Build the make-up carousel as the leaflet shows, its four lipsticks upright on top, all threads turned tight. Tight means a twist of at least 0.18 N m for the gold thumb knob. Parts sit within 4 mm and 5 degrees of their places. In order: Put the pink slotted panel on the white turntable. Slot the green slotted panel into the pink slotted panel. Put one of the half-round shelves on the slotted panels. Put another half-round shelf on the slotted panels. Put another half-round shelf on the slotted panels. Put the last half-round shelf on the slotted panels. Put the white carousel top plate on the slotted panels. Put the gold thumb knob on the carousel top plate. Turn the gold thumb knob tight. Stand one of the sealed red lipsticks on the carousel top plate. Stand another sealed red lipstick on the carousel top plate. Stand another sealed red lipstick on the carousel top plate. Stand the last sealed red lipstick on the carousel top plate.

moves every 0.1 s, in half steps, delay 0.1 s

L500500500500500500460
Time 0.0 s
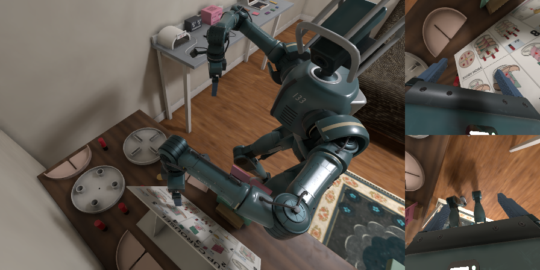C551 R514641430500600500497500600110e542599499 L483663323500600500504500400109e547617285

R499502510 L510496501500500500460
R499504524 L524488501500502500460
R497506550 L542472502500510500460
R495510576 L560454504500522500460
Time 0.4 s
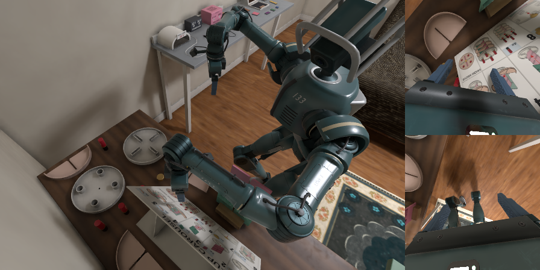C551 R514642438500600500497500600110e544601504 L490659323500600500498500400074e550616282

R495512592 L574442506500532500460
R494514600 L582438507500540500460
R492514604e561524553 L590444504500544498466
R492514604 L598454504500544498500
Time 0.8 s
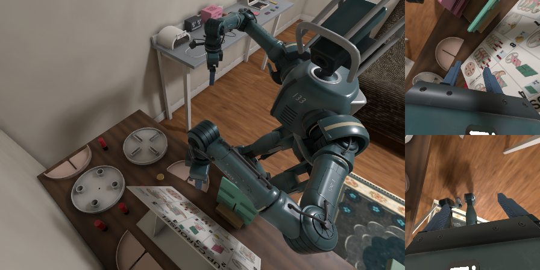C551 R512645458500600499497501600110e557607516 L506647324500600500472500404042e559613276

R494514602 L602470504500544498500e555490467
R494516604 L604484504500546498500e555500469
R492514604 L598494504500540498500e550510473
R492514602 L586504504500532498500e548508476
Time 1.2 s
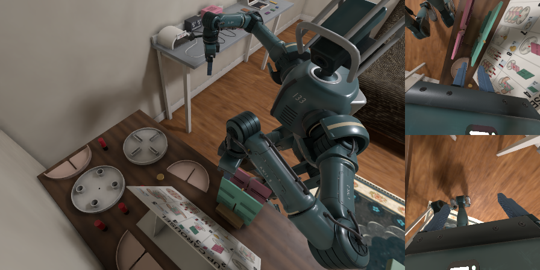C551 R511648481500600499497501600110e569613524 L528642325499600500443500418026e571613269

R493514596 L568508503500522498500
R494512586 L548510503500512498500
R495508566 L530510500502506498500
R496506546 L518510500
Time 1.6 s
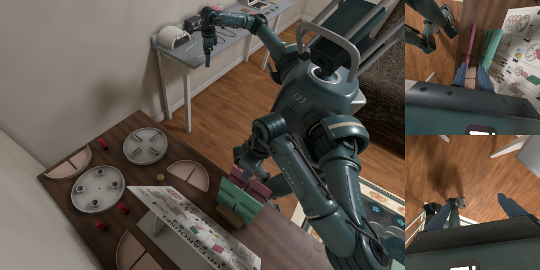C551 R509651501500600499497501600110e576617527 L540645326500600501434501425026e578615266

R498504526 L508506501500500500500
hold
L500500500
hold
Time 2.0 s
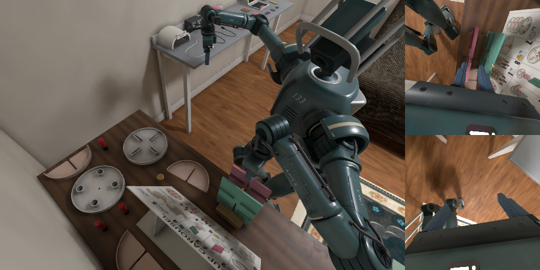C551 R509651503500600500497500600110e577618528 L541645326500600501434500425026e579615266

hold
L500504500
L504514501503498496500
L510528499503498494500
L510540499503498496500
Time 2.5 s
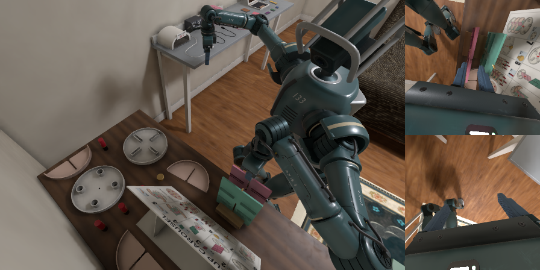C551 R509651503500600500497500600110e577618528 L541647326502600502435502424026e580616265

L506546501
L502548502
L500546502
L500540502
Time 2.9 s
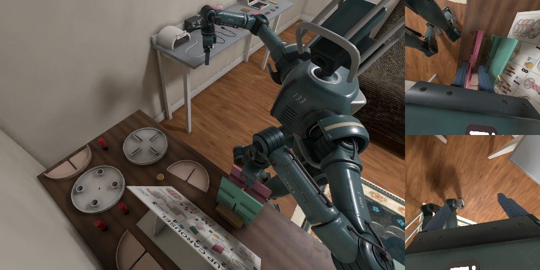C551 R509651503499600500497500600110e577618528 L542658326503600503435504424026e582620264

L502534500500500500474
L502526500
L500516500
hold
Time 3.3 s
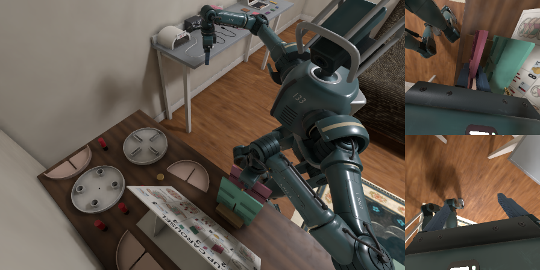C551 R509651503499600500497500600110e577618528 L543664326503600503435504424008e583621264

L500502500
hold
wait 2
L500488500
L500472500
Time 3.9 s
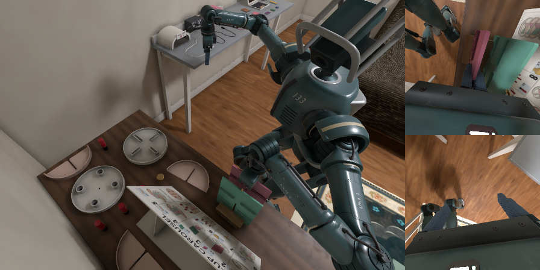C551 R509651503500600500497500600110e577618528 L543665326503600502435504424005e583621264

L500456502
L499450508
L491458535e455474516
L483472564
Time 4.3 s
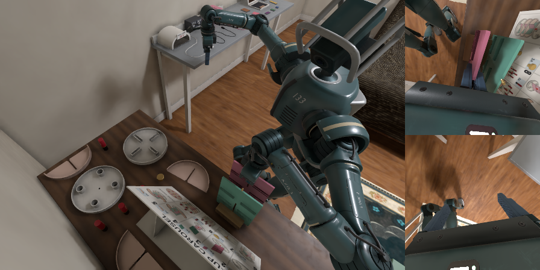C551 R509651503500600500497500600110e577618528 L542655328503600503435504424005e578617266

L478480586500504500500
L479486596500512500500
L480492600502526502500
L480498602502538502500
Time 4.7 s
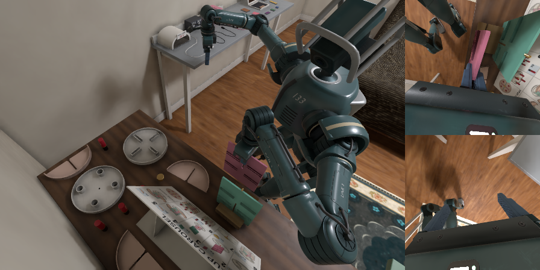C551 R509651503499600500497500600110e577618528 L538651347503600502430503429005e556612278

L478506600500544502500e416484583
L476512600500546502500e426488585
R500500500 L475520595502546502500
L475532593500546502500
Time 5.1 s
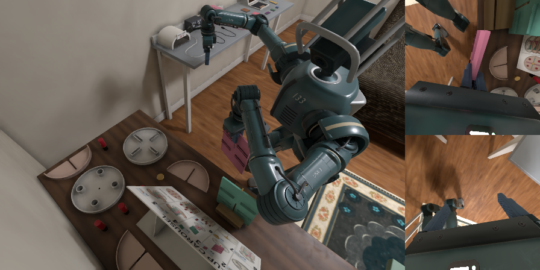C551 R509651503499600500497500600110e577618528 L533653370502600501410502456005e539610298

L472542585500546502500
L469546576500542502500
L469548562500534502500
L473544551500524502500
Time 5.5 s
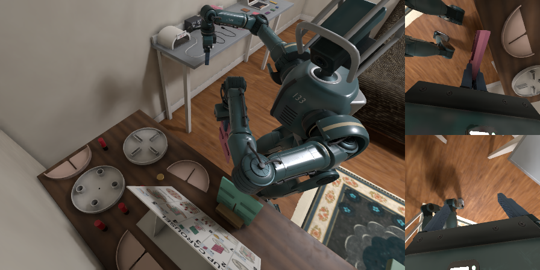C551 R509651503500600500497500600110e577618528 L527663388501600500401501487005e529615315

L479532535502512502500
L485518524502504502500
L492508511500502500500
hold
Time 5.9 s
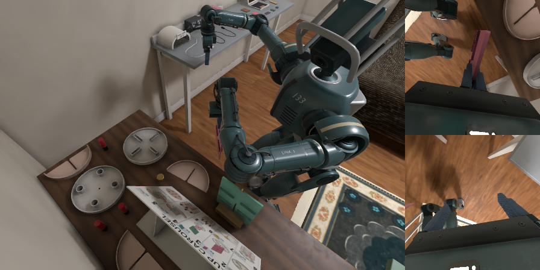C551 R509651503500600500497500600110e577618528 L523669395500600500400500495005e527618321

hold
hold
hold
R500496500 L500494500e501490496
R500484500e500482500 L500484500e500478498
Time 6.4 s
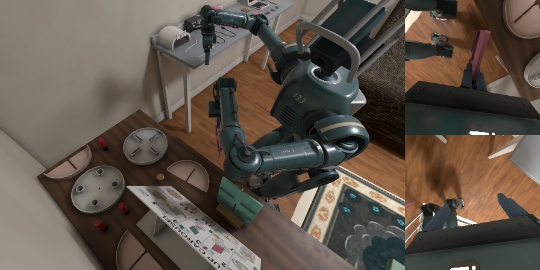C551 R509651503500600500497500600110e577617528 L523669395500600500400500496005e527617320

R500470500e500468500 L500470500e500466500
R500458500e500456500 L500456500e500456500
R500446500e498450500 L500446500e500448500
R500442500e498452500 L500440500e502448500
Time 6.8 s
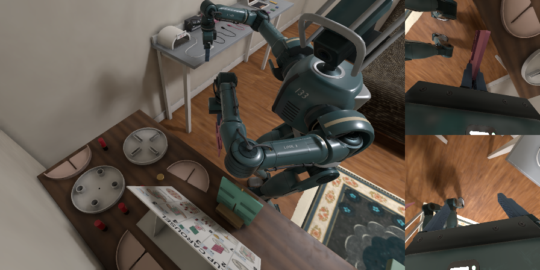C551 R509643503500600500497500600110e577608528 L522661395500600500400500496005e528607320

R500452500e498458500 L500450500e500456500
R500458500e500460500 L500458500e500458500
R500462500e500458500 L500462500e500460500
R500464500e502460500 L500462500e500462500
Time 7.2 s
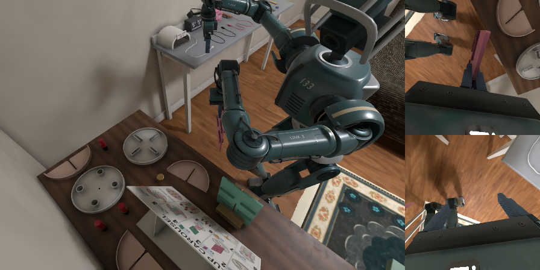C551 R509632503500600500497500600110e577599527 L522650395500600500400500496005e528598320

R500472500e502466500 L500470500e500466500
R500486500e502478500 Le498480498
hold
L500500500
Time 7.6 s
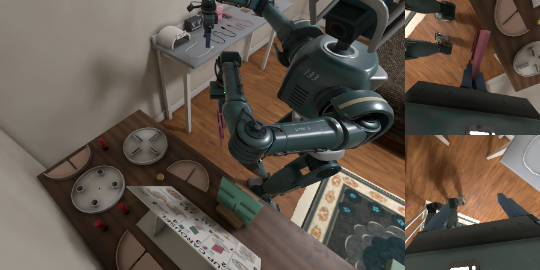C551 R509628503500600500497500600110e577594528 L522645395500600500400500496005e528593320

hold
hold
hold
B501499502
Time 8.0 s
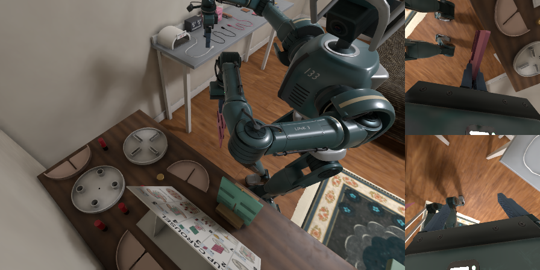C551 R509628503499600500497500600110e577594528 L522645395500600500400500496005e528593320

B503495507
B506491512
B509488517
B512484523
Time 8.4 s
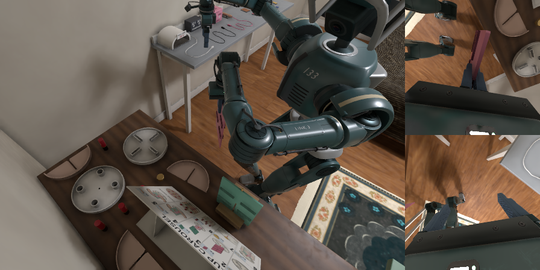C551 R505627503499600500494500600110e570594530 L521645395500600500400500493005e528593321

B515481528
B518478533
B520475537
B521472540
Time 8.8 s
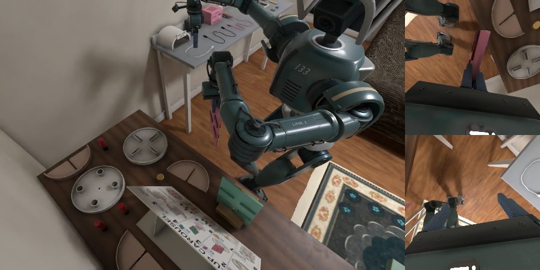C551 R488627501499600500485500599110e549594534 L514645395500600500401500484005e527593322

B523470544
B525469547
B527467549
B528466551
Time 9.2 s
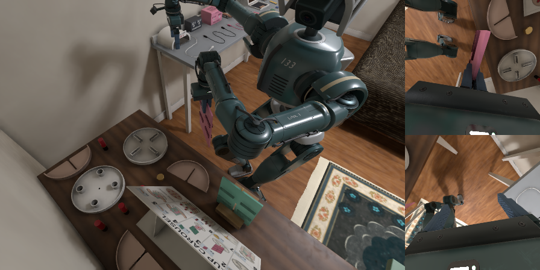C551 R463627495500600500471500596110e518594537 L503645394500600500405500470005e527593324

B528465553
B529464554
B529463554
B529464554
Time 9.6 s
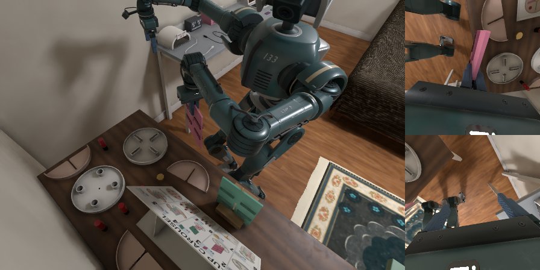C551 R432628482500600500454500589110e482594534 L490645391500600500412500453005e526593325

B529465553
B528465552
B526466550
B525468547
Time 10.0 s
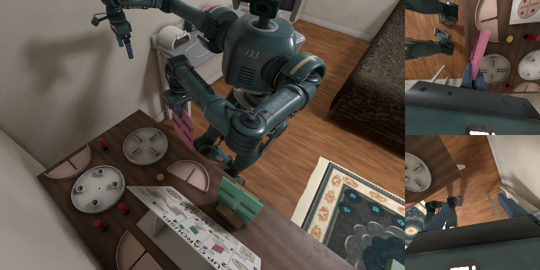C551 R409628469500600500442500581110e448594526 L480645386500600500419500441005e526593327

B524470544
B522473541
B519475537
L502498500 B517478533
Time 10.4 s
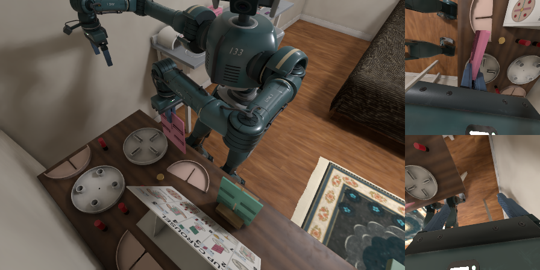C551 R390628453500600500432500573110e423594515 L471645381500600500428500431005e525593328

B515481528
B512484524
B509487519
B507491513
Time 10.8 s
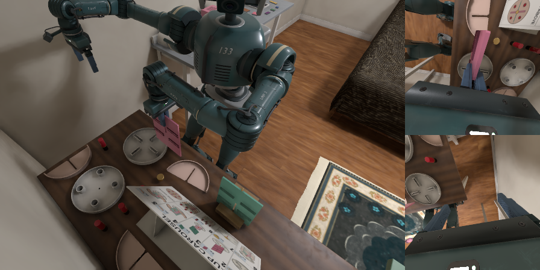C551 R379628441500600500425500566110e408594508 L467645377500600500434500425005e524593329

B504495507
hold
hold
hold
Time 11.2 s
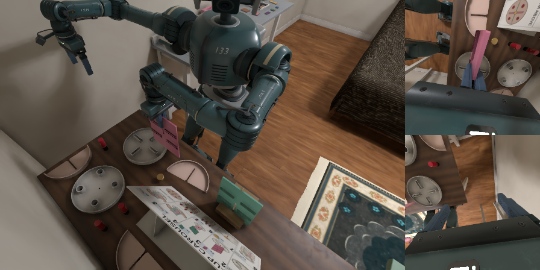C551 R378628440500600500424500566110e406594506 L466645376500600500435500424005e524593329

hold
L489500507
L474502513
L454504524
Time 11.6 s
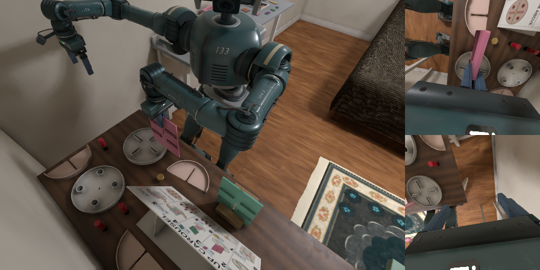C551 R378627440500600500424500566110e406594506 L464645377500600500435500424005e521593331

L437504532
L426502538
L424504540
L433506535
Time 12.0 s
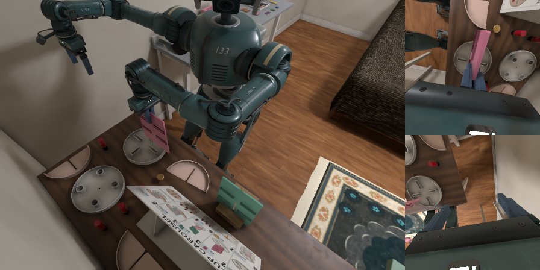C551 R378627440500600500424500566110e406594506 L448647385501600500435500424005e508594341

L446510527
L463512519
L478514513
L489512507
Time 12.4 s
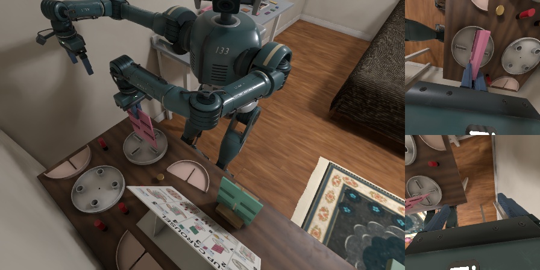C551 R378628440500600500424500566110e406594506 L439649390500600500435500424005e501596348

L494510501
hold
hold
hold
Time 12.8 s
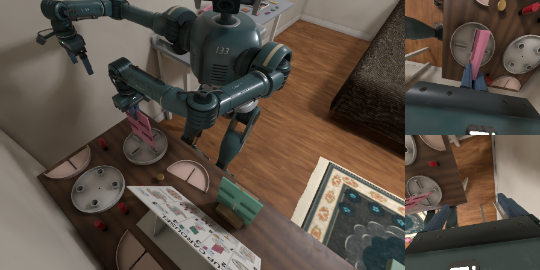C551 R378627440500600500424500566110e406594506 L438651390500600500435500424005e501597349

hold
hold
L500512502e502502498
L500524502500500502500e500504500
Re500502500 L500526502
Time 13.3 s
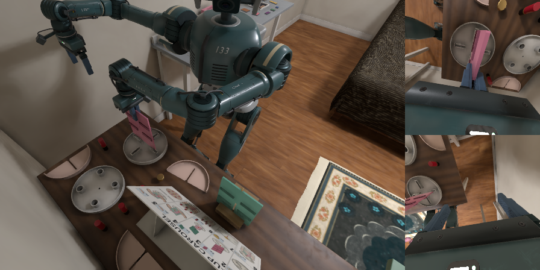C551 R378628440500600500424500566110e406594506 L438655390499600500435499424005e501597349

L500522500
L500520500
L500524500
L500520500
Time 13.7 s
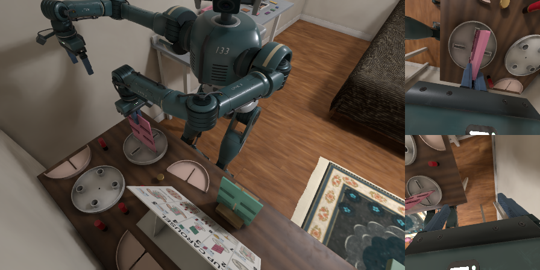C551 R378628440500600500424500566110e406594506 L438659390500600499435499424005e500599349

L500520502
L500512502
L500504500502500500500
hold
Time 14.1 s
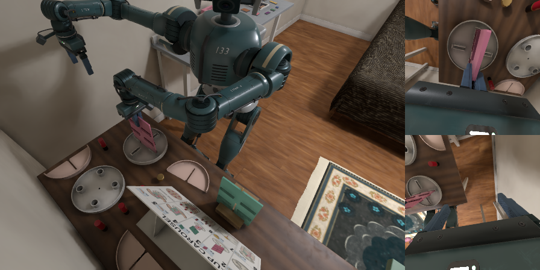C551 R378627440500600500424500566110e406594506 L438661390499600500435499424005e501601349

L500500500
hold
hold
L500502500500500500517
hold
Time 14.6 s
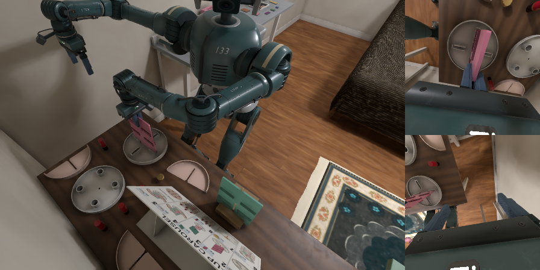C551 R378627440500600500424500566110e406594506 L438662390499600500435500424010e501601349

L500500500
hold
L500490500
L500476500
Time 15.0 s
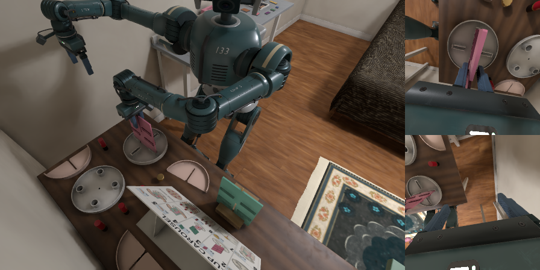C551 R378627440500600500424500566110e406594506 L438661390499600500435500424022e501601349

L500458500
L500440500
L506428497500498500504
L514426490500494500500
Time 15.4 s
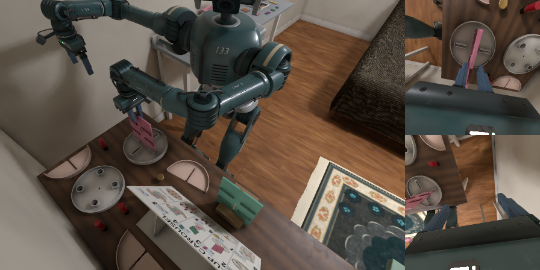C551 R378628440500600500424500566110e406594506 L438648390499600500436500423022e501595348

L530432476500480500500
L550444457500462500500
L564460444500446500500e560472446
L566474445500436498500e564478448
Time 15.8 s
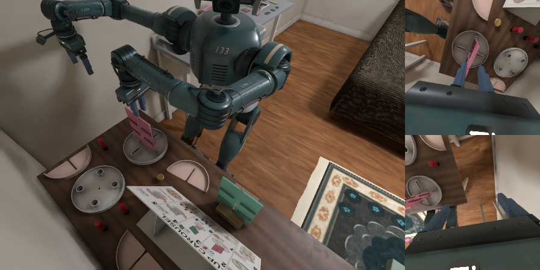C551 R378627440500600500424500566110e406594506 L450635380498600500464499407026e511588339

L564484448500430498500e565486453
L562490448500428498500e567490457
L562494446500428500500
L562496448500428500500
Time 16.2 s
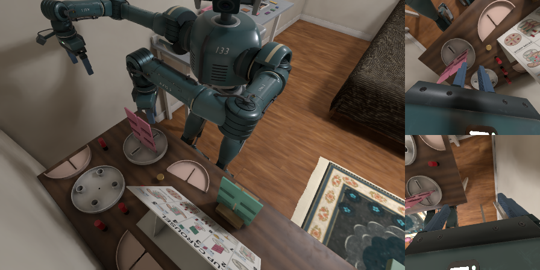C551 R378628440500600500424500566110e406594506 L462633370499600499511500401026e526586329

L562496448502428498500
L562498448502428498500
L562498446500428500500
L564500448500428500500e581492481
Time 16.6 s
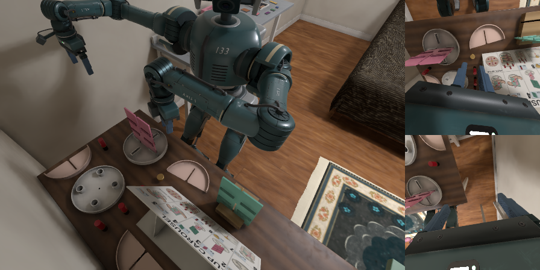C551 R378627440500600499424500566110e406594506 L476633358499600500562500422026e543586323

L564500448500428500500
L562502448500428498500
L562504448500428498500
L562504446500430500500
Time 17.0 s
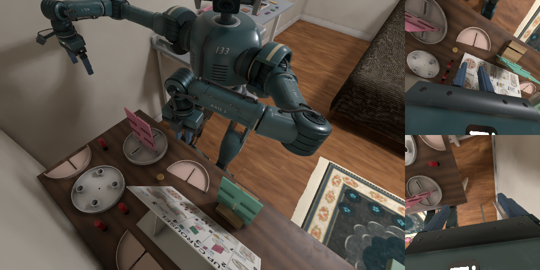C551 R378628440500600500424500566110e406594506 L490633347499600499594500466026e560586320

L562506446500430500500
L562506448500428500500
L562508448500428500500e575504512
L562510448500428500500
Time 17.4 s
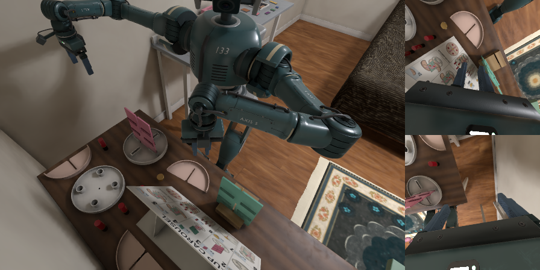C551 R378628440500600500424500566110e406594506 L504634335499600499598501520026e578588322

L562512448500432500500
L562516448500436498500
L559522450500446498500
L555526455500460500500
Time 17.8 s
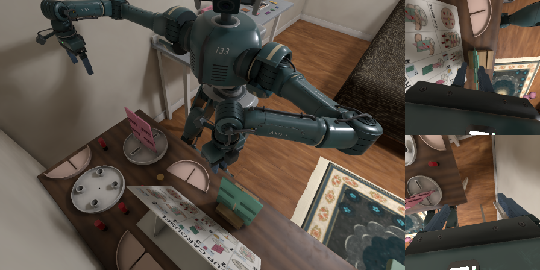C551 R378627440500600499424500566110e406594506 L518638324500600500577500564026e593592326

L541528465500476500500
L527530478500488500500
L514526486
L505518495500498500500
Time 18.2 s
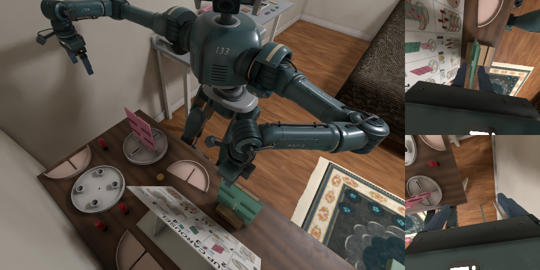C551 R378627440500600500424500566110e406594506 L525644318500600500569500573026e599595329

L502510498
hold
hold
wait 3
L510510501498496500500
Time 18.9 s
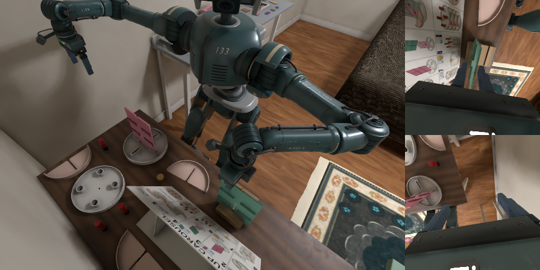C551 R378627440500600500424500566110e406594506 L525646318500600500568500573026e599596329

L520520503496494501500
L520534503498494502500
L514546502498496502500
L506550501
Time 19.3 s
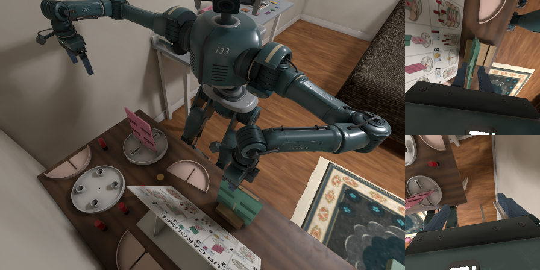C551 R378627440500600500424500566110e406594506 L529651319499600498565502576026e604598331

L500548500
L498542500
L498536498500500500474
L500526498
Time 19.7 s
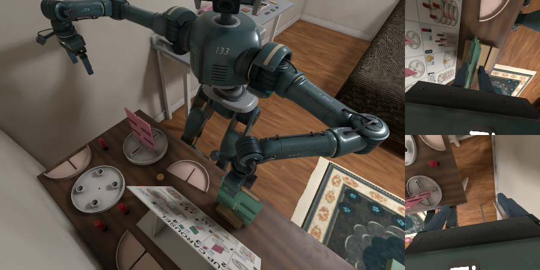C551 R378627440500600500424500566110e406594506 L529662318499600497565503576024e603600331

L500518500
L500508500
L500502500
hold
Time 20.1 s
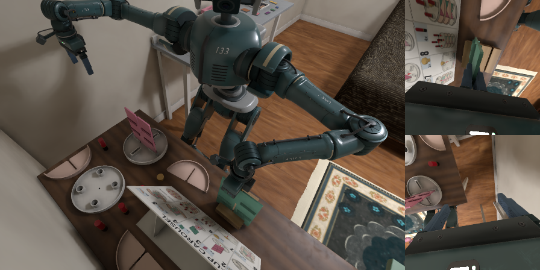C551 R378627440500600500424500566110e406594506 L529664318499600497565503576005e603601331

hold
L500502500500500500500
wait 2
L500486500
L500468500
L500452500e502484502
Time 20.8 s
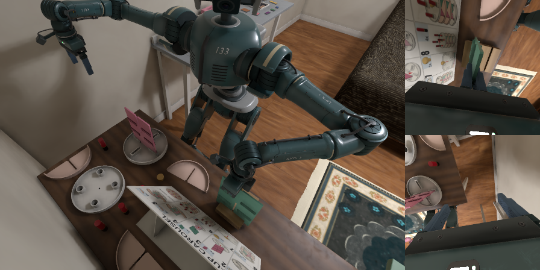C551 R378628440500600500424500566110e406594506 L529661318499600497565503576005e603600331

L495440503e496482499
L484430514500504500500e485482492
L470422528500512500500e472476486
L454424542500522500500
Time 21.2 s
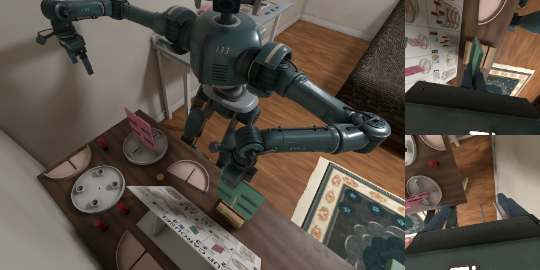C551 R378628440500600500424500566110e406594506 L524644323499600497569503572005e601596330

L442430553500530498500
L433438557500538498500
L431444559500542500500
L431448561500544500500
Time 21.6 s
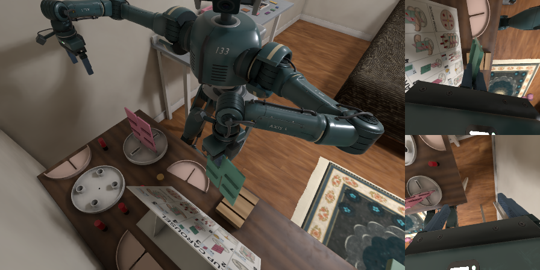C551 R378627440500600500424500566110e406594506 L511632334499600498585502552005e585588324

L429450563500544500500
L428454565500544500500e408460493
L428456565500544500500e407458501
L426458564500544500500
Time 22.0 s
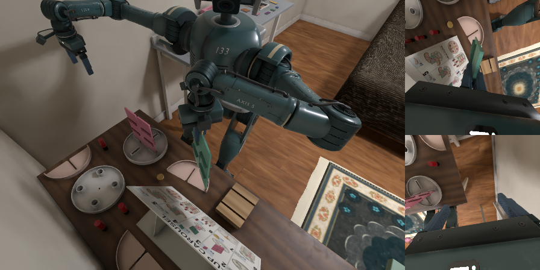C551 R378627440500600500424500566110e406594506 L495622348499600498598502520005e565580322

L426460564500542500500
L426460566500542500500
L426460566500544500500
L424462566500544500500
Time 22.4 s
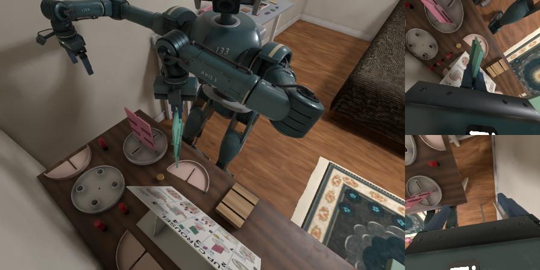C551 R378627440500600500424500566110e406594506 L477612364499600499598501483005e543573326

L424464566500544500500
L424466566500544500500e414476551
L426468568500542500500e417478557
L426472568500540500500e420480564
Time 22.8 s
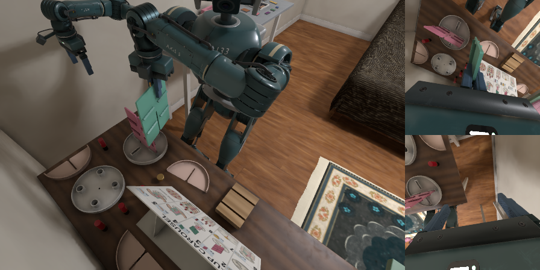C551 R378627440500600500424500566110e406594506 L462605378499600499589500455005e523569338

L424476566502536500500e432470571
L431486561500528500500e442474571
L440496552500518500500e449490562
L457508536500508500500
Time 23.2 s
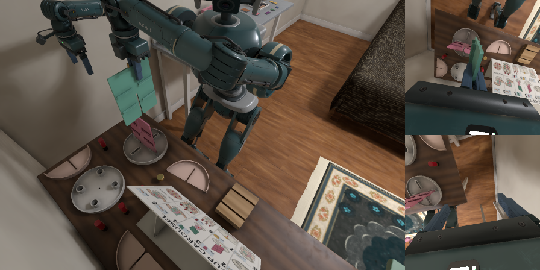C551 R378627440500600500424500566110e406594506 L447602391500600500577500436005e509564353

L473516520
L488516511500502502500
L495512503
L498506500
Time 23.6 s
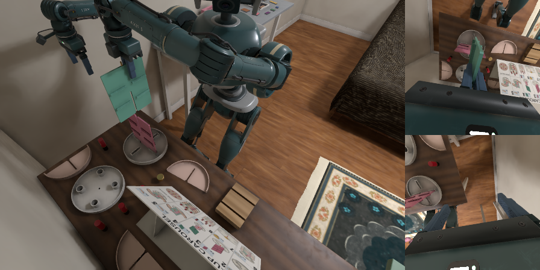C551 R378627440500600500424500566110e406594506 L443605394500600500576500435005e505566356

L500502500
hold
hold
hold
L496510497500498500500
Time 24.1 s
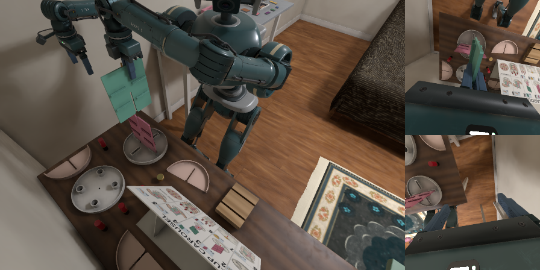C551 R378627440500600500424500566110e406594506 L443606394500600500576500435005e505566356

L492522499500496500500
L494526499
L498524500
L500522500
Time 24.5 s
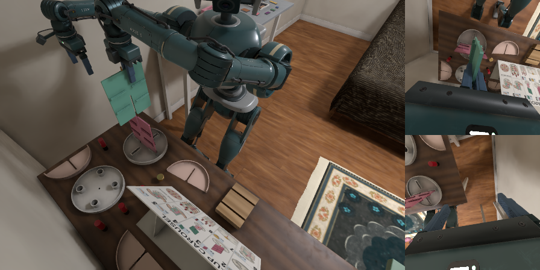C551 R378628440500600500424500566110e406594506 L442611394500600500577500436005e504569355

L500522500
L500534500
L500548498
L500558498
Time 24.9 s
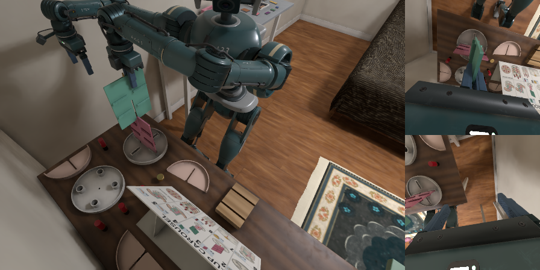C551 R378627440500600500424500566110e406594506 L442618394500600500577500436005e504573353

L500562500e497524490
L500562500e499522490
L500556500e497524492
L500550500e497524494
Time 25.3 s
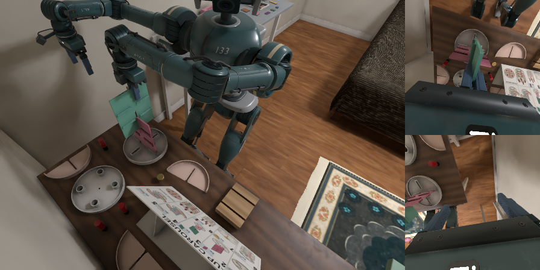C551 R378627440500600500424500566110e406594506 L442631394500600500577500436005e503578351

L500546500e497522495
L500552500e497522495
L500558500
L500562500
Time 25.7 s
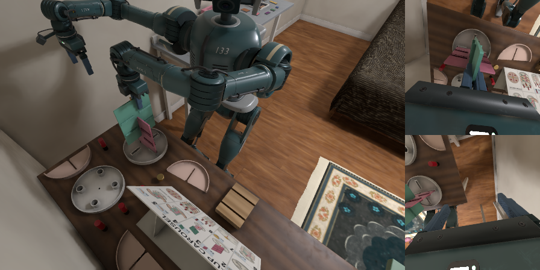C551 R378627440500600500424500566110e406594506 L442643394500600500577500436005e502584350

L500560500
L500546500
L500532500
L500524500
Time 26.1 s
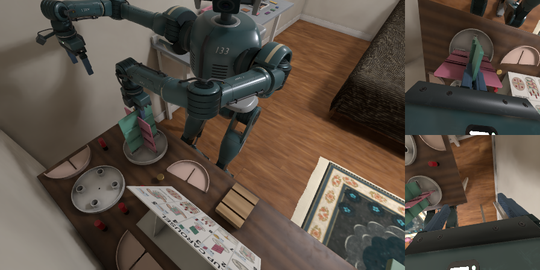C551 R378627440500600500424500566110e406594506 L442655394500600500577500436005e501590349

L500522500
L500522500
L500520500
L500512500
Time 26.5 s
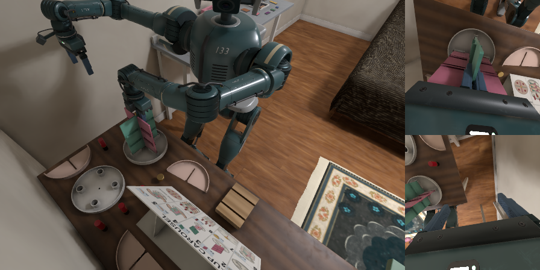C551 R378627440500600500424500566110e406594506 L442660394500600500577500436005e501592349

hold
hold
L500506498502500500517
hold
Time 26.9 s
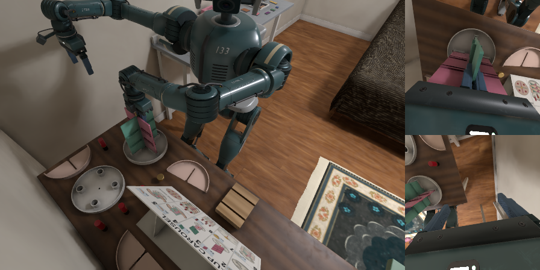C551 R378627440500600500424500566110e406594506 L442661394499600499577500436006e501592349

hold
hold
L500496500
L500484500
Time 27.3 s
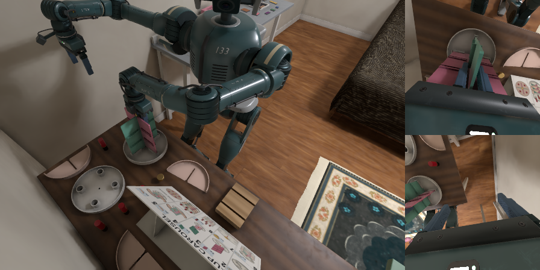C551 R378627440500600500424500566110e406594506 L442661394499600500577500436022e501593349

L500468500
L500450500e504468503
L502438498500500500503
L511438495
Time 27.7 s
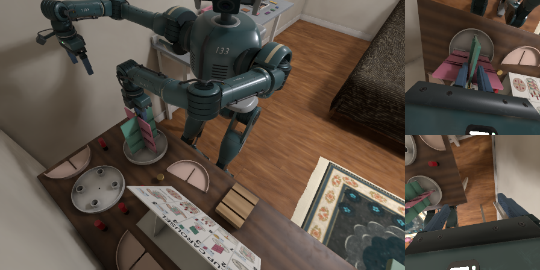C551 R378628440500600500424500566110e406594506 L442651394499600500577501436025e502587349

L523452491
L547480480500506500500
L568512473500514498500
L577538468500522498500e552508449
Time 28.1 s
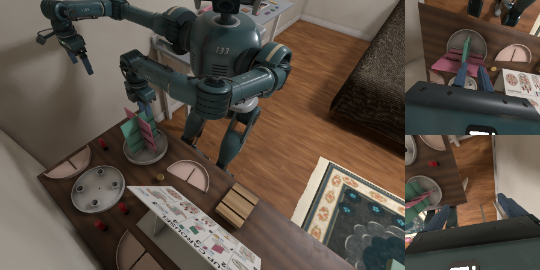C551 R378627440500600499424500566110e406594506 L452646390499600500574501432025e509584342

L577554468500530500500
L571566469500532500500
L563574466500532498500
L554578461498532498500
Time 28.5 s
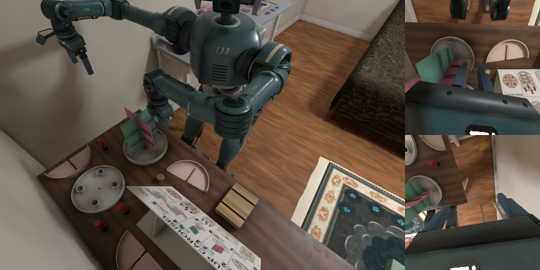C551 R378627440500600500424500566110e406594506 L468660383500600500556501417025e521590331

L548578456498532500500
L545580456500530500500
L540582459500530500500e539534479
L531576468500524500500
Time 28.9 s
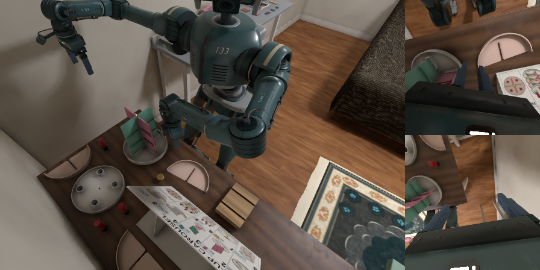C551 R378627440500600500424500566110e406594506 L479680372500600500532500405025e530599325

L519566478500516500500
L512552488500510500500
L505536493
L501524496
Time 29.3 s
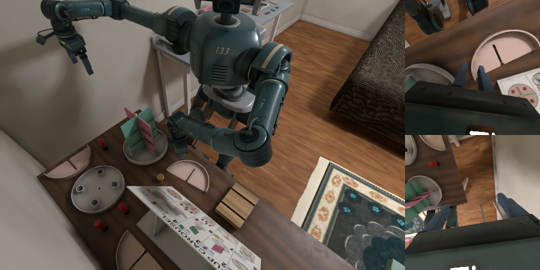C551 R378627440500600500424500566110e406594506 L481691370500600500526500403025e533605325

L500514500
L500506500
hold
hold
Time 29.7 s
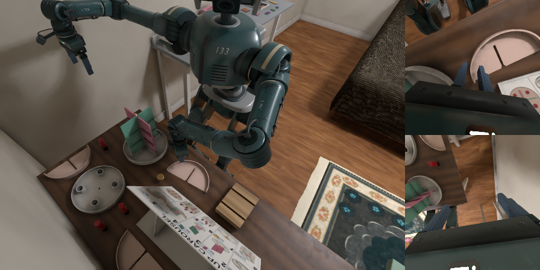C551 R378627440500600500424500566110e406594506 L481692370500600500526500403025e533607325

L500500500
L500500500500502500500
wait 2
L498510502498500498500
L496522501
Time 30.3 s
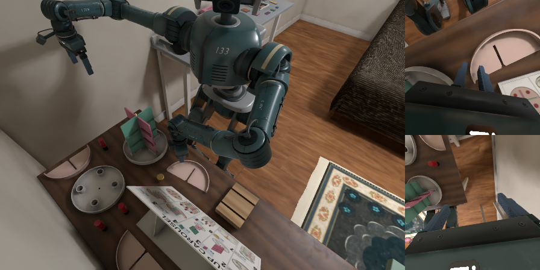C551 R378627440500600500424500566110e406594506 L481693370500600500525500403025e532607325

L496532501
L498536502
L498532500
L500524500500500500475
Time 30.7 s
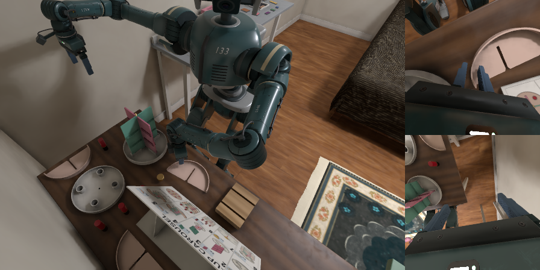C551 R378627440500600500424500566110e406594506 L480699370501600500525499403025e530612326

L500516500e495506503
L500510500e496498501
hold
L500502500
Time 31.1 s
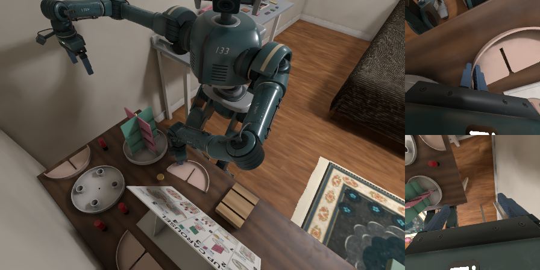C551 R378627440500600500424500566110e406594506 L480703370501600500525499403003e530612327

hold
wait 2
L500486500
L502470500500502500500
L507456507500514500500
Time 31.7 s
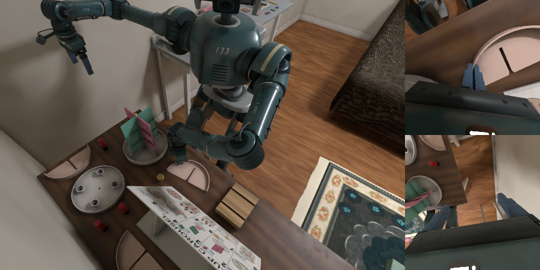C551 R378628440500600500424500566110e406594506 L480700370501600500525499403003e530611326

L512452512500526500500
L516460516498540500500
L518470519498552500500
L518474519500558498500e494470501
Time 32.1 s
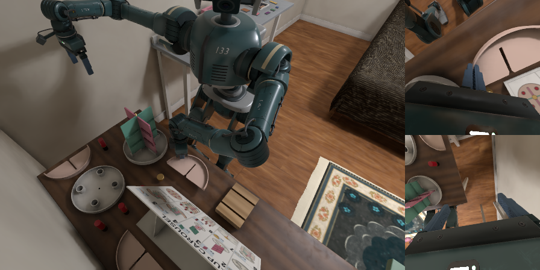C551 R378627440500600500424500566110e406594506 L483691373500600499501499400003e531604325

L518476519500558498500
L515476520500556500500
L515476520500558500500
L515476520498558500500
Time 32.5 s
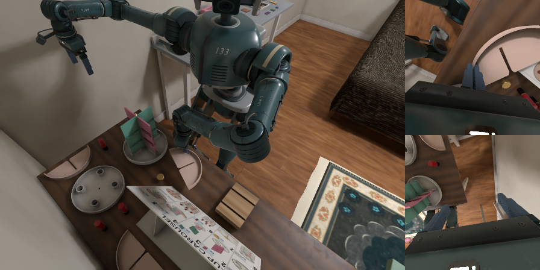C551 R378627440500600500424500566110e406594506 L487686377500600499457499409003e530599326

L513476520498556500500
L509476519500556498500e489472507
L504474515500558498500
L492480503500558500500
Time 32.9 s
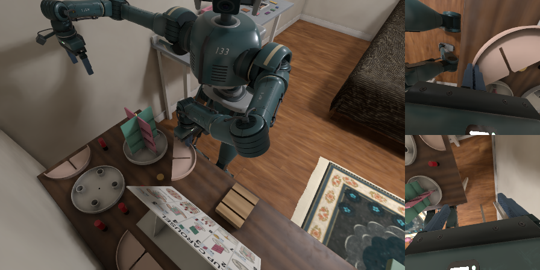C551 R378627440500600500424500566110e406594506 L489680382500600499423500437003e528593327

L479486491500556500500
L474492484500554500500
L474498480498550500500
L476502483498536502500
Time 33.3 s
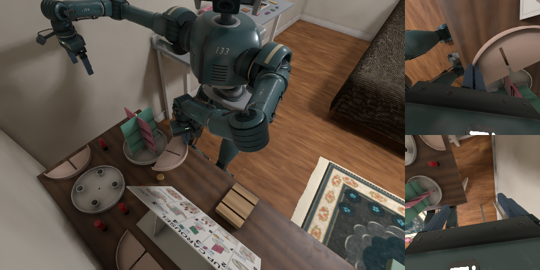C551 R378628440500600500424500566110e406594506 L484678379500600499402500478003e528592327

L480504485500524502500
L486506488500514500500
L489504492e496496501
L494502497
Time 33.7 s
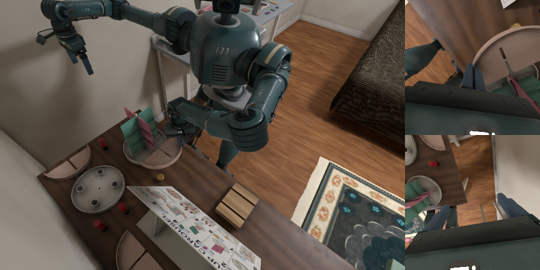C551 R378627440500600500424500566110e406594506 L481679376500600499400500490003e527592328

hold
hold
hold
hold
L493498509502504500500
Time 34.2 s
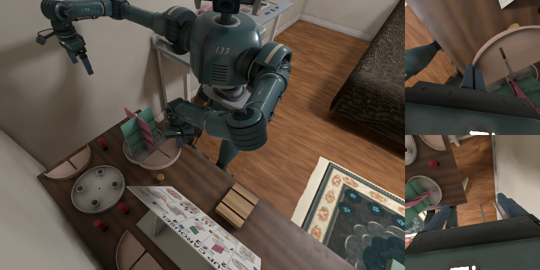C551 R378628440500600500424500566110e406594506 L481679376500600499400500490003e527592328

L485496518502506498500
L481496522
L481498520500502500500
L482500516
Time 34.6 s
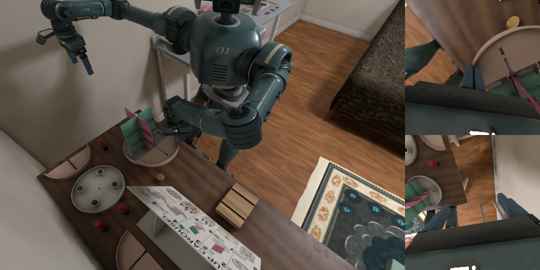C551 R378628440500600500424500566110e406594506 L477679380501600500400501493003e522592330

L482500514
L479500517
L475500523
L470500526
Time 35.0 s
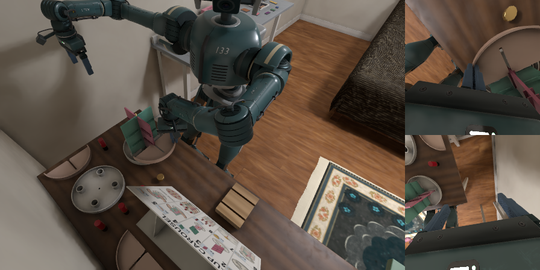C551 R378627440500600500424500566110e406594506 L473679384501600500400501493003e517594333

L466500528
L466500528e466500528
L470500526
L477500519
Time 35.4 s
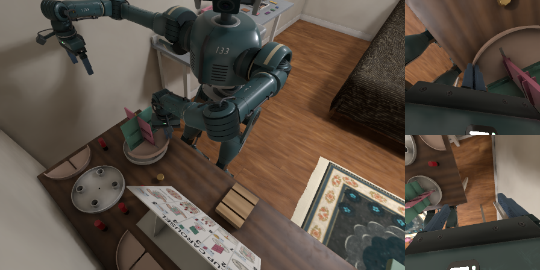C551 R378628440500600500424500566110e406594506 L466679390501600500400501493003e510594339

L484500514
L491500507
hold
hold
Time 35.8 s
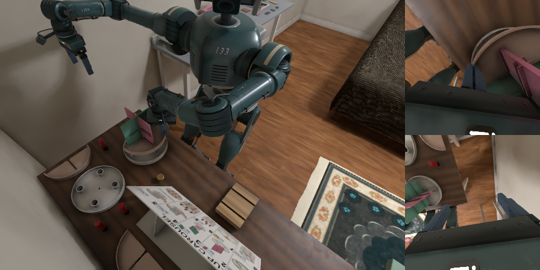C551 R378627440500600500424500566110e406594506 L463679392501600500400501493003e508595340

hold
hold
L500500500500500500513
hold
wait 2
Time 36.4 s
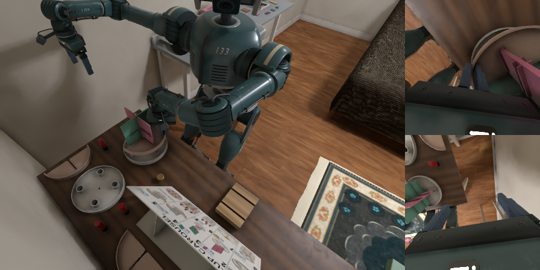C551 R378627440500600500424500566110e406594506 L463679392501600500400501493016e508595340

R501506494500502500460 L500492500
R500516482500502500460 L500476500
R500528468500512500460 L504462499500500500509
R499540451498526502460 L513454494
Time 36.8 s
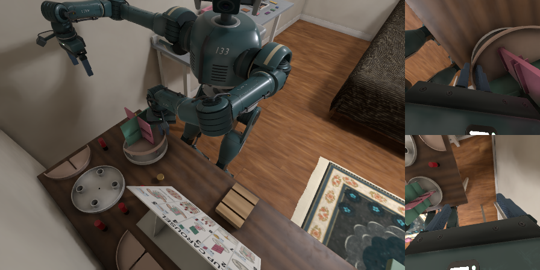C551 R378631436500600500427500569092e405594504 L463674392500600500400500493019e509593340

R500548441496542501460 L533466480
R500548439494560501460 L558488460e554478461
R500546439494568501460 L573506439
R500544441492570499460 L571514425
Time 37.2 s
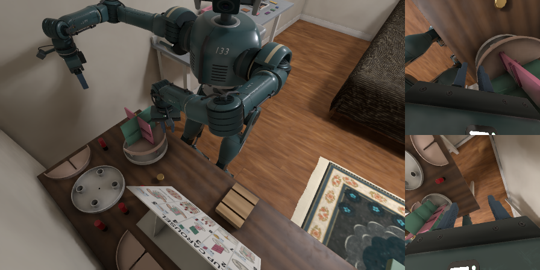C551 R378640424499600497455502589060e401594496 L472670386500600500400500493025e521588332

R500544443492572499500 L564520416
R500544443492572499500e489500462 L559522411e592502460
R502544444490572497500 L553522408
R502542444490572497500 L549522406
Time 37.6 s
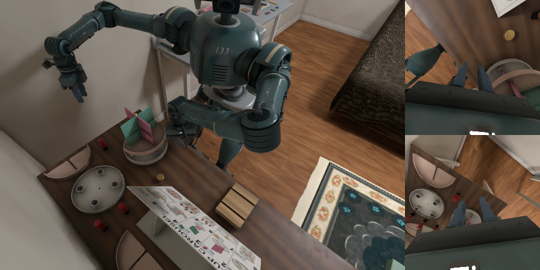C551 R378650411497600492508508599025e399595487 L486674367500600500400500493025e542589322

R500542443491572495500 L549522412
R500542441491570495500 L549520422498500500500
R500542443491570495500 L542516441e561502494
R500544445491572493500 L530510462e538498499
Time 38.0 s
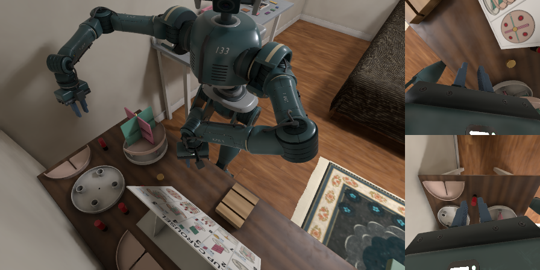C551 R378660399496599488559513580025e397598477 L497679349500600500400500493025e559591320

R500544445491572493500 L515504478
R500544443489570492500e499512451 L505502491
R500544443489570492500
R499546447489570490500 L500500500
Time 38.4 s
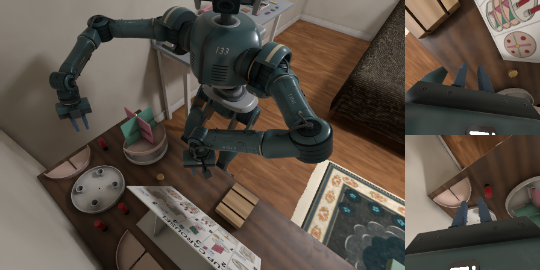C551 R378669386494598483592512537025e397602466 L500680345500600500400500493025e562591320

R499550449489570488500
R499550449489568488500
R499550451491558491500
R498550457493544493500
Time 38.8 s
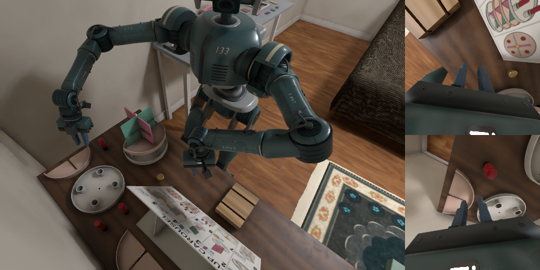C551 R378681375493598479599504486025e399608455 L500680345500600499400500493025e562591320

R498546467495528495500
R499538480496516497500
R498526488
R497518492
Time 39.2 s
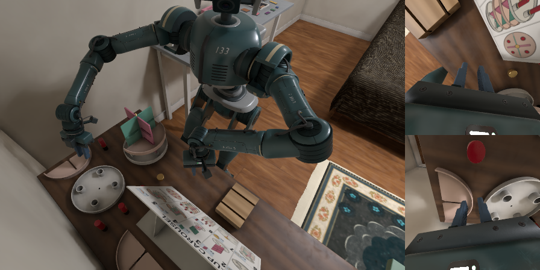C551 R377690368492597478594500467025e402613449 L500680345500600499400500493025e562591320

R499510496
R500504500
hold
R500500500500502500500
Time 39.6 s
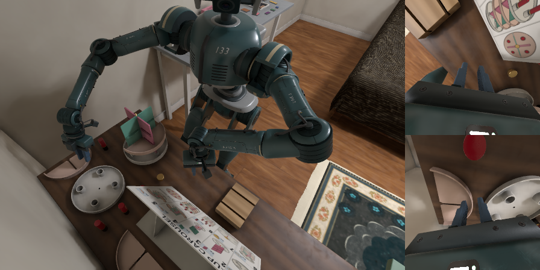C551 R377692368492597477594500467025e402614448 L500680345500600499400500493025e562591320

hold
hold
R495514495
R489528490498502502500
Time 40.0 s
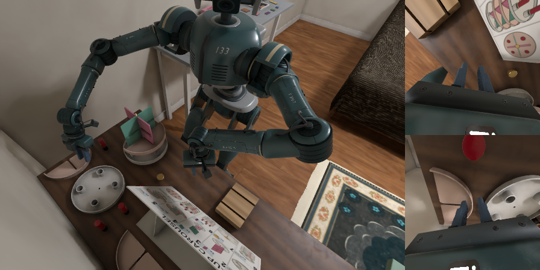C551 R376693367492597477594500466025e402615447 L500680345500600499400500493025e562591320

R491534491
R495532493500502500476
R499526494
R499518496
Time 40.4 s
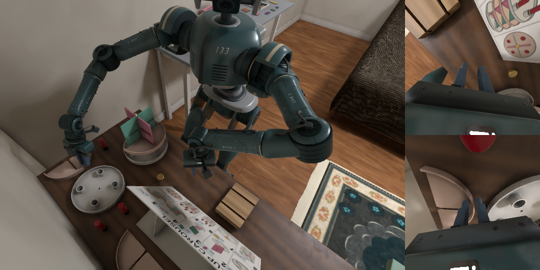C551 R375700366491597477594500465010e405619444 L500680345500600499400500493025e562591320

hold
hold
R500502500
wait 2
R500486500
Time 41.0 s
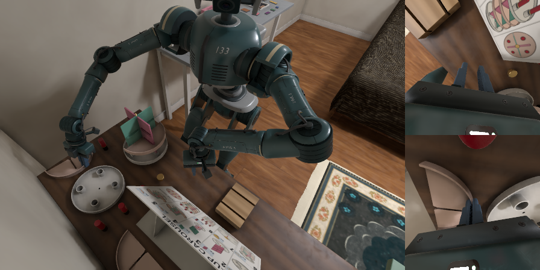C551 R375701365491597477593500464003e405620443 L500680345500600499400500493025e562591320

R500470502500498500500
R500452516500492500500
R504446533500484500500
R506448545500468500500
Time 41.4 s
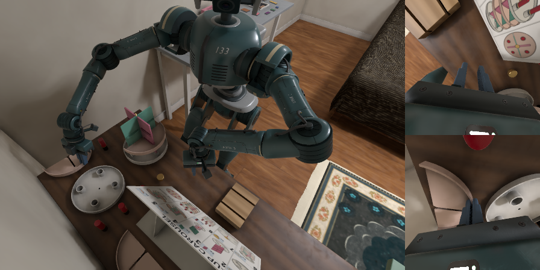C551 R375693368492597477595500469003e402615450 L500680345500600500400500493025e562591320

R507456549500450500500
R506464545500444498500
R506470541500442498500
R507474539500442500500
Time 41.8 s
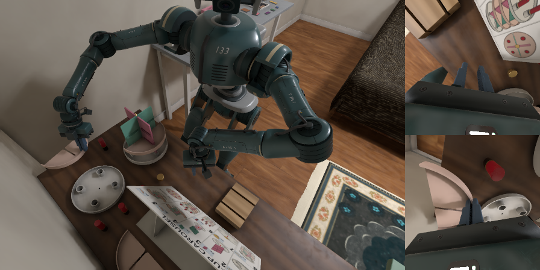C551 R377684378501597475600500505003e399611461 L500680345500600500400500493025e562591320

R505476539500442500500
R504476541500442500500
R504476543500442500500e496486526
R504476543500440500500e497486522
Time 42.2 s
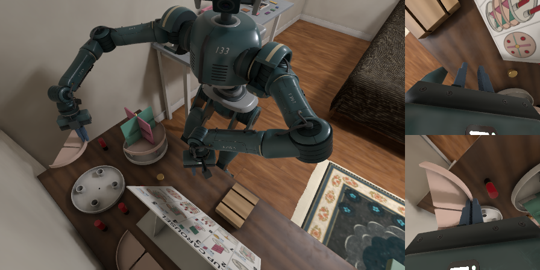C551 R378678388513597479585500553003e398609468 L500680345500600500400500493025e562591320

R502478543500440500500e499488522
R502480543500442500500
R502480543500442498500
R502478545500442500500
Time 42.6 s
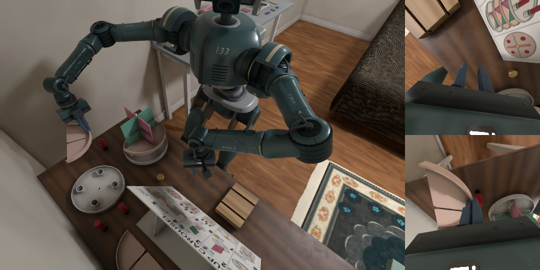C551 R379674396520597485558500581003e397607473 L500680345500600499400500493025e562591320

R500480544500442500500
R500480544500442500500
R498482546500442500500
R498484546500442500500
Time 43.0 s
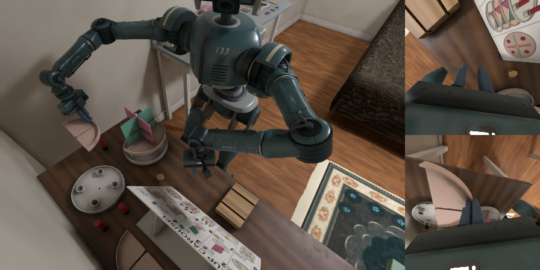C551 R379669408525597497511500599003e397605477 L500680345500600499400500493025e562591320

R498486546500442500500
R500488546500442500500
R502490547500442500500
R511496540500442498500
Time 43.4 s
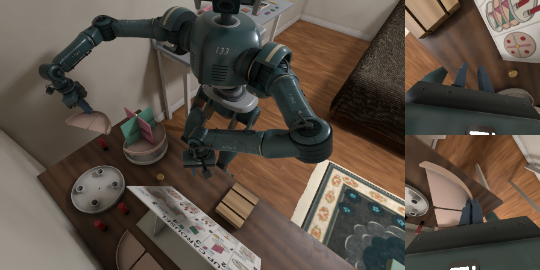C551 R378667417524597506473500596003e398604481 L500680345500600500400500493025e562591320

R520502531500442498500
R528512514500442500500e501492508
R533518496498442500500e499498492
R536520487500442500500e498502486
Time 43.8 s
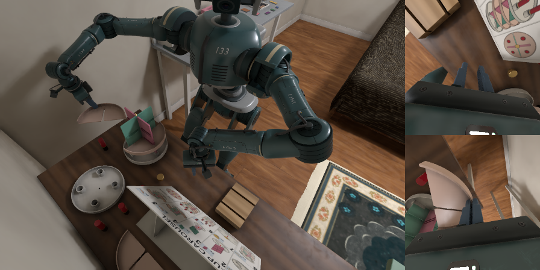C551 R383668422519597516433500575003e398604483 L500680345501600499400500493025e562591320

R537524483500444500500e497506477
R538528477500450498500
R536528473498458498500
R532526476498474500500
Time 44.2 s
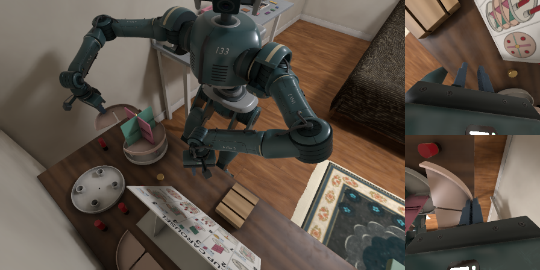C551 R391674418511597522409501542003e398606477 L500680345500600499400500493025e562591320

R525522481500486500500
R516516488
R509508491
R505504495498500500500
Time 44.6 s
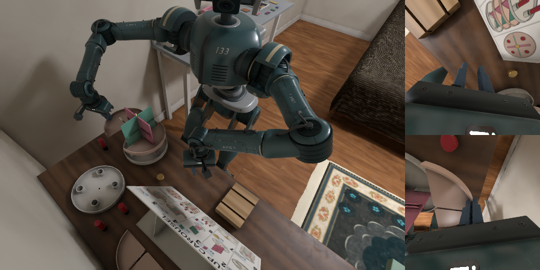C551 R396678414509597523405501533003e397607474 L500680345500600499400500493025e562591320

hold
hold
hold
hold
R503496496500496500500
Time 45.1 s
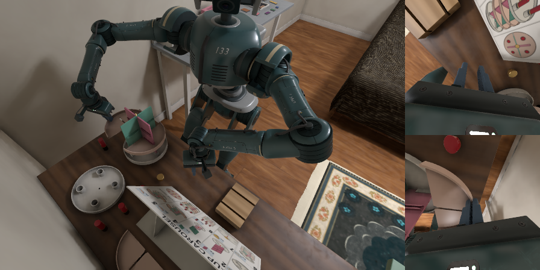C551 R396678413509597522405501532003e397607474 L500680345500600499400500493025e562591320

R507492493500490500500
R512492488500490500500
R516494486498492500500
R516496484
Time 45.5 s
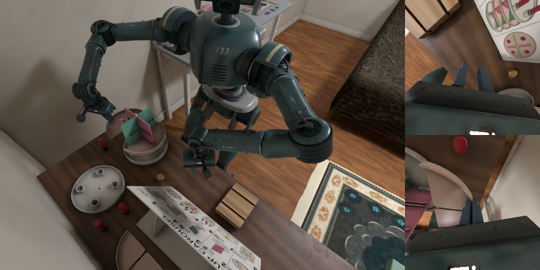C551 R399677411507597522403501526003e397607472 L500680345500600499400500493025e562591320

R516498484
R516500486
R518500486
R521500483
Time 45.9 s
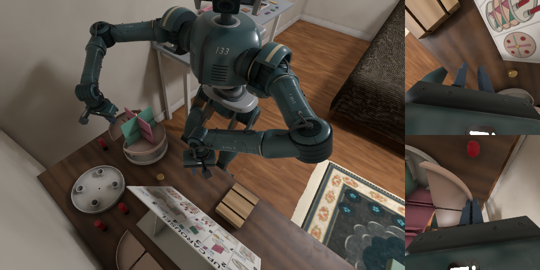C551 R403677408507597522403501526003e397607469 L500680345500600499400500493025e562591320

R525500477
R532500474
R534500472
R532500472
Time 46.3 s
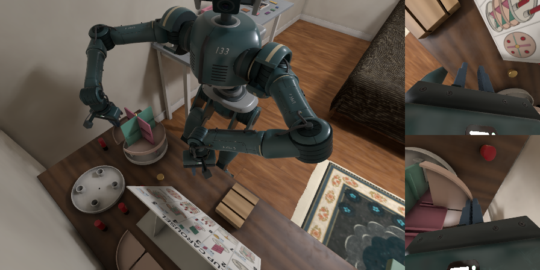C551 R409677402507597522403501526003e398608463 L500680345500600499400500493025e562591320

R530500476
R523500481
R516500486
R509500493
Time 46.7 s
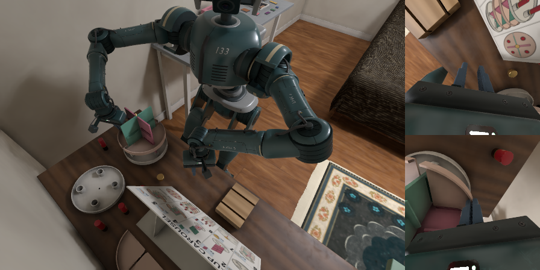C551 R414677398507597522403501526003e399609459 L500680345500600499400500493025e562591320

hold
hold
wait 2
R500500500500500500512
hold
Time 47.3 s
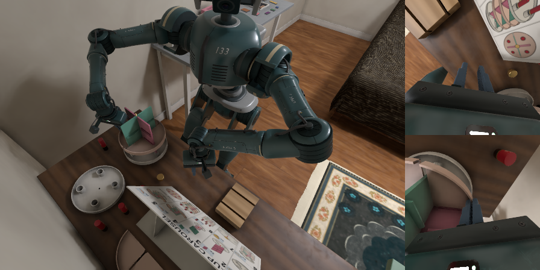C551 R415677398507597522403501526003e399609458 L500680345500600499400500493025e562591320

hold
hold
R498492498 L505500493
R499476494 L515502480
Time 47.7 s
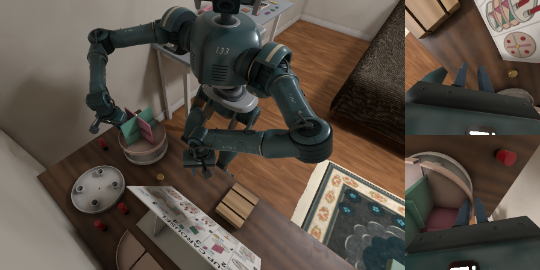C551 R415676398507597522403501526015e399609458 L501680344500600499400500493025e563591320

R495460493500500500509 L532506460498496498500
R490446497500502502500 L549508438497488495500
R476442513497510506500 L563510424493480491500e572520506
R456446538493520509500 L572510417491472489500e567518509
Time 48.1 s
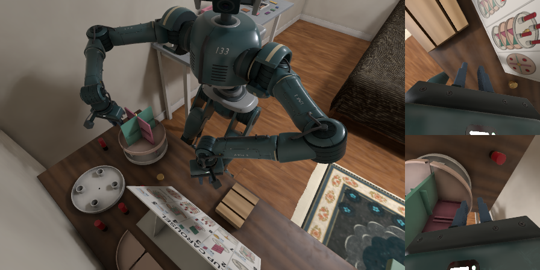C551 R412666398506598521404499529024e398604460 L511681332504600497401504485025e575594320

R443458563488530511500 L578508416488468486500e559518512
R437468574486536512500 L580506418486468486500e559516514
R434476580484538514500 L584506421486466486500e550512515
R434480580484538514500 L584504421484466488500
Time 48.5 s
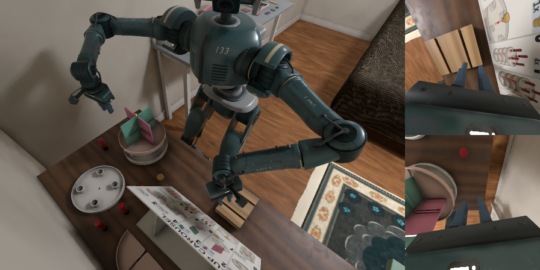C551 R398658413500600509415495553024e398600483 L529683313516598490409511460025e588597324

R434482580484538512500 L583502423482466487500
R435482578482538510500 L585502425482466487500e540518516
R441482575485532506500 L585502425481468489500e536516517
R448482566487524504500 L583504423479468491500
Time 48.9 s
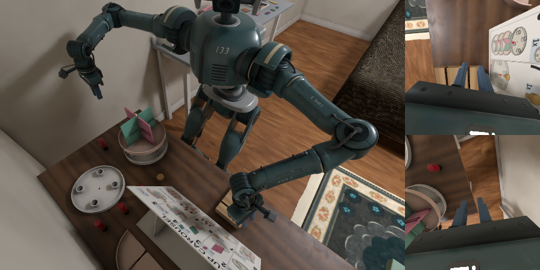C551 R384654431494600497433498574024e405600505 L548684297528594483423511437025e597600327

R459486551492516503500 L580504418477468491500
R471490534498508502500 L576506416477468491500
R483494520 L567508410481472493500
R493496507 L557514407485480494500
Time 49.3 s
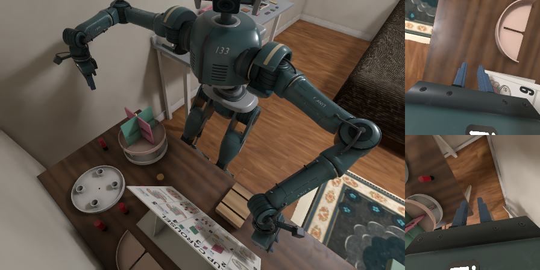C551 R377651439492600494439500579024e409600512 L565685278539589476441504419025e599601328

L545518409488488496500e464506481
L530520413492494497500
R500502500 L516520428
L505520446
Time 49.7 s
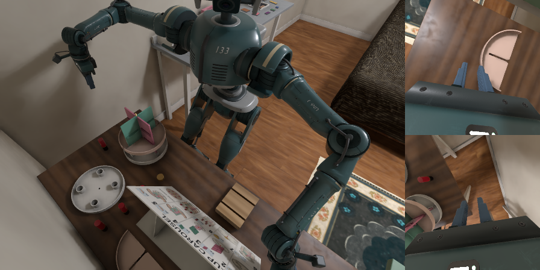C551 R377651439492600494439500579024e409600512 L573689259543587474447501415025e590604324

L499516465
L499512482
L499508492
L501504496500500502500
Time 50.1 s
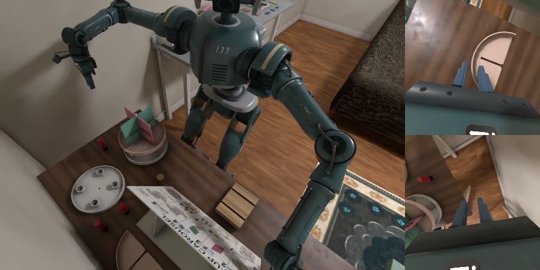C551 R377651439492600494439500579024e409600512 L573692254543587474447500415025e585606323

hold
hold
hold
hold
L504510499
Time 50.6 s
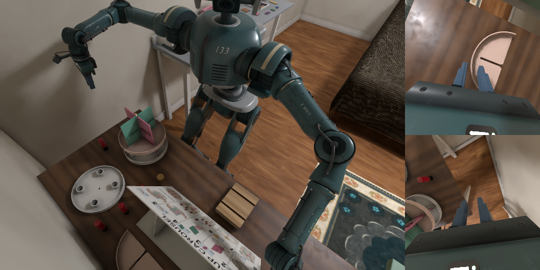C551 R377651439492600494439500579024e409600512 L573692254542587474447500415025e585606323

L510520497
L515528494
L518532490
L513530492
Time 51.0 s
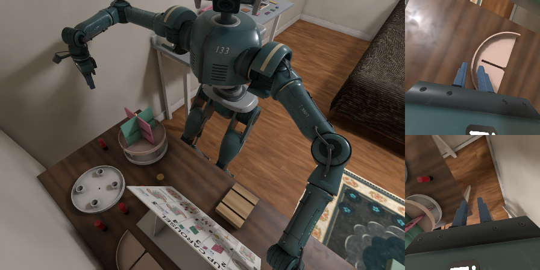C551 R377651439492600494439500579024e409600512 L576698253542587474447500415025e583609323

L509522495500500498476
L506514497
L505510497
hold
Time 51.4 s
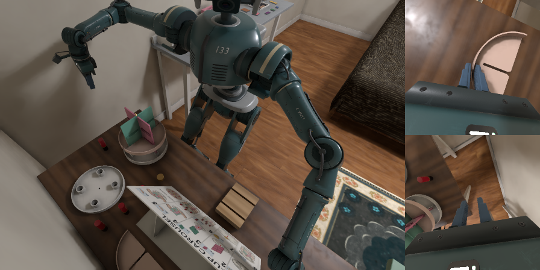C551 R377651439492600494439500579024e409600512 L578701251543586474447501415004e581612322

L500502500
hold
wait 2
L500486500
L500466500
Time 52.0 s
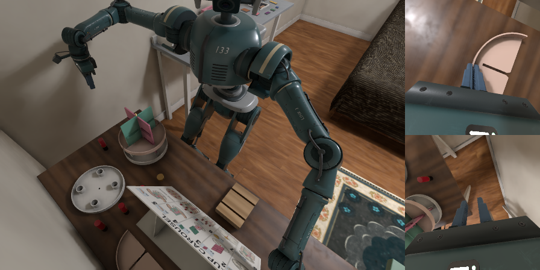C551 R377651439492600494439500579024e409600512 L578701252543586474447501415003e582612323

L502442502
L501424504e533454507
L503408510
L503396519
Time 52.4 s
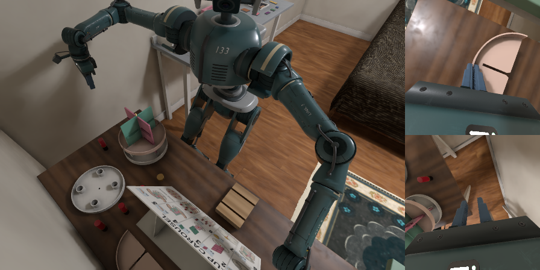C551 R377651439492600494439500579024e409600512 L578687252543587474446500416003e590603324

L505394525
L504396533
L500400542500500500500
L495402548500502500500
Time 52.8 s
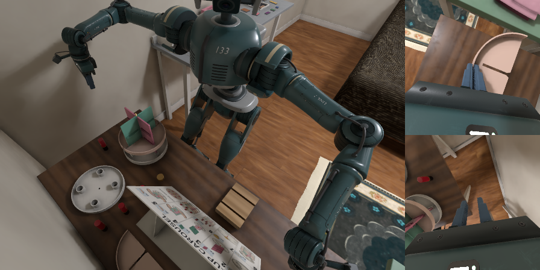C551 R377651439492600494439500579024e409600512 L578664259542587474447500415003e602597331

L488408557500508500500
L477416563500514498500
L464428570500522498500
L452442572500530500500
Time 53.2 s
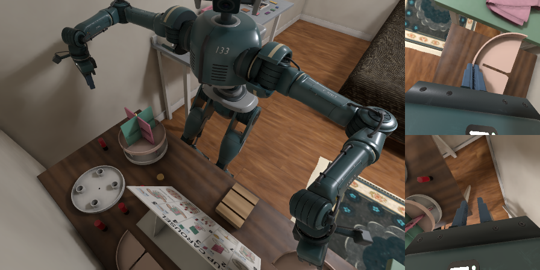C551 R377651439492600494439500579024e409600512 L574644272540587470440500420003e611597337

L439460574500536500500
L427476577500538498500
L419490574500538498500
L413500571502540500500
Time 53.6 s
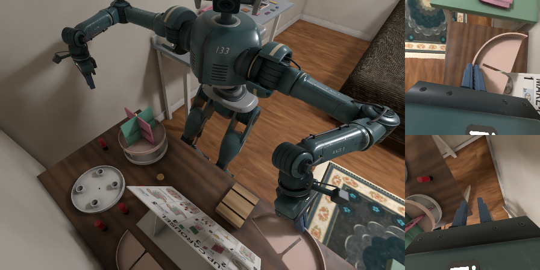C551 R377651439492600494439500579024e409600512 L558636290529586458418500442003e612597338

L411508570502540500500e476480483
L409514570502540500500e467476475
L410518568502540500500e457476472
L410524568502540500500e450476469
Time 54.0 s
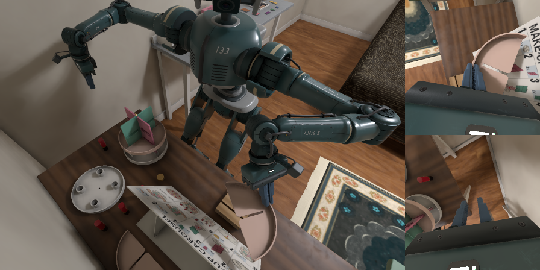C551 R377651439492600494439500579024e409600512 L541638304518586452406500466003e605592333

L410524568500538502500e440474467
L412524568500538500500e430474466
L413526571502540500500e422476469
L413526571502540500500
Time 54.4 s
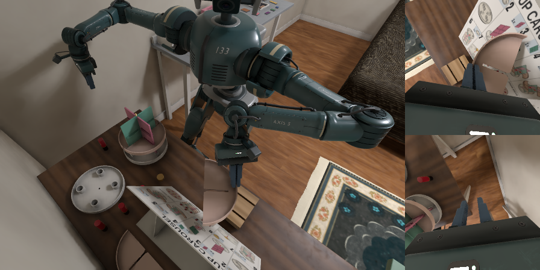C551 R377651439492600494439500579024e409600512 L519644321501586449400501499003e590587326

L415526573502538500500
L417526575502538502500
L419524576500540502500e401490488
L421524578500538500500
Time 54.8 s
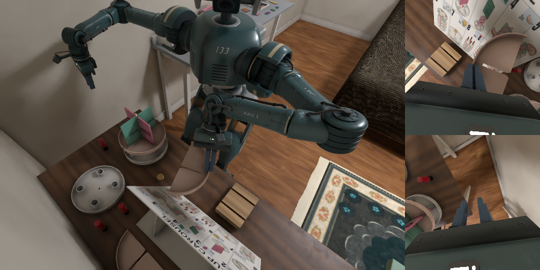C551 R377651439492600494439500579024e409600512 L501649337486586451404500528003e568584321

L423526578500534500500
L424530578502530500500
L434530570502522502500
L445528561500516502500
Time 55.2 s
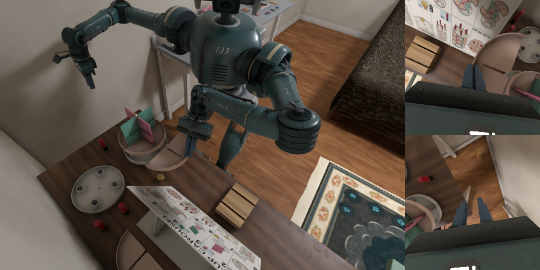C551 R377651439492600494439500579024e409600512 L485656354476586456413501549003e544586323

L457524545
L472520528500504500500
L483514518
L489508509
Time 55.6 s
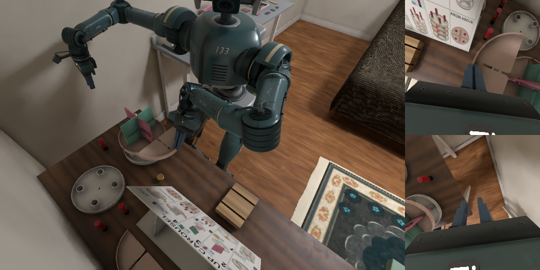C551 R377651439492600494439500579024e409600512 L478660361474586456415501552003e532590326

L495504503
hold
hold
hold
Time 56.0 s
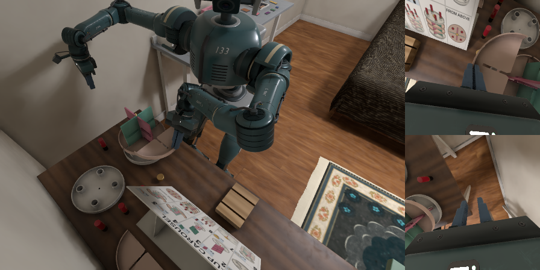C551 R377651439492600494439500579024e409600512 L477661361474586456415501552003e531590326

hold
L493502509502496500500
L487504520502494498500
L483504522
L481500520
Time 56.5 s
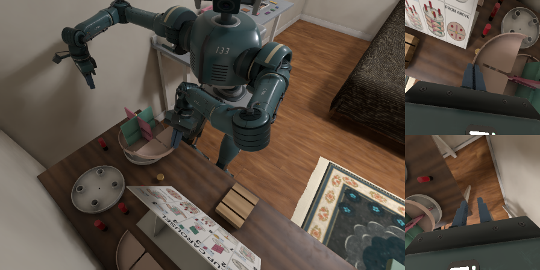C551 R377651439492600494439500579024e409600512 L475662364476587457414501550003e526591328

L482500516
L482500516
L477500517
L475500523
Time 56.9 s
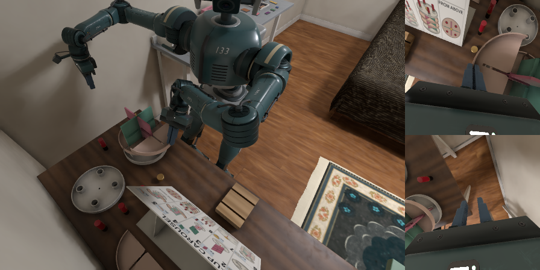C551 R377651439492600494439500579024e409600512 L471662368476587456414501550003e521592331

L470500526e464498525
L466500530
L466500528
L470500526
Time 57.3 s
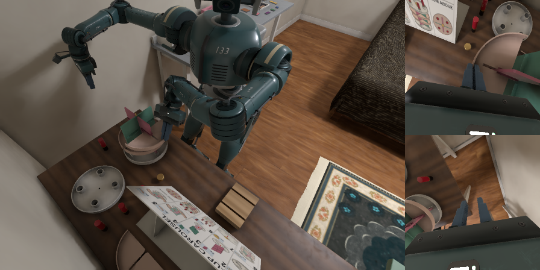C551 R377651439492600494439500579024e409600512 L464662374476587456413501550003e513592337

L477500521
L484500516
L491500509
hold
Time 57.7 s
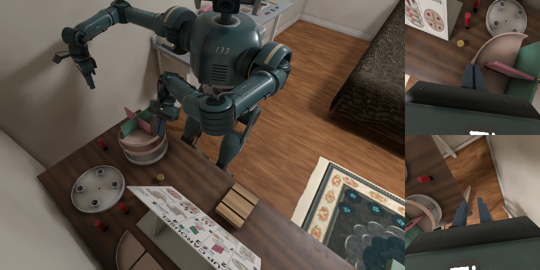C551 R377651439492600494439500579024e409600512 L459662378476587456413501550003e509593340

hold
hold
hold
L500500500502500500512
hold
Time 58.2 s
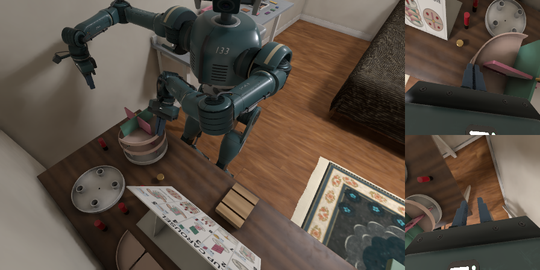C551 R377651439492600494439500579024e409600512 L459662378476587457413501550008e509593340

hold
hold
R499494506500502500500 L502494502
R500484516500504500500 L505480509
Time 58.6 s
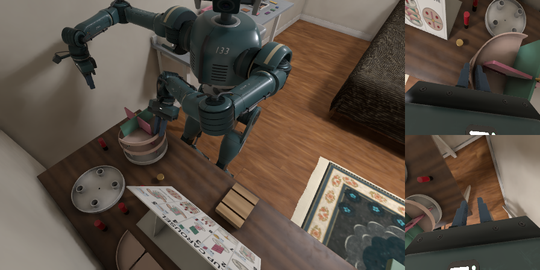C551 R377651440492600494440500580024e409600513 L459661378476587457413500550015e509592340

R501478522500504500500 L512464512500500500509
R501478524500504500500 L521454511502498500500
R500484516 L532450490507490505500
R499492508500502500500 L546450462519476511500
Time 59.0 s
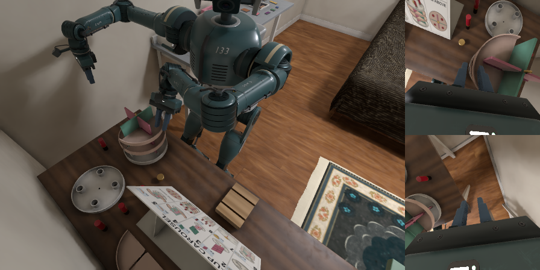C551 R377646444492600494442500581024e411600516 L464652379475588459412498547024e513588337

L557454441530464516500
L560458432538454517500
L564464430544446516500
L568466431544444514500
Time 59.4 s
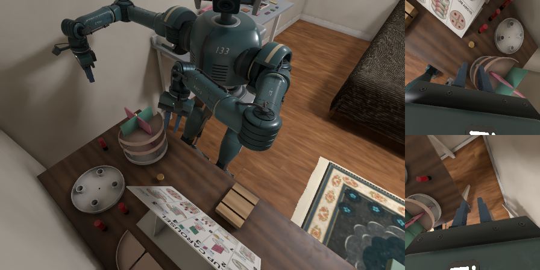C551 R377646445492600494442500582024e411600516 L477642365475594476403477512024e541589323

L572470431543442510500e655514475
L578472436543442508500
L583476443544442504500
L588482448544442500500
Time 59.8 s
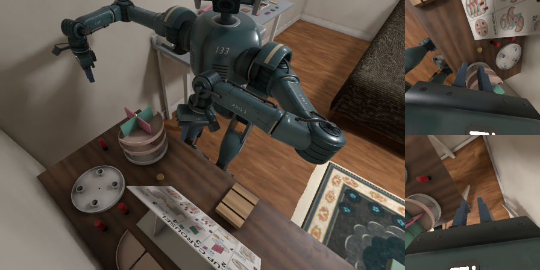C551 R377646445492600494442500582024e411600516 L494636351474597497411475461024e575594321

L593486452543444496500
L597488459541448494500
L600490463533458493500
L602494466519474493500
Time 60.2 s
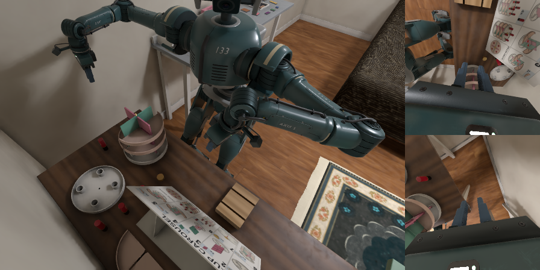C551 R377646445492600494442500582024e411600516 L516633342475595517433496425024e603598331

L597496469509488495500
L587496472
L570494475
L547494480
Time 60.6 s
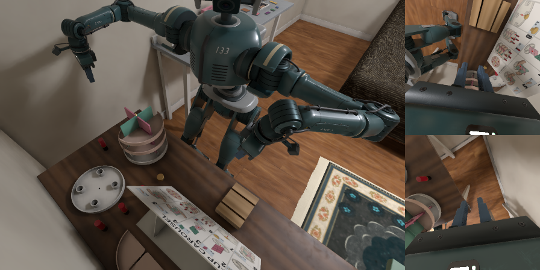C551 R377646445492600494442500582024e411600516 L535632336475595520438500422024e618599344

L524496487
hold
L502500498
hold
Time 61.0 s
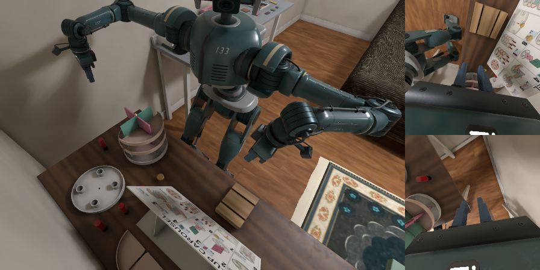C551 R377646445492600494442500582024e411600516 L538631334476595519437500422024e620599346

hold
B500501505
B502502519
B503503534
B504504541
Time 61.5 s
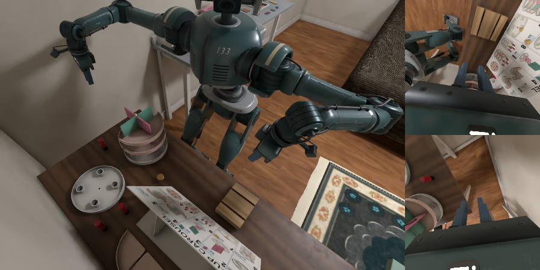C551 R377646435492600494438500578024e408600509 L544631334475595518442500419024e626599350

B503504534
B501502517
hold
B500499500
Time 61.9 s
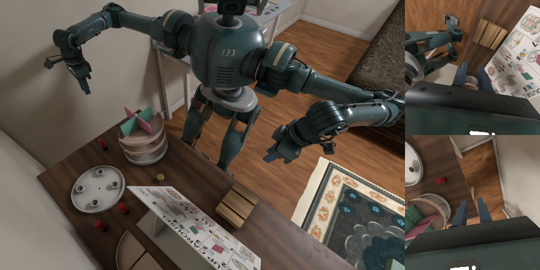C551 R379646425493600494433500574024e404600500 L552631334473595516447500415024e632599356

B501500502
B501501505
B501501507
B500501508
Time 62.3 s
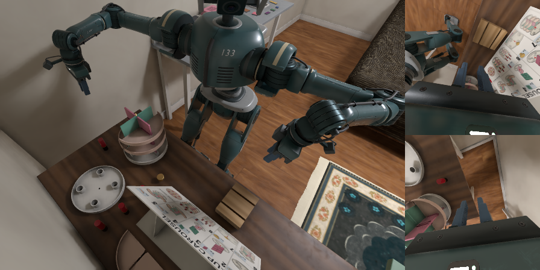C551 R379646422493600493432500573024e403600498 L553631334473595516448500414024e633599356

B500501509
B501501510
B502501512
B501501513
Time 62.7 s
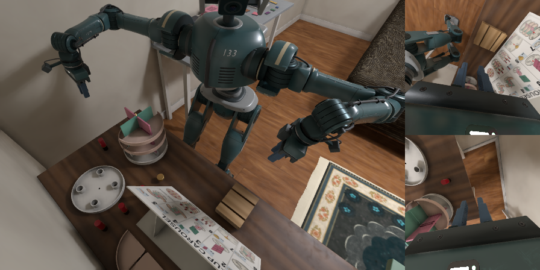C551 R379646417493600493430500571024e402600493 L556631335473595515451500413024e635599359

B501501514
B501501514
B502501515
B502502516
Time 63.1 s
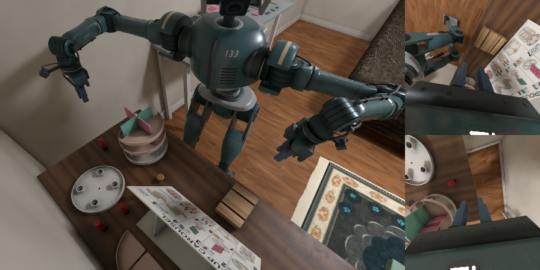C551 R381646410493600493427500568024e399600487 L561631335472595514455500411024e639599363

B502502517
L500500500 B501502517
B501501517
B501501517
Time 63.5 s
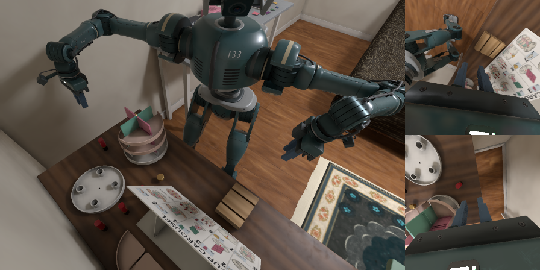C551 R383646401494600493423500564024e398600479 L567631336471595512460500408024e643599368

B502502517
B502502517
B502502517
B501501517
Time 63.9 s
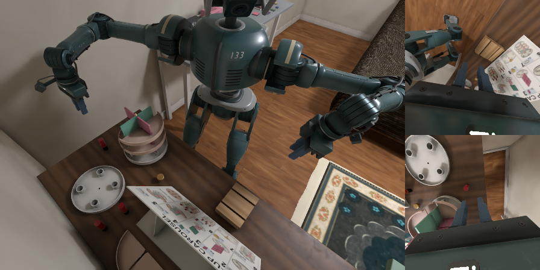C551 R385646392494600492420500560024e396600471 L573631337471595511465500406024e647599374

B501501516
B501502515
B502502514
B502501514
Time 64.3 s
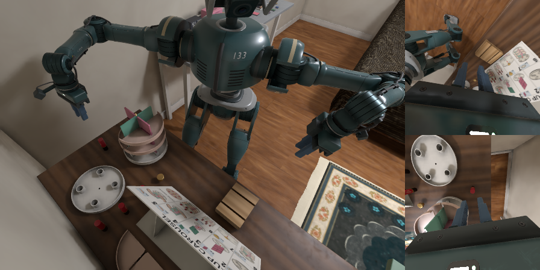C551 R388646385494600492417500556024e395600464 L578631339470595509469500405024e651599379

B501501513
B501501511
B501501510
B501501509
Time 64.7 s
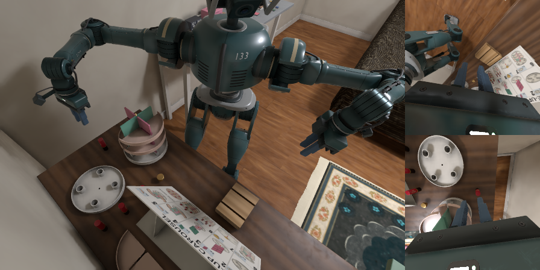C551 R390646379495600492415500553024e394600458 L582631340470595508473500404024e653599382

B500501508
B500501506
B501500505
B501500504
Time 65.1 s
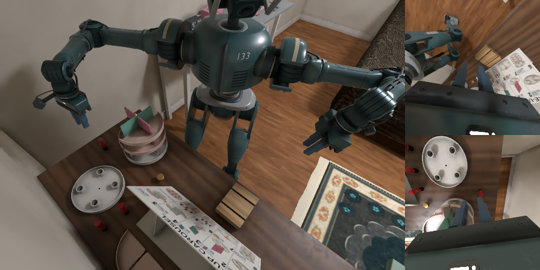C551 R392646376495600492414500551024e394600455 L584631341470595508475500403024e654599385

hold
hold
hold
hold
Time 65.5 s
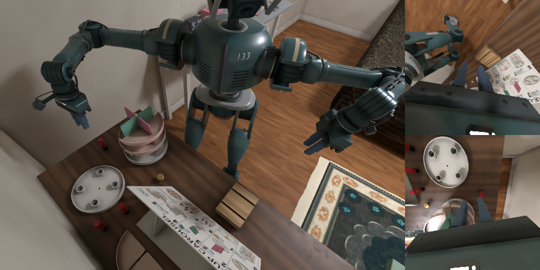C551 R392646376495600492414500551024e394600455 L584631341470595508475500403024e654599385

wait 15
R489496509500502500500
R473490520500504500500
R455482536502514498500
R441476548503524496500
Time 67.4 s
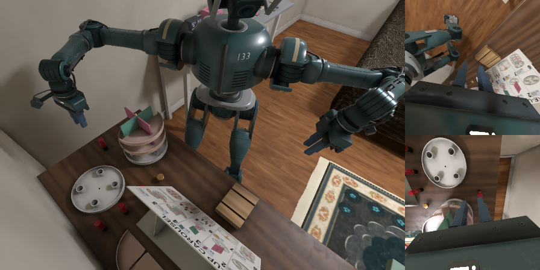C551 R388645379495600492415500553024e395600458 L584631341470595508475500403024e654599385

R430472557503530494500
R425470562505534495500
R422468564507536495500
R423470562507536495500
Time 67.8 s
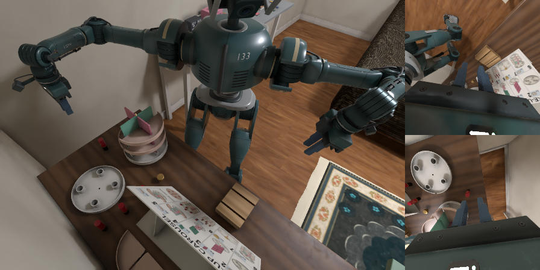C551 R372638392498600496430501572024e396600464 L584631341470595508475500403024e654599385

R432474555506530497500
R445478545504522499500
R459484531502514500500
R473490520
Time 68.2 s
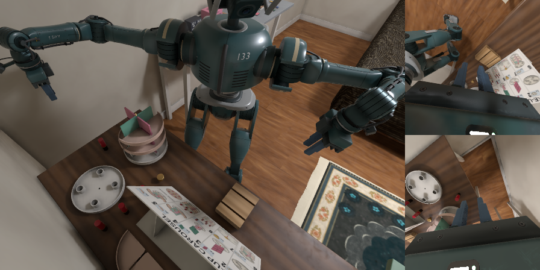C551 R358633403500600499447501585024e396600464 L584631341470595508475500403024e654599385

R486494510
R495498503
hold
hold
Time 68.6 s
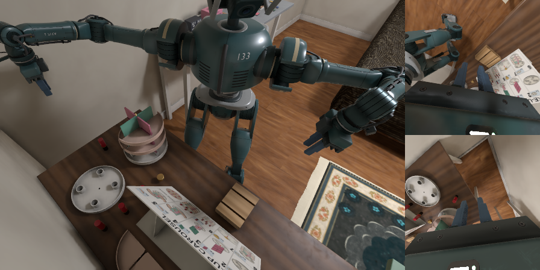C551 R356632405500600500448500585024e396600464 L584631341470595508475500403024e654599385

B498502505
B491506519
B483510535
B479511543
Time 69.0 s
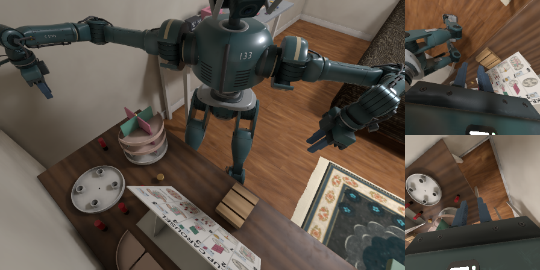C551 R361632398500600500443500582024e398600460 L592631347470595506480500402024e660599395

B482510537
B490506521
B498502510
B501500515
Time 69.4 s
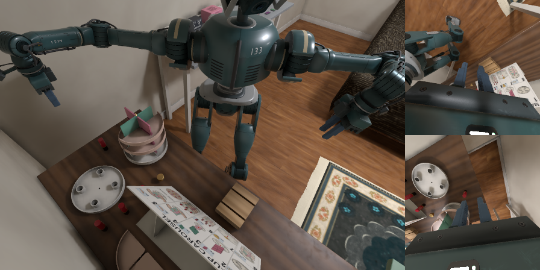C551 R369632389500600500436500577024e401600453 L604631357469595503489500401024e667599410

B500501530
B499502545
B499503557
B499503565
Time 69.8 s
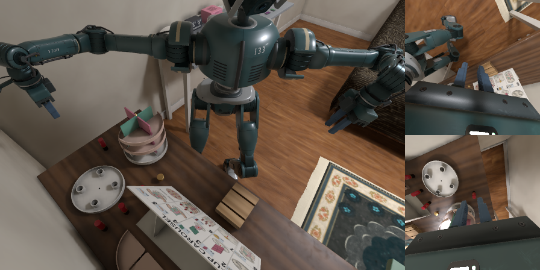C551 R378632369500600500427500569024e402600436 L615631366469595500501500400024e671599427

B498504569
B498504570
B499504568
B499503562
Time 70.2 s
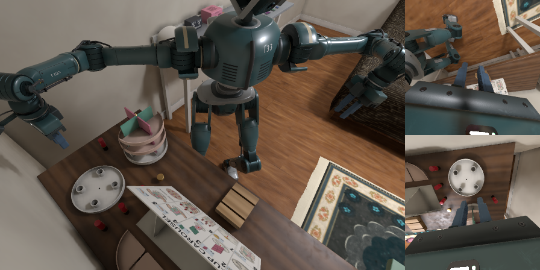C551 R399632337500600500414500552024e408600408 L631631385470595493522500402024e673599456

B499502553
B499502542
B499502528
B499501514
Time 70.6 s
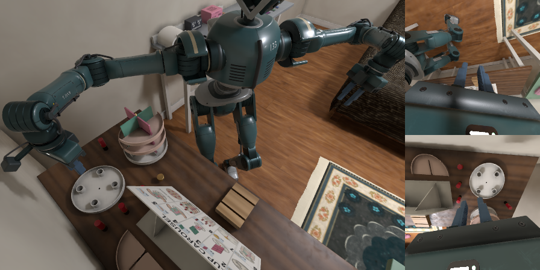C551 R415632320500600500408500540024e415600392 L639631398471595489535500406024e671599475

hold
hold
hold
hold
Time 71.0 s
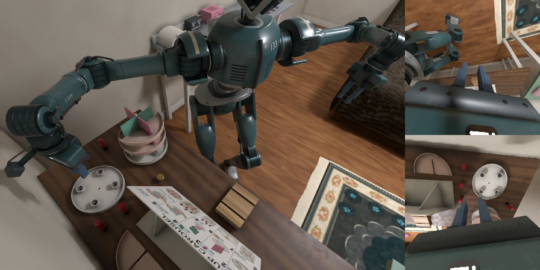C551 R416632319500600500408500539024e415600391 L639631399471595489535500406024e671599476

hold
R500502500 L500502500
R500514500e500512500 L500512500e500512500
R500530500e500530500 L500530500e500530500
R500542500e500540500 L500544500e500540500
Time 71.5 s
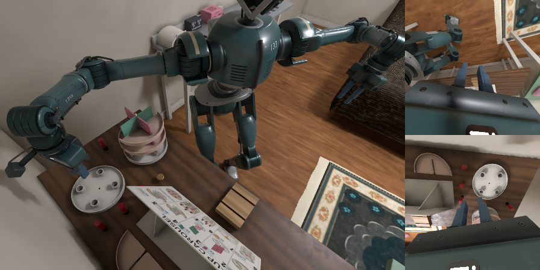C551 R416634319500600500408500539024e415603391 L639633399471595489535500406024e671602476

R500548500e500542502 L500548500e500542502
R500548500e500542502 L500548500e500542502
R500540500e500542500 L500540500e500542500
R500526500e501538496 L500526500e501538496
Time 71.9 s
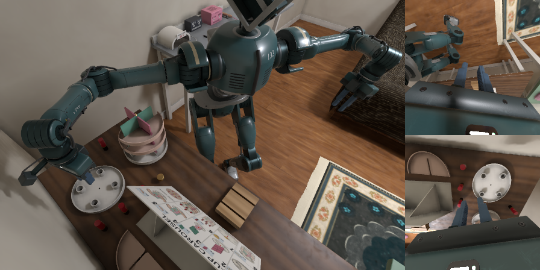C551 R416644319500600500408500539024e415612392 L639644399471595489535500406024e671612476

hold
hold
R500500500
hold
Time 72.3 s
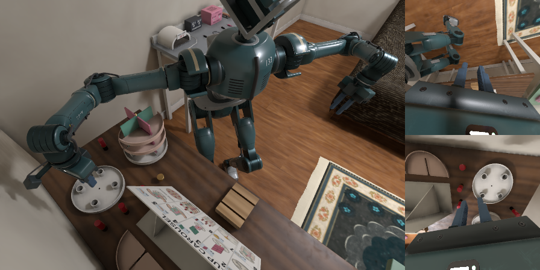C551 R416646319500600500408500539024e415615391 L639646399471595489535500406024e671614476

hold
R505514493
R513530482
R523548469
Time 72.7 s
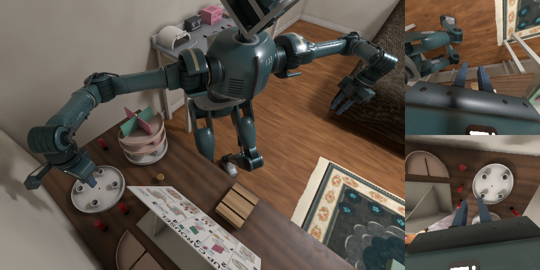C551 R417649318500600500408500539024e415615390 L639646399471595489535500406024e671614476

R530562458
R528568447500498500500
R518568440502498500500
R509566439
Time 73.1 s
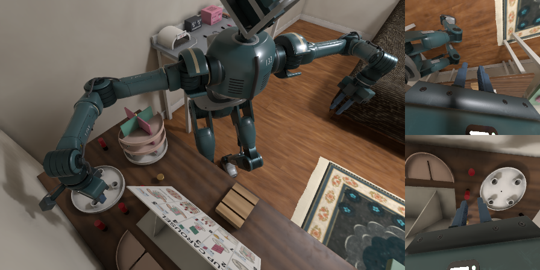C551 R422662308500600500408500539024e419615381 L639646399471595489535500406024e671614476

R500562439500498500500
R499556447
R504554456500498500500
R511550467
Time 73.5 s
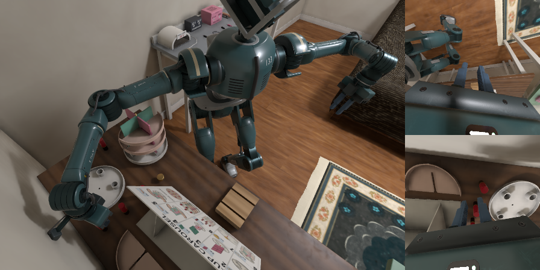C551 R423676296500600502407500538024e426618369 L639646399471595489535500406024e671614476

R515548476
R522546485500498500500
R527542492
R527534498
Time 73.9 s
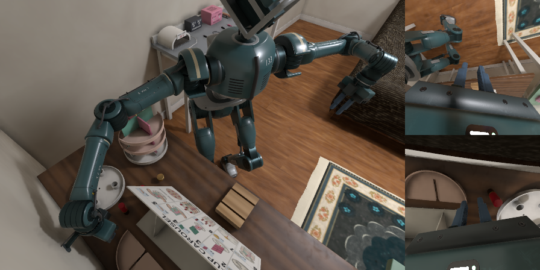C551 R427686291501600502407500536024e430622364 L639646399471595489535500406024e671614476

R524528501
R518520502
R510512501
R504506501
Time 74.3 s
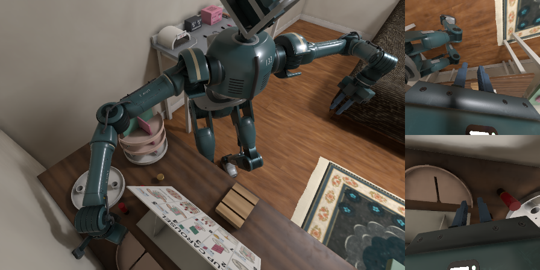C551 R432692291500600502407500536024e431623364 L639646399471595489535500406024e671614476

hold
hold
hold
hold
R500514500498500498500
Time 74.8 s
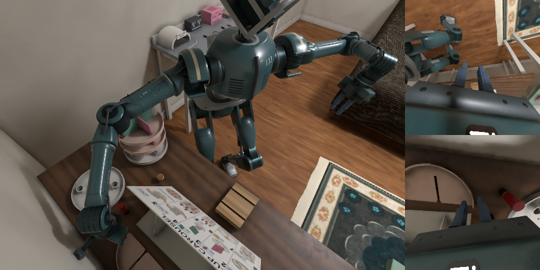C551 R432693291500600502407500536024e431623364 L639646399471595489535500406024e671614476

R500530500
R500536500
R502534498500500500476
R502526500
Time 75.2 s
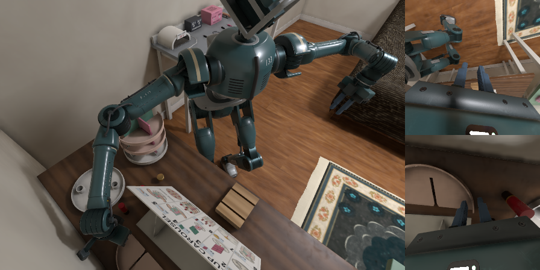C551 R432700291501600501407501536019e432626363 L639646399471595489535500406024e671614476

R500516500
R498508502
hold
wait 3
R500492502
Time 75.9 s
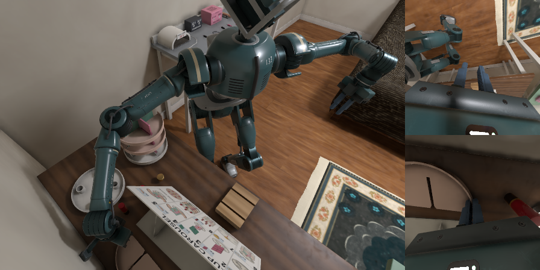C551 R432701291501600501407501536004e432626363 L639646399471595489535500406024e671614476

R500478502
R495462503
R489454509
R484452514
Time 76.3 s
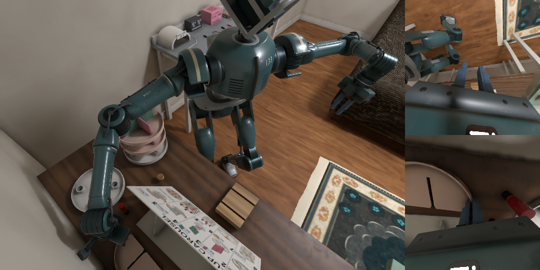C551 R432696292501600501407501536004e430624365 L639646399471595489535500406024e671614476

R479452517
R479452519
R477452519
R477450517
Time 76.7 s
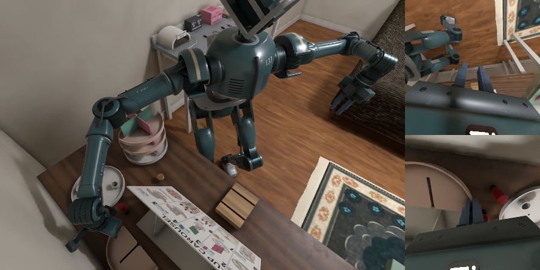C551 R427685296501600501407501536004e425620370 L639646399471595489535500406024e671614476

R477448517
R479446517
R480444515
R480442513
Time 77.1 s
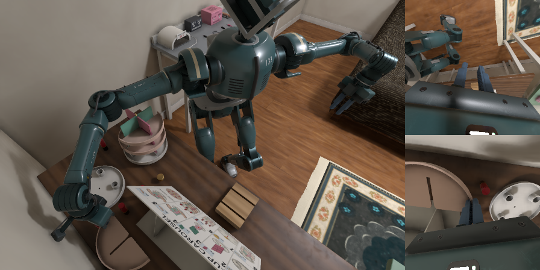C551 R422673300501600501407501536004e422617375 L639646399471595489535500406024e671614476

R482438512
R484436510
R489434509
R495432505
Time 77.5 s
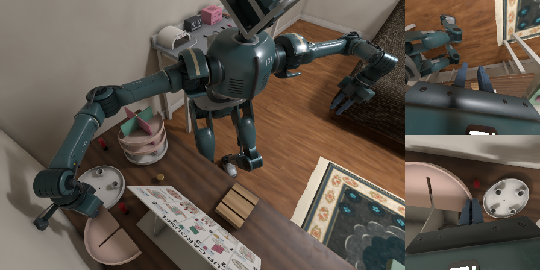C551 R418659302501600501407501536004e422615376 L639646399471595489535500406024e671614476

R502432502
R510432499
R519432497e510480483 Le500502500
R531432496
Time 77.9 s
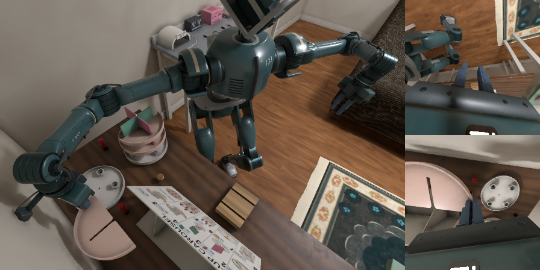C551 R419644303502600501407501536004e424612373 L639646399471595489535500406024e671614476

R543436498
R557444500e512468488
R570448504e508456497
R581454515e503460505
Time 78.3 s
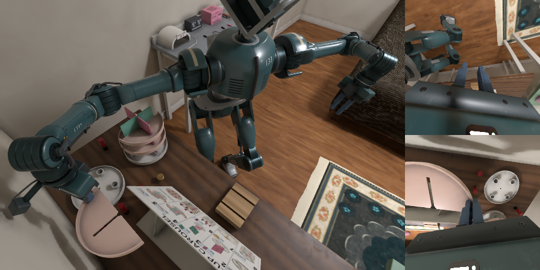C551 R432629303501600502407500536004e426605370 L639646399471595489535500406024e671615476

R589464527e499470510
R594476537e496478512
R594482547e494488513
R589488559e492494515
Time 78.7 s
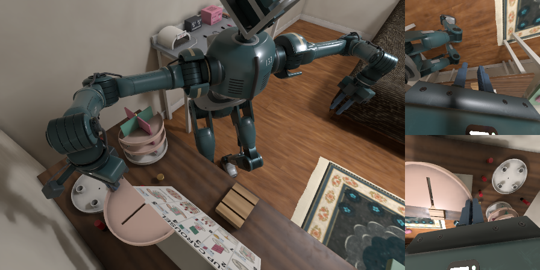C551 R453623311501600501407500536004e426600372 L639646399471595489535500406024e671615476

R586492566e492498513
R581496572e492504511
R576500577e493506509
R572500581e495502507
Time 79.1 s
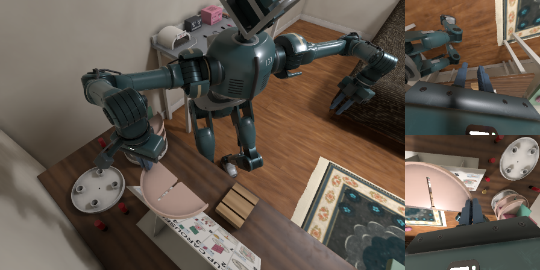C551 R468622324501600501407500536004e424600375 L639646399471595489535500406024e671615476

R569500582e497496506
R569502584
R567502584
R562502577
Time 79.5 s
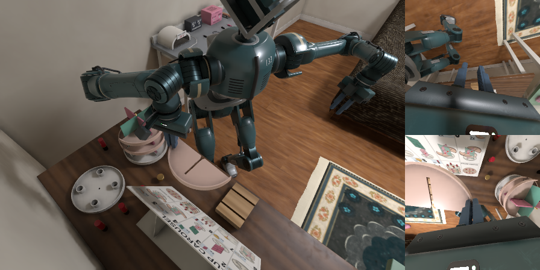C551 R484622342501600501407500536004e424599375 L639646399471595489535500406024e671614476

R555502566
R544500547
R531498526
R517500510
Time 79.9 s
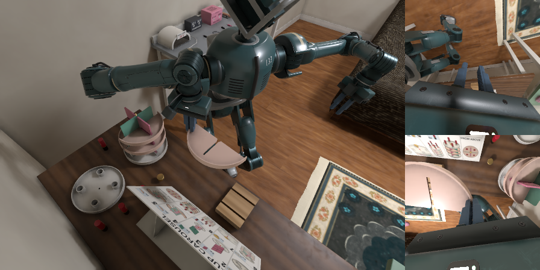C551 R494623355501600501407500536004e427595373 L639646399471595489535500406024e671614476

R506500503
hold
hold
B500500499
B499499493
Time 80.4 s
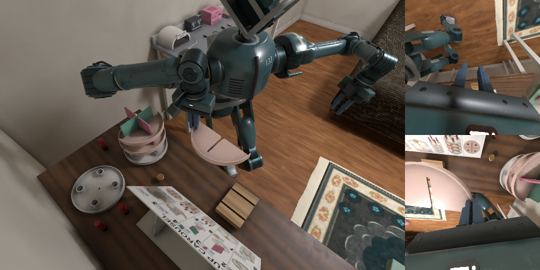C551 R495623356501600502407501536004e427594373 L639646399471595489535500406024e671614476

B497499481
B495498468
B493497456
B491496445
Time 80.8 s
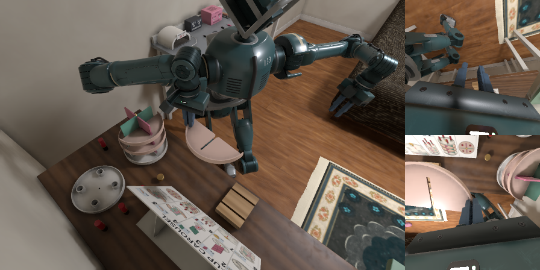C551 R488623361501600501410501543004e419594385 L635646393470595491529500404024e672614465

B489496437
B489496431
B488496427
B488496427
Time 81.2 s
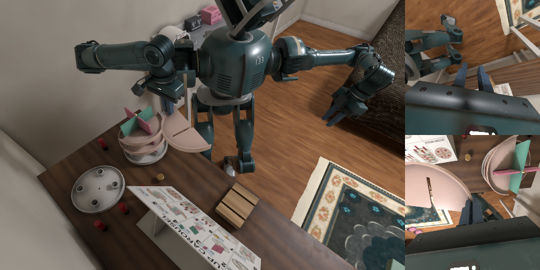C551 R469623376502600501420501560004e406594416 L619646379469595497509500400024e670614441

B488496429
B489496433
B491497440
B492497449
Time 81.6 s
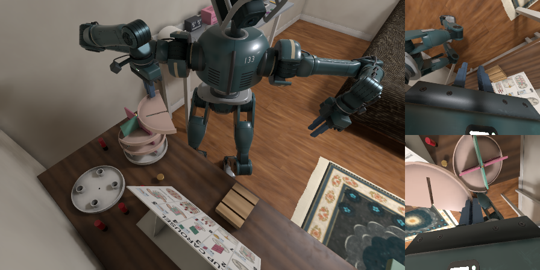C551 R453623397502600500435501576004e400595448 L600646368469595504487500401024e664614418

B494498460
B496498472
B498499485
B500499493
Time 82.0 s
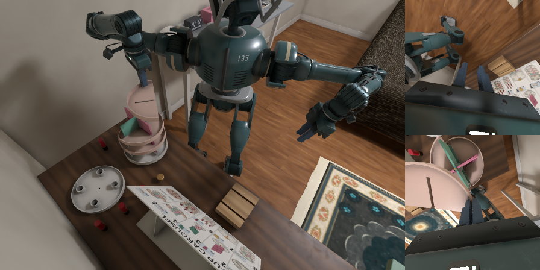C551 R447623409502600500443501582004e400595463 L590646364470595507476500403024e659614409

B502498488
B503495475
B505493461
B507490450
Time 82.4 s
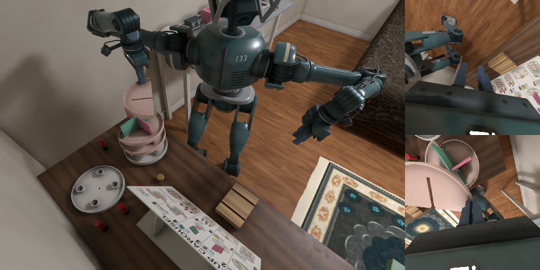C551 R443623414502600500448501586004e398594471 L583646360470595509471500404024e653614399

B508489440
B509487433
B509486428
B510486427
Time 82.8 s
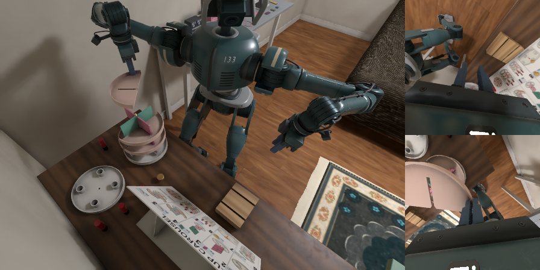C551 R430623430502600500465501594004e397594496 L557646351472595514453500412024e633614374

B510487427
B509487431
B508488437
B507490446
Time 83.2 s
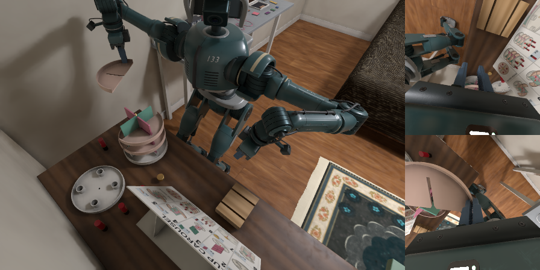C551 R419623451502600499487501599004e402595522 L526646346476595520435500424024e606614353

B506492456
B504494468
B503496481
hold
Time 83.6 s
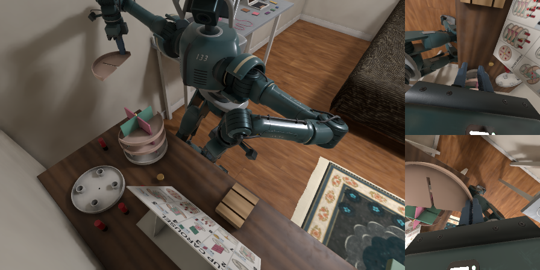C551 R415623464502600499499501600004e406595534 L509646346479595523426500432024e591614344

hold
hold
hold
hold
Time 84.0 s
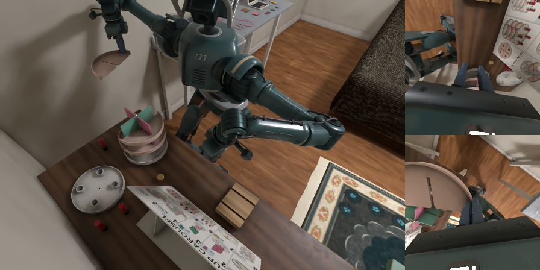C551 R415623464502600499499501600004e406594534 L508646346479595523426500433024e591614345

R504512488
R508528475500502500500
R512548457500510500500
R516564444500516500500
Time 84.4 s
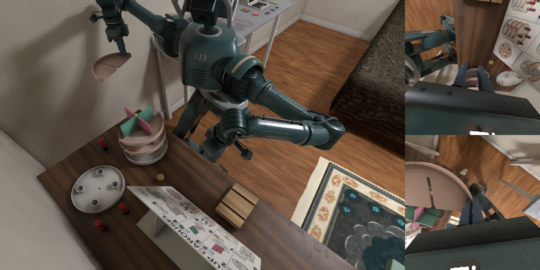C551 R416627460502600500501500600004e404593530 L508646346479595523426500433024e591614345

R517576436498520500500
R518580430498524500500e475482436
R520582428498526500500e476480424
R520580430498524500500
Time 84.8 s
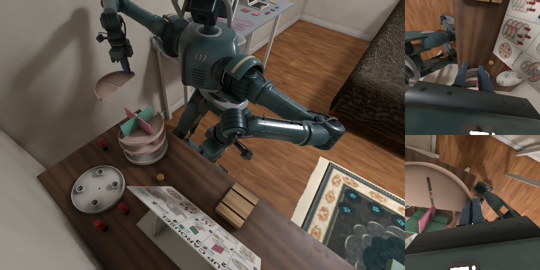C551 R420644446502600500517500598004e398589516 L508646346479595523426500433024e591614345

R521572436498522500500
R522562444498518500500
R520546458498512500500
R518530472
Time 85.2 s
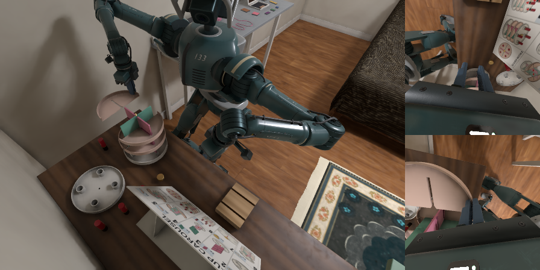C551 R425659433503600499532500595004e394590499 L508646346479595523426500433024e591614345

R515518482500502502500
R508510489
R505504495
hold
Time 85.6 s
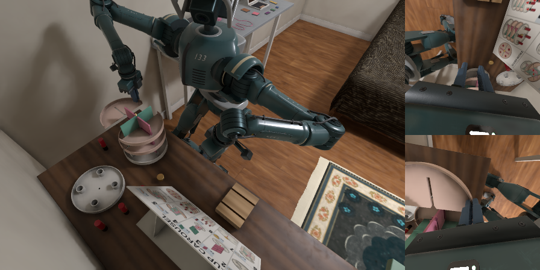C551 R428663429502600499533500594004e394590495 L508646346479595523426500433024e591614345

hold
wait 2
R503494494498498500500
R510490487498496502500
R514490484e505484477
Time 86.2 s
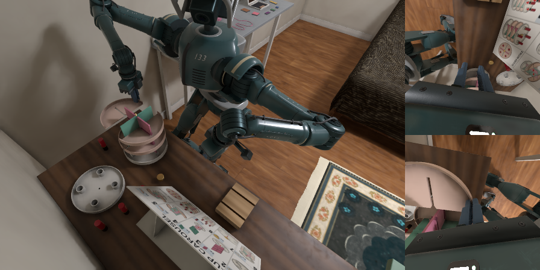C551 R428662428502600498532501595004e394589493 L508646346479595523426500433024e591614345

R516494484500498502500e506484475
R516498484
R518500484
R521500483
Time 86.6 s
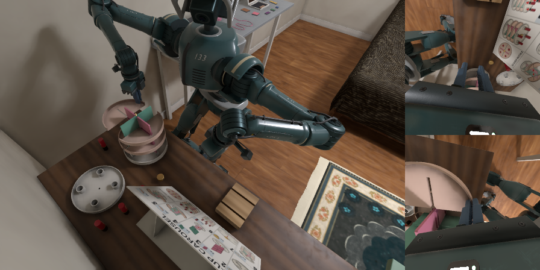C551 R432661425501600499531501595004e395587487 L508646346479595523426500433024e591614345

R525500479
R530500476
R534500472
R536498471
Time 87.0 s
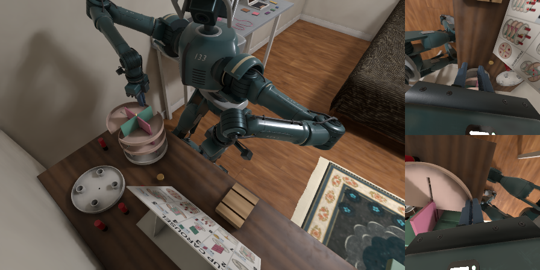C551 R438661420501600498531501595004e397586478 L508646346479595523426500433024e591614345

R534498472
R525500477e513490465
R518500484
R509500493
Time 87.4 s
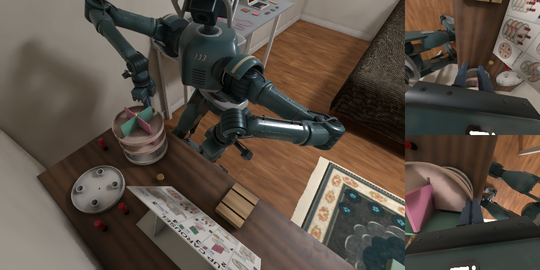C551 R445661414501600499531501595004e399584470 L508646346479595523426500433024e591614345

R502500498
hold
hold
hold
R500500500500500500511
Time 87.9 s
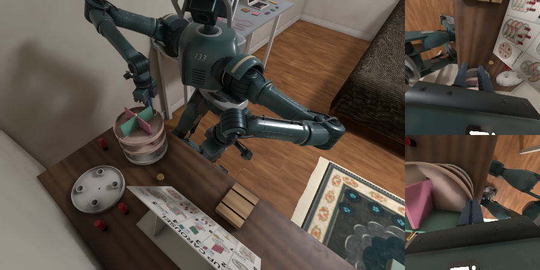C551 R446661414501600498531501595004e399584470 L508646346479595523426500433024e591614345

hold
hold
hold
R500492500 L492504499
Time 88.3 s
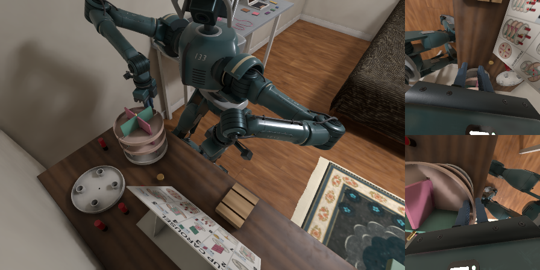C551 R446661414501600498531501595015e399584470 L508646346479595523426500433024e591614345

R500476500 L480510499
R498460502 L460518498
R493448507 L438528495
R480448526 L419534489
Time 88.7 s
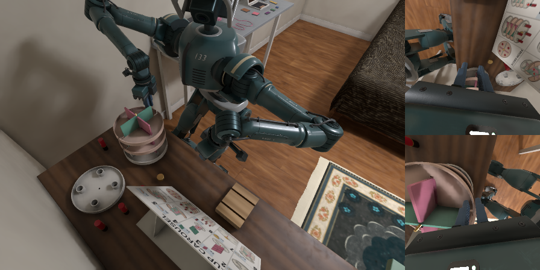C551 R445655414501600498531501595015e400581473 L502649346479595523426500433024e584614339

R463458551 L410534481
R448474571e486506601 L406530477
R440490581e489518611 L405524475
R438502582e492532616 L403518487
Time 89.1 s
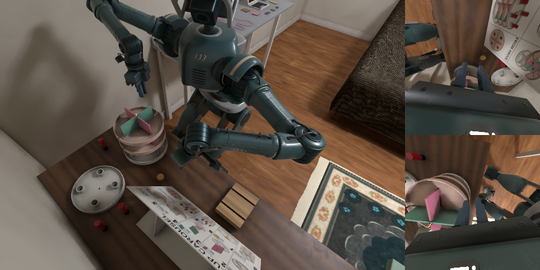C551 R434647429501600498531502595015e397582495 L479657341479595523426500433024e565615330

R436508584e500540617 L404514509
R436510584 L407514531500502502500
R438510584 L414518549500506502500e413500490
R438512584 L420526553500508500500e414502496
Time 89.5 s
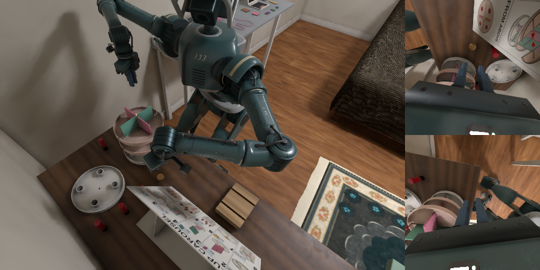C551 R422649445501600498531502595015e399593520 L461660345480595524425500434024e544615326

R436512584 L420532550500508500500e415506502
R440510581 L418542537500508500500
R446506571 L416550521500508502500
R456504556 L419558503500508502500
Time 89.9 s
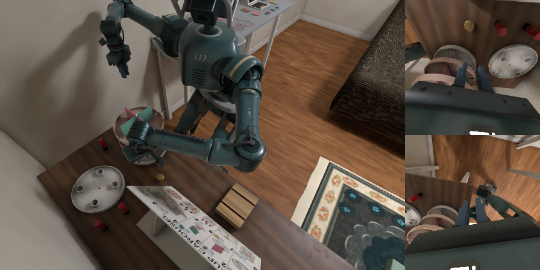C551 R409651463501600498531502595015e407607540 L443668354482595525421501439024e525618328

R468502538 L423560487500508502500
R481500520 L433560476500508500500
R493500507 L446554470
L461546474500502502500
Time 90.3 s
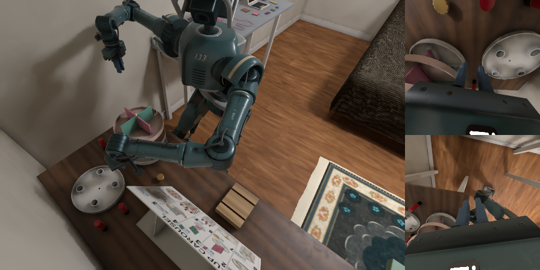C551 R403651470501600498531501595015e411611544 L427681352483595526417501444024e509625334

L474534480500502502500
L485526490
L492516497
L498510498
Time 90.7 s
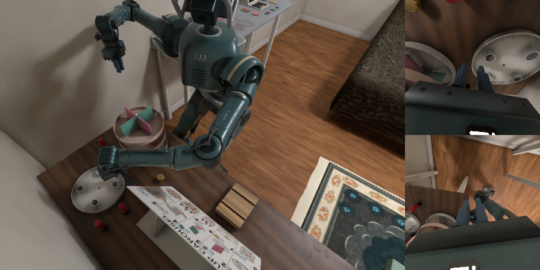C551 R403651470501600499531501595015e410611544 L422689348483595526417500445024e505628336

hold
hold
hold
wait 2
L497510506498502500500
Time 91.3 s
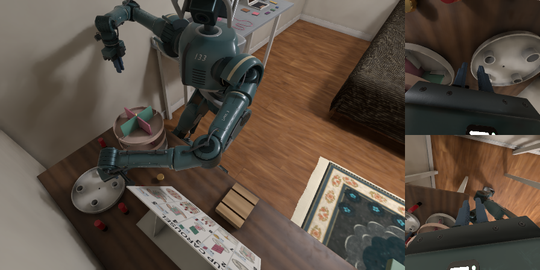C551 R403651470501600499531501595015e410611544 L421690348483595526417500445024e506629336

L494520511
L492530513e487510508
L493536509e489510509
L495532509
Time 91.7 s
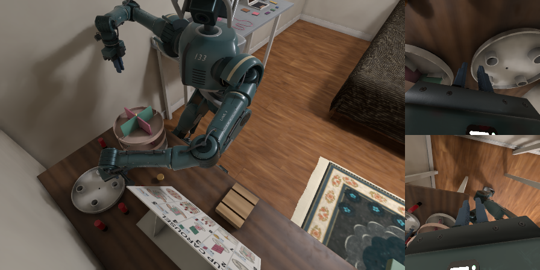C551 R403651470501600499531501595015e410611544 L420695350483595525416500446024e503631338

L497524508500500500476
L497518504
L498512502
hold
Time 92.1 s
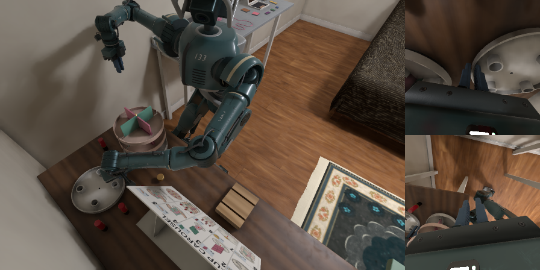C551 R403651470501600499531501595015e410611544 L419700352483595525416500446005e502633339

hold
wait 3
L500486500
L500466500
L499442494500504500500
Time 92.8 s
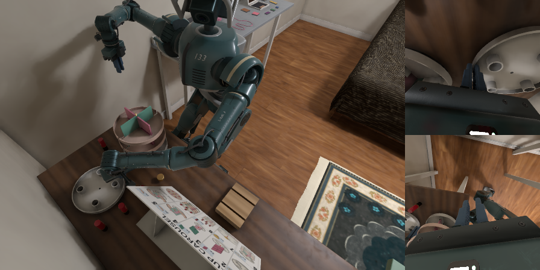C551 R403651470501600499531501595015e410611544 L420696352484595526416501445005e502631339

L500422488500510502500
L502406482500522502500
L505396478498536502500e488448498
L509392481498548502500e483444504
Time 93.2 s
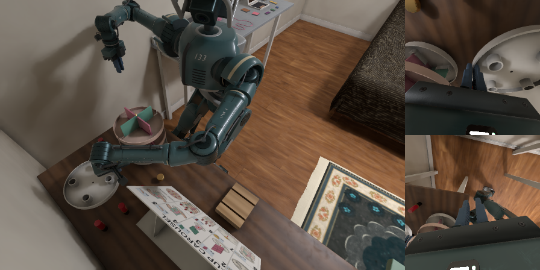C551 R403651470501600499531501595015e410611544 L420677348488595528408500461005e501622338

L514392484500554500500e479446509
L518392486500558500500e476446515
L523394491500558502500e484446512
L528394500500558502500e488446512
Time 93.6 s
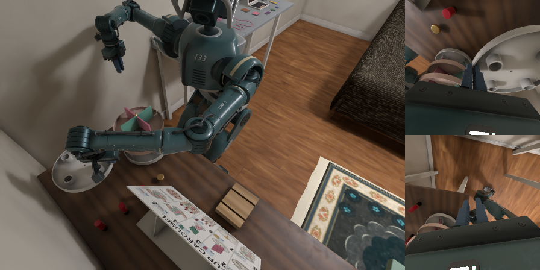C551 R403651470501600499531501595015e410611544 L424653345502595530400501503005e497610340

L533396507500558502500e488446512
L540402518498560500500e498444512
L546406531500558500500e513428508
L554420546500558500500e530428502
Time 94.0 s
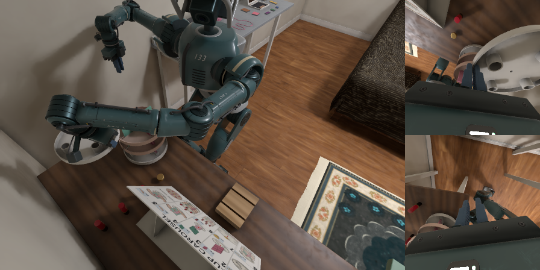C551 R403651470501600499531501595015e410611544 L433631349515595526412501547005e497597343

L560438559500558502500e539434497
L559474569502556500500e540440500
L553506572502550500500e535462497
L538538558502538500500e524496489
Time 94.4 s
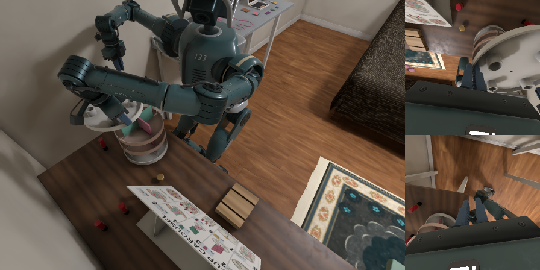C551 R403651470501600499531501595015e410611544 L446624363525595517439501579005e505584343

R500500500 L525558540502526500500e508516487
L513556522502514500500
L505542509502506500500
L499528504
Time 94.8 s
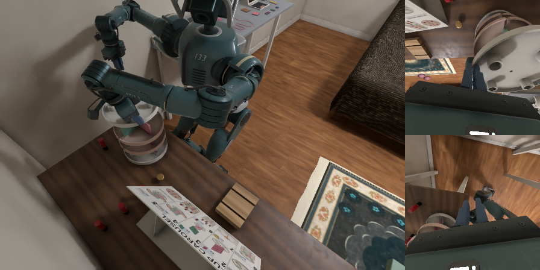C551 R403651470501600499531501595015e411611544 L449636369527595514451501587005e506588340

L500518502
hold
L500502500
hold
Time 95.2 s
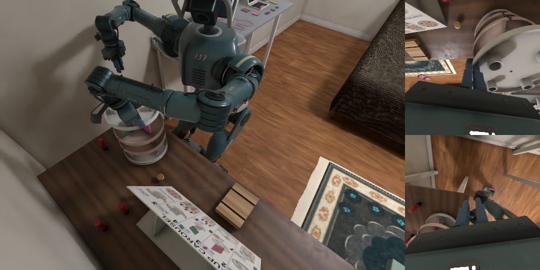C551 R403651470501600499531501595015e411611544 L449638369527595514450501587005e506590340

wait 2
L502502500506502503500
L504506501509502505500
L504510501510502503500
L504514501
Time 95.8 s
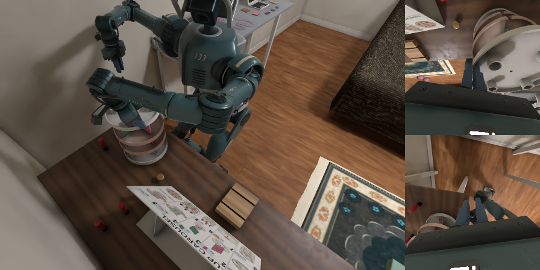C551 R403651470501600499531501595015e411611544 L450639369525595518451497587005e508591338

L502514500
L500512500
L500512500502500502500
L500514500e502500498
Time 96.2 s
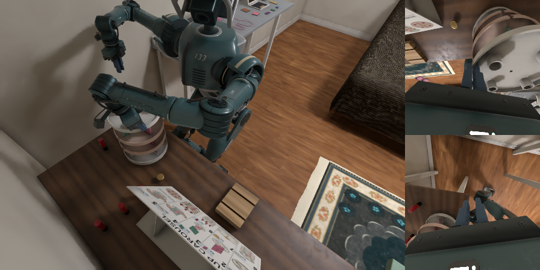C551 R403651470501600499531501595015e411611544 L450642369525595519452496588005e508593337

L500516500
L500514500
L500510500
hold
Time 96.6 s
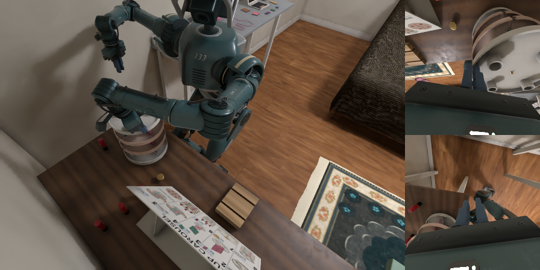C551 R403651470501600499531501595015e411611544 L450645369525595519452495588005e509594337

hold
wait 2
L500500500500500500514
hold
hold
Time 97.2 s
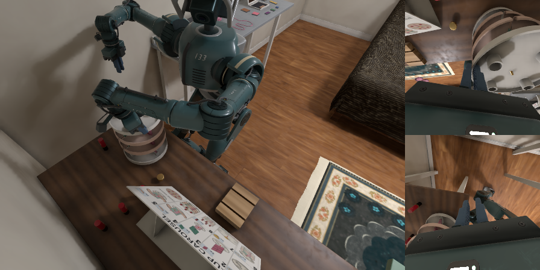C551 R403651470501600499531501595015e411611544 L450646369525595519452495588016e508594337

hold
L498492500
L494480497
L493466491500500500530
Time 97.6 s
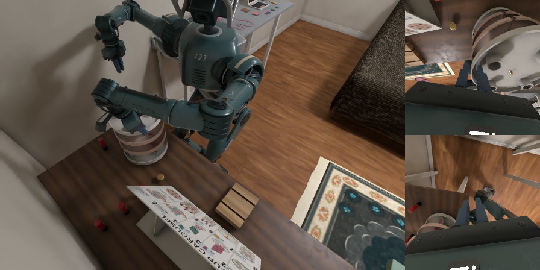C551 R403651470501600499531501595015e411611544 L450643369525595519452495588019e508593337

L494460485498498500500
L505470477496490499500
L526490461492478499500e534488489
L537510451486462498500e551492481
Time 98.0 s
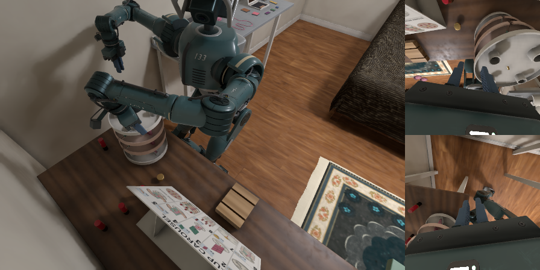C551 R403651470501600499531501595015e411611544 L453638362523596518441499581049e512590337

L533524450482444500500e553496481
L526538457480434499500e549502483
L519548466480432499500e536506487
L512558475482432500500e528508490
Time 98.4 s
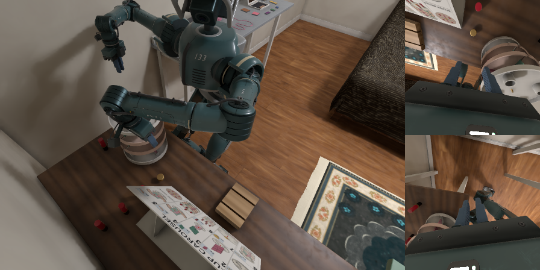C551 R403651470501600498531501595015e411611544 L458645354517598514413508549049e522591333

L506564483482432500500
L504566488484432502500
L503566494485430504500
L503566496485430504500e509510495
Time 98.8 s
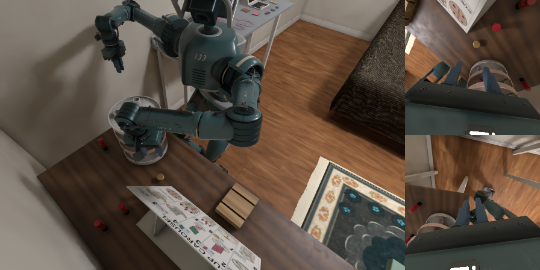C551 R403651470501600499531501595015e411611544 L459660351510599508401510497049e526594331

L501566496487430504500e500508498
L500564498489432505500e503512496
L504564499491432507500e501516496
L504560499491438507500
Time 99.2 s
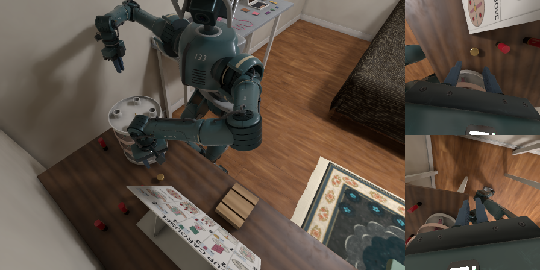C551 R403651470501600499531501595015e411611544 L459675350503600503416504447049e527596330

L502556500493450505500
L502548500497466504500
L502538500500480502500
L502528500500490502500
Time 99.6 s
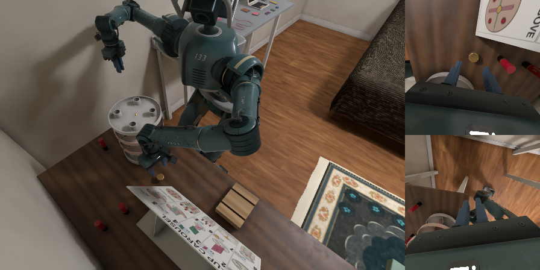C551 R403651470501600499531501595015e411611544 L460685350500600500434500425049e526601329

L500520500
L500510500
L500504500
hold
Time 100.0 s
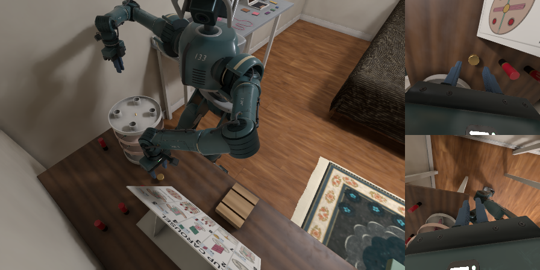C551 R403651470501600499531501595015e411611544 L460688351500600500435500424049e525602329

hold
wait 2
L501512496
L501524494498498500500
L501536496e486510502
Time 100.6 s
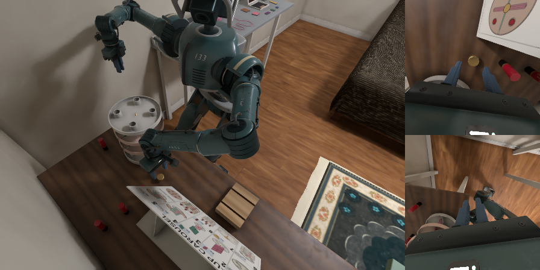C551 R403651470501600499531501595015e411611544 L460692350500600499435499424049e525603329

L500540498
L498536498
L500528498500500500471
L500520500
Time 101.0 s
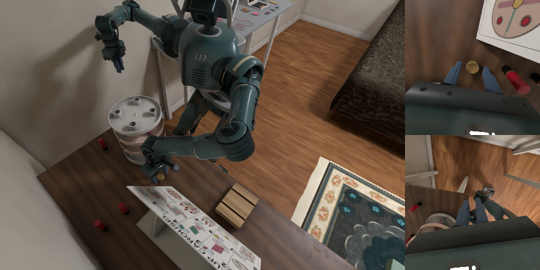C551 R403651470501600499531501595015e410611544 L460699349500600499435499424042e522607329

L500512500
L500506500
hold
hold
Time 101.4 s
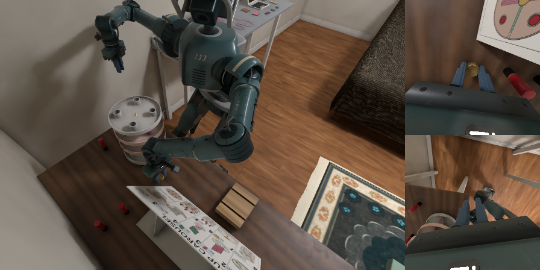C551 R403651470501600498531501595015e410611544 L460700349500600499435499424028e522607329

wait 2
R500498484500502498531 L500486500
R503494466499508496500 L500466500500498500500
R503490450499526492500 L502438498500494500500
R504488440498544488500 L504416499500486498500e524456501
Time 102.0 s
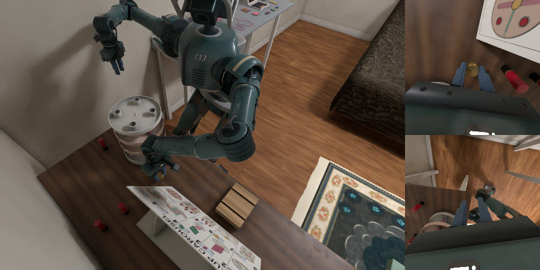C551 R403650464504600498540500592034e406607539 L461693349500600499437499423028e524604329

R505486438498558484500 L504402499502472498500e523448505
R504488444501566480500 L506396501500460500500e531448506
R503488448503570478500e483472461 L506394503500450500500e527450510
R503488448505570477500e485472464 L503392508500446498500e520450513
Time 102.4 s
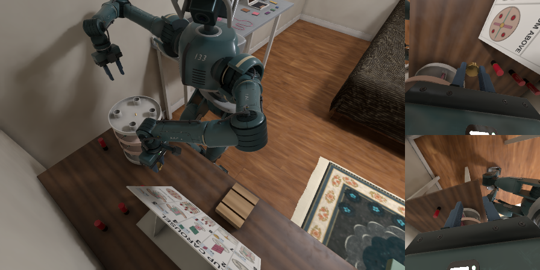C551 R404647451517598494578491562046e401600529 L462670349500600499462499408028e531593331

R503486448508570475500 L500394514500444498500e512450516
R503486448510570475500 L497396520500444500500e507450519
R501486448513568476500 L492400529500444500500e497448524
R503488448516566474500 L484404542500444500500e482446530
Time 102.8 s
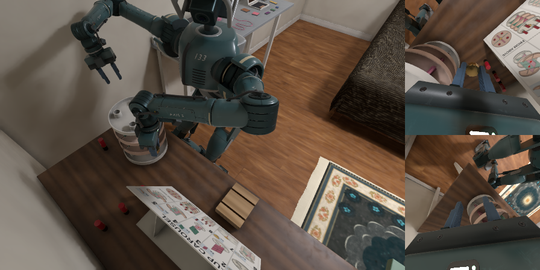C551 R405644439531594488595471514046e398595520 L461647354500600499504499400028e532581335

R503488448516566472500 L472418559500444498500e467446536
R501486450520566471500 L464434572500442498500e454448542
R501486450522564471500 L454452580500442500500e443452549
R503486448524562471500 L448466586500444500500e436458554
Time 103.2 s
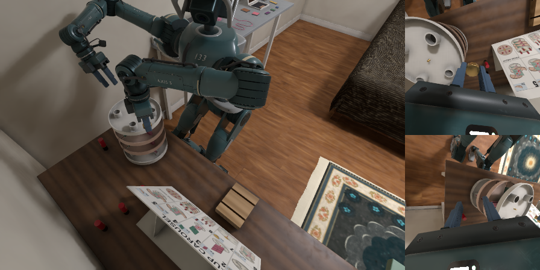C551 R405641427544588483580453463046e396591510 L453631369501600499546499411028e523570344

R503486448526560469500 L446480585500448500500e433466557
R503486448529560468500 L445490579500452502500e435474558
R503486448533558468500 L452508566500464502500e443486547
R503486448535556466500 L463524549500478500500e451498534
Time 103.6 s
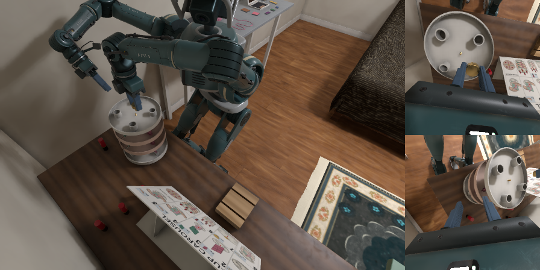C551 R406638416557580479541451423046e395588499 L441629386502600499574498432028e508564356

R505488448535554466500 L478536527500488500500
R507490448537552467500 L490536511
R509490447539550465500 L498528502
R509492447539548465500 L498516500
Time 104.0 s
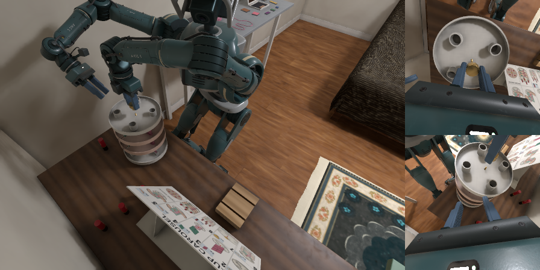C551 R408635404568569476494472404046e395588488 L438636390502600499577498437028e503565358

R513496447536540471500 L500508500
R517500450530530476500
R520506460518520484500
R520510474509510491500
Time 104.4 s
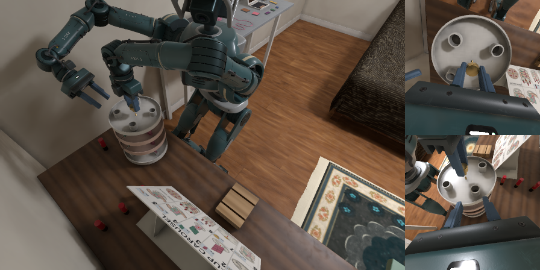C551 R411635393574562473468497405046e395589478 L438637390502600499577498436028e503566358

R516510486505504497500
R511508491500502498500
hold
R502502500500500500500
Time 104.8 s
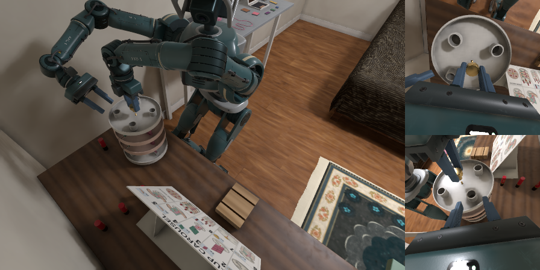C551 R414637391575561473466500406046e395590476 L438637390502600499577498436028e503566358

R500500500
hold
hold
hold
R510502497500500502500 L498506498502500502500
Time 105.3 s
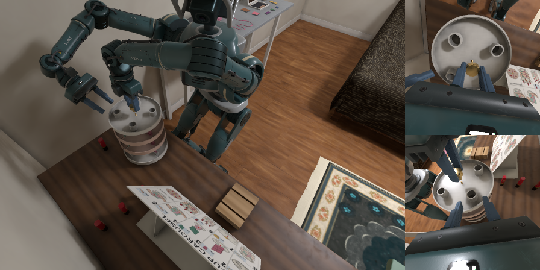C551 R414637391575561473466500406046e395590476 L438637390502600499577498436028e503566358

R523506493499500504500 L498512498503500505500
R528512490 L500516498
R528518490e505492491 L500514500
R523520491502500500500e503498490 L500512500
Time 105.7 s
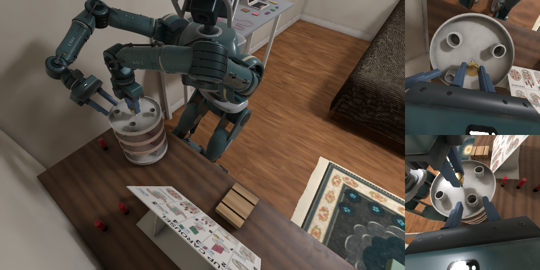C551 R420640389574562473466499406046e396588475 L438641390500600500577500436028e503567357

R521516493502500500477e501502494 L500510500
R515514496500500500500 L500506500
R510508497
R504504499
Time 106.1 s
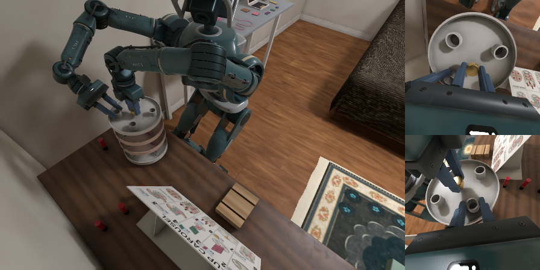C551 R423642388574562473466499406028e396589474 L438642390500600500577500436028e503567356

hold
hold
R500502500500500500495 L500504500500528500500
L500506498500560500500e498516488
L500506498500586500500
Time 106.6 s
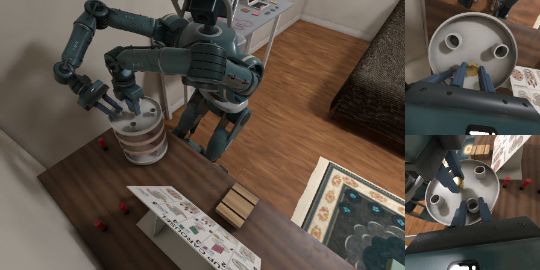C551 R423642388574562473466499406028e396589474 L438642390500600500567500425028e502569355

L500502500500602500500e495530477
L498502498502612500500
L498502498502614500500e497530479
L498502498500612500500
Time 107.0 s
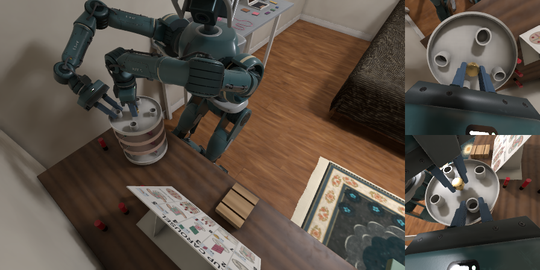C551 R423642388574562473466499406028e396589474 L438643390500600500494500400028e501576350

L498502498500612500500e496528485
L499502496500612500500
L499502496500614500500e494528487
L499502496500614500500
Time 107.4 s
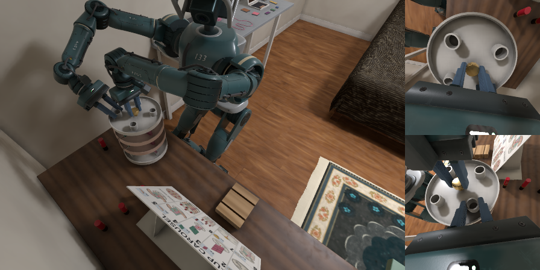C551 R423642388574562473466500406028e396589474 L438643389500600500421500439028e500582347

L497502495500612500500e493524491
L496502497500612500500
L496502497500612500500e493524493
L496502497500612502500
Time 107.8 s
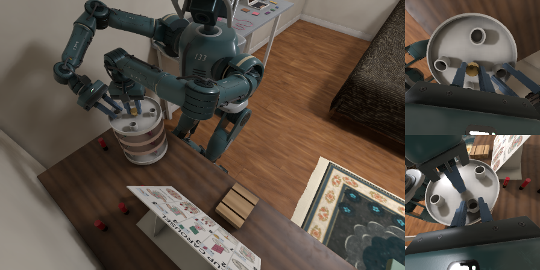C551 R423642388574562473466500406028e396589474 L438643389501600500402501521028e498588345

L496502497498614502500e495518495
L496502497498614502500
L496502497498612502500e494518497
L496502497500612502500
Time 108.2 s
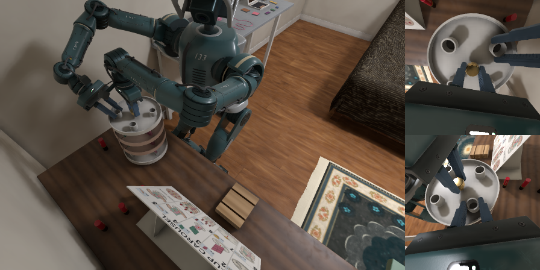C551 R423642388573562473466499406028e396589474 L438643390500600500462500592028e497592344

L496502497498608502500e496516497
L496502499498580502500
L496502497498546500500
L496502497498522500500
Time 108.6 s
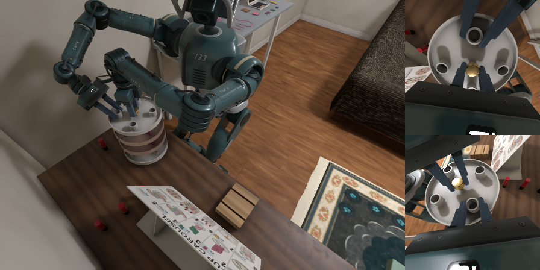C551 R423642388573562473466499406028e396589474 L438643390500600500518500598028e496595344

hold
hold
L496502497498470502511
L498502498498438502500e504486503
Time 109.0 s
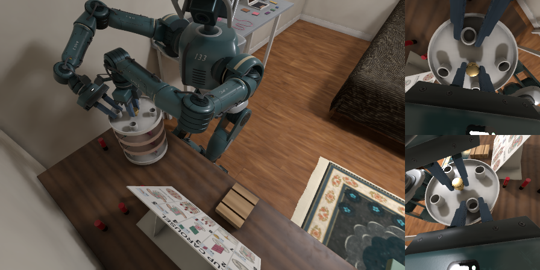C551 R423642388573562473466499406028e396589474 L438643390500600500516500599031e496595344

L498502498500414500500
L500500500500398500500e506480503
L500500500500390500500
L500500500500388500500e505474507
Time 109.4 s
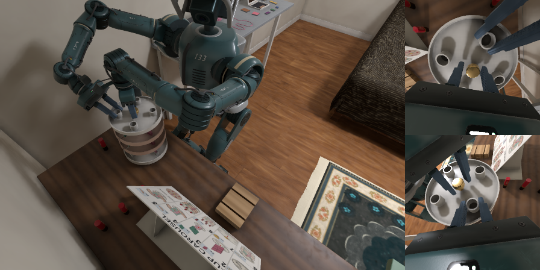C551 R423642388574562473467499406028e396589474 L437643389500600500455500589039e497592345

L500500502500388500500
L500498500500388500500
L502500500500388500500e505478507
L502500500500388500500
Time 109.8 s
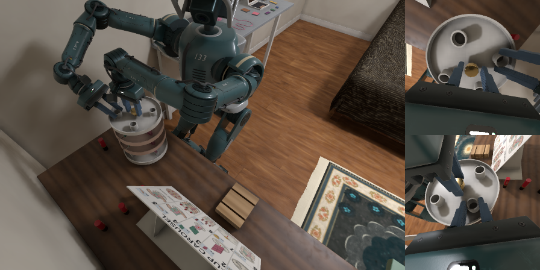C551 R423642388574562473466499406028e396589474 L437643389500600500403500524039e498586346

L500500502500388500500e505476509
L500500500500388500500
L500500500500388500500e507474511
L500502500502390500500
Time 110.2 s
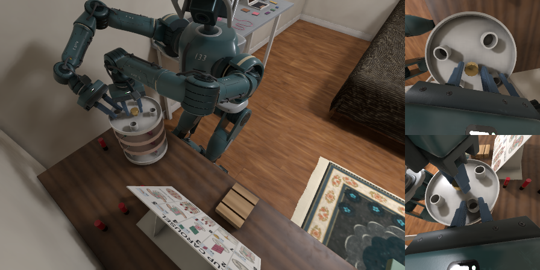C551 R423642388573562473466499406028e396589474 L438643390500600500418500443039e500581348

L500500500502390500500e506474513
L500500498500388500500
L500500500500388500500e506470517
L500500500502388500500
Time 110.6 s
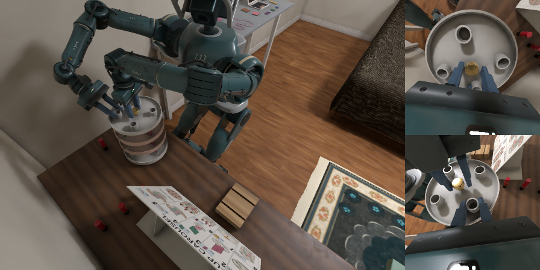C551 R423642388574562473466499406028e396589474 L438643389500600500489500401039e501575351

L500500500502388500500e505470521
L502500500500388498500
L500500500500390498500e505468525
L500500500500390500500
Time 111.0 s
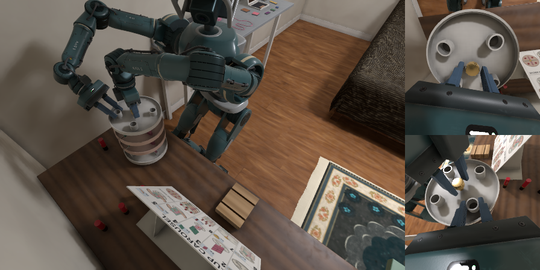C551 R423642388574562473466499406028e396589474 L438643390500600500568500426039e502568356

L500500500500388500500e506466531
L500500500500388500500
L500500500500388500500e504484517
L500500500500394500481
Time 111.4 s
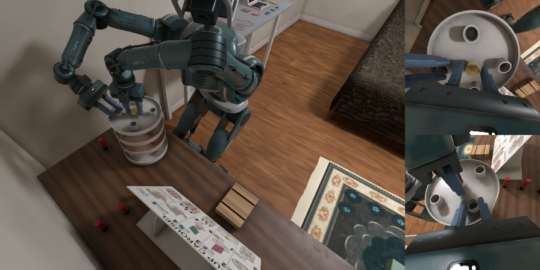C551 R423642388574562473466499406028e396589474 L438643390500600500599500514039e503563362

L500500500500422500500
L500500500500458500500
L500500500500506500500
L500500500500550500500
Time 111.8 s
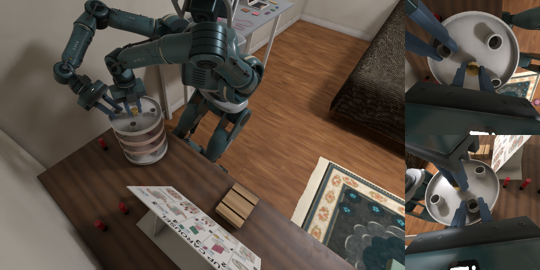C551 R423642388573562473466499406028e396589474 L438643390500600500590500544028e503561364

L500500500500580500500e500520474
L500500500500598500500
L500500500500606500500e496530469
L500500500502608500500
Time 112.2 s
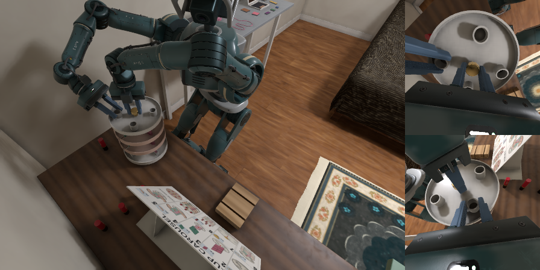C551 R423642388574562473466499406028e396589474 L438643390500600500599500486028e502567357

L500500500502608500500e498530473
L500500500500606500500
L500500500500606500500
L500500500500608500500e495528481
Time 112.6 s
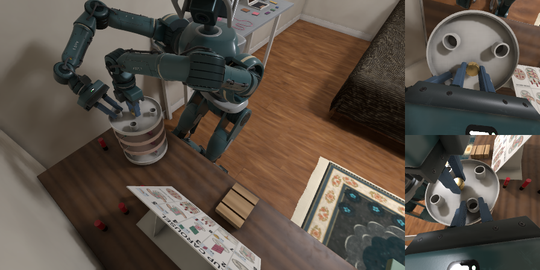C551 R423642388574562473466499406028e396589474 L438643390500600500558500418028e501574352

L500500500500608500500
R500502500 L500500500500608500500e496526485
L500500498500608500500
L500500498500606500500e495524489
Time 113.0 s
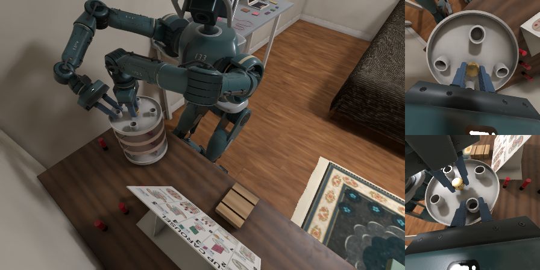C551 R423642388574562473466499406028e396589474 L438643390500600500469500405028e500580348

L500500498500606500500
L500500498498608500500
L500500498498608500500e493520493
L500500498500608500500
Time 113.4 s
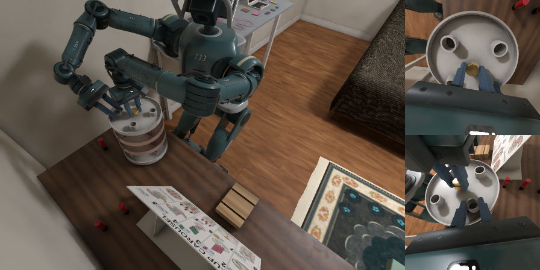C551 R423642388573562473466499406028e396589474 L438643390501600500414501448028e499585346

L500500498500608500500e497518494
L498500498500608500500
L498500498498606500500
L498500498498606502500e497516495
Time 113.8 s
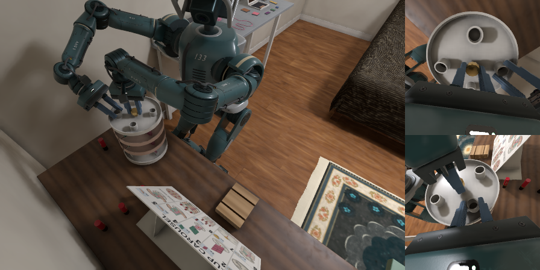C551 R423642388574562473466499406028e396589474 L438643390501600500407501537028e498591345

L498500498500608502500
L498500498500608500500e496514497
L498500498500608500500
L498500500498608502500
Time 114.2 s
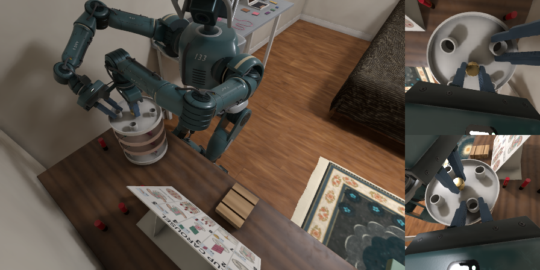C551 R423642388574562473466499406028e396589474 L438643390500600500454500589028e497594344

L498500500498608502500e496514497
L498500500500602500500
L498500498500576500500
L498500500500546502500
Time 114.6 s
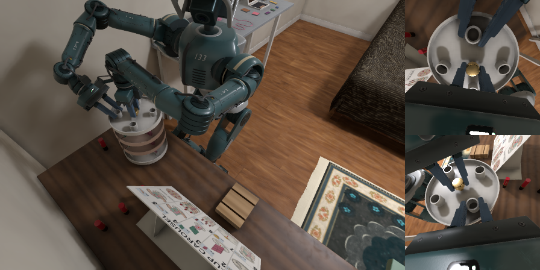C551 R423642388573562473466499406028e396589474 L438643390500600500529500596028e496598343

L498500500500520502500
hold
hold
L498498500498472500511e502486502
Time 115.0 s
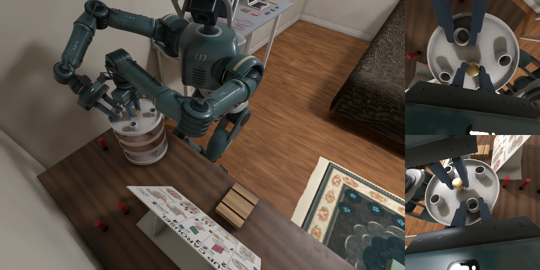C551 R423642388573562473466499406028e396589474 L438643390500600500543500590028e496599343

L498498500498442500500
L500500500500418500500
L500502500500402500500e506486501
L500500500500394500500
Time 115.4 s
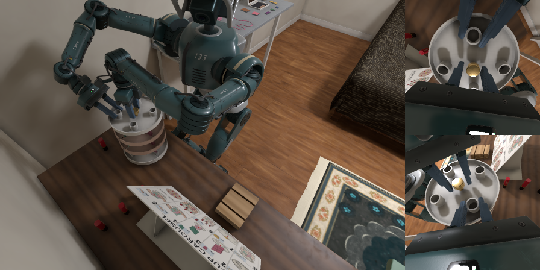C551 R423642388573562473466499406028e396589474 L438643389500600499496501600039e497595344

L500500502500392500500e503480505
L500500502500394500500
L500500502500394500500e505480505
L500500500500392500500
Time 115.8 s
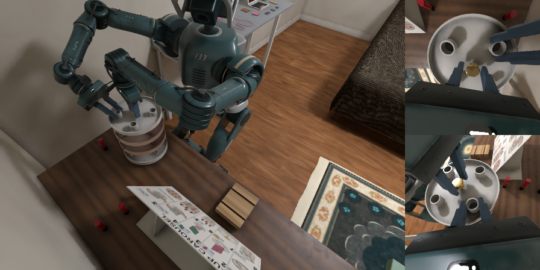C551 R423642388573562473466499406028e396589474 L438643390500600499425501566039e497591345

L500500500500392500500e505480505
L500500500500394500500
L500500500502394500500e505480505
L500500500500394500500
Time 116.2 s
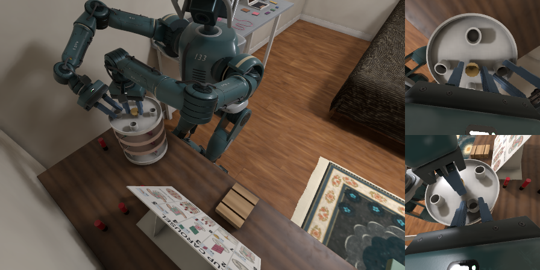C551 R423642388573562473466499406028e396589474 L438643390501600500401500490039e499587346

L500500500500394500500e505476509
L500500500500394500500
L500500500500392500500e505476511
L500502500500392500500
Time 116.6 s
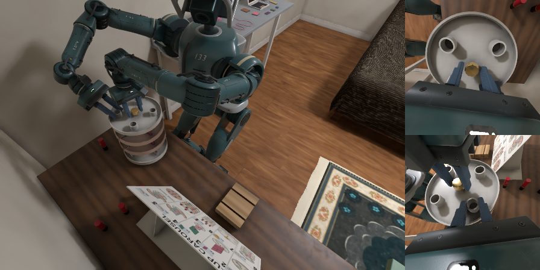C551 R423642388573562473466499406028e396589474 L438643389500600500448500415039e500582348

L500500500502394500500e506472513
L498500500502394500500
L498500500500392500500
L500500500500392500500e505472519
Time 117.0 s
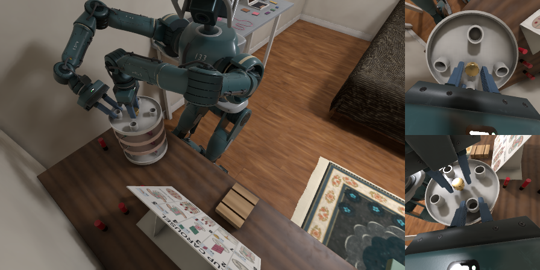C551 R423642388573562473466499406028e396589474 L438643389500600500527500404039e501576350

L500500500500394500500
L500500500500394500500e505470521
L500500500500394500500
L500500500500394500500e505468525
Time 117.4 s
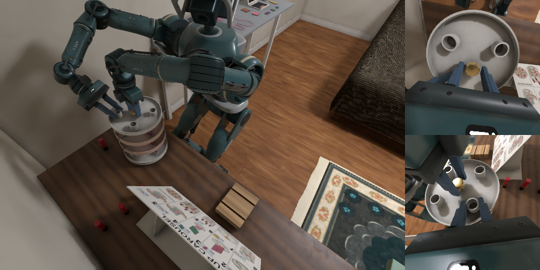C551 R423642388574562473466499406028e396589474 L438643389500600500583500445039e502570355

L500500500500394500500
L500500500500394500500e506468531
L500500500502398500481
L500500500500424500500
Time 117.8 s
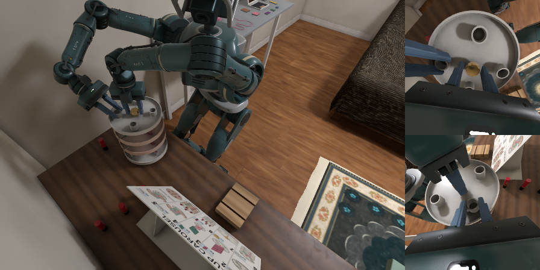C551 R423642388574562473466499406028e396589474 L438643389500600500595500531035e503563361

L500500500500460500500
L498500500500506500500
L498500500500550500500e498512488
L498500500500580500500
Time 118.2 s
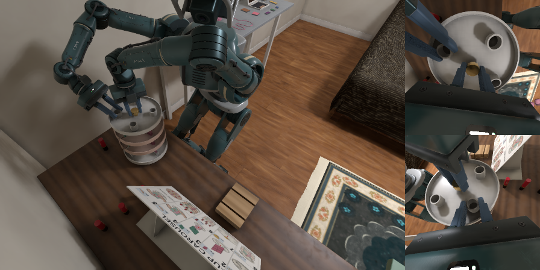C551 R423642388573562473466499406028e396589474 L438643389500600500593500537028e503563361

L500500500500598500500e498528469
L500500500502606500500
L500500500502608500500e496530471
L500500500500608500500
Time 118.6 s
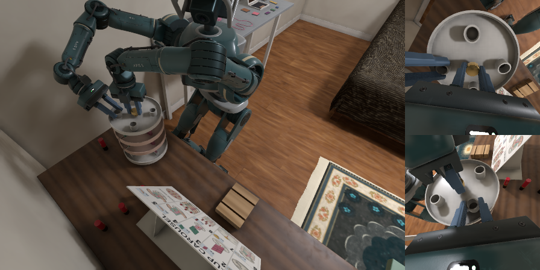C551 R423642388574562473466499406028e396589474 L438643389500600500593500464028e502569355

L500500500500606500500
L500500500500606500500e495528481
L500500500500608500500
L500500500500608500500e496526485
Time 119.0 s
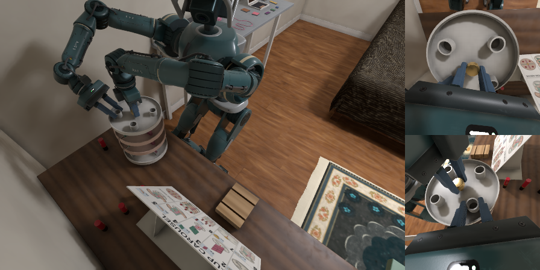C551 R423642388574562473466499406028e396589474 L438643390500600500538500408028e501576350

L500500500500608500500
L500500500500608500500e494526487
L500500498500606500500
L500500498500606500500e495522491
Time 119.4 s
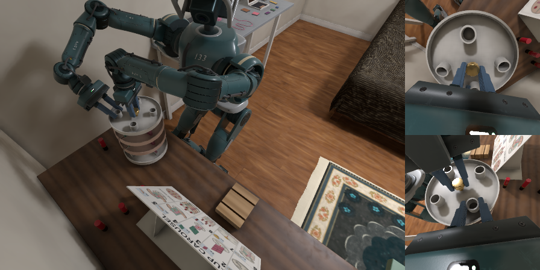C551 R423642388574562473466499406028e396589474 L438643390500600501458501409028e500582347

L500500498498608500500
L500500498498608500500
L500500498500608500500e495520493
L498500498500606500500
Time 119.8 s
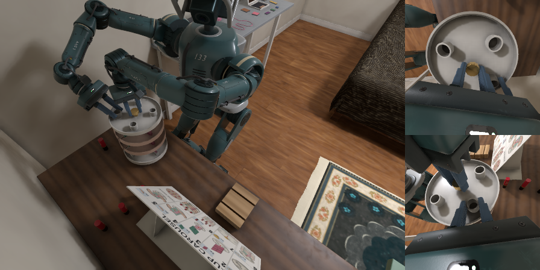C551 R423642388573562473466499406028e396589474 L438643390501600500405501469028e499587345

L498500498500606500500
L498500498500608500500e497516495
L498500498500608502500
L498500500498608502500
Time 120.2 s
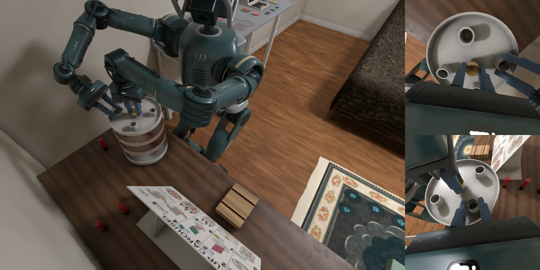C551 R423642388574562473466499406028e396589474 L438643390501600500412500548028e498592344

L498500500498606502500e496514497
L498500498500606500500
L498500498500608500500
L498500498498608502500e498510498
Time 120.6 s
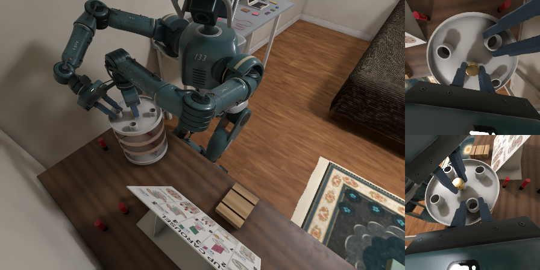C551 R423642388574562473466499406028e396589474 L438643390500600500485500599028e496596343

L498500500498602502500
L498500500500576502500
L498500500500546500500
L498500500500520500500
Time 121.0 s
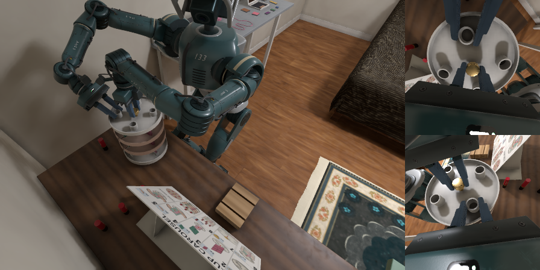C551 R423642388573562473466499406028e396589474 L438643390500600500542500591028e496598343

hold
hold
L498500500500474500511
L498500500500442500500e502486502
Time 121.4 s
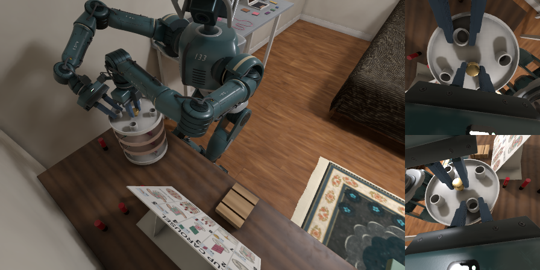C551 R423642388574562473466499406028e396589474 L438643389500600500537500593034e496598343

L500500500500416500500
L500500500500402500500
L500500502500396500500e503482505
L500500502500392500500
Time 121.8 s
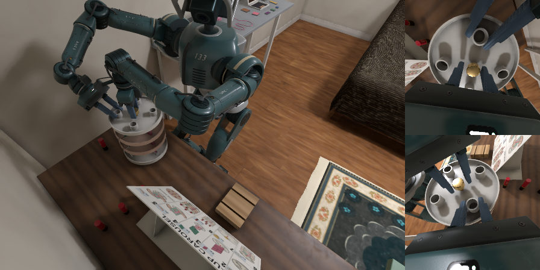C551 R423642388574562473466499406028e396589474 L438643389500600500468500595039e497595344

L500500500500392500500e503480505
L500502500500392500500
L500500500500392500500e505480505
L500500500500394500500
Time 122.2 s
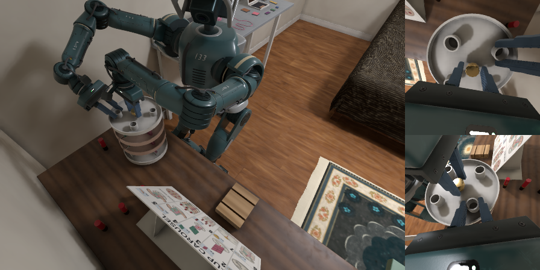C551 R423642388574562473466499406028e396589474 L438643389500600499413500550039e498591345

L500500500500394500500e505480505
L500500500502394500500
L500500500502392498500e505478507
L500500500500392498500
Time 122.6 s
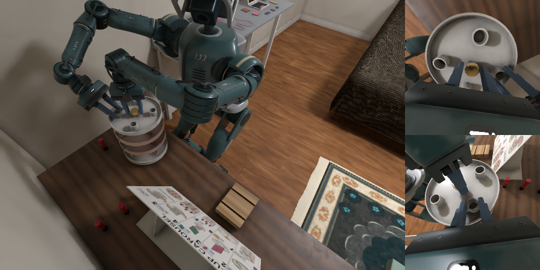C551 R423642388574562473466499406028e396589474 L438643389500600500404500471039e499586346

L500500502500394500500
L500500500500392500500e507474509
L500500498500392500500
L500500500500394500500e506472513
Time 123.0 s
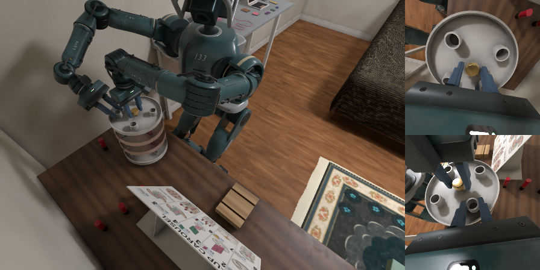C551 R423642388573562473466499406028e396589474 L438643389500600500466500406039e500581348

L500500502500392500500
L500500500500392500500
L500500500500394500500e506472515
L500500500502394500500
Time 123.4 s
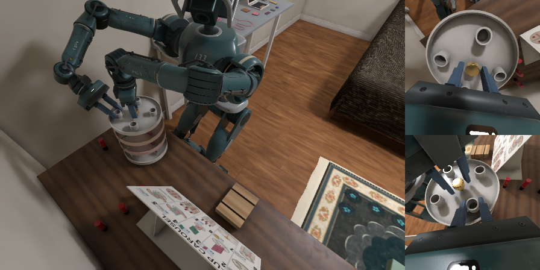C551 R423642388574562473466499406028e396589474 L438643390500600500536500407039e501575351

L498500500500392500500e505470521
L498502500500392500500
L500500500500392500500e507468525
L500500500500394500500
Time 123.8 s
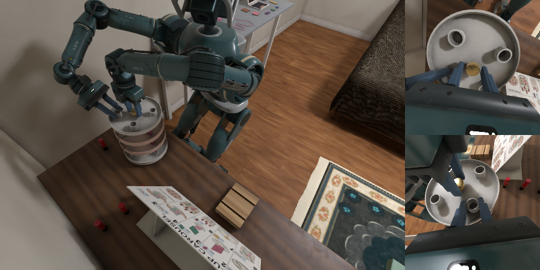C551 R423642388574562473466499406028e396589474 L438643390500600500593500463039e502569356

L500500500500394500500e504468529
L500500500500398500481
L500500500500424500500
L500500500500460500500
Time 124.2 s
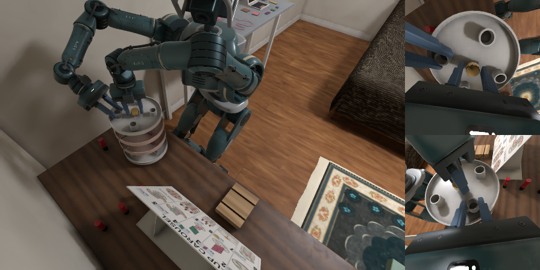C551 R423642388573562473466499406028e396589474 L438643390500600500593500538033e503563361

L498500500500508500500e502500500
L498500500500550500500e500512488
L500500500500582500500
L500500500500602500500e498530469
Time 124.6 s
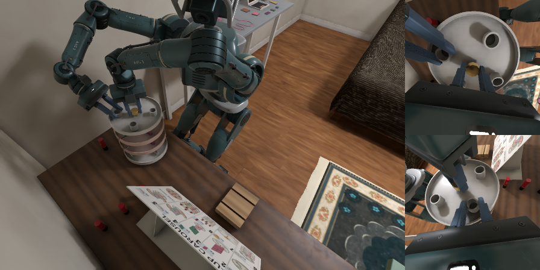C551 R423642388573562473466499406028e396589474 L438643390500600500597500523028e503565359

L500500500500610500490
L498500500502612500500e496532471
L498500500502610500500
L500500500500610500500e495530477
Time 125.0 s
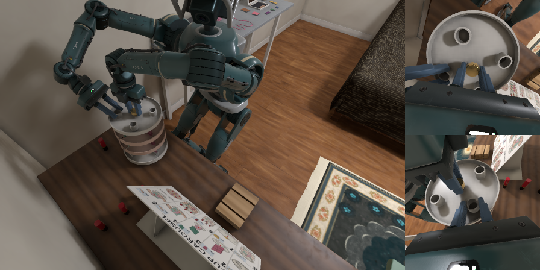C551 R423642388573562473466499406028e396589474 L438643390500600500582500443028e501572353

L500500500500610500500
L500500500500612500500e496528483
L500500500500612500500
L500498498500610500500e494526487
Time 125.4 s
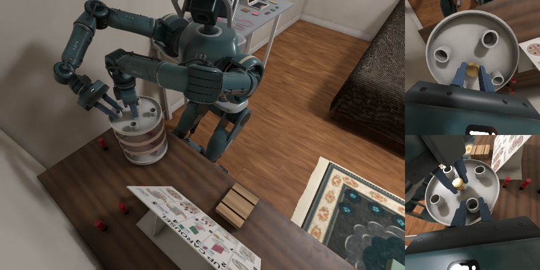C551 R423642388574562473466499406028e396589474 L438644390500600500501500400028e500579349

L500498498500610500500
L500500500500610500500e495522491
L500500500500610500500
L500498500498612500500
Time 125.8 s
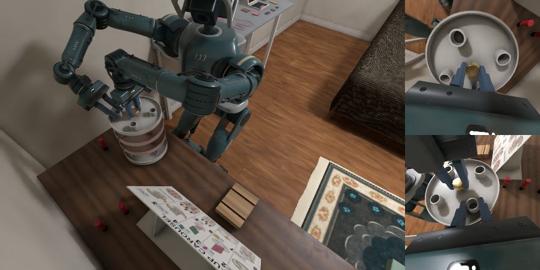C551 R423642388574562473466499406028e396589474 L438644390500600500434501425028e499585346

L500498498500612500500e495520493
L498498500500612500500
L500500500500610500500e495518495
L500498498500610502500
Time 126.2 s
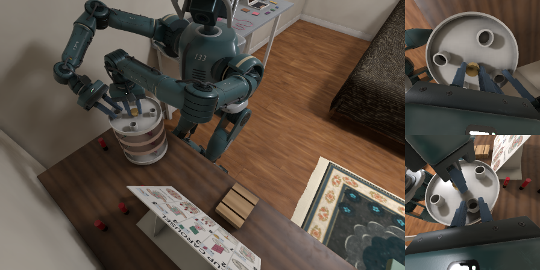C551 R423642388573562473466500406028e396589474 L438644390501600500400501500028e498589345

L500498498500612502500
L498500500500612500500e494516497
L498500500500612500500
L500500500500614500500
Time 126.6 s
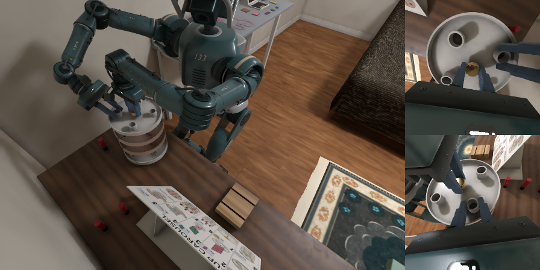C551 R423642388574562473466500406028e396589474 L438644389501600500432501574029e497594344

L500500502500616500500e496516497
L498500502500610502500
L498500502500582502500
L500502502500550500500
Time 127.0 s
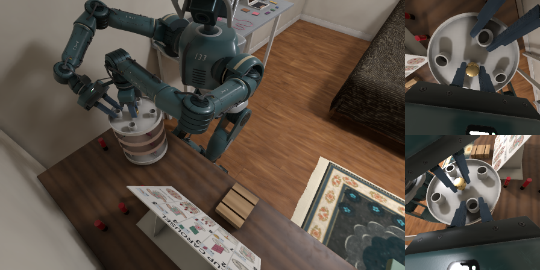C551 R423642389574562474466500406028e396589474 L438643389500600499505501600029e496597343

L500502502502526500500
hold
hold
R501502496498500502514 L500500500500502498512
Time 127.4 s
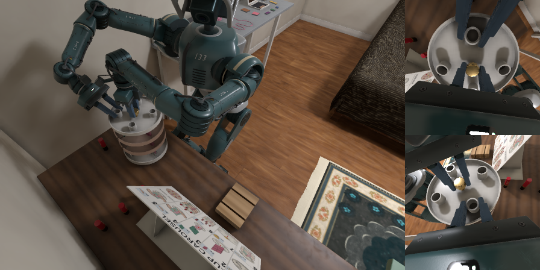C551 R423642389574562474466500406028e396589474 L438643389499600499521501598028e496598343

hold
R501502496 L500502500
hold
R498496500 L500498500
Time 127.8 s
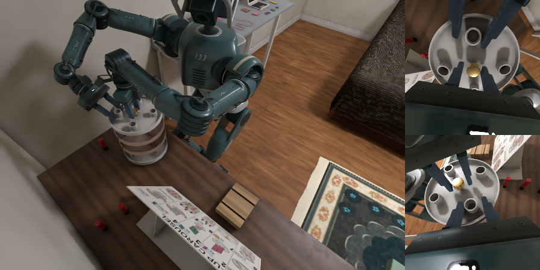C551 R423643388573562473466499406042e396589474 L438644389500600499522501598040e496598343

R487490504 L500486500
R477480509 L500470500e503478505
R464472511500500502500 L502450498
R454470514499498506500 L507438493500496500500
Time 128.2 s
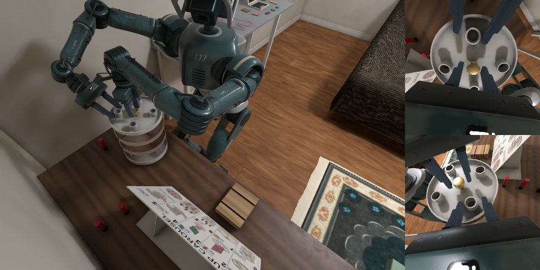C551 R420640389573563473466499406042e396588476 L438639389500600499522501598040e497594344

R443488514498492518500 L521448477500488500500
R436514509496484532500 L536468459500480500500
R437548499496476546500 L549490440500464500500e564496462
R445576492496470556500e506506469 L558508429500448500500e576502458
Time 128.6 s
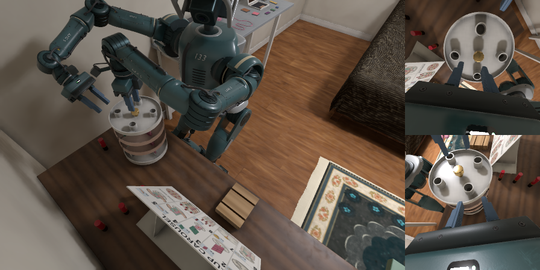C551 R407640392563574477476491403042e397587473 L444629383500600499510501600040e506591339

R451592489498464558500 L563520426500438500500e587510458
R457596490500462559500e507512461 L563528426500436500500e586516463
R465594491504462557500e509514463 L563532428500436500500e585520467
R471588494507464551500e507518463 L563534428500436498500e586522476
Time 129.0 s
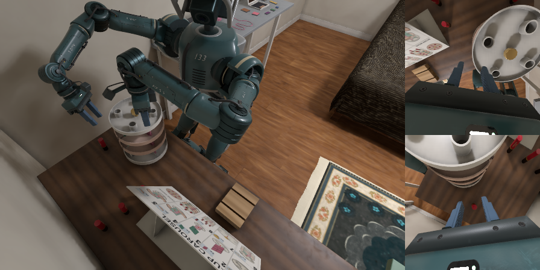C551 R396660390530595490508487401042e399590465 L458634367499600499463500593040e525595331

R477574495508470542500e507522467 L561534426500436498500
R482560498508476529500e506520473 L561534428500436500500
R486546498505484519500e501524480 L563534428500436500500
R492536499503492510500e495528491 L562534430500436500500
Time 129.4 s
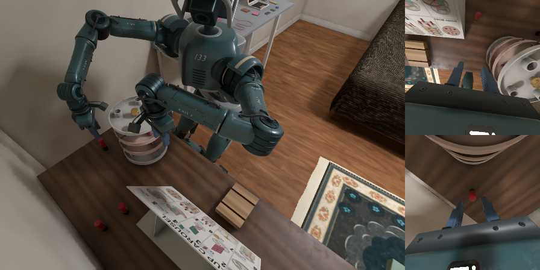C551 R391675389503600499532498405042e400595458 L471642350500600500423500564040e545600328

R496524499 L558532431500440498500
R498514500500500502500 L555528435500448498500
R500508500 L548524442498462500500
L543520449498476500500
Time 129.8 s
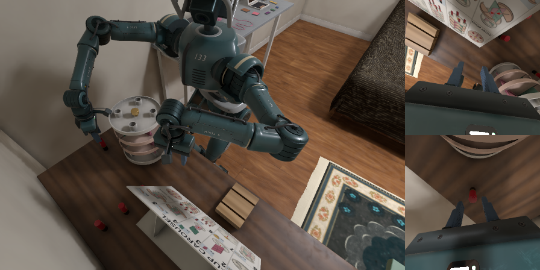C551 R390680388500600500534500406042e399598458 L486649334500600500403500524040e559606329

R500500500 L532514462500488500500
L520508474
L510504487
hold
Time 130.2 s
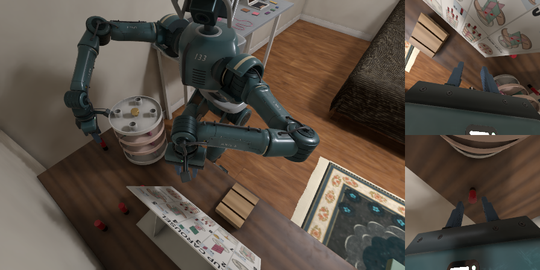C551 R390680388500600500534500406042e399598458 L491651328500600500402500518040e565608330

hold
hold
R500512500
R498528500
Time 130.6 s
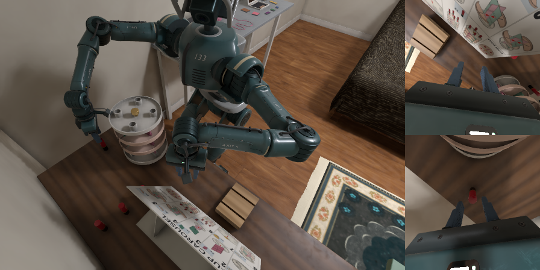C551 R390681388500600500534500406042e399598458 L491651328500600500402500518040e565608330

R498540500
R500542500
R500538500
R500534500500500500473
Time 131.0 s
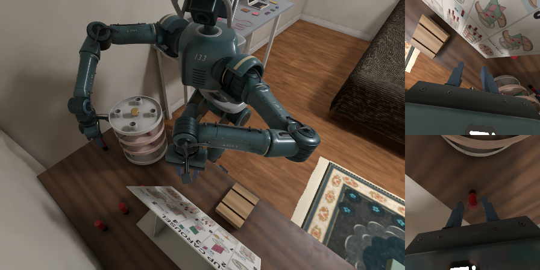C551 R390690388500600500534500406042e399603456 L491651328500600500402500519040e565608330

R500524500
R500514500
R500506500
hold
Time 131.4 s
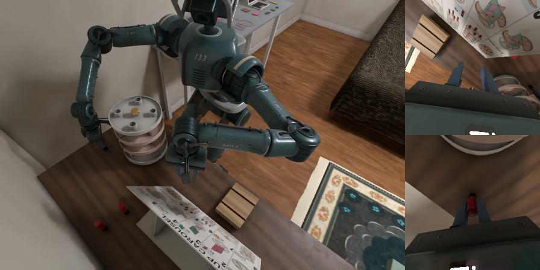C551 R390693388500600500534500406021e399605455 L491651328500600500402500519040e565608330

hold
R500502500500500498492
hold
hold
hold
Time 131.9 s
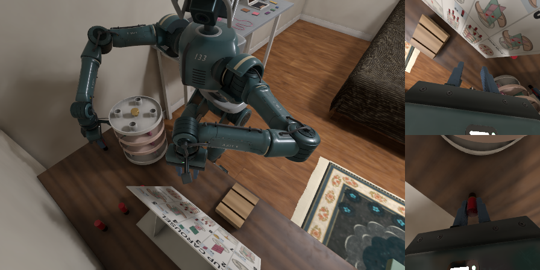C551 R390693388500600500534500406020e399606455 L491651328500600500402500519040e565608330

hold
R500488500
R502468500
R504440501500498500500
R508420501500492500500
R510406501500484500500
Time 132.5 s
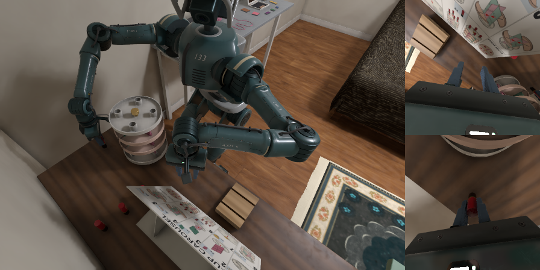C551 R391684388500600500535500406020e399599458 L491651328500600500402500519040e565608330

R514400502500478500500
R518398500500476500500
R518398500502474500500e514448512
R520398501502474500500
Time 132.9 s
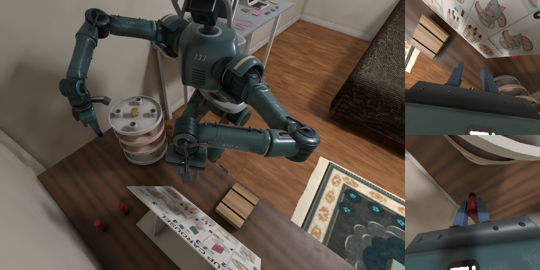C551 R394662389500600500550500414020e401588462 L491651328500600500402500519040e565608330

R522398499500474500500
R527400498500474498500
R531404494500474498500
R543416494500476500500
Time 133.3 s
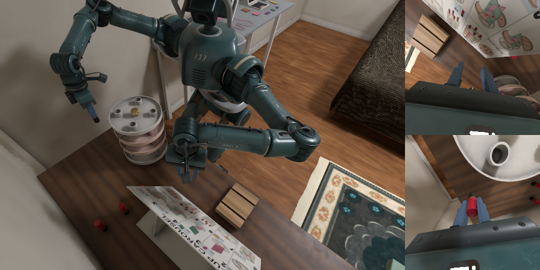C551 R401637388500600500569500427020e405579463 L491651328500600500402500519040e565608330

R555434494500480500500
R567462497500486500500
R571488500500492500500
R558500502e514482498
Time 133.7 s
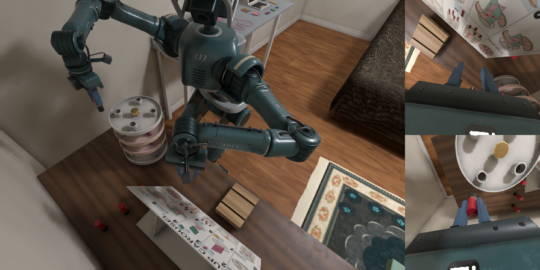C551 R413627388500600500576500435020e409573463 L491651328500600500402500519040e565608330

R540506502
R522508501
R512508502
R506504501
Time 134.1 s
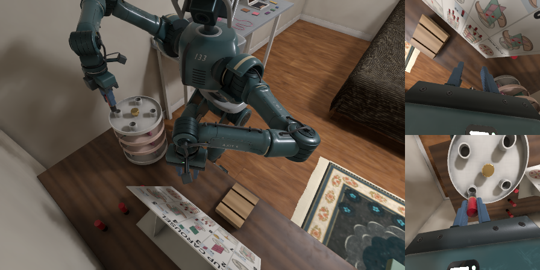C551 R421629388500600500577500436020e410572463 L491651328500600500402500519040e565608330

hold
R500500500
hold
hold
R503504505
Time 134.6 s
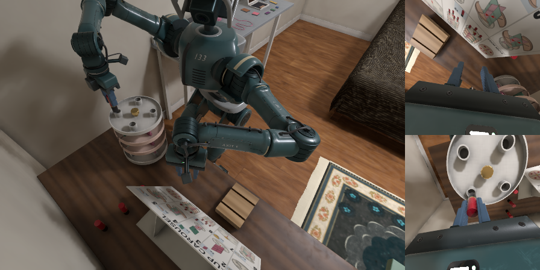C551 R421629388500600500577500436020e410572463 L491651328500600500402500519040e565608330

R505506509
R503510506
R502512502
R500514500
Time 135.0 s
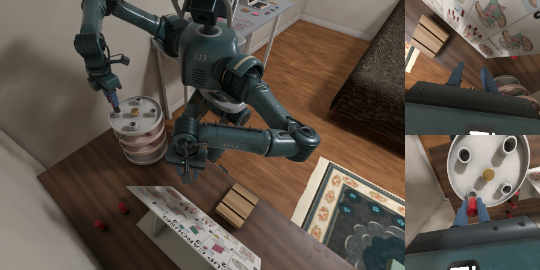C551 R422631389500600500577500436020e409572463 L491651328500600500402500519040e565608330

R500512500
hold
hold
hold
R500508500
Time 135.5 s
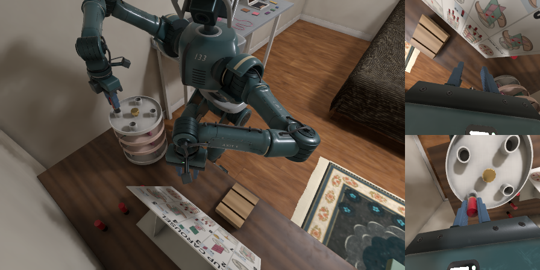C551 R422632389500600500577500436020e409573463 L491651328500600500402500519040e565608330

R500516500
R500520500
R500518500
R500512500
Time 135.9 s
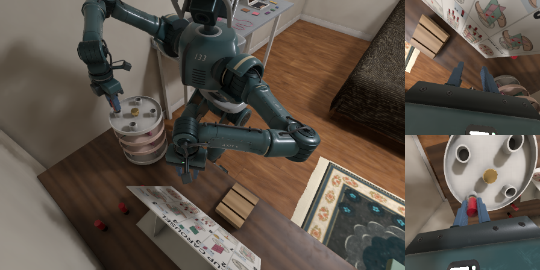C551 R422636389500600500577500436020e408574463 L491651328500600500402500519040e565608330

hold
hold
R500504500500500500514
hold
hold
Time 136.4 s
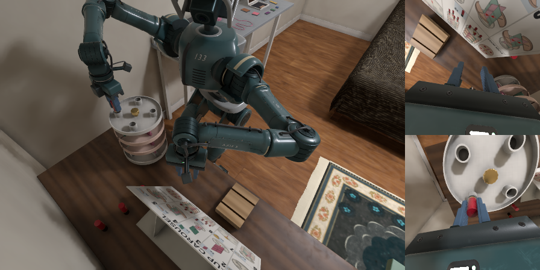C551 R422637389500600500576500436026e408574463 L491651328500600500402500519040e565608330

hold
R500490500 L492502501
R500476500 L478510499
R500456500 L457520502
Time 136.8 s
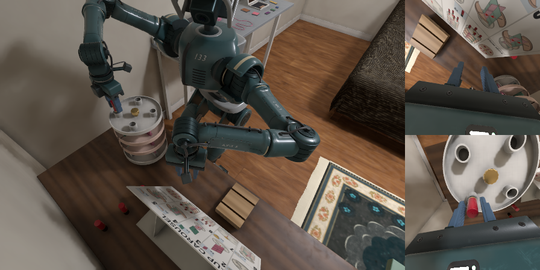C551 R422635389500600500576500436034e408573463 L489652328500600500402500519040e563608330

R500438500 L434528509
R493432509 L415522518e417488486
R485440524 L405510527e404486491
R471456546 L401494527496494499500e399482498
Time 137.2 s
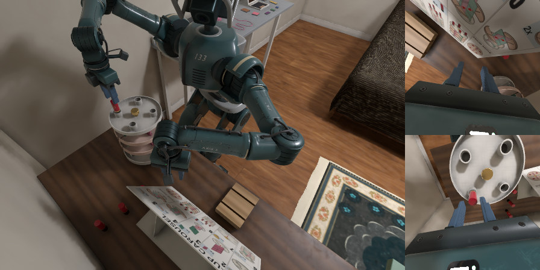C551 R421622391500600500577500436034e410569467 L474657331501600500402501519040e545606327

R458480571 L401484518492486497500
R449500588 L398478506486480496500
R447512592e473510593 L398484492482474498500
R449520590e477516592 L406504477480470497500
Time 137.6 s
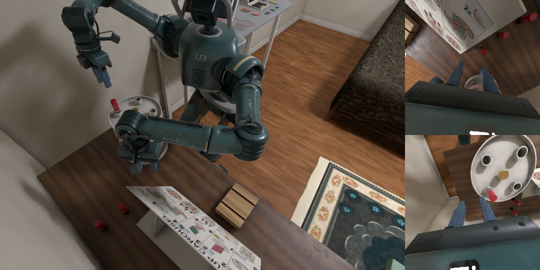C551 R411619407500600499577500436034e404570485 L451653334504600493400504507040e521601330

R449524590e481526590 L414530462478468499500
R447526590e486534589 L430556454478468499500
R449526590e490536587 L450574453478468501500
R449524588 L468580455477472503500
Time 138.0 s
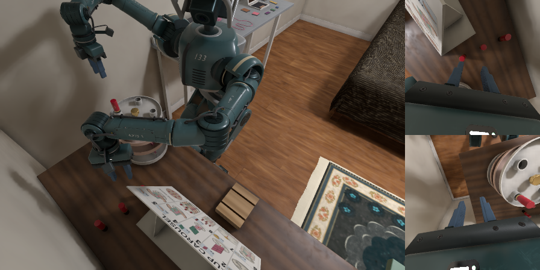C551 R400624427500600499577499436034e401577505 L434661326509597479402505482040e502605337

R449524588 L483576461482478501500
R452522584 L494562471488486500500
R455518575 L499546482494492501500
R465514560 L500532488496496501500
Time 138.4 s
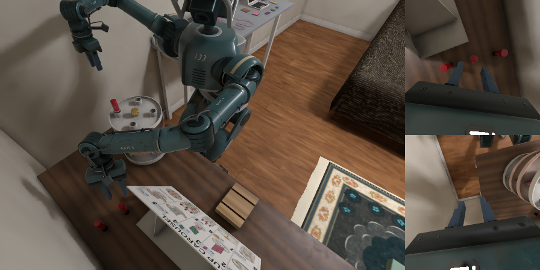C551 R388630448500600499576499436034e401587521 L430677318512594469406501467040e497612340

R476508541 L501520492
R487504522 L501510494
R495500509500500500500
L502502500
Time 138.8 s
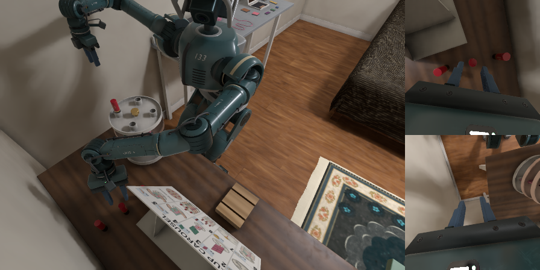C551 R384631454500600499576500436034e402591526 L430680317512594468406501466040e497614340

hold
hold
hold
L503514494500500502500
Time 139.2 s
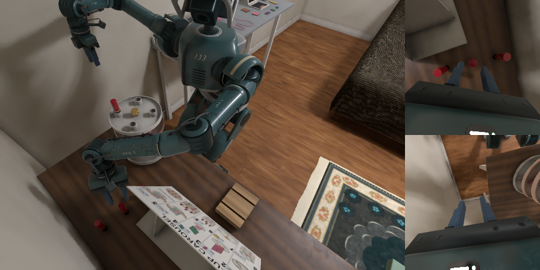C551 R384631454500600499577499436034e402591526 L430680317512594468406501466040e497614340

L503528490
L506538487
L504540486e500512502
L504538486
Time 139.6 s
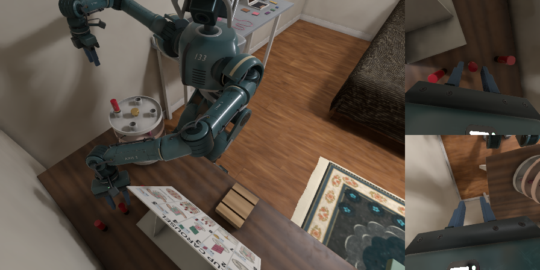C551 R384631454500600499576500436034e402591526 L432688314512594468406500466040e498617340

L504532488500502502474
L503524492
L503516494
hold
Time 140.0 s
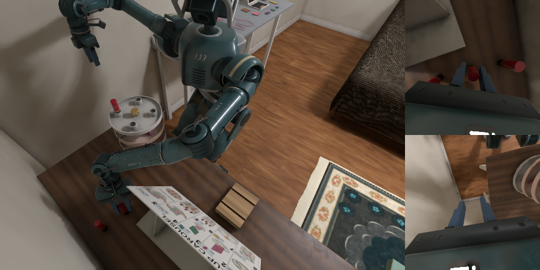C551 R384631454500600499577500436034e402591526 L432693312510594467406499467021e498620340

hold
hold
L500500500500500500492
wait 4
L500486500
L500466502
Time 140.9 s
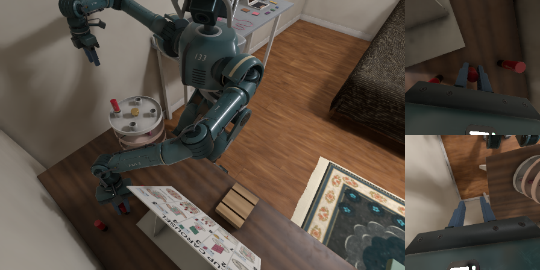C551 R384631454500600499577500436034e402591526 L432692312511594467406499467020e498620340

R500500500 L496440514500506500500
L494424529500514500500
L489412539500530500500
L486406542500542498500e521446493
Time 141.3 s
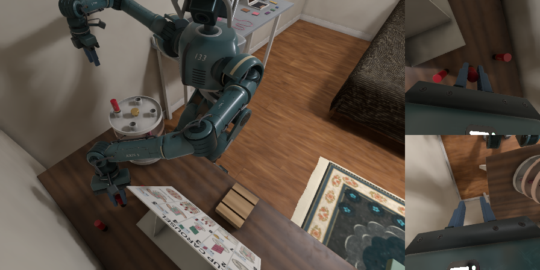C551 R384631454500600499576499436034e402591526 L431677318506594466402499479020e501611338

L485404546500548498500e519442497
L487406549500550500500e521448497
L489408551500552500500e518454499
L493410553500550500500e518456500
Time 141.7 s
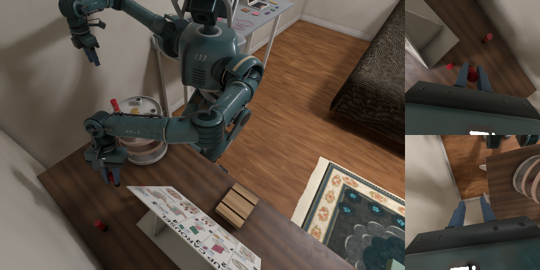C551 R384631454500600499576499436034e402591526 L428655329493594466402499517020e506600337

L499414563500550500500
L506418570500550500500
L512426574500550500500
L517434579500546500500
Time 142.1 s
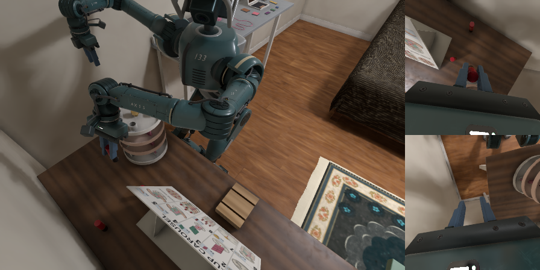C551 R384631454500600499577499436034e402591526 L429637344481594471415499553020e510592337

L523442584500534498500
L526450586500520498500e504464513
L529466585500510500500e498466516
L528480575e494476515
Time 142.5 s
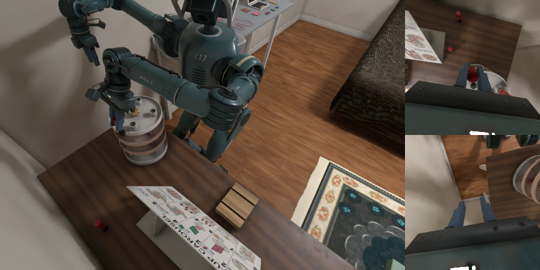C551 R384631454500600499577500436034e402591526 L434626362476594474427500568020e512584339

Re502496500 L521496555
L513506536
L507512521
L503512508
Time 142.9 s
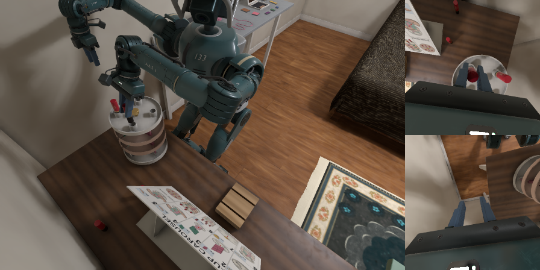C551 R384631454500600499576499436034e402590526 L438627372476594474427499568020e510583341

L500508502
hold
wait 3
L500508498500500498500
L498516498
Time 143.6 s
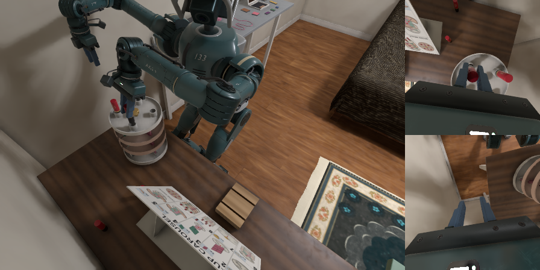C551 R384631454500600499577500436034e402590526 L438628372476594475427500568020e510584340

L498518498
L500516500
L500514500
L500514500
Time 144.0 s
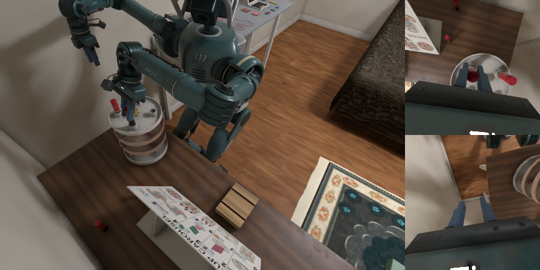C551 R384631454500600499577500436034e402590526 L437632372477594475427500568020e510585340

hold
hold
hold
L500508500
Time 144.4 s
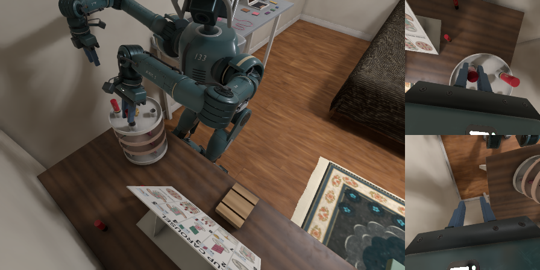C551 R384631454500600499577500436034e402590526 L437633372477594475427500568020e509586340

L500518500
L500520500
L500518500
L500512500
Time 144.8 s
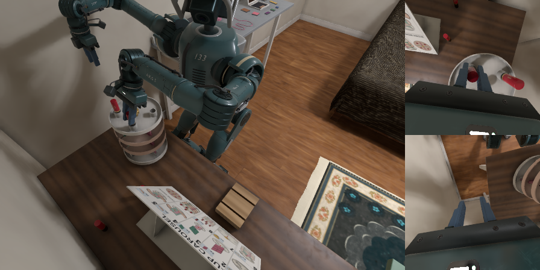C551 R384631454500600499577500436034e402590526 L437636372476594475426500568020e509587339

hold
L500508500
hold
L500508500500500498514
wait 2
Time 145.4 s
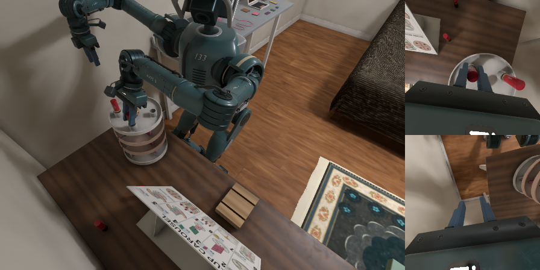C551 R384631454500600499577500436034e402590526 L438637372477594475426501568030e509588339

hold
L500496502
L503484505
L509470507
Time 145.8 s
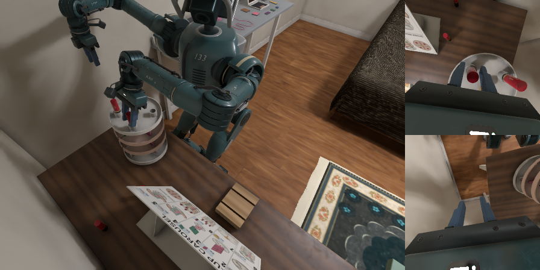C551 R384631454500600499576499436034e402590526 L438637372477594475426500568034e509587339

L512452512
L512440514500500500506e511466512
L504446503
L488464482498498500500
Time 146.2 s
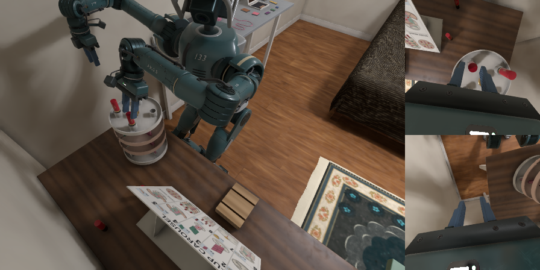C551 R384631454500600499577500436034e402590526 L440626374477594475426500568040e511581341

L470492453496490501500
L455516431492482503500
L452536421487476504500
L455548415483472506500e477518503
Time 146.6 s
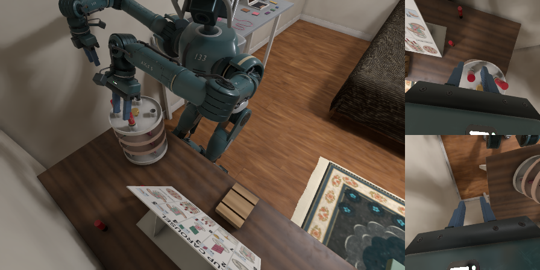C551 R384631454500600499577500436034e402590526 L433626363479592468420502560040e508584342

L459556416483470508500e477518503
L463562416483470508500
L471566419482470510500
L475570422482470512500
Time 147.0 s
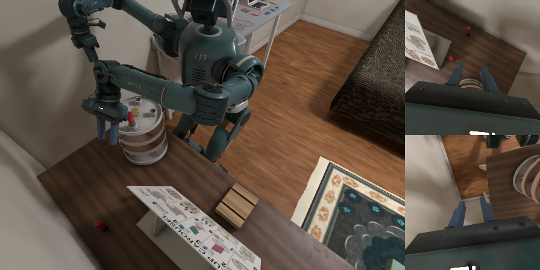C551 R384631454500600499577500436034e402590526 L424638344483586453409505540040e502589342

L478572422480472511500
L482576425482474512500
L486578427489482509500
L487580432493490505500e486544498
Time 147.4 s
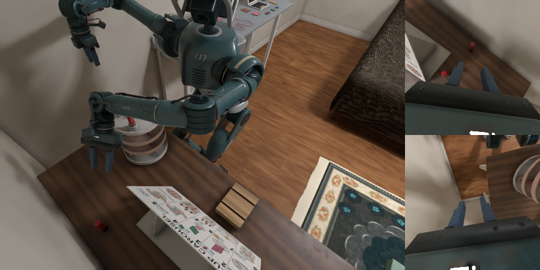C551 R384631454500600499577500436034e402590526 L420654327488578439402501521040e498599342

L487582434e490544499
L487582436e490550499
L490576440e490548501
L491564448
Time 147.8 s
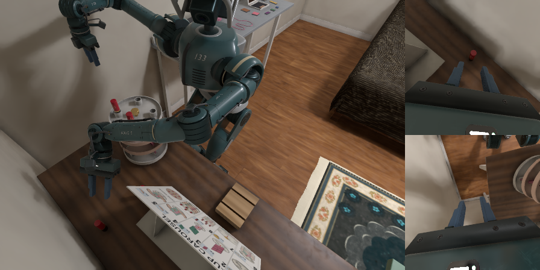C551 R384631454500600499576500436034e402590526 L417672312489577437402500518040e495609342

L491548462
L493532475
L496520483
L499512492
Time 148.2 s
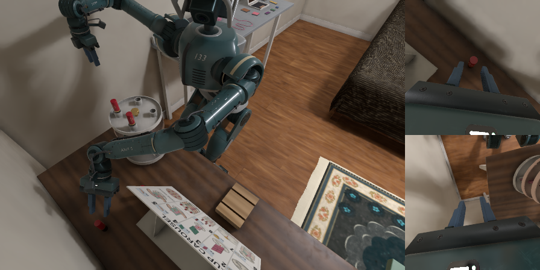C551 R384631454500600499577500436034e402590526 L416681305489577437402500518040e493615343

L501506496
hold
hold
hold
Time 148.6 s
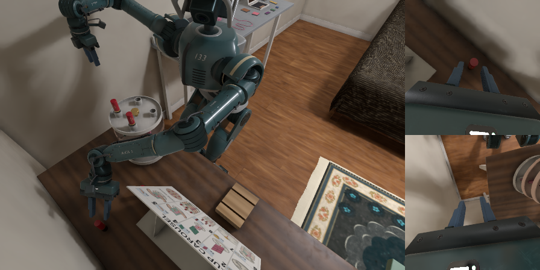C551 R384631454500600499576500436034e402590526 L416682304488577437402500518040e493616343

hold
L495510493
L492522483498500500500
L493532477
L496534473
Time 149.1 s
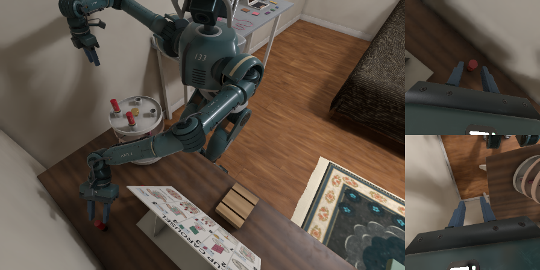C551 R384631454500600499577500436034e402590526 L415686301489576436402501518040e491620345

L495532475
L495526479500500500474
L498518486
L497512492
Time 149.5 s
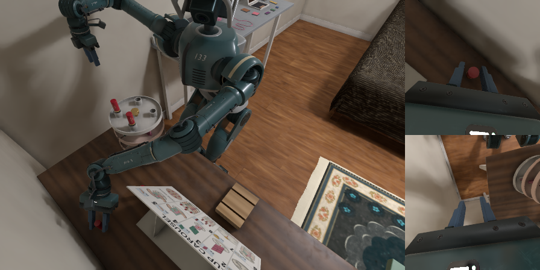C551 R384631454500600499577500436034e402590526 L414692296489576436402501518027e489625347

L499506494
hold
hold
L502504500500500500492
hold
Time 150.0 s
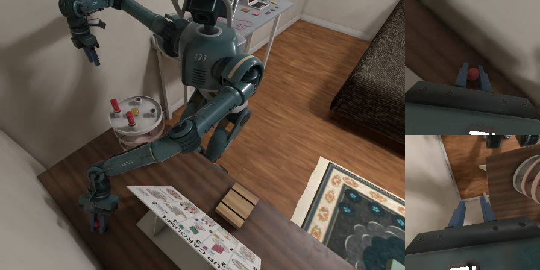C551 R384631454500600499577500436034e402590526 L414693295489576436402500518020e488625348

hold
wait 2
L500488500
L500468502
L501440510500502500500
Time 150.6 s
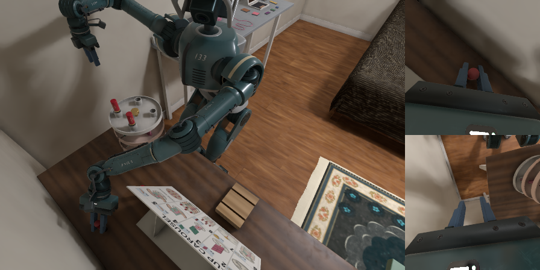C551 R384631454500600499577500436034e402590526 L414691296489576436402501518020e489623347

L501422522502504500500e517442478
L499412536505512497500
L497410548507522495500
L498412556511534493500
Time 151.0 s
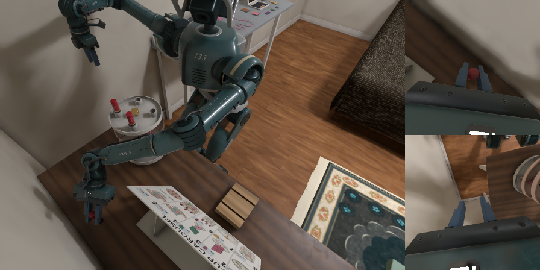C551 R384631454500600499577500436034e402590526 L413674302485578439403501525020e495610342

L500414561513544492500
L501416565511548491500e543444484
L502416571509550493500
L504420575509550495500
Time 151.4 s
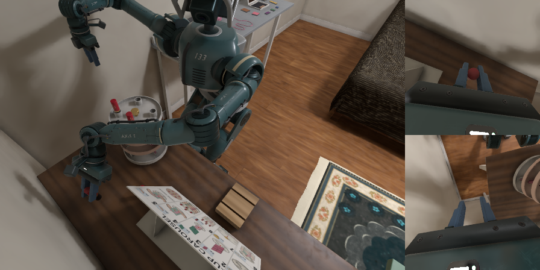C551 R384631454500600499576499436034e402590526 L413655316472584453417503555020e505598338

L506422575508550497500
L507426578506552499500
L509428582506552503500
L510432584503550505500
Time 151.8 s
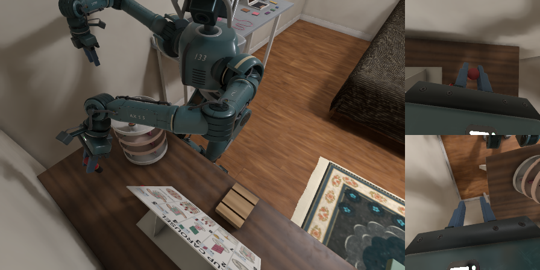C551 R384631454500600499576499436034e402590526 L415636335456586473448500585020e513593335

L512434587501550504500e527478498
L516440589501550506500e525482497
L517444593501550510500e525490495
L519450596500550512500e521496495
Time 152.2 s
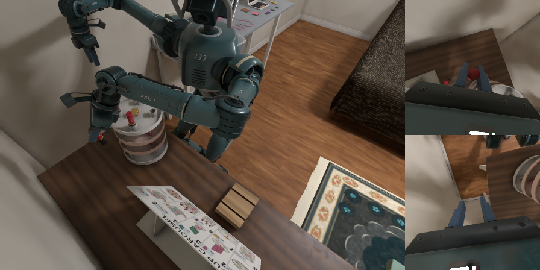C551 R384631454500600499577499436034e402590526 L419622355445583493484498599020e519589335

L521456598498548512500e515498496
L524464600498542512500e508496499
L526474603498534512500e504492503
L528486601499522508500e495486507
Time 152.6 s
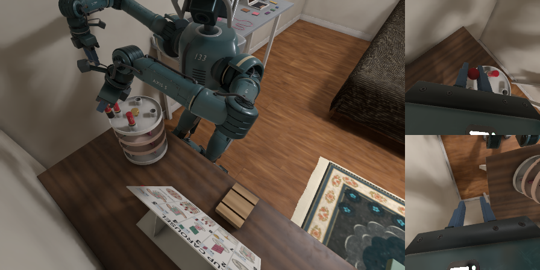C551 R384631454500600499577499436034e402590526 L424614377438578510516500599020e521588334

L528496601499512504500e486480512
L529514599e477476517
L527530593e473480518
L524542576e471488516
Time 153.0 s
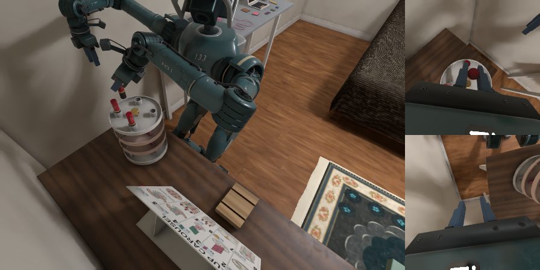C551 R384631454500600499577500436034e402590526 L430616399437577513521501598020e516583338

L516550557e472498512
L509546536e479504507
L506538517
L503526506
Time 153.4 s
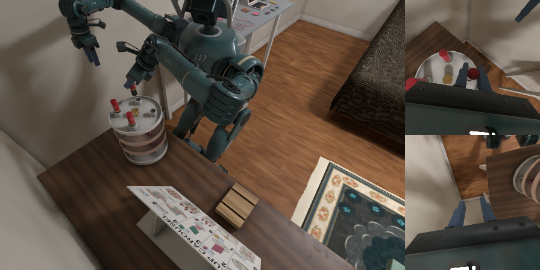C551 R384631454500600499576500436034e402590526 L433625408437577513521501598020e511583340

L500516500
hold
L500502500
hold
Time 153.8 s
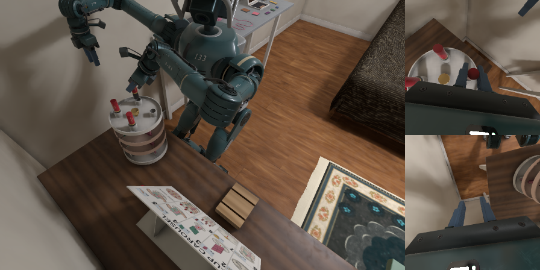C551 R384631454500600499577500436034e402590526 L433628408437577513521500598020e511584340

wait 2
L502504500500500502500
L504510499
L504514499
L502514500
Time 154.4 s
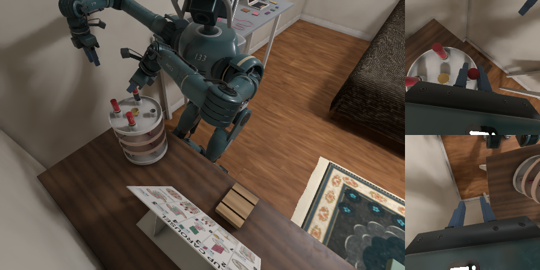C551 R384631454500600499577500436034e402590526 L433630408437576513521501598020e511585339

L500514500
L500514500
L500508500
hold
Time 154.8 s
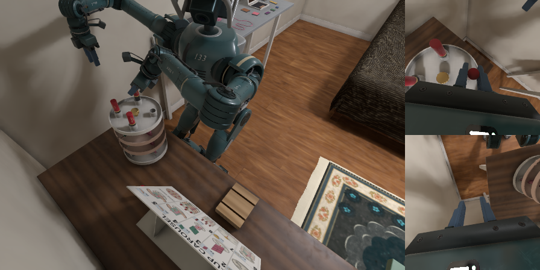C551 R384631454500600499577500436034e402590526 L434633408437576513521501598020e511586339

hold
L500508500
L500516500
L500520500
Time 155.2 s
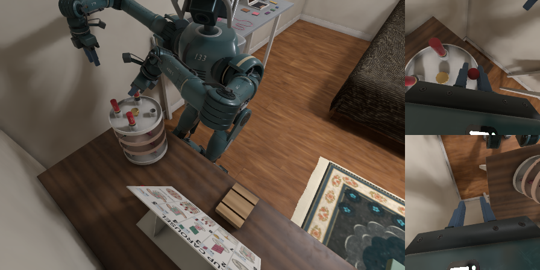C551 R384631454500600499577500436034e402590526 L434634408437576513521501598020e510587339

L500518500
L500510500
hold
hold
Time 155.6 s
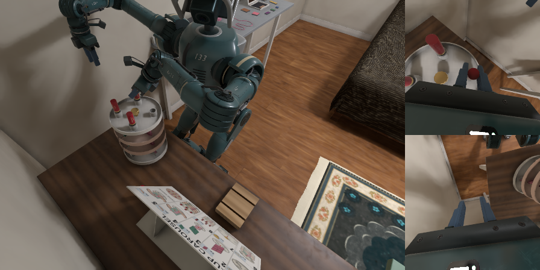C551 R384631454500600499577500436034e402590526 L433636408436576513521501598020e510588338

hold
L500512500500500498514
hold
hold
L500498500
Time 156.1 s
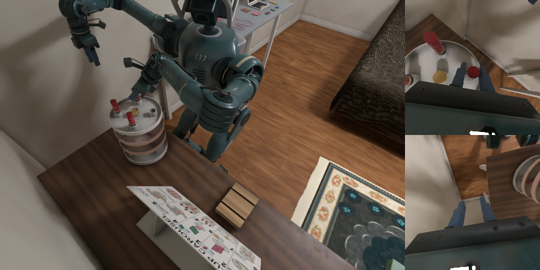C551 R384631454500600499576499436034e402590526 L433638408437576514522500598034e510589338

L506492499
L517480496
L529466494
R500500500 L540452491
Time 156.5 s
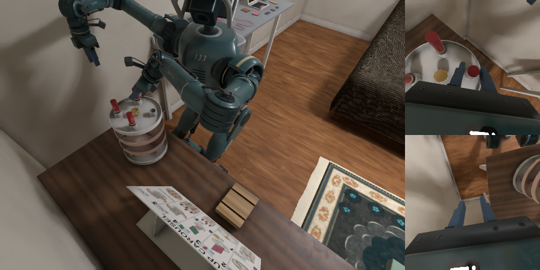C551 R384631454500600499576499436034e402590526 L436634408437576514521500598034e513587337

L543446480502496498506
L540448459507488495500e566484487
L529456439514476486500e563494484
L514466425525462477500e548502489
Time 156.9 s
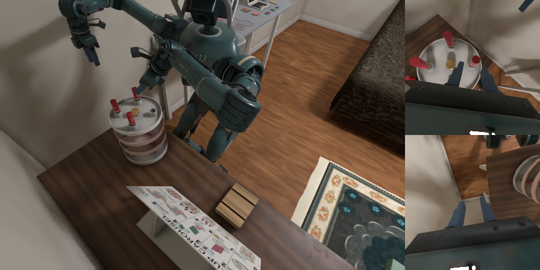C551 R384631454500600499577499436034e402590526 L445623401438578512515496599040e527584335

L503476420532450472500
L496484425532442470500
L494490428530438470500
L492496430526438469500
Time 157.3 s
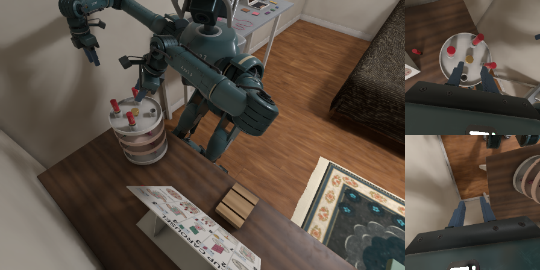C551 R384631454500600499577500436034e402590526 L445618382453588510466472590040e531584334

L490506430524438471500e491488507
L489516432520436472500
L491524434518434472500
L492536440516434474500
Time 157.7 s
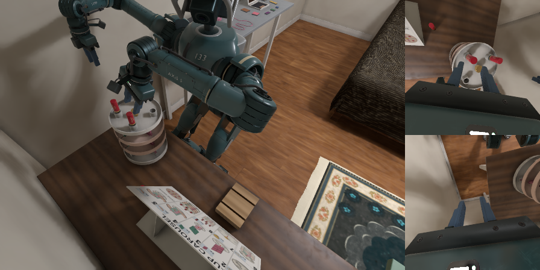C551 R384631454500600499577500436034e402590526 L443620369467594507427471562040e528583335

L494546445512432473500e477500505
L495550449510432475500e475498507
L496552453508432475500e473502506
L498558457504430474500e467506507
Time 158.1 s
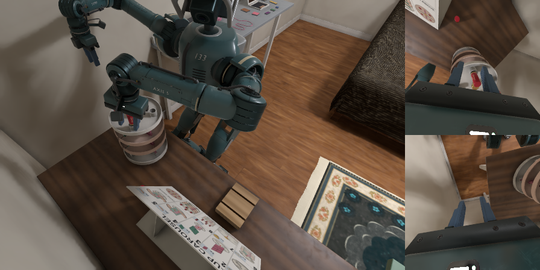C551 R384631454500600499577500436034e402590526 L442630356484599503402484514040e522584336

L498562459499430476500e465508507
L499562462497430477500e465510507
L501562466495430479500e462512509
L502564468491430479500e460516511
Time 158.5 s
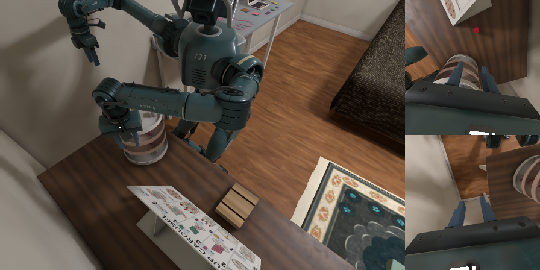C551 R384631454500600499577500436034e402590526 L442644347503600500408502461040e514586337

L502564468489432478500e458518512
L502566470487432480500e456522512
L502566472482432481500e458526512
L504570472480434481500e453530516
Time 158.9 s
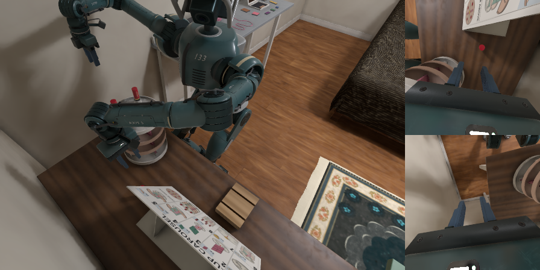C551 R384631454500600499577500436034e402590526 L443658341520598496442509419040e504591340

L504570472482444483500
L504566474484458488500
L503558480489472492500
L502546486494486497500
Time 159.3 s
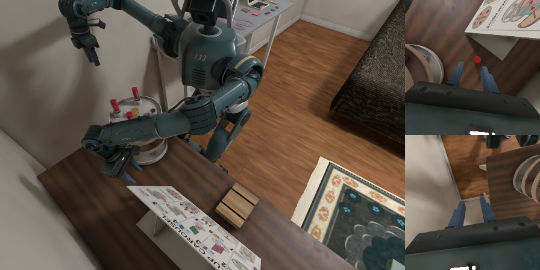C551 R384631454500600499577500436034e402590526 L444673335533594494477502403040e496599343

L503532490496494499500
L503520494
L502512498
hold
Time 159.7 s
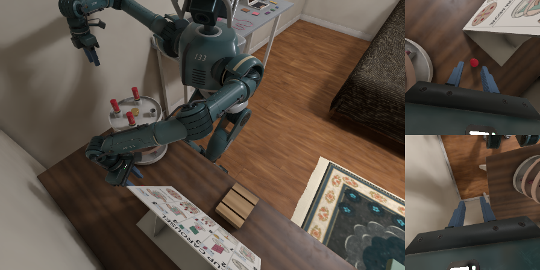C551 R384631454500600499577500436034e402590526 L444680333534594494482500402040e496602342

hold
hold
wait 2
L503512494
L507526491e509520491
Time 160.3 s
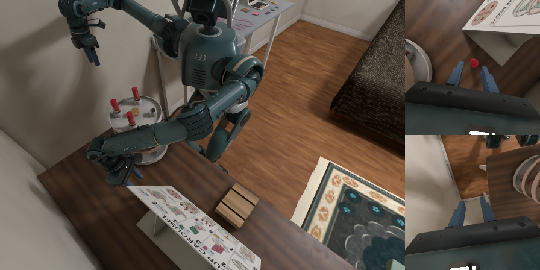C551 R384631454500600499577500436034e402590526 L444680333534594493482500402040e496603342

L513538492e514526488
L515542496
L514538498
L512532498500500502474
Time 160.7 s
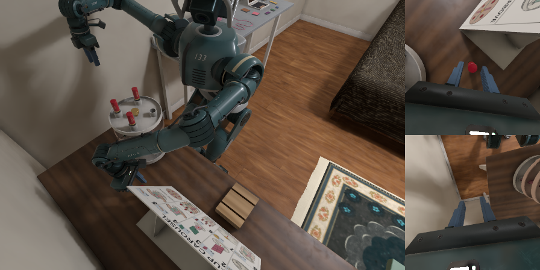C551 R384631454500600499577500436034e402590526 L447688332534594494482500402040e498608340

L508524497
L506516499
L502508500
hold
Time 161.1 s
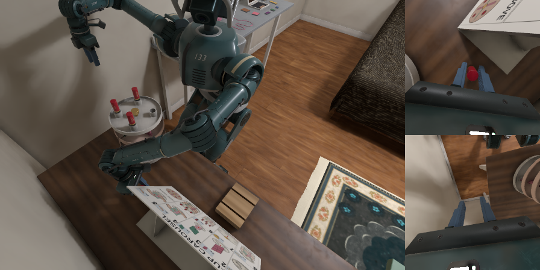C551 R384631454500600499577499436034e402590526 L449693331533594493482500402021e499610339

L500502500
L500502500500500500492
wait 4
L500486500
L500466500500502500500
L501440504502508500500
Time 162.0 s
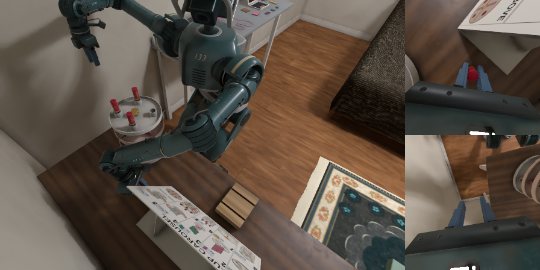C551 R384631454500600499576500436034e402590526 L449691331533594493482500402020e500608339

L503420508504516503500e521450495
L505410511507530507500e529438494
L504410517509546507500e542446492
L505416519509554507500e542456492
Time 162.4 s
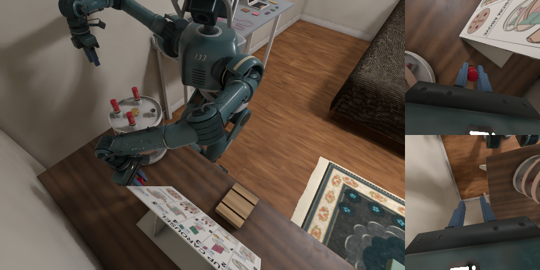C551 R384631454500600499577499436034e402590526 L450671334527596491459503409020e507596337

L505424519507554507500e539458495
L505426523507554509500
L504428527505556507500
L506430529503556506500
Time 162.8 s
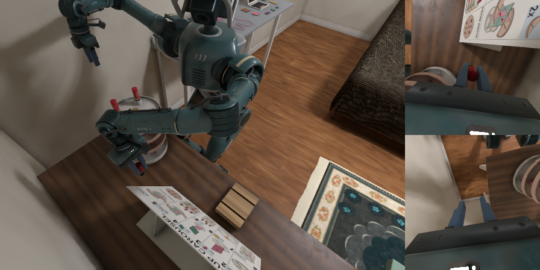C551 R384631454500600499576499436034e402590526 L451656338517598487429503430020e515588336

L505432533503556506500
L507434537501556504500e527468506
L506436541499556504500
L506438547497556506500
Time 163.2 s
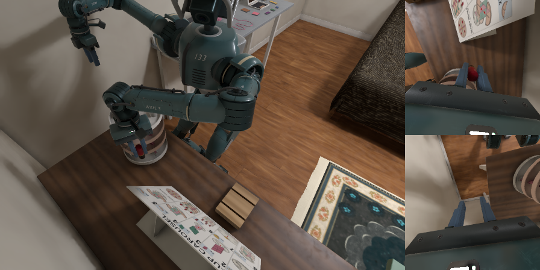C551 R384631454500600499577499436034e402590526 L452641346506598483406500467020e522582337

L507444551495556505500
L506452557494556503500
L503460563492556501500e502476512
L501470569492556503500e498474516
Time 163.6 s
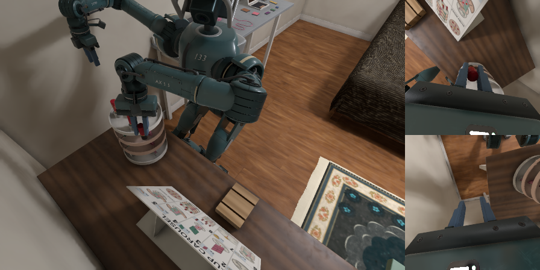C551 R384631454500600499576500436034e402590526 L453629358494597478401497510020e524577339

L500476573490556503500
L501486577488554500500
L499492579488550500500
L500500575490540501500
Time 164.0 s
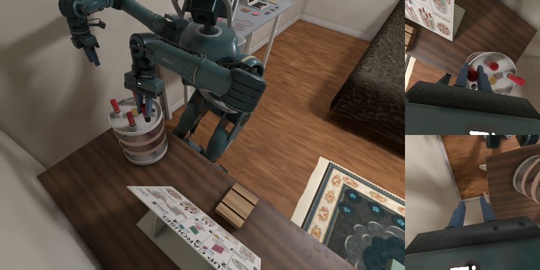C551 R384631454500600499577500436034e402590526 L453625375483595474414498551020e520573343

L499506566494530501500
L499512550496518501500e477486519
L500518532498508500500
L500518516
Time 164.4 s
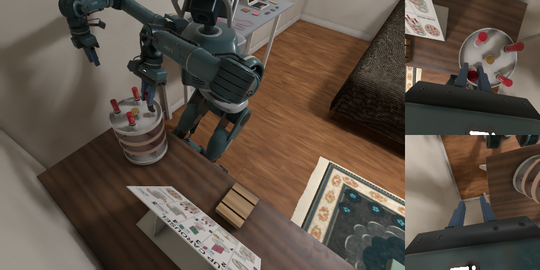C551 R384631454500600499577500436034e402590526 L453626388477594473426501567020e515570347

L501516506
hold
L500502500
hold
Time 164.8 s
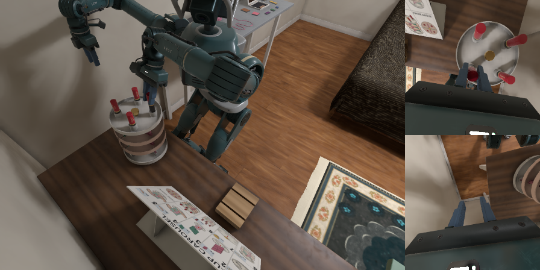C551 R384631454500600499577500436034e402590526 L453629389478594474426501567020e514570347

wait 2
L500506500
L500512498502500498500
L500516498
L500516498
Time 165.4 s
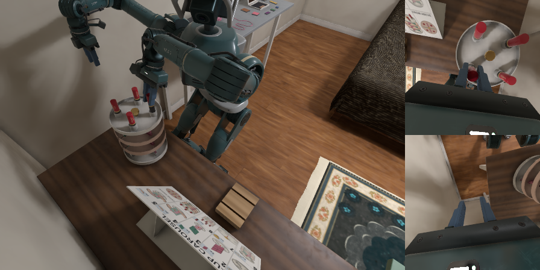C551 R384631454500600499576499436034e402590526 L453631389478594474426501567020e513572346

hold
hold
hold
L500508500
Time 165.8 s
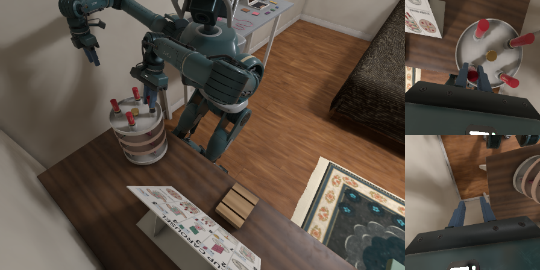C551 R384631454500600499576500436034e402590526 L453632389478594474426501567020e513572346

L500518500
L500520500
L500518500
hold
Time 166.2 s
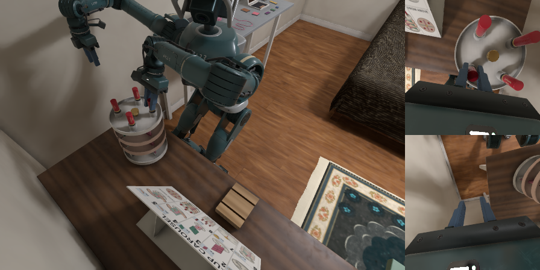C551 R384631454500600499577500436034e402590526 L453636389478594474426501567020e512574345

L500506500
L500506500
hold
L500506500500502500514
hold
L500504500500500500500
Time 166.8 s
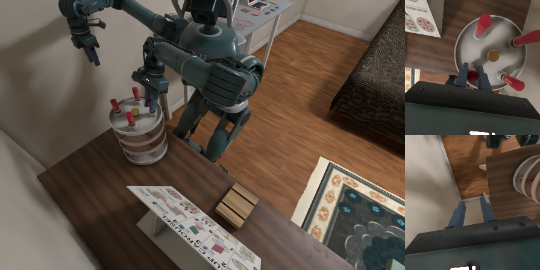C551 R384631454500600499577500436034e402590526 L453637389478594475426501568033e512574345

L500500500
L500496500
L504486503
L507472507
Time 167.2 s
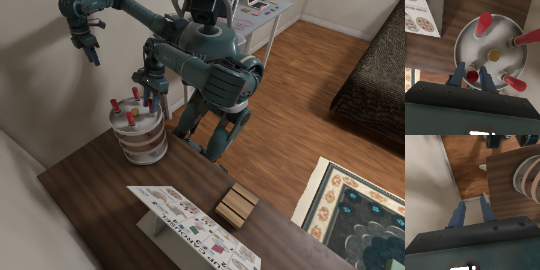C551 R384631454500600499576499436034e402590526 L453636389478594475426501567034e512574345

L510454514e514474512
L514442514500500500516e520470515
L522444505502500498500e527480506
L532454488505500497500
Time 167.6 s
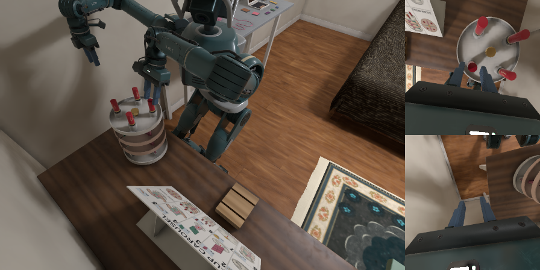C551 R384631454500600499576499436034e402590526 L456626391478594475426501567045e517569347

L545474464509500493500
L558492443514500488500
L564506430516500484500e579544452
L565512426516500484500e582548459
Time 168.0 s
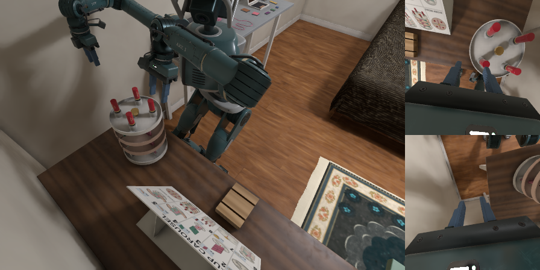C551 R384631454500600499577499436034e402590526 L467621382484597483426500567050e532575338

L563516426516500484500e582554465
L561516428516500484500e574552476
L553512437514500486500
L543508449510500489500
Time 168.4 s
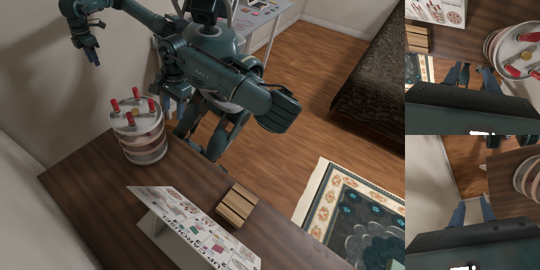C551 R384631454500600499576499436034e402590526 L481624366496600496426499568050e549586332

L532506462505498493500
L522504473
L515502482
L510500489500500500500
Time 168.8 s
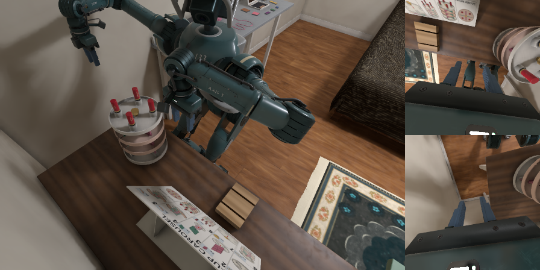C551 R384631454500600499576499436034e402590526 L487625359500600500426500567050e555591332

L505500495
hold
hold
hold
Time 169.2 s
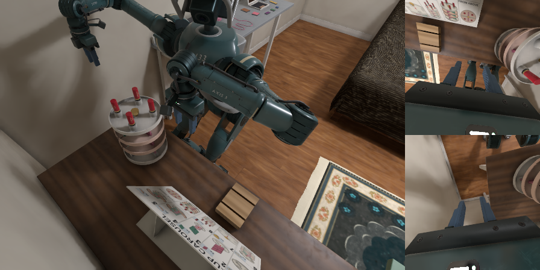C551 R384631454500600499576500436034e402590526 L488625357500600500426500567050e556591332

hold
hold
hold
hold
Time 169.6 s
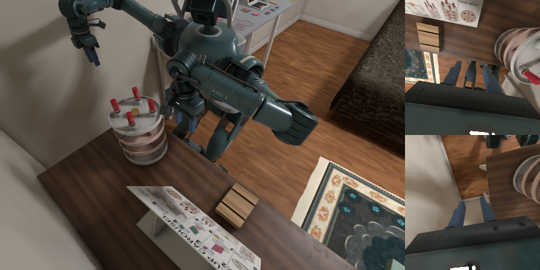C551 R384631454500600499577500436034e402590526 L488625358500600500426500567050e556591332

hold
hold
hold
hold
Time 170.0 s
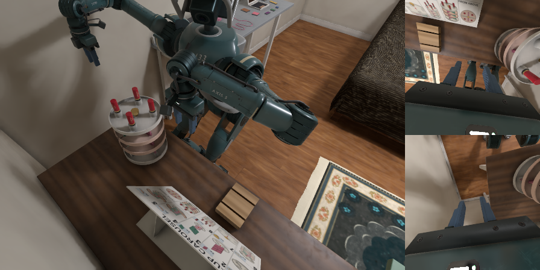C551 R384631454500600499577500436034e402590526 L488625358500600500426500567050e556591332

done
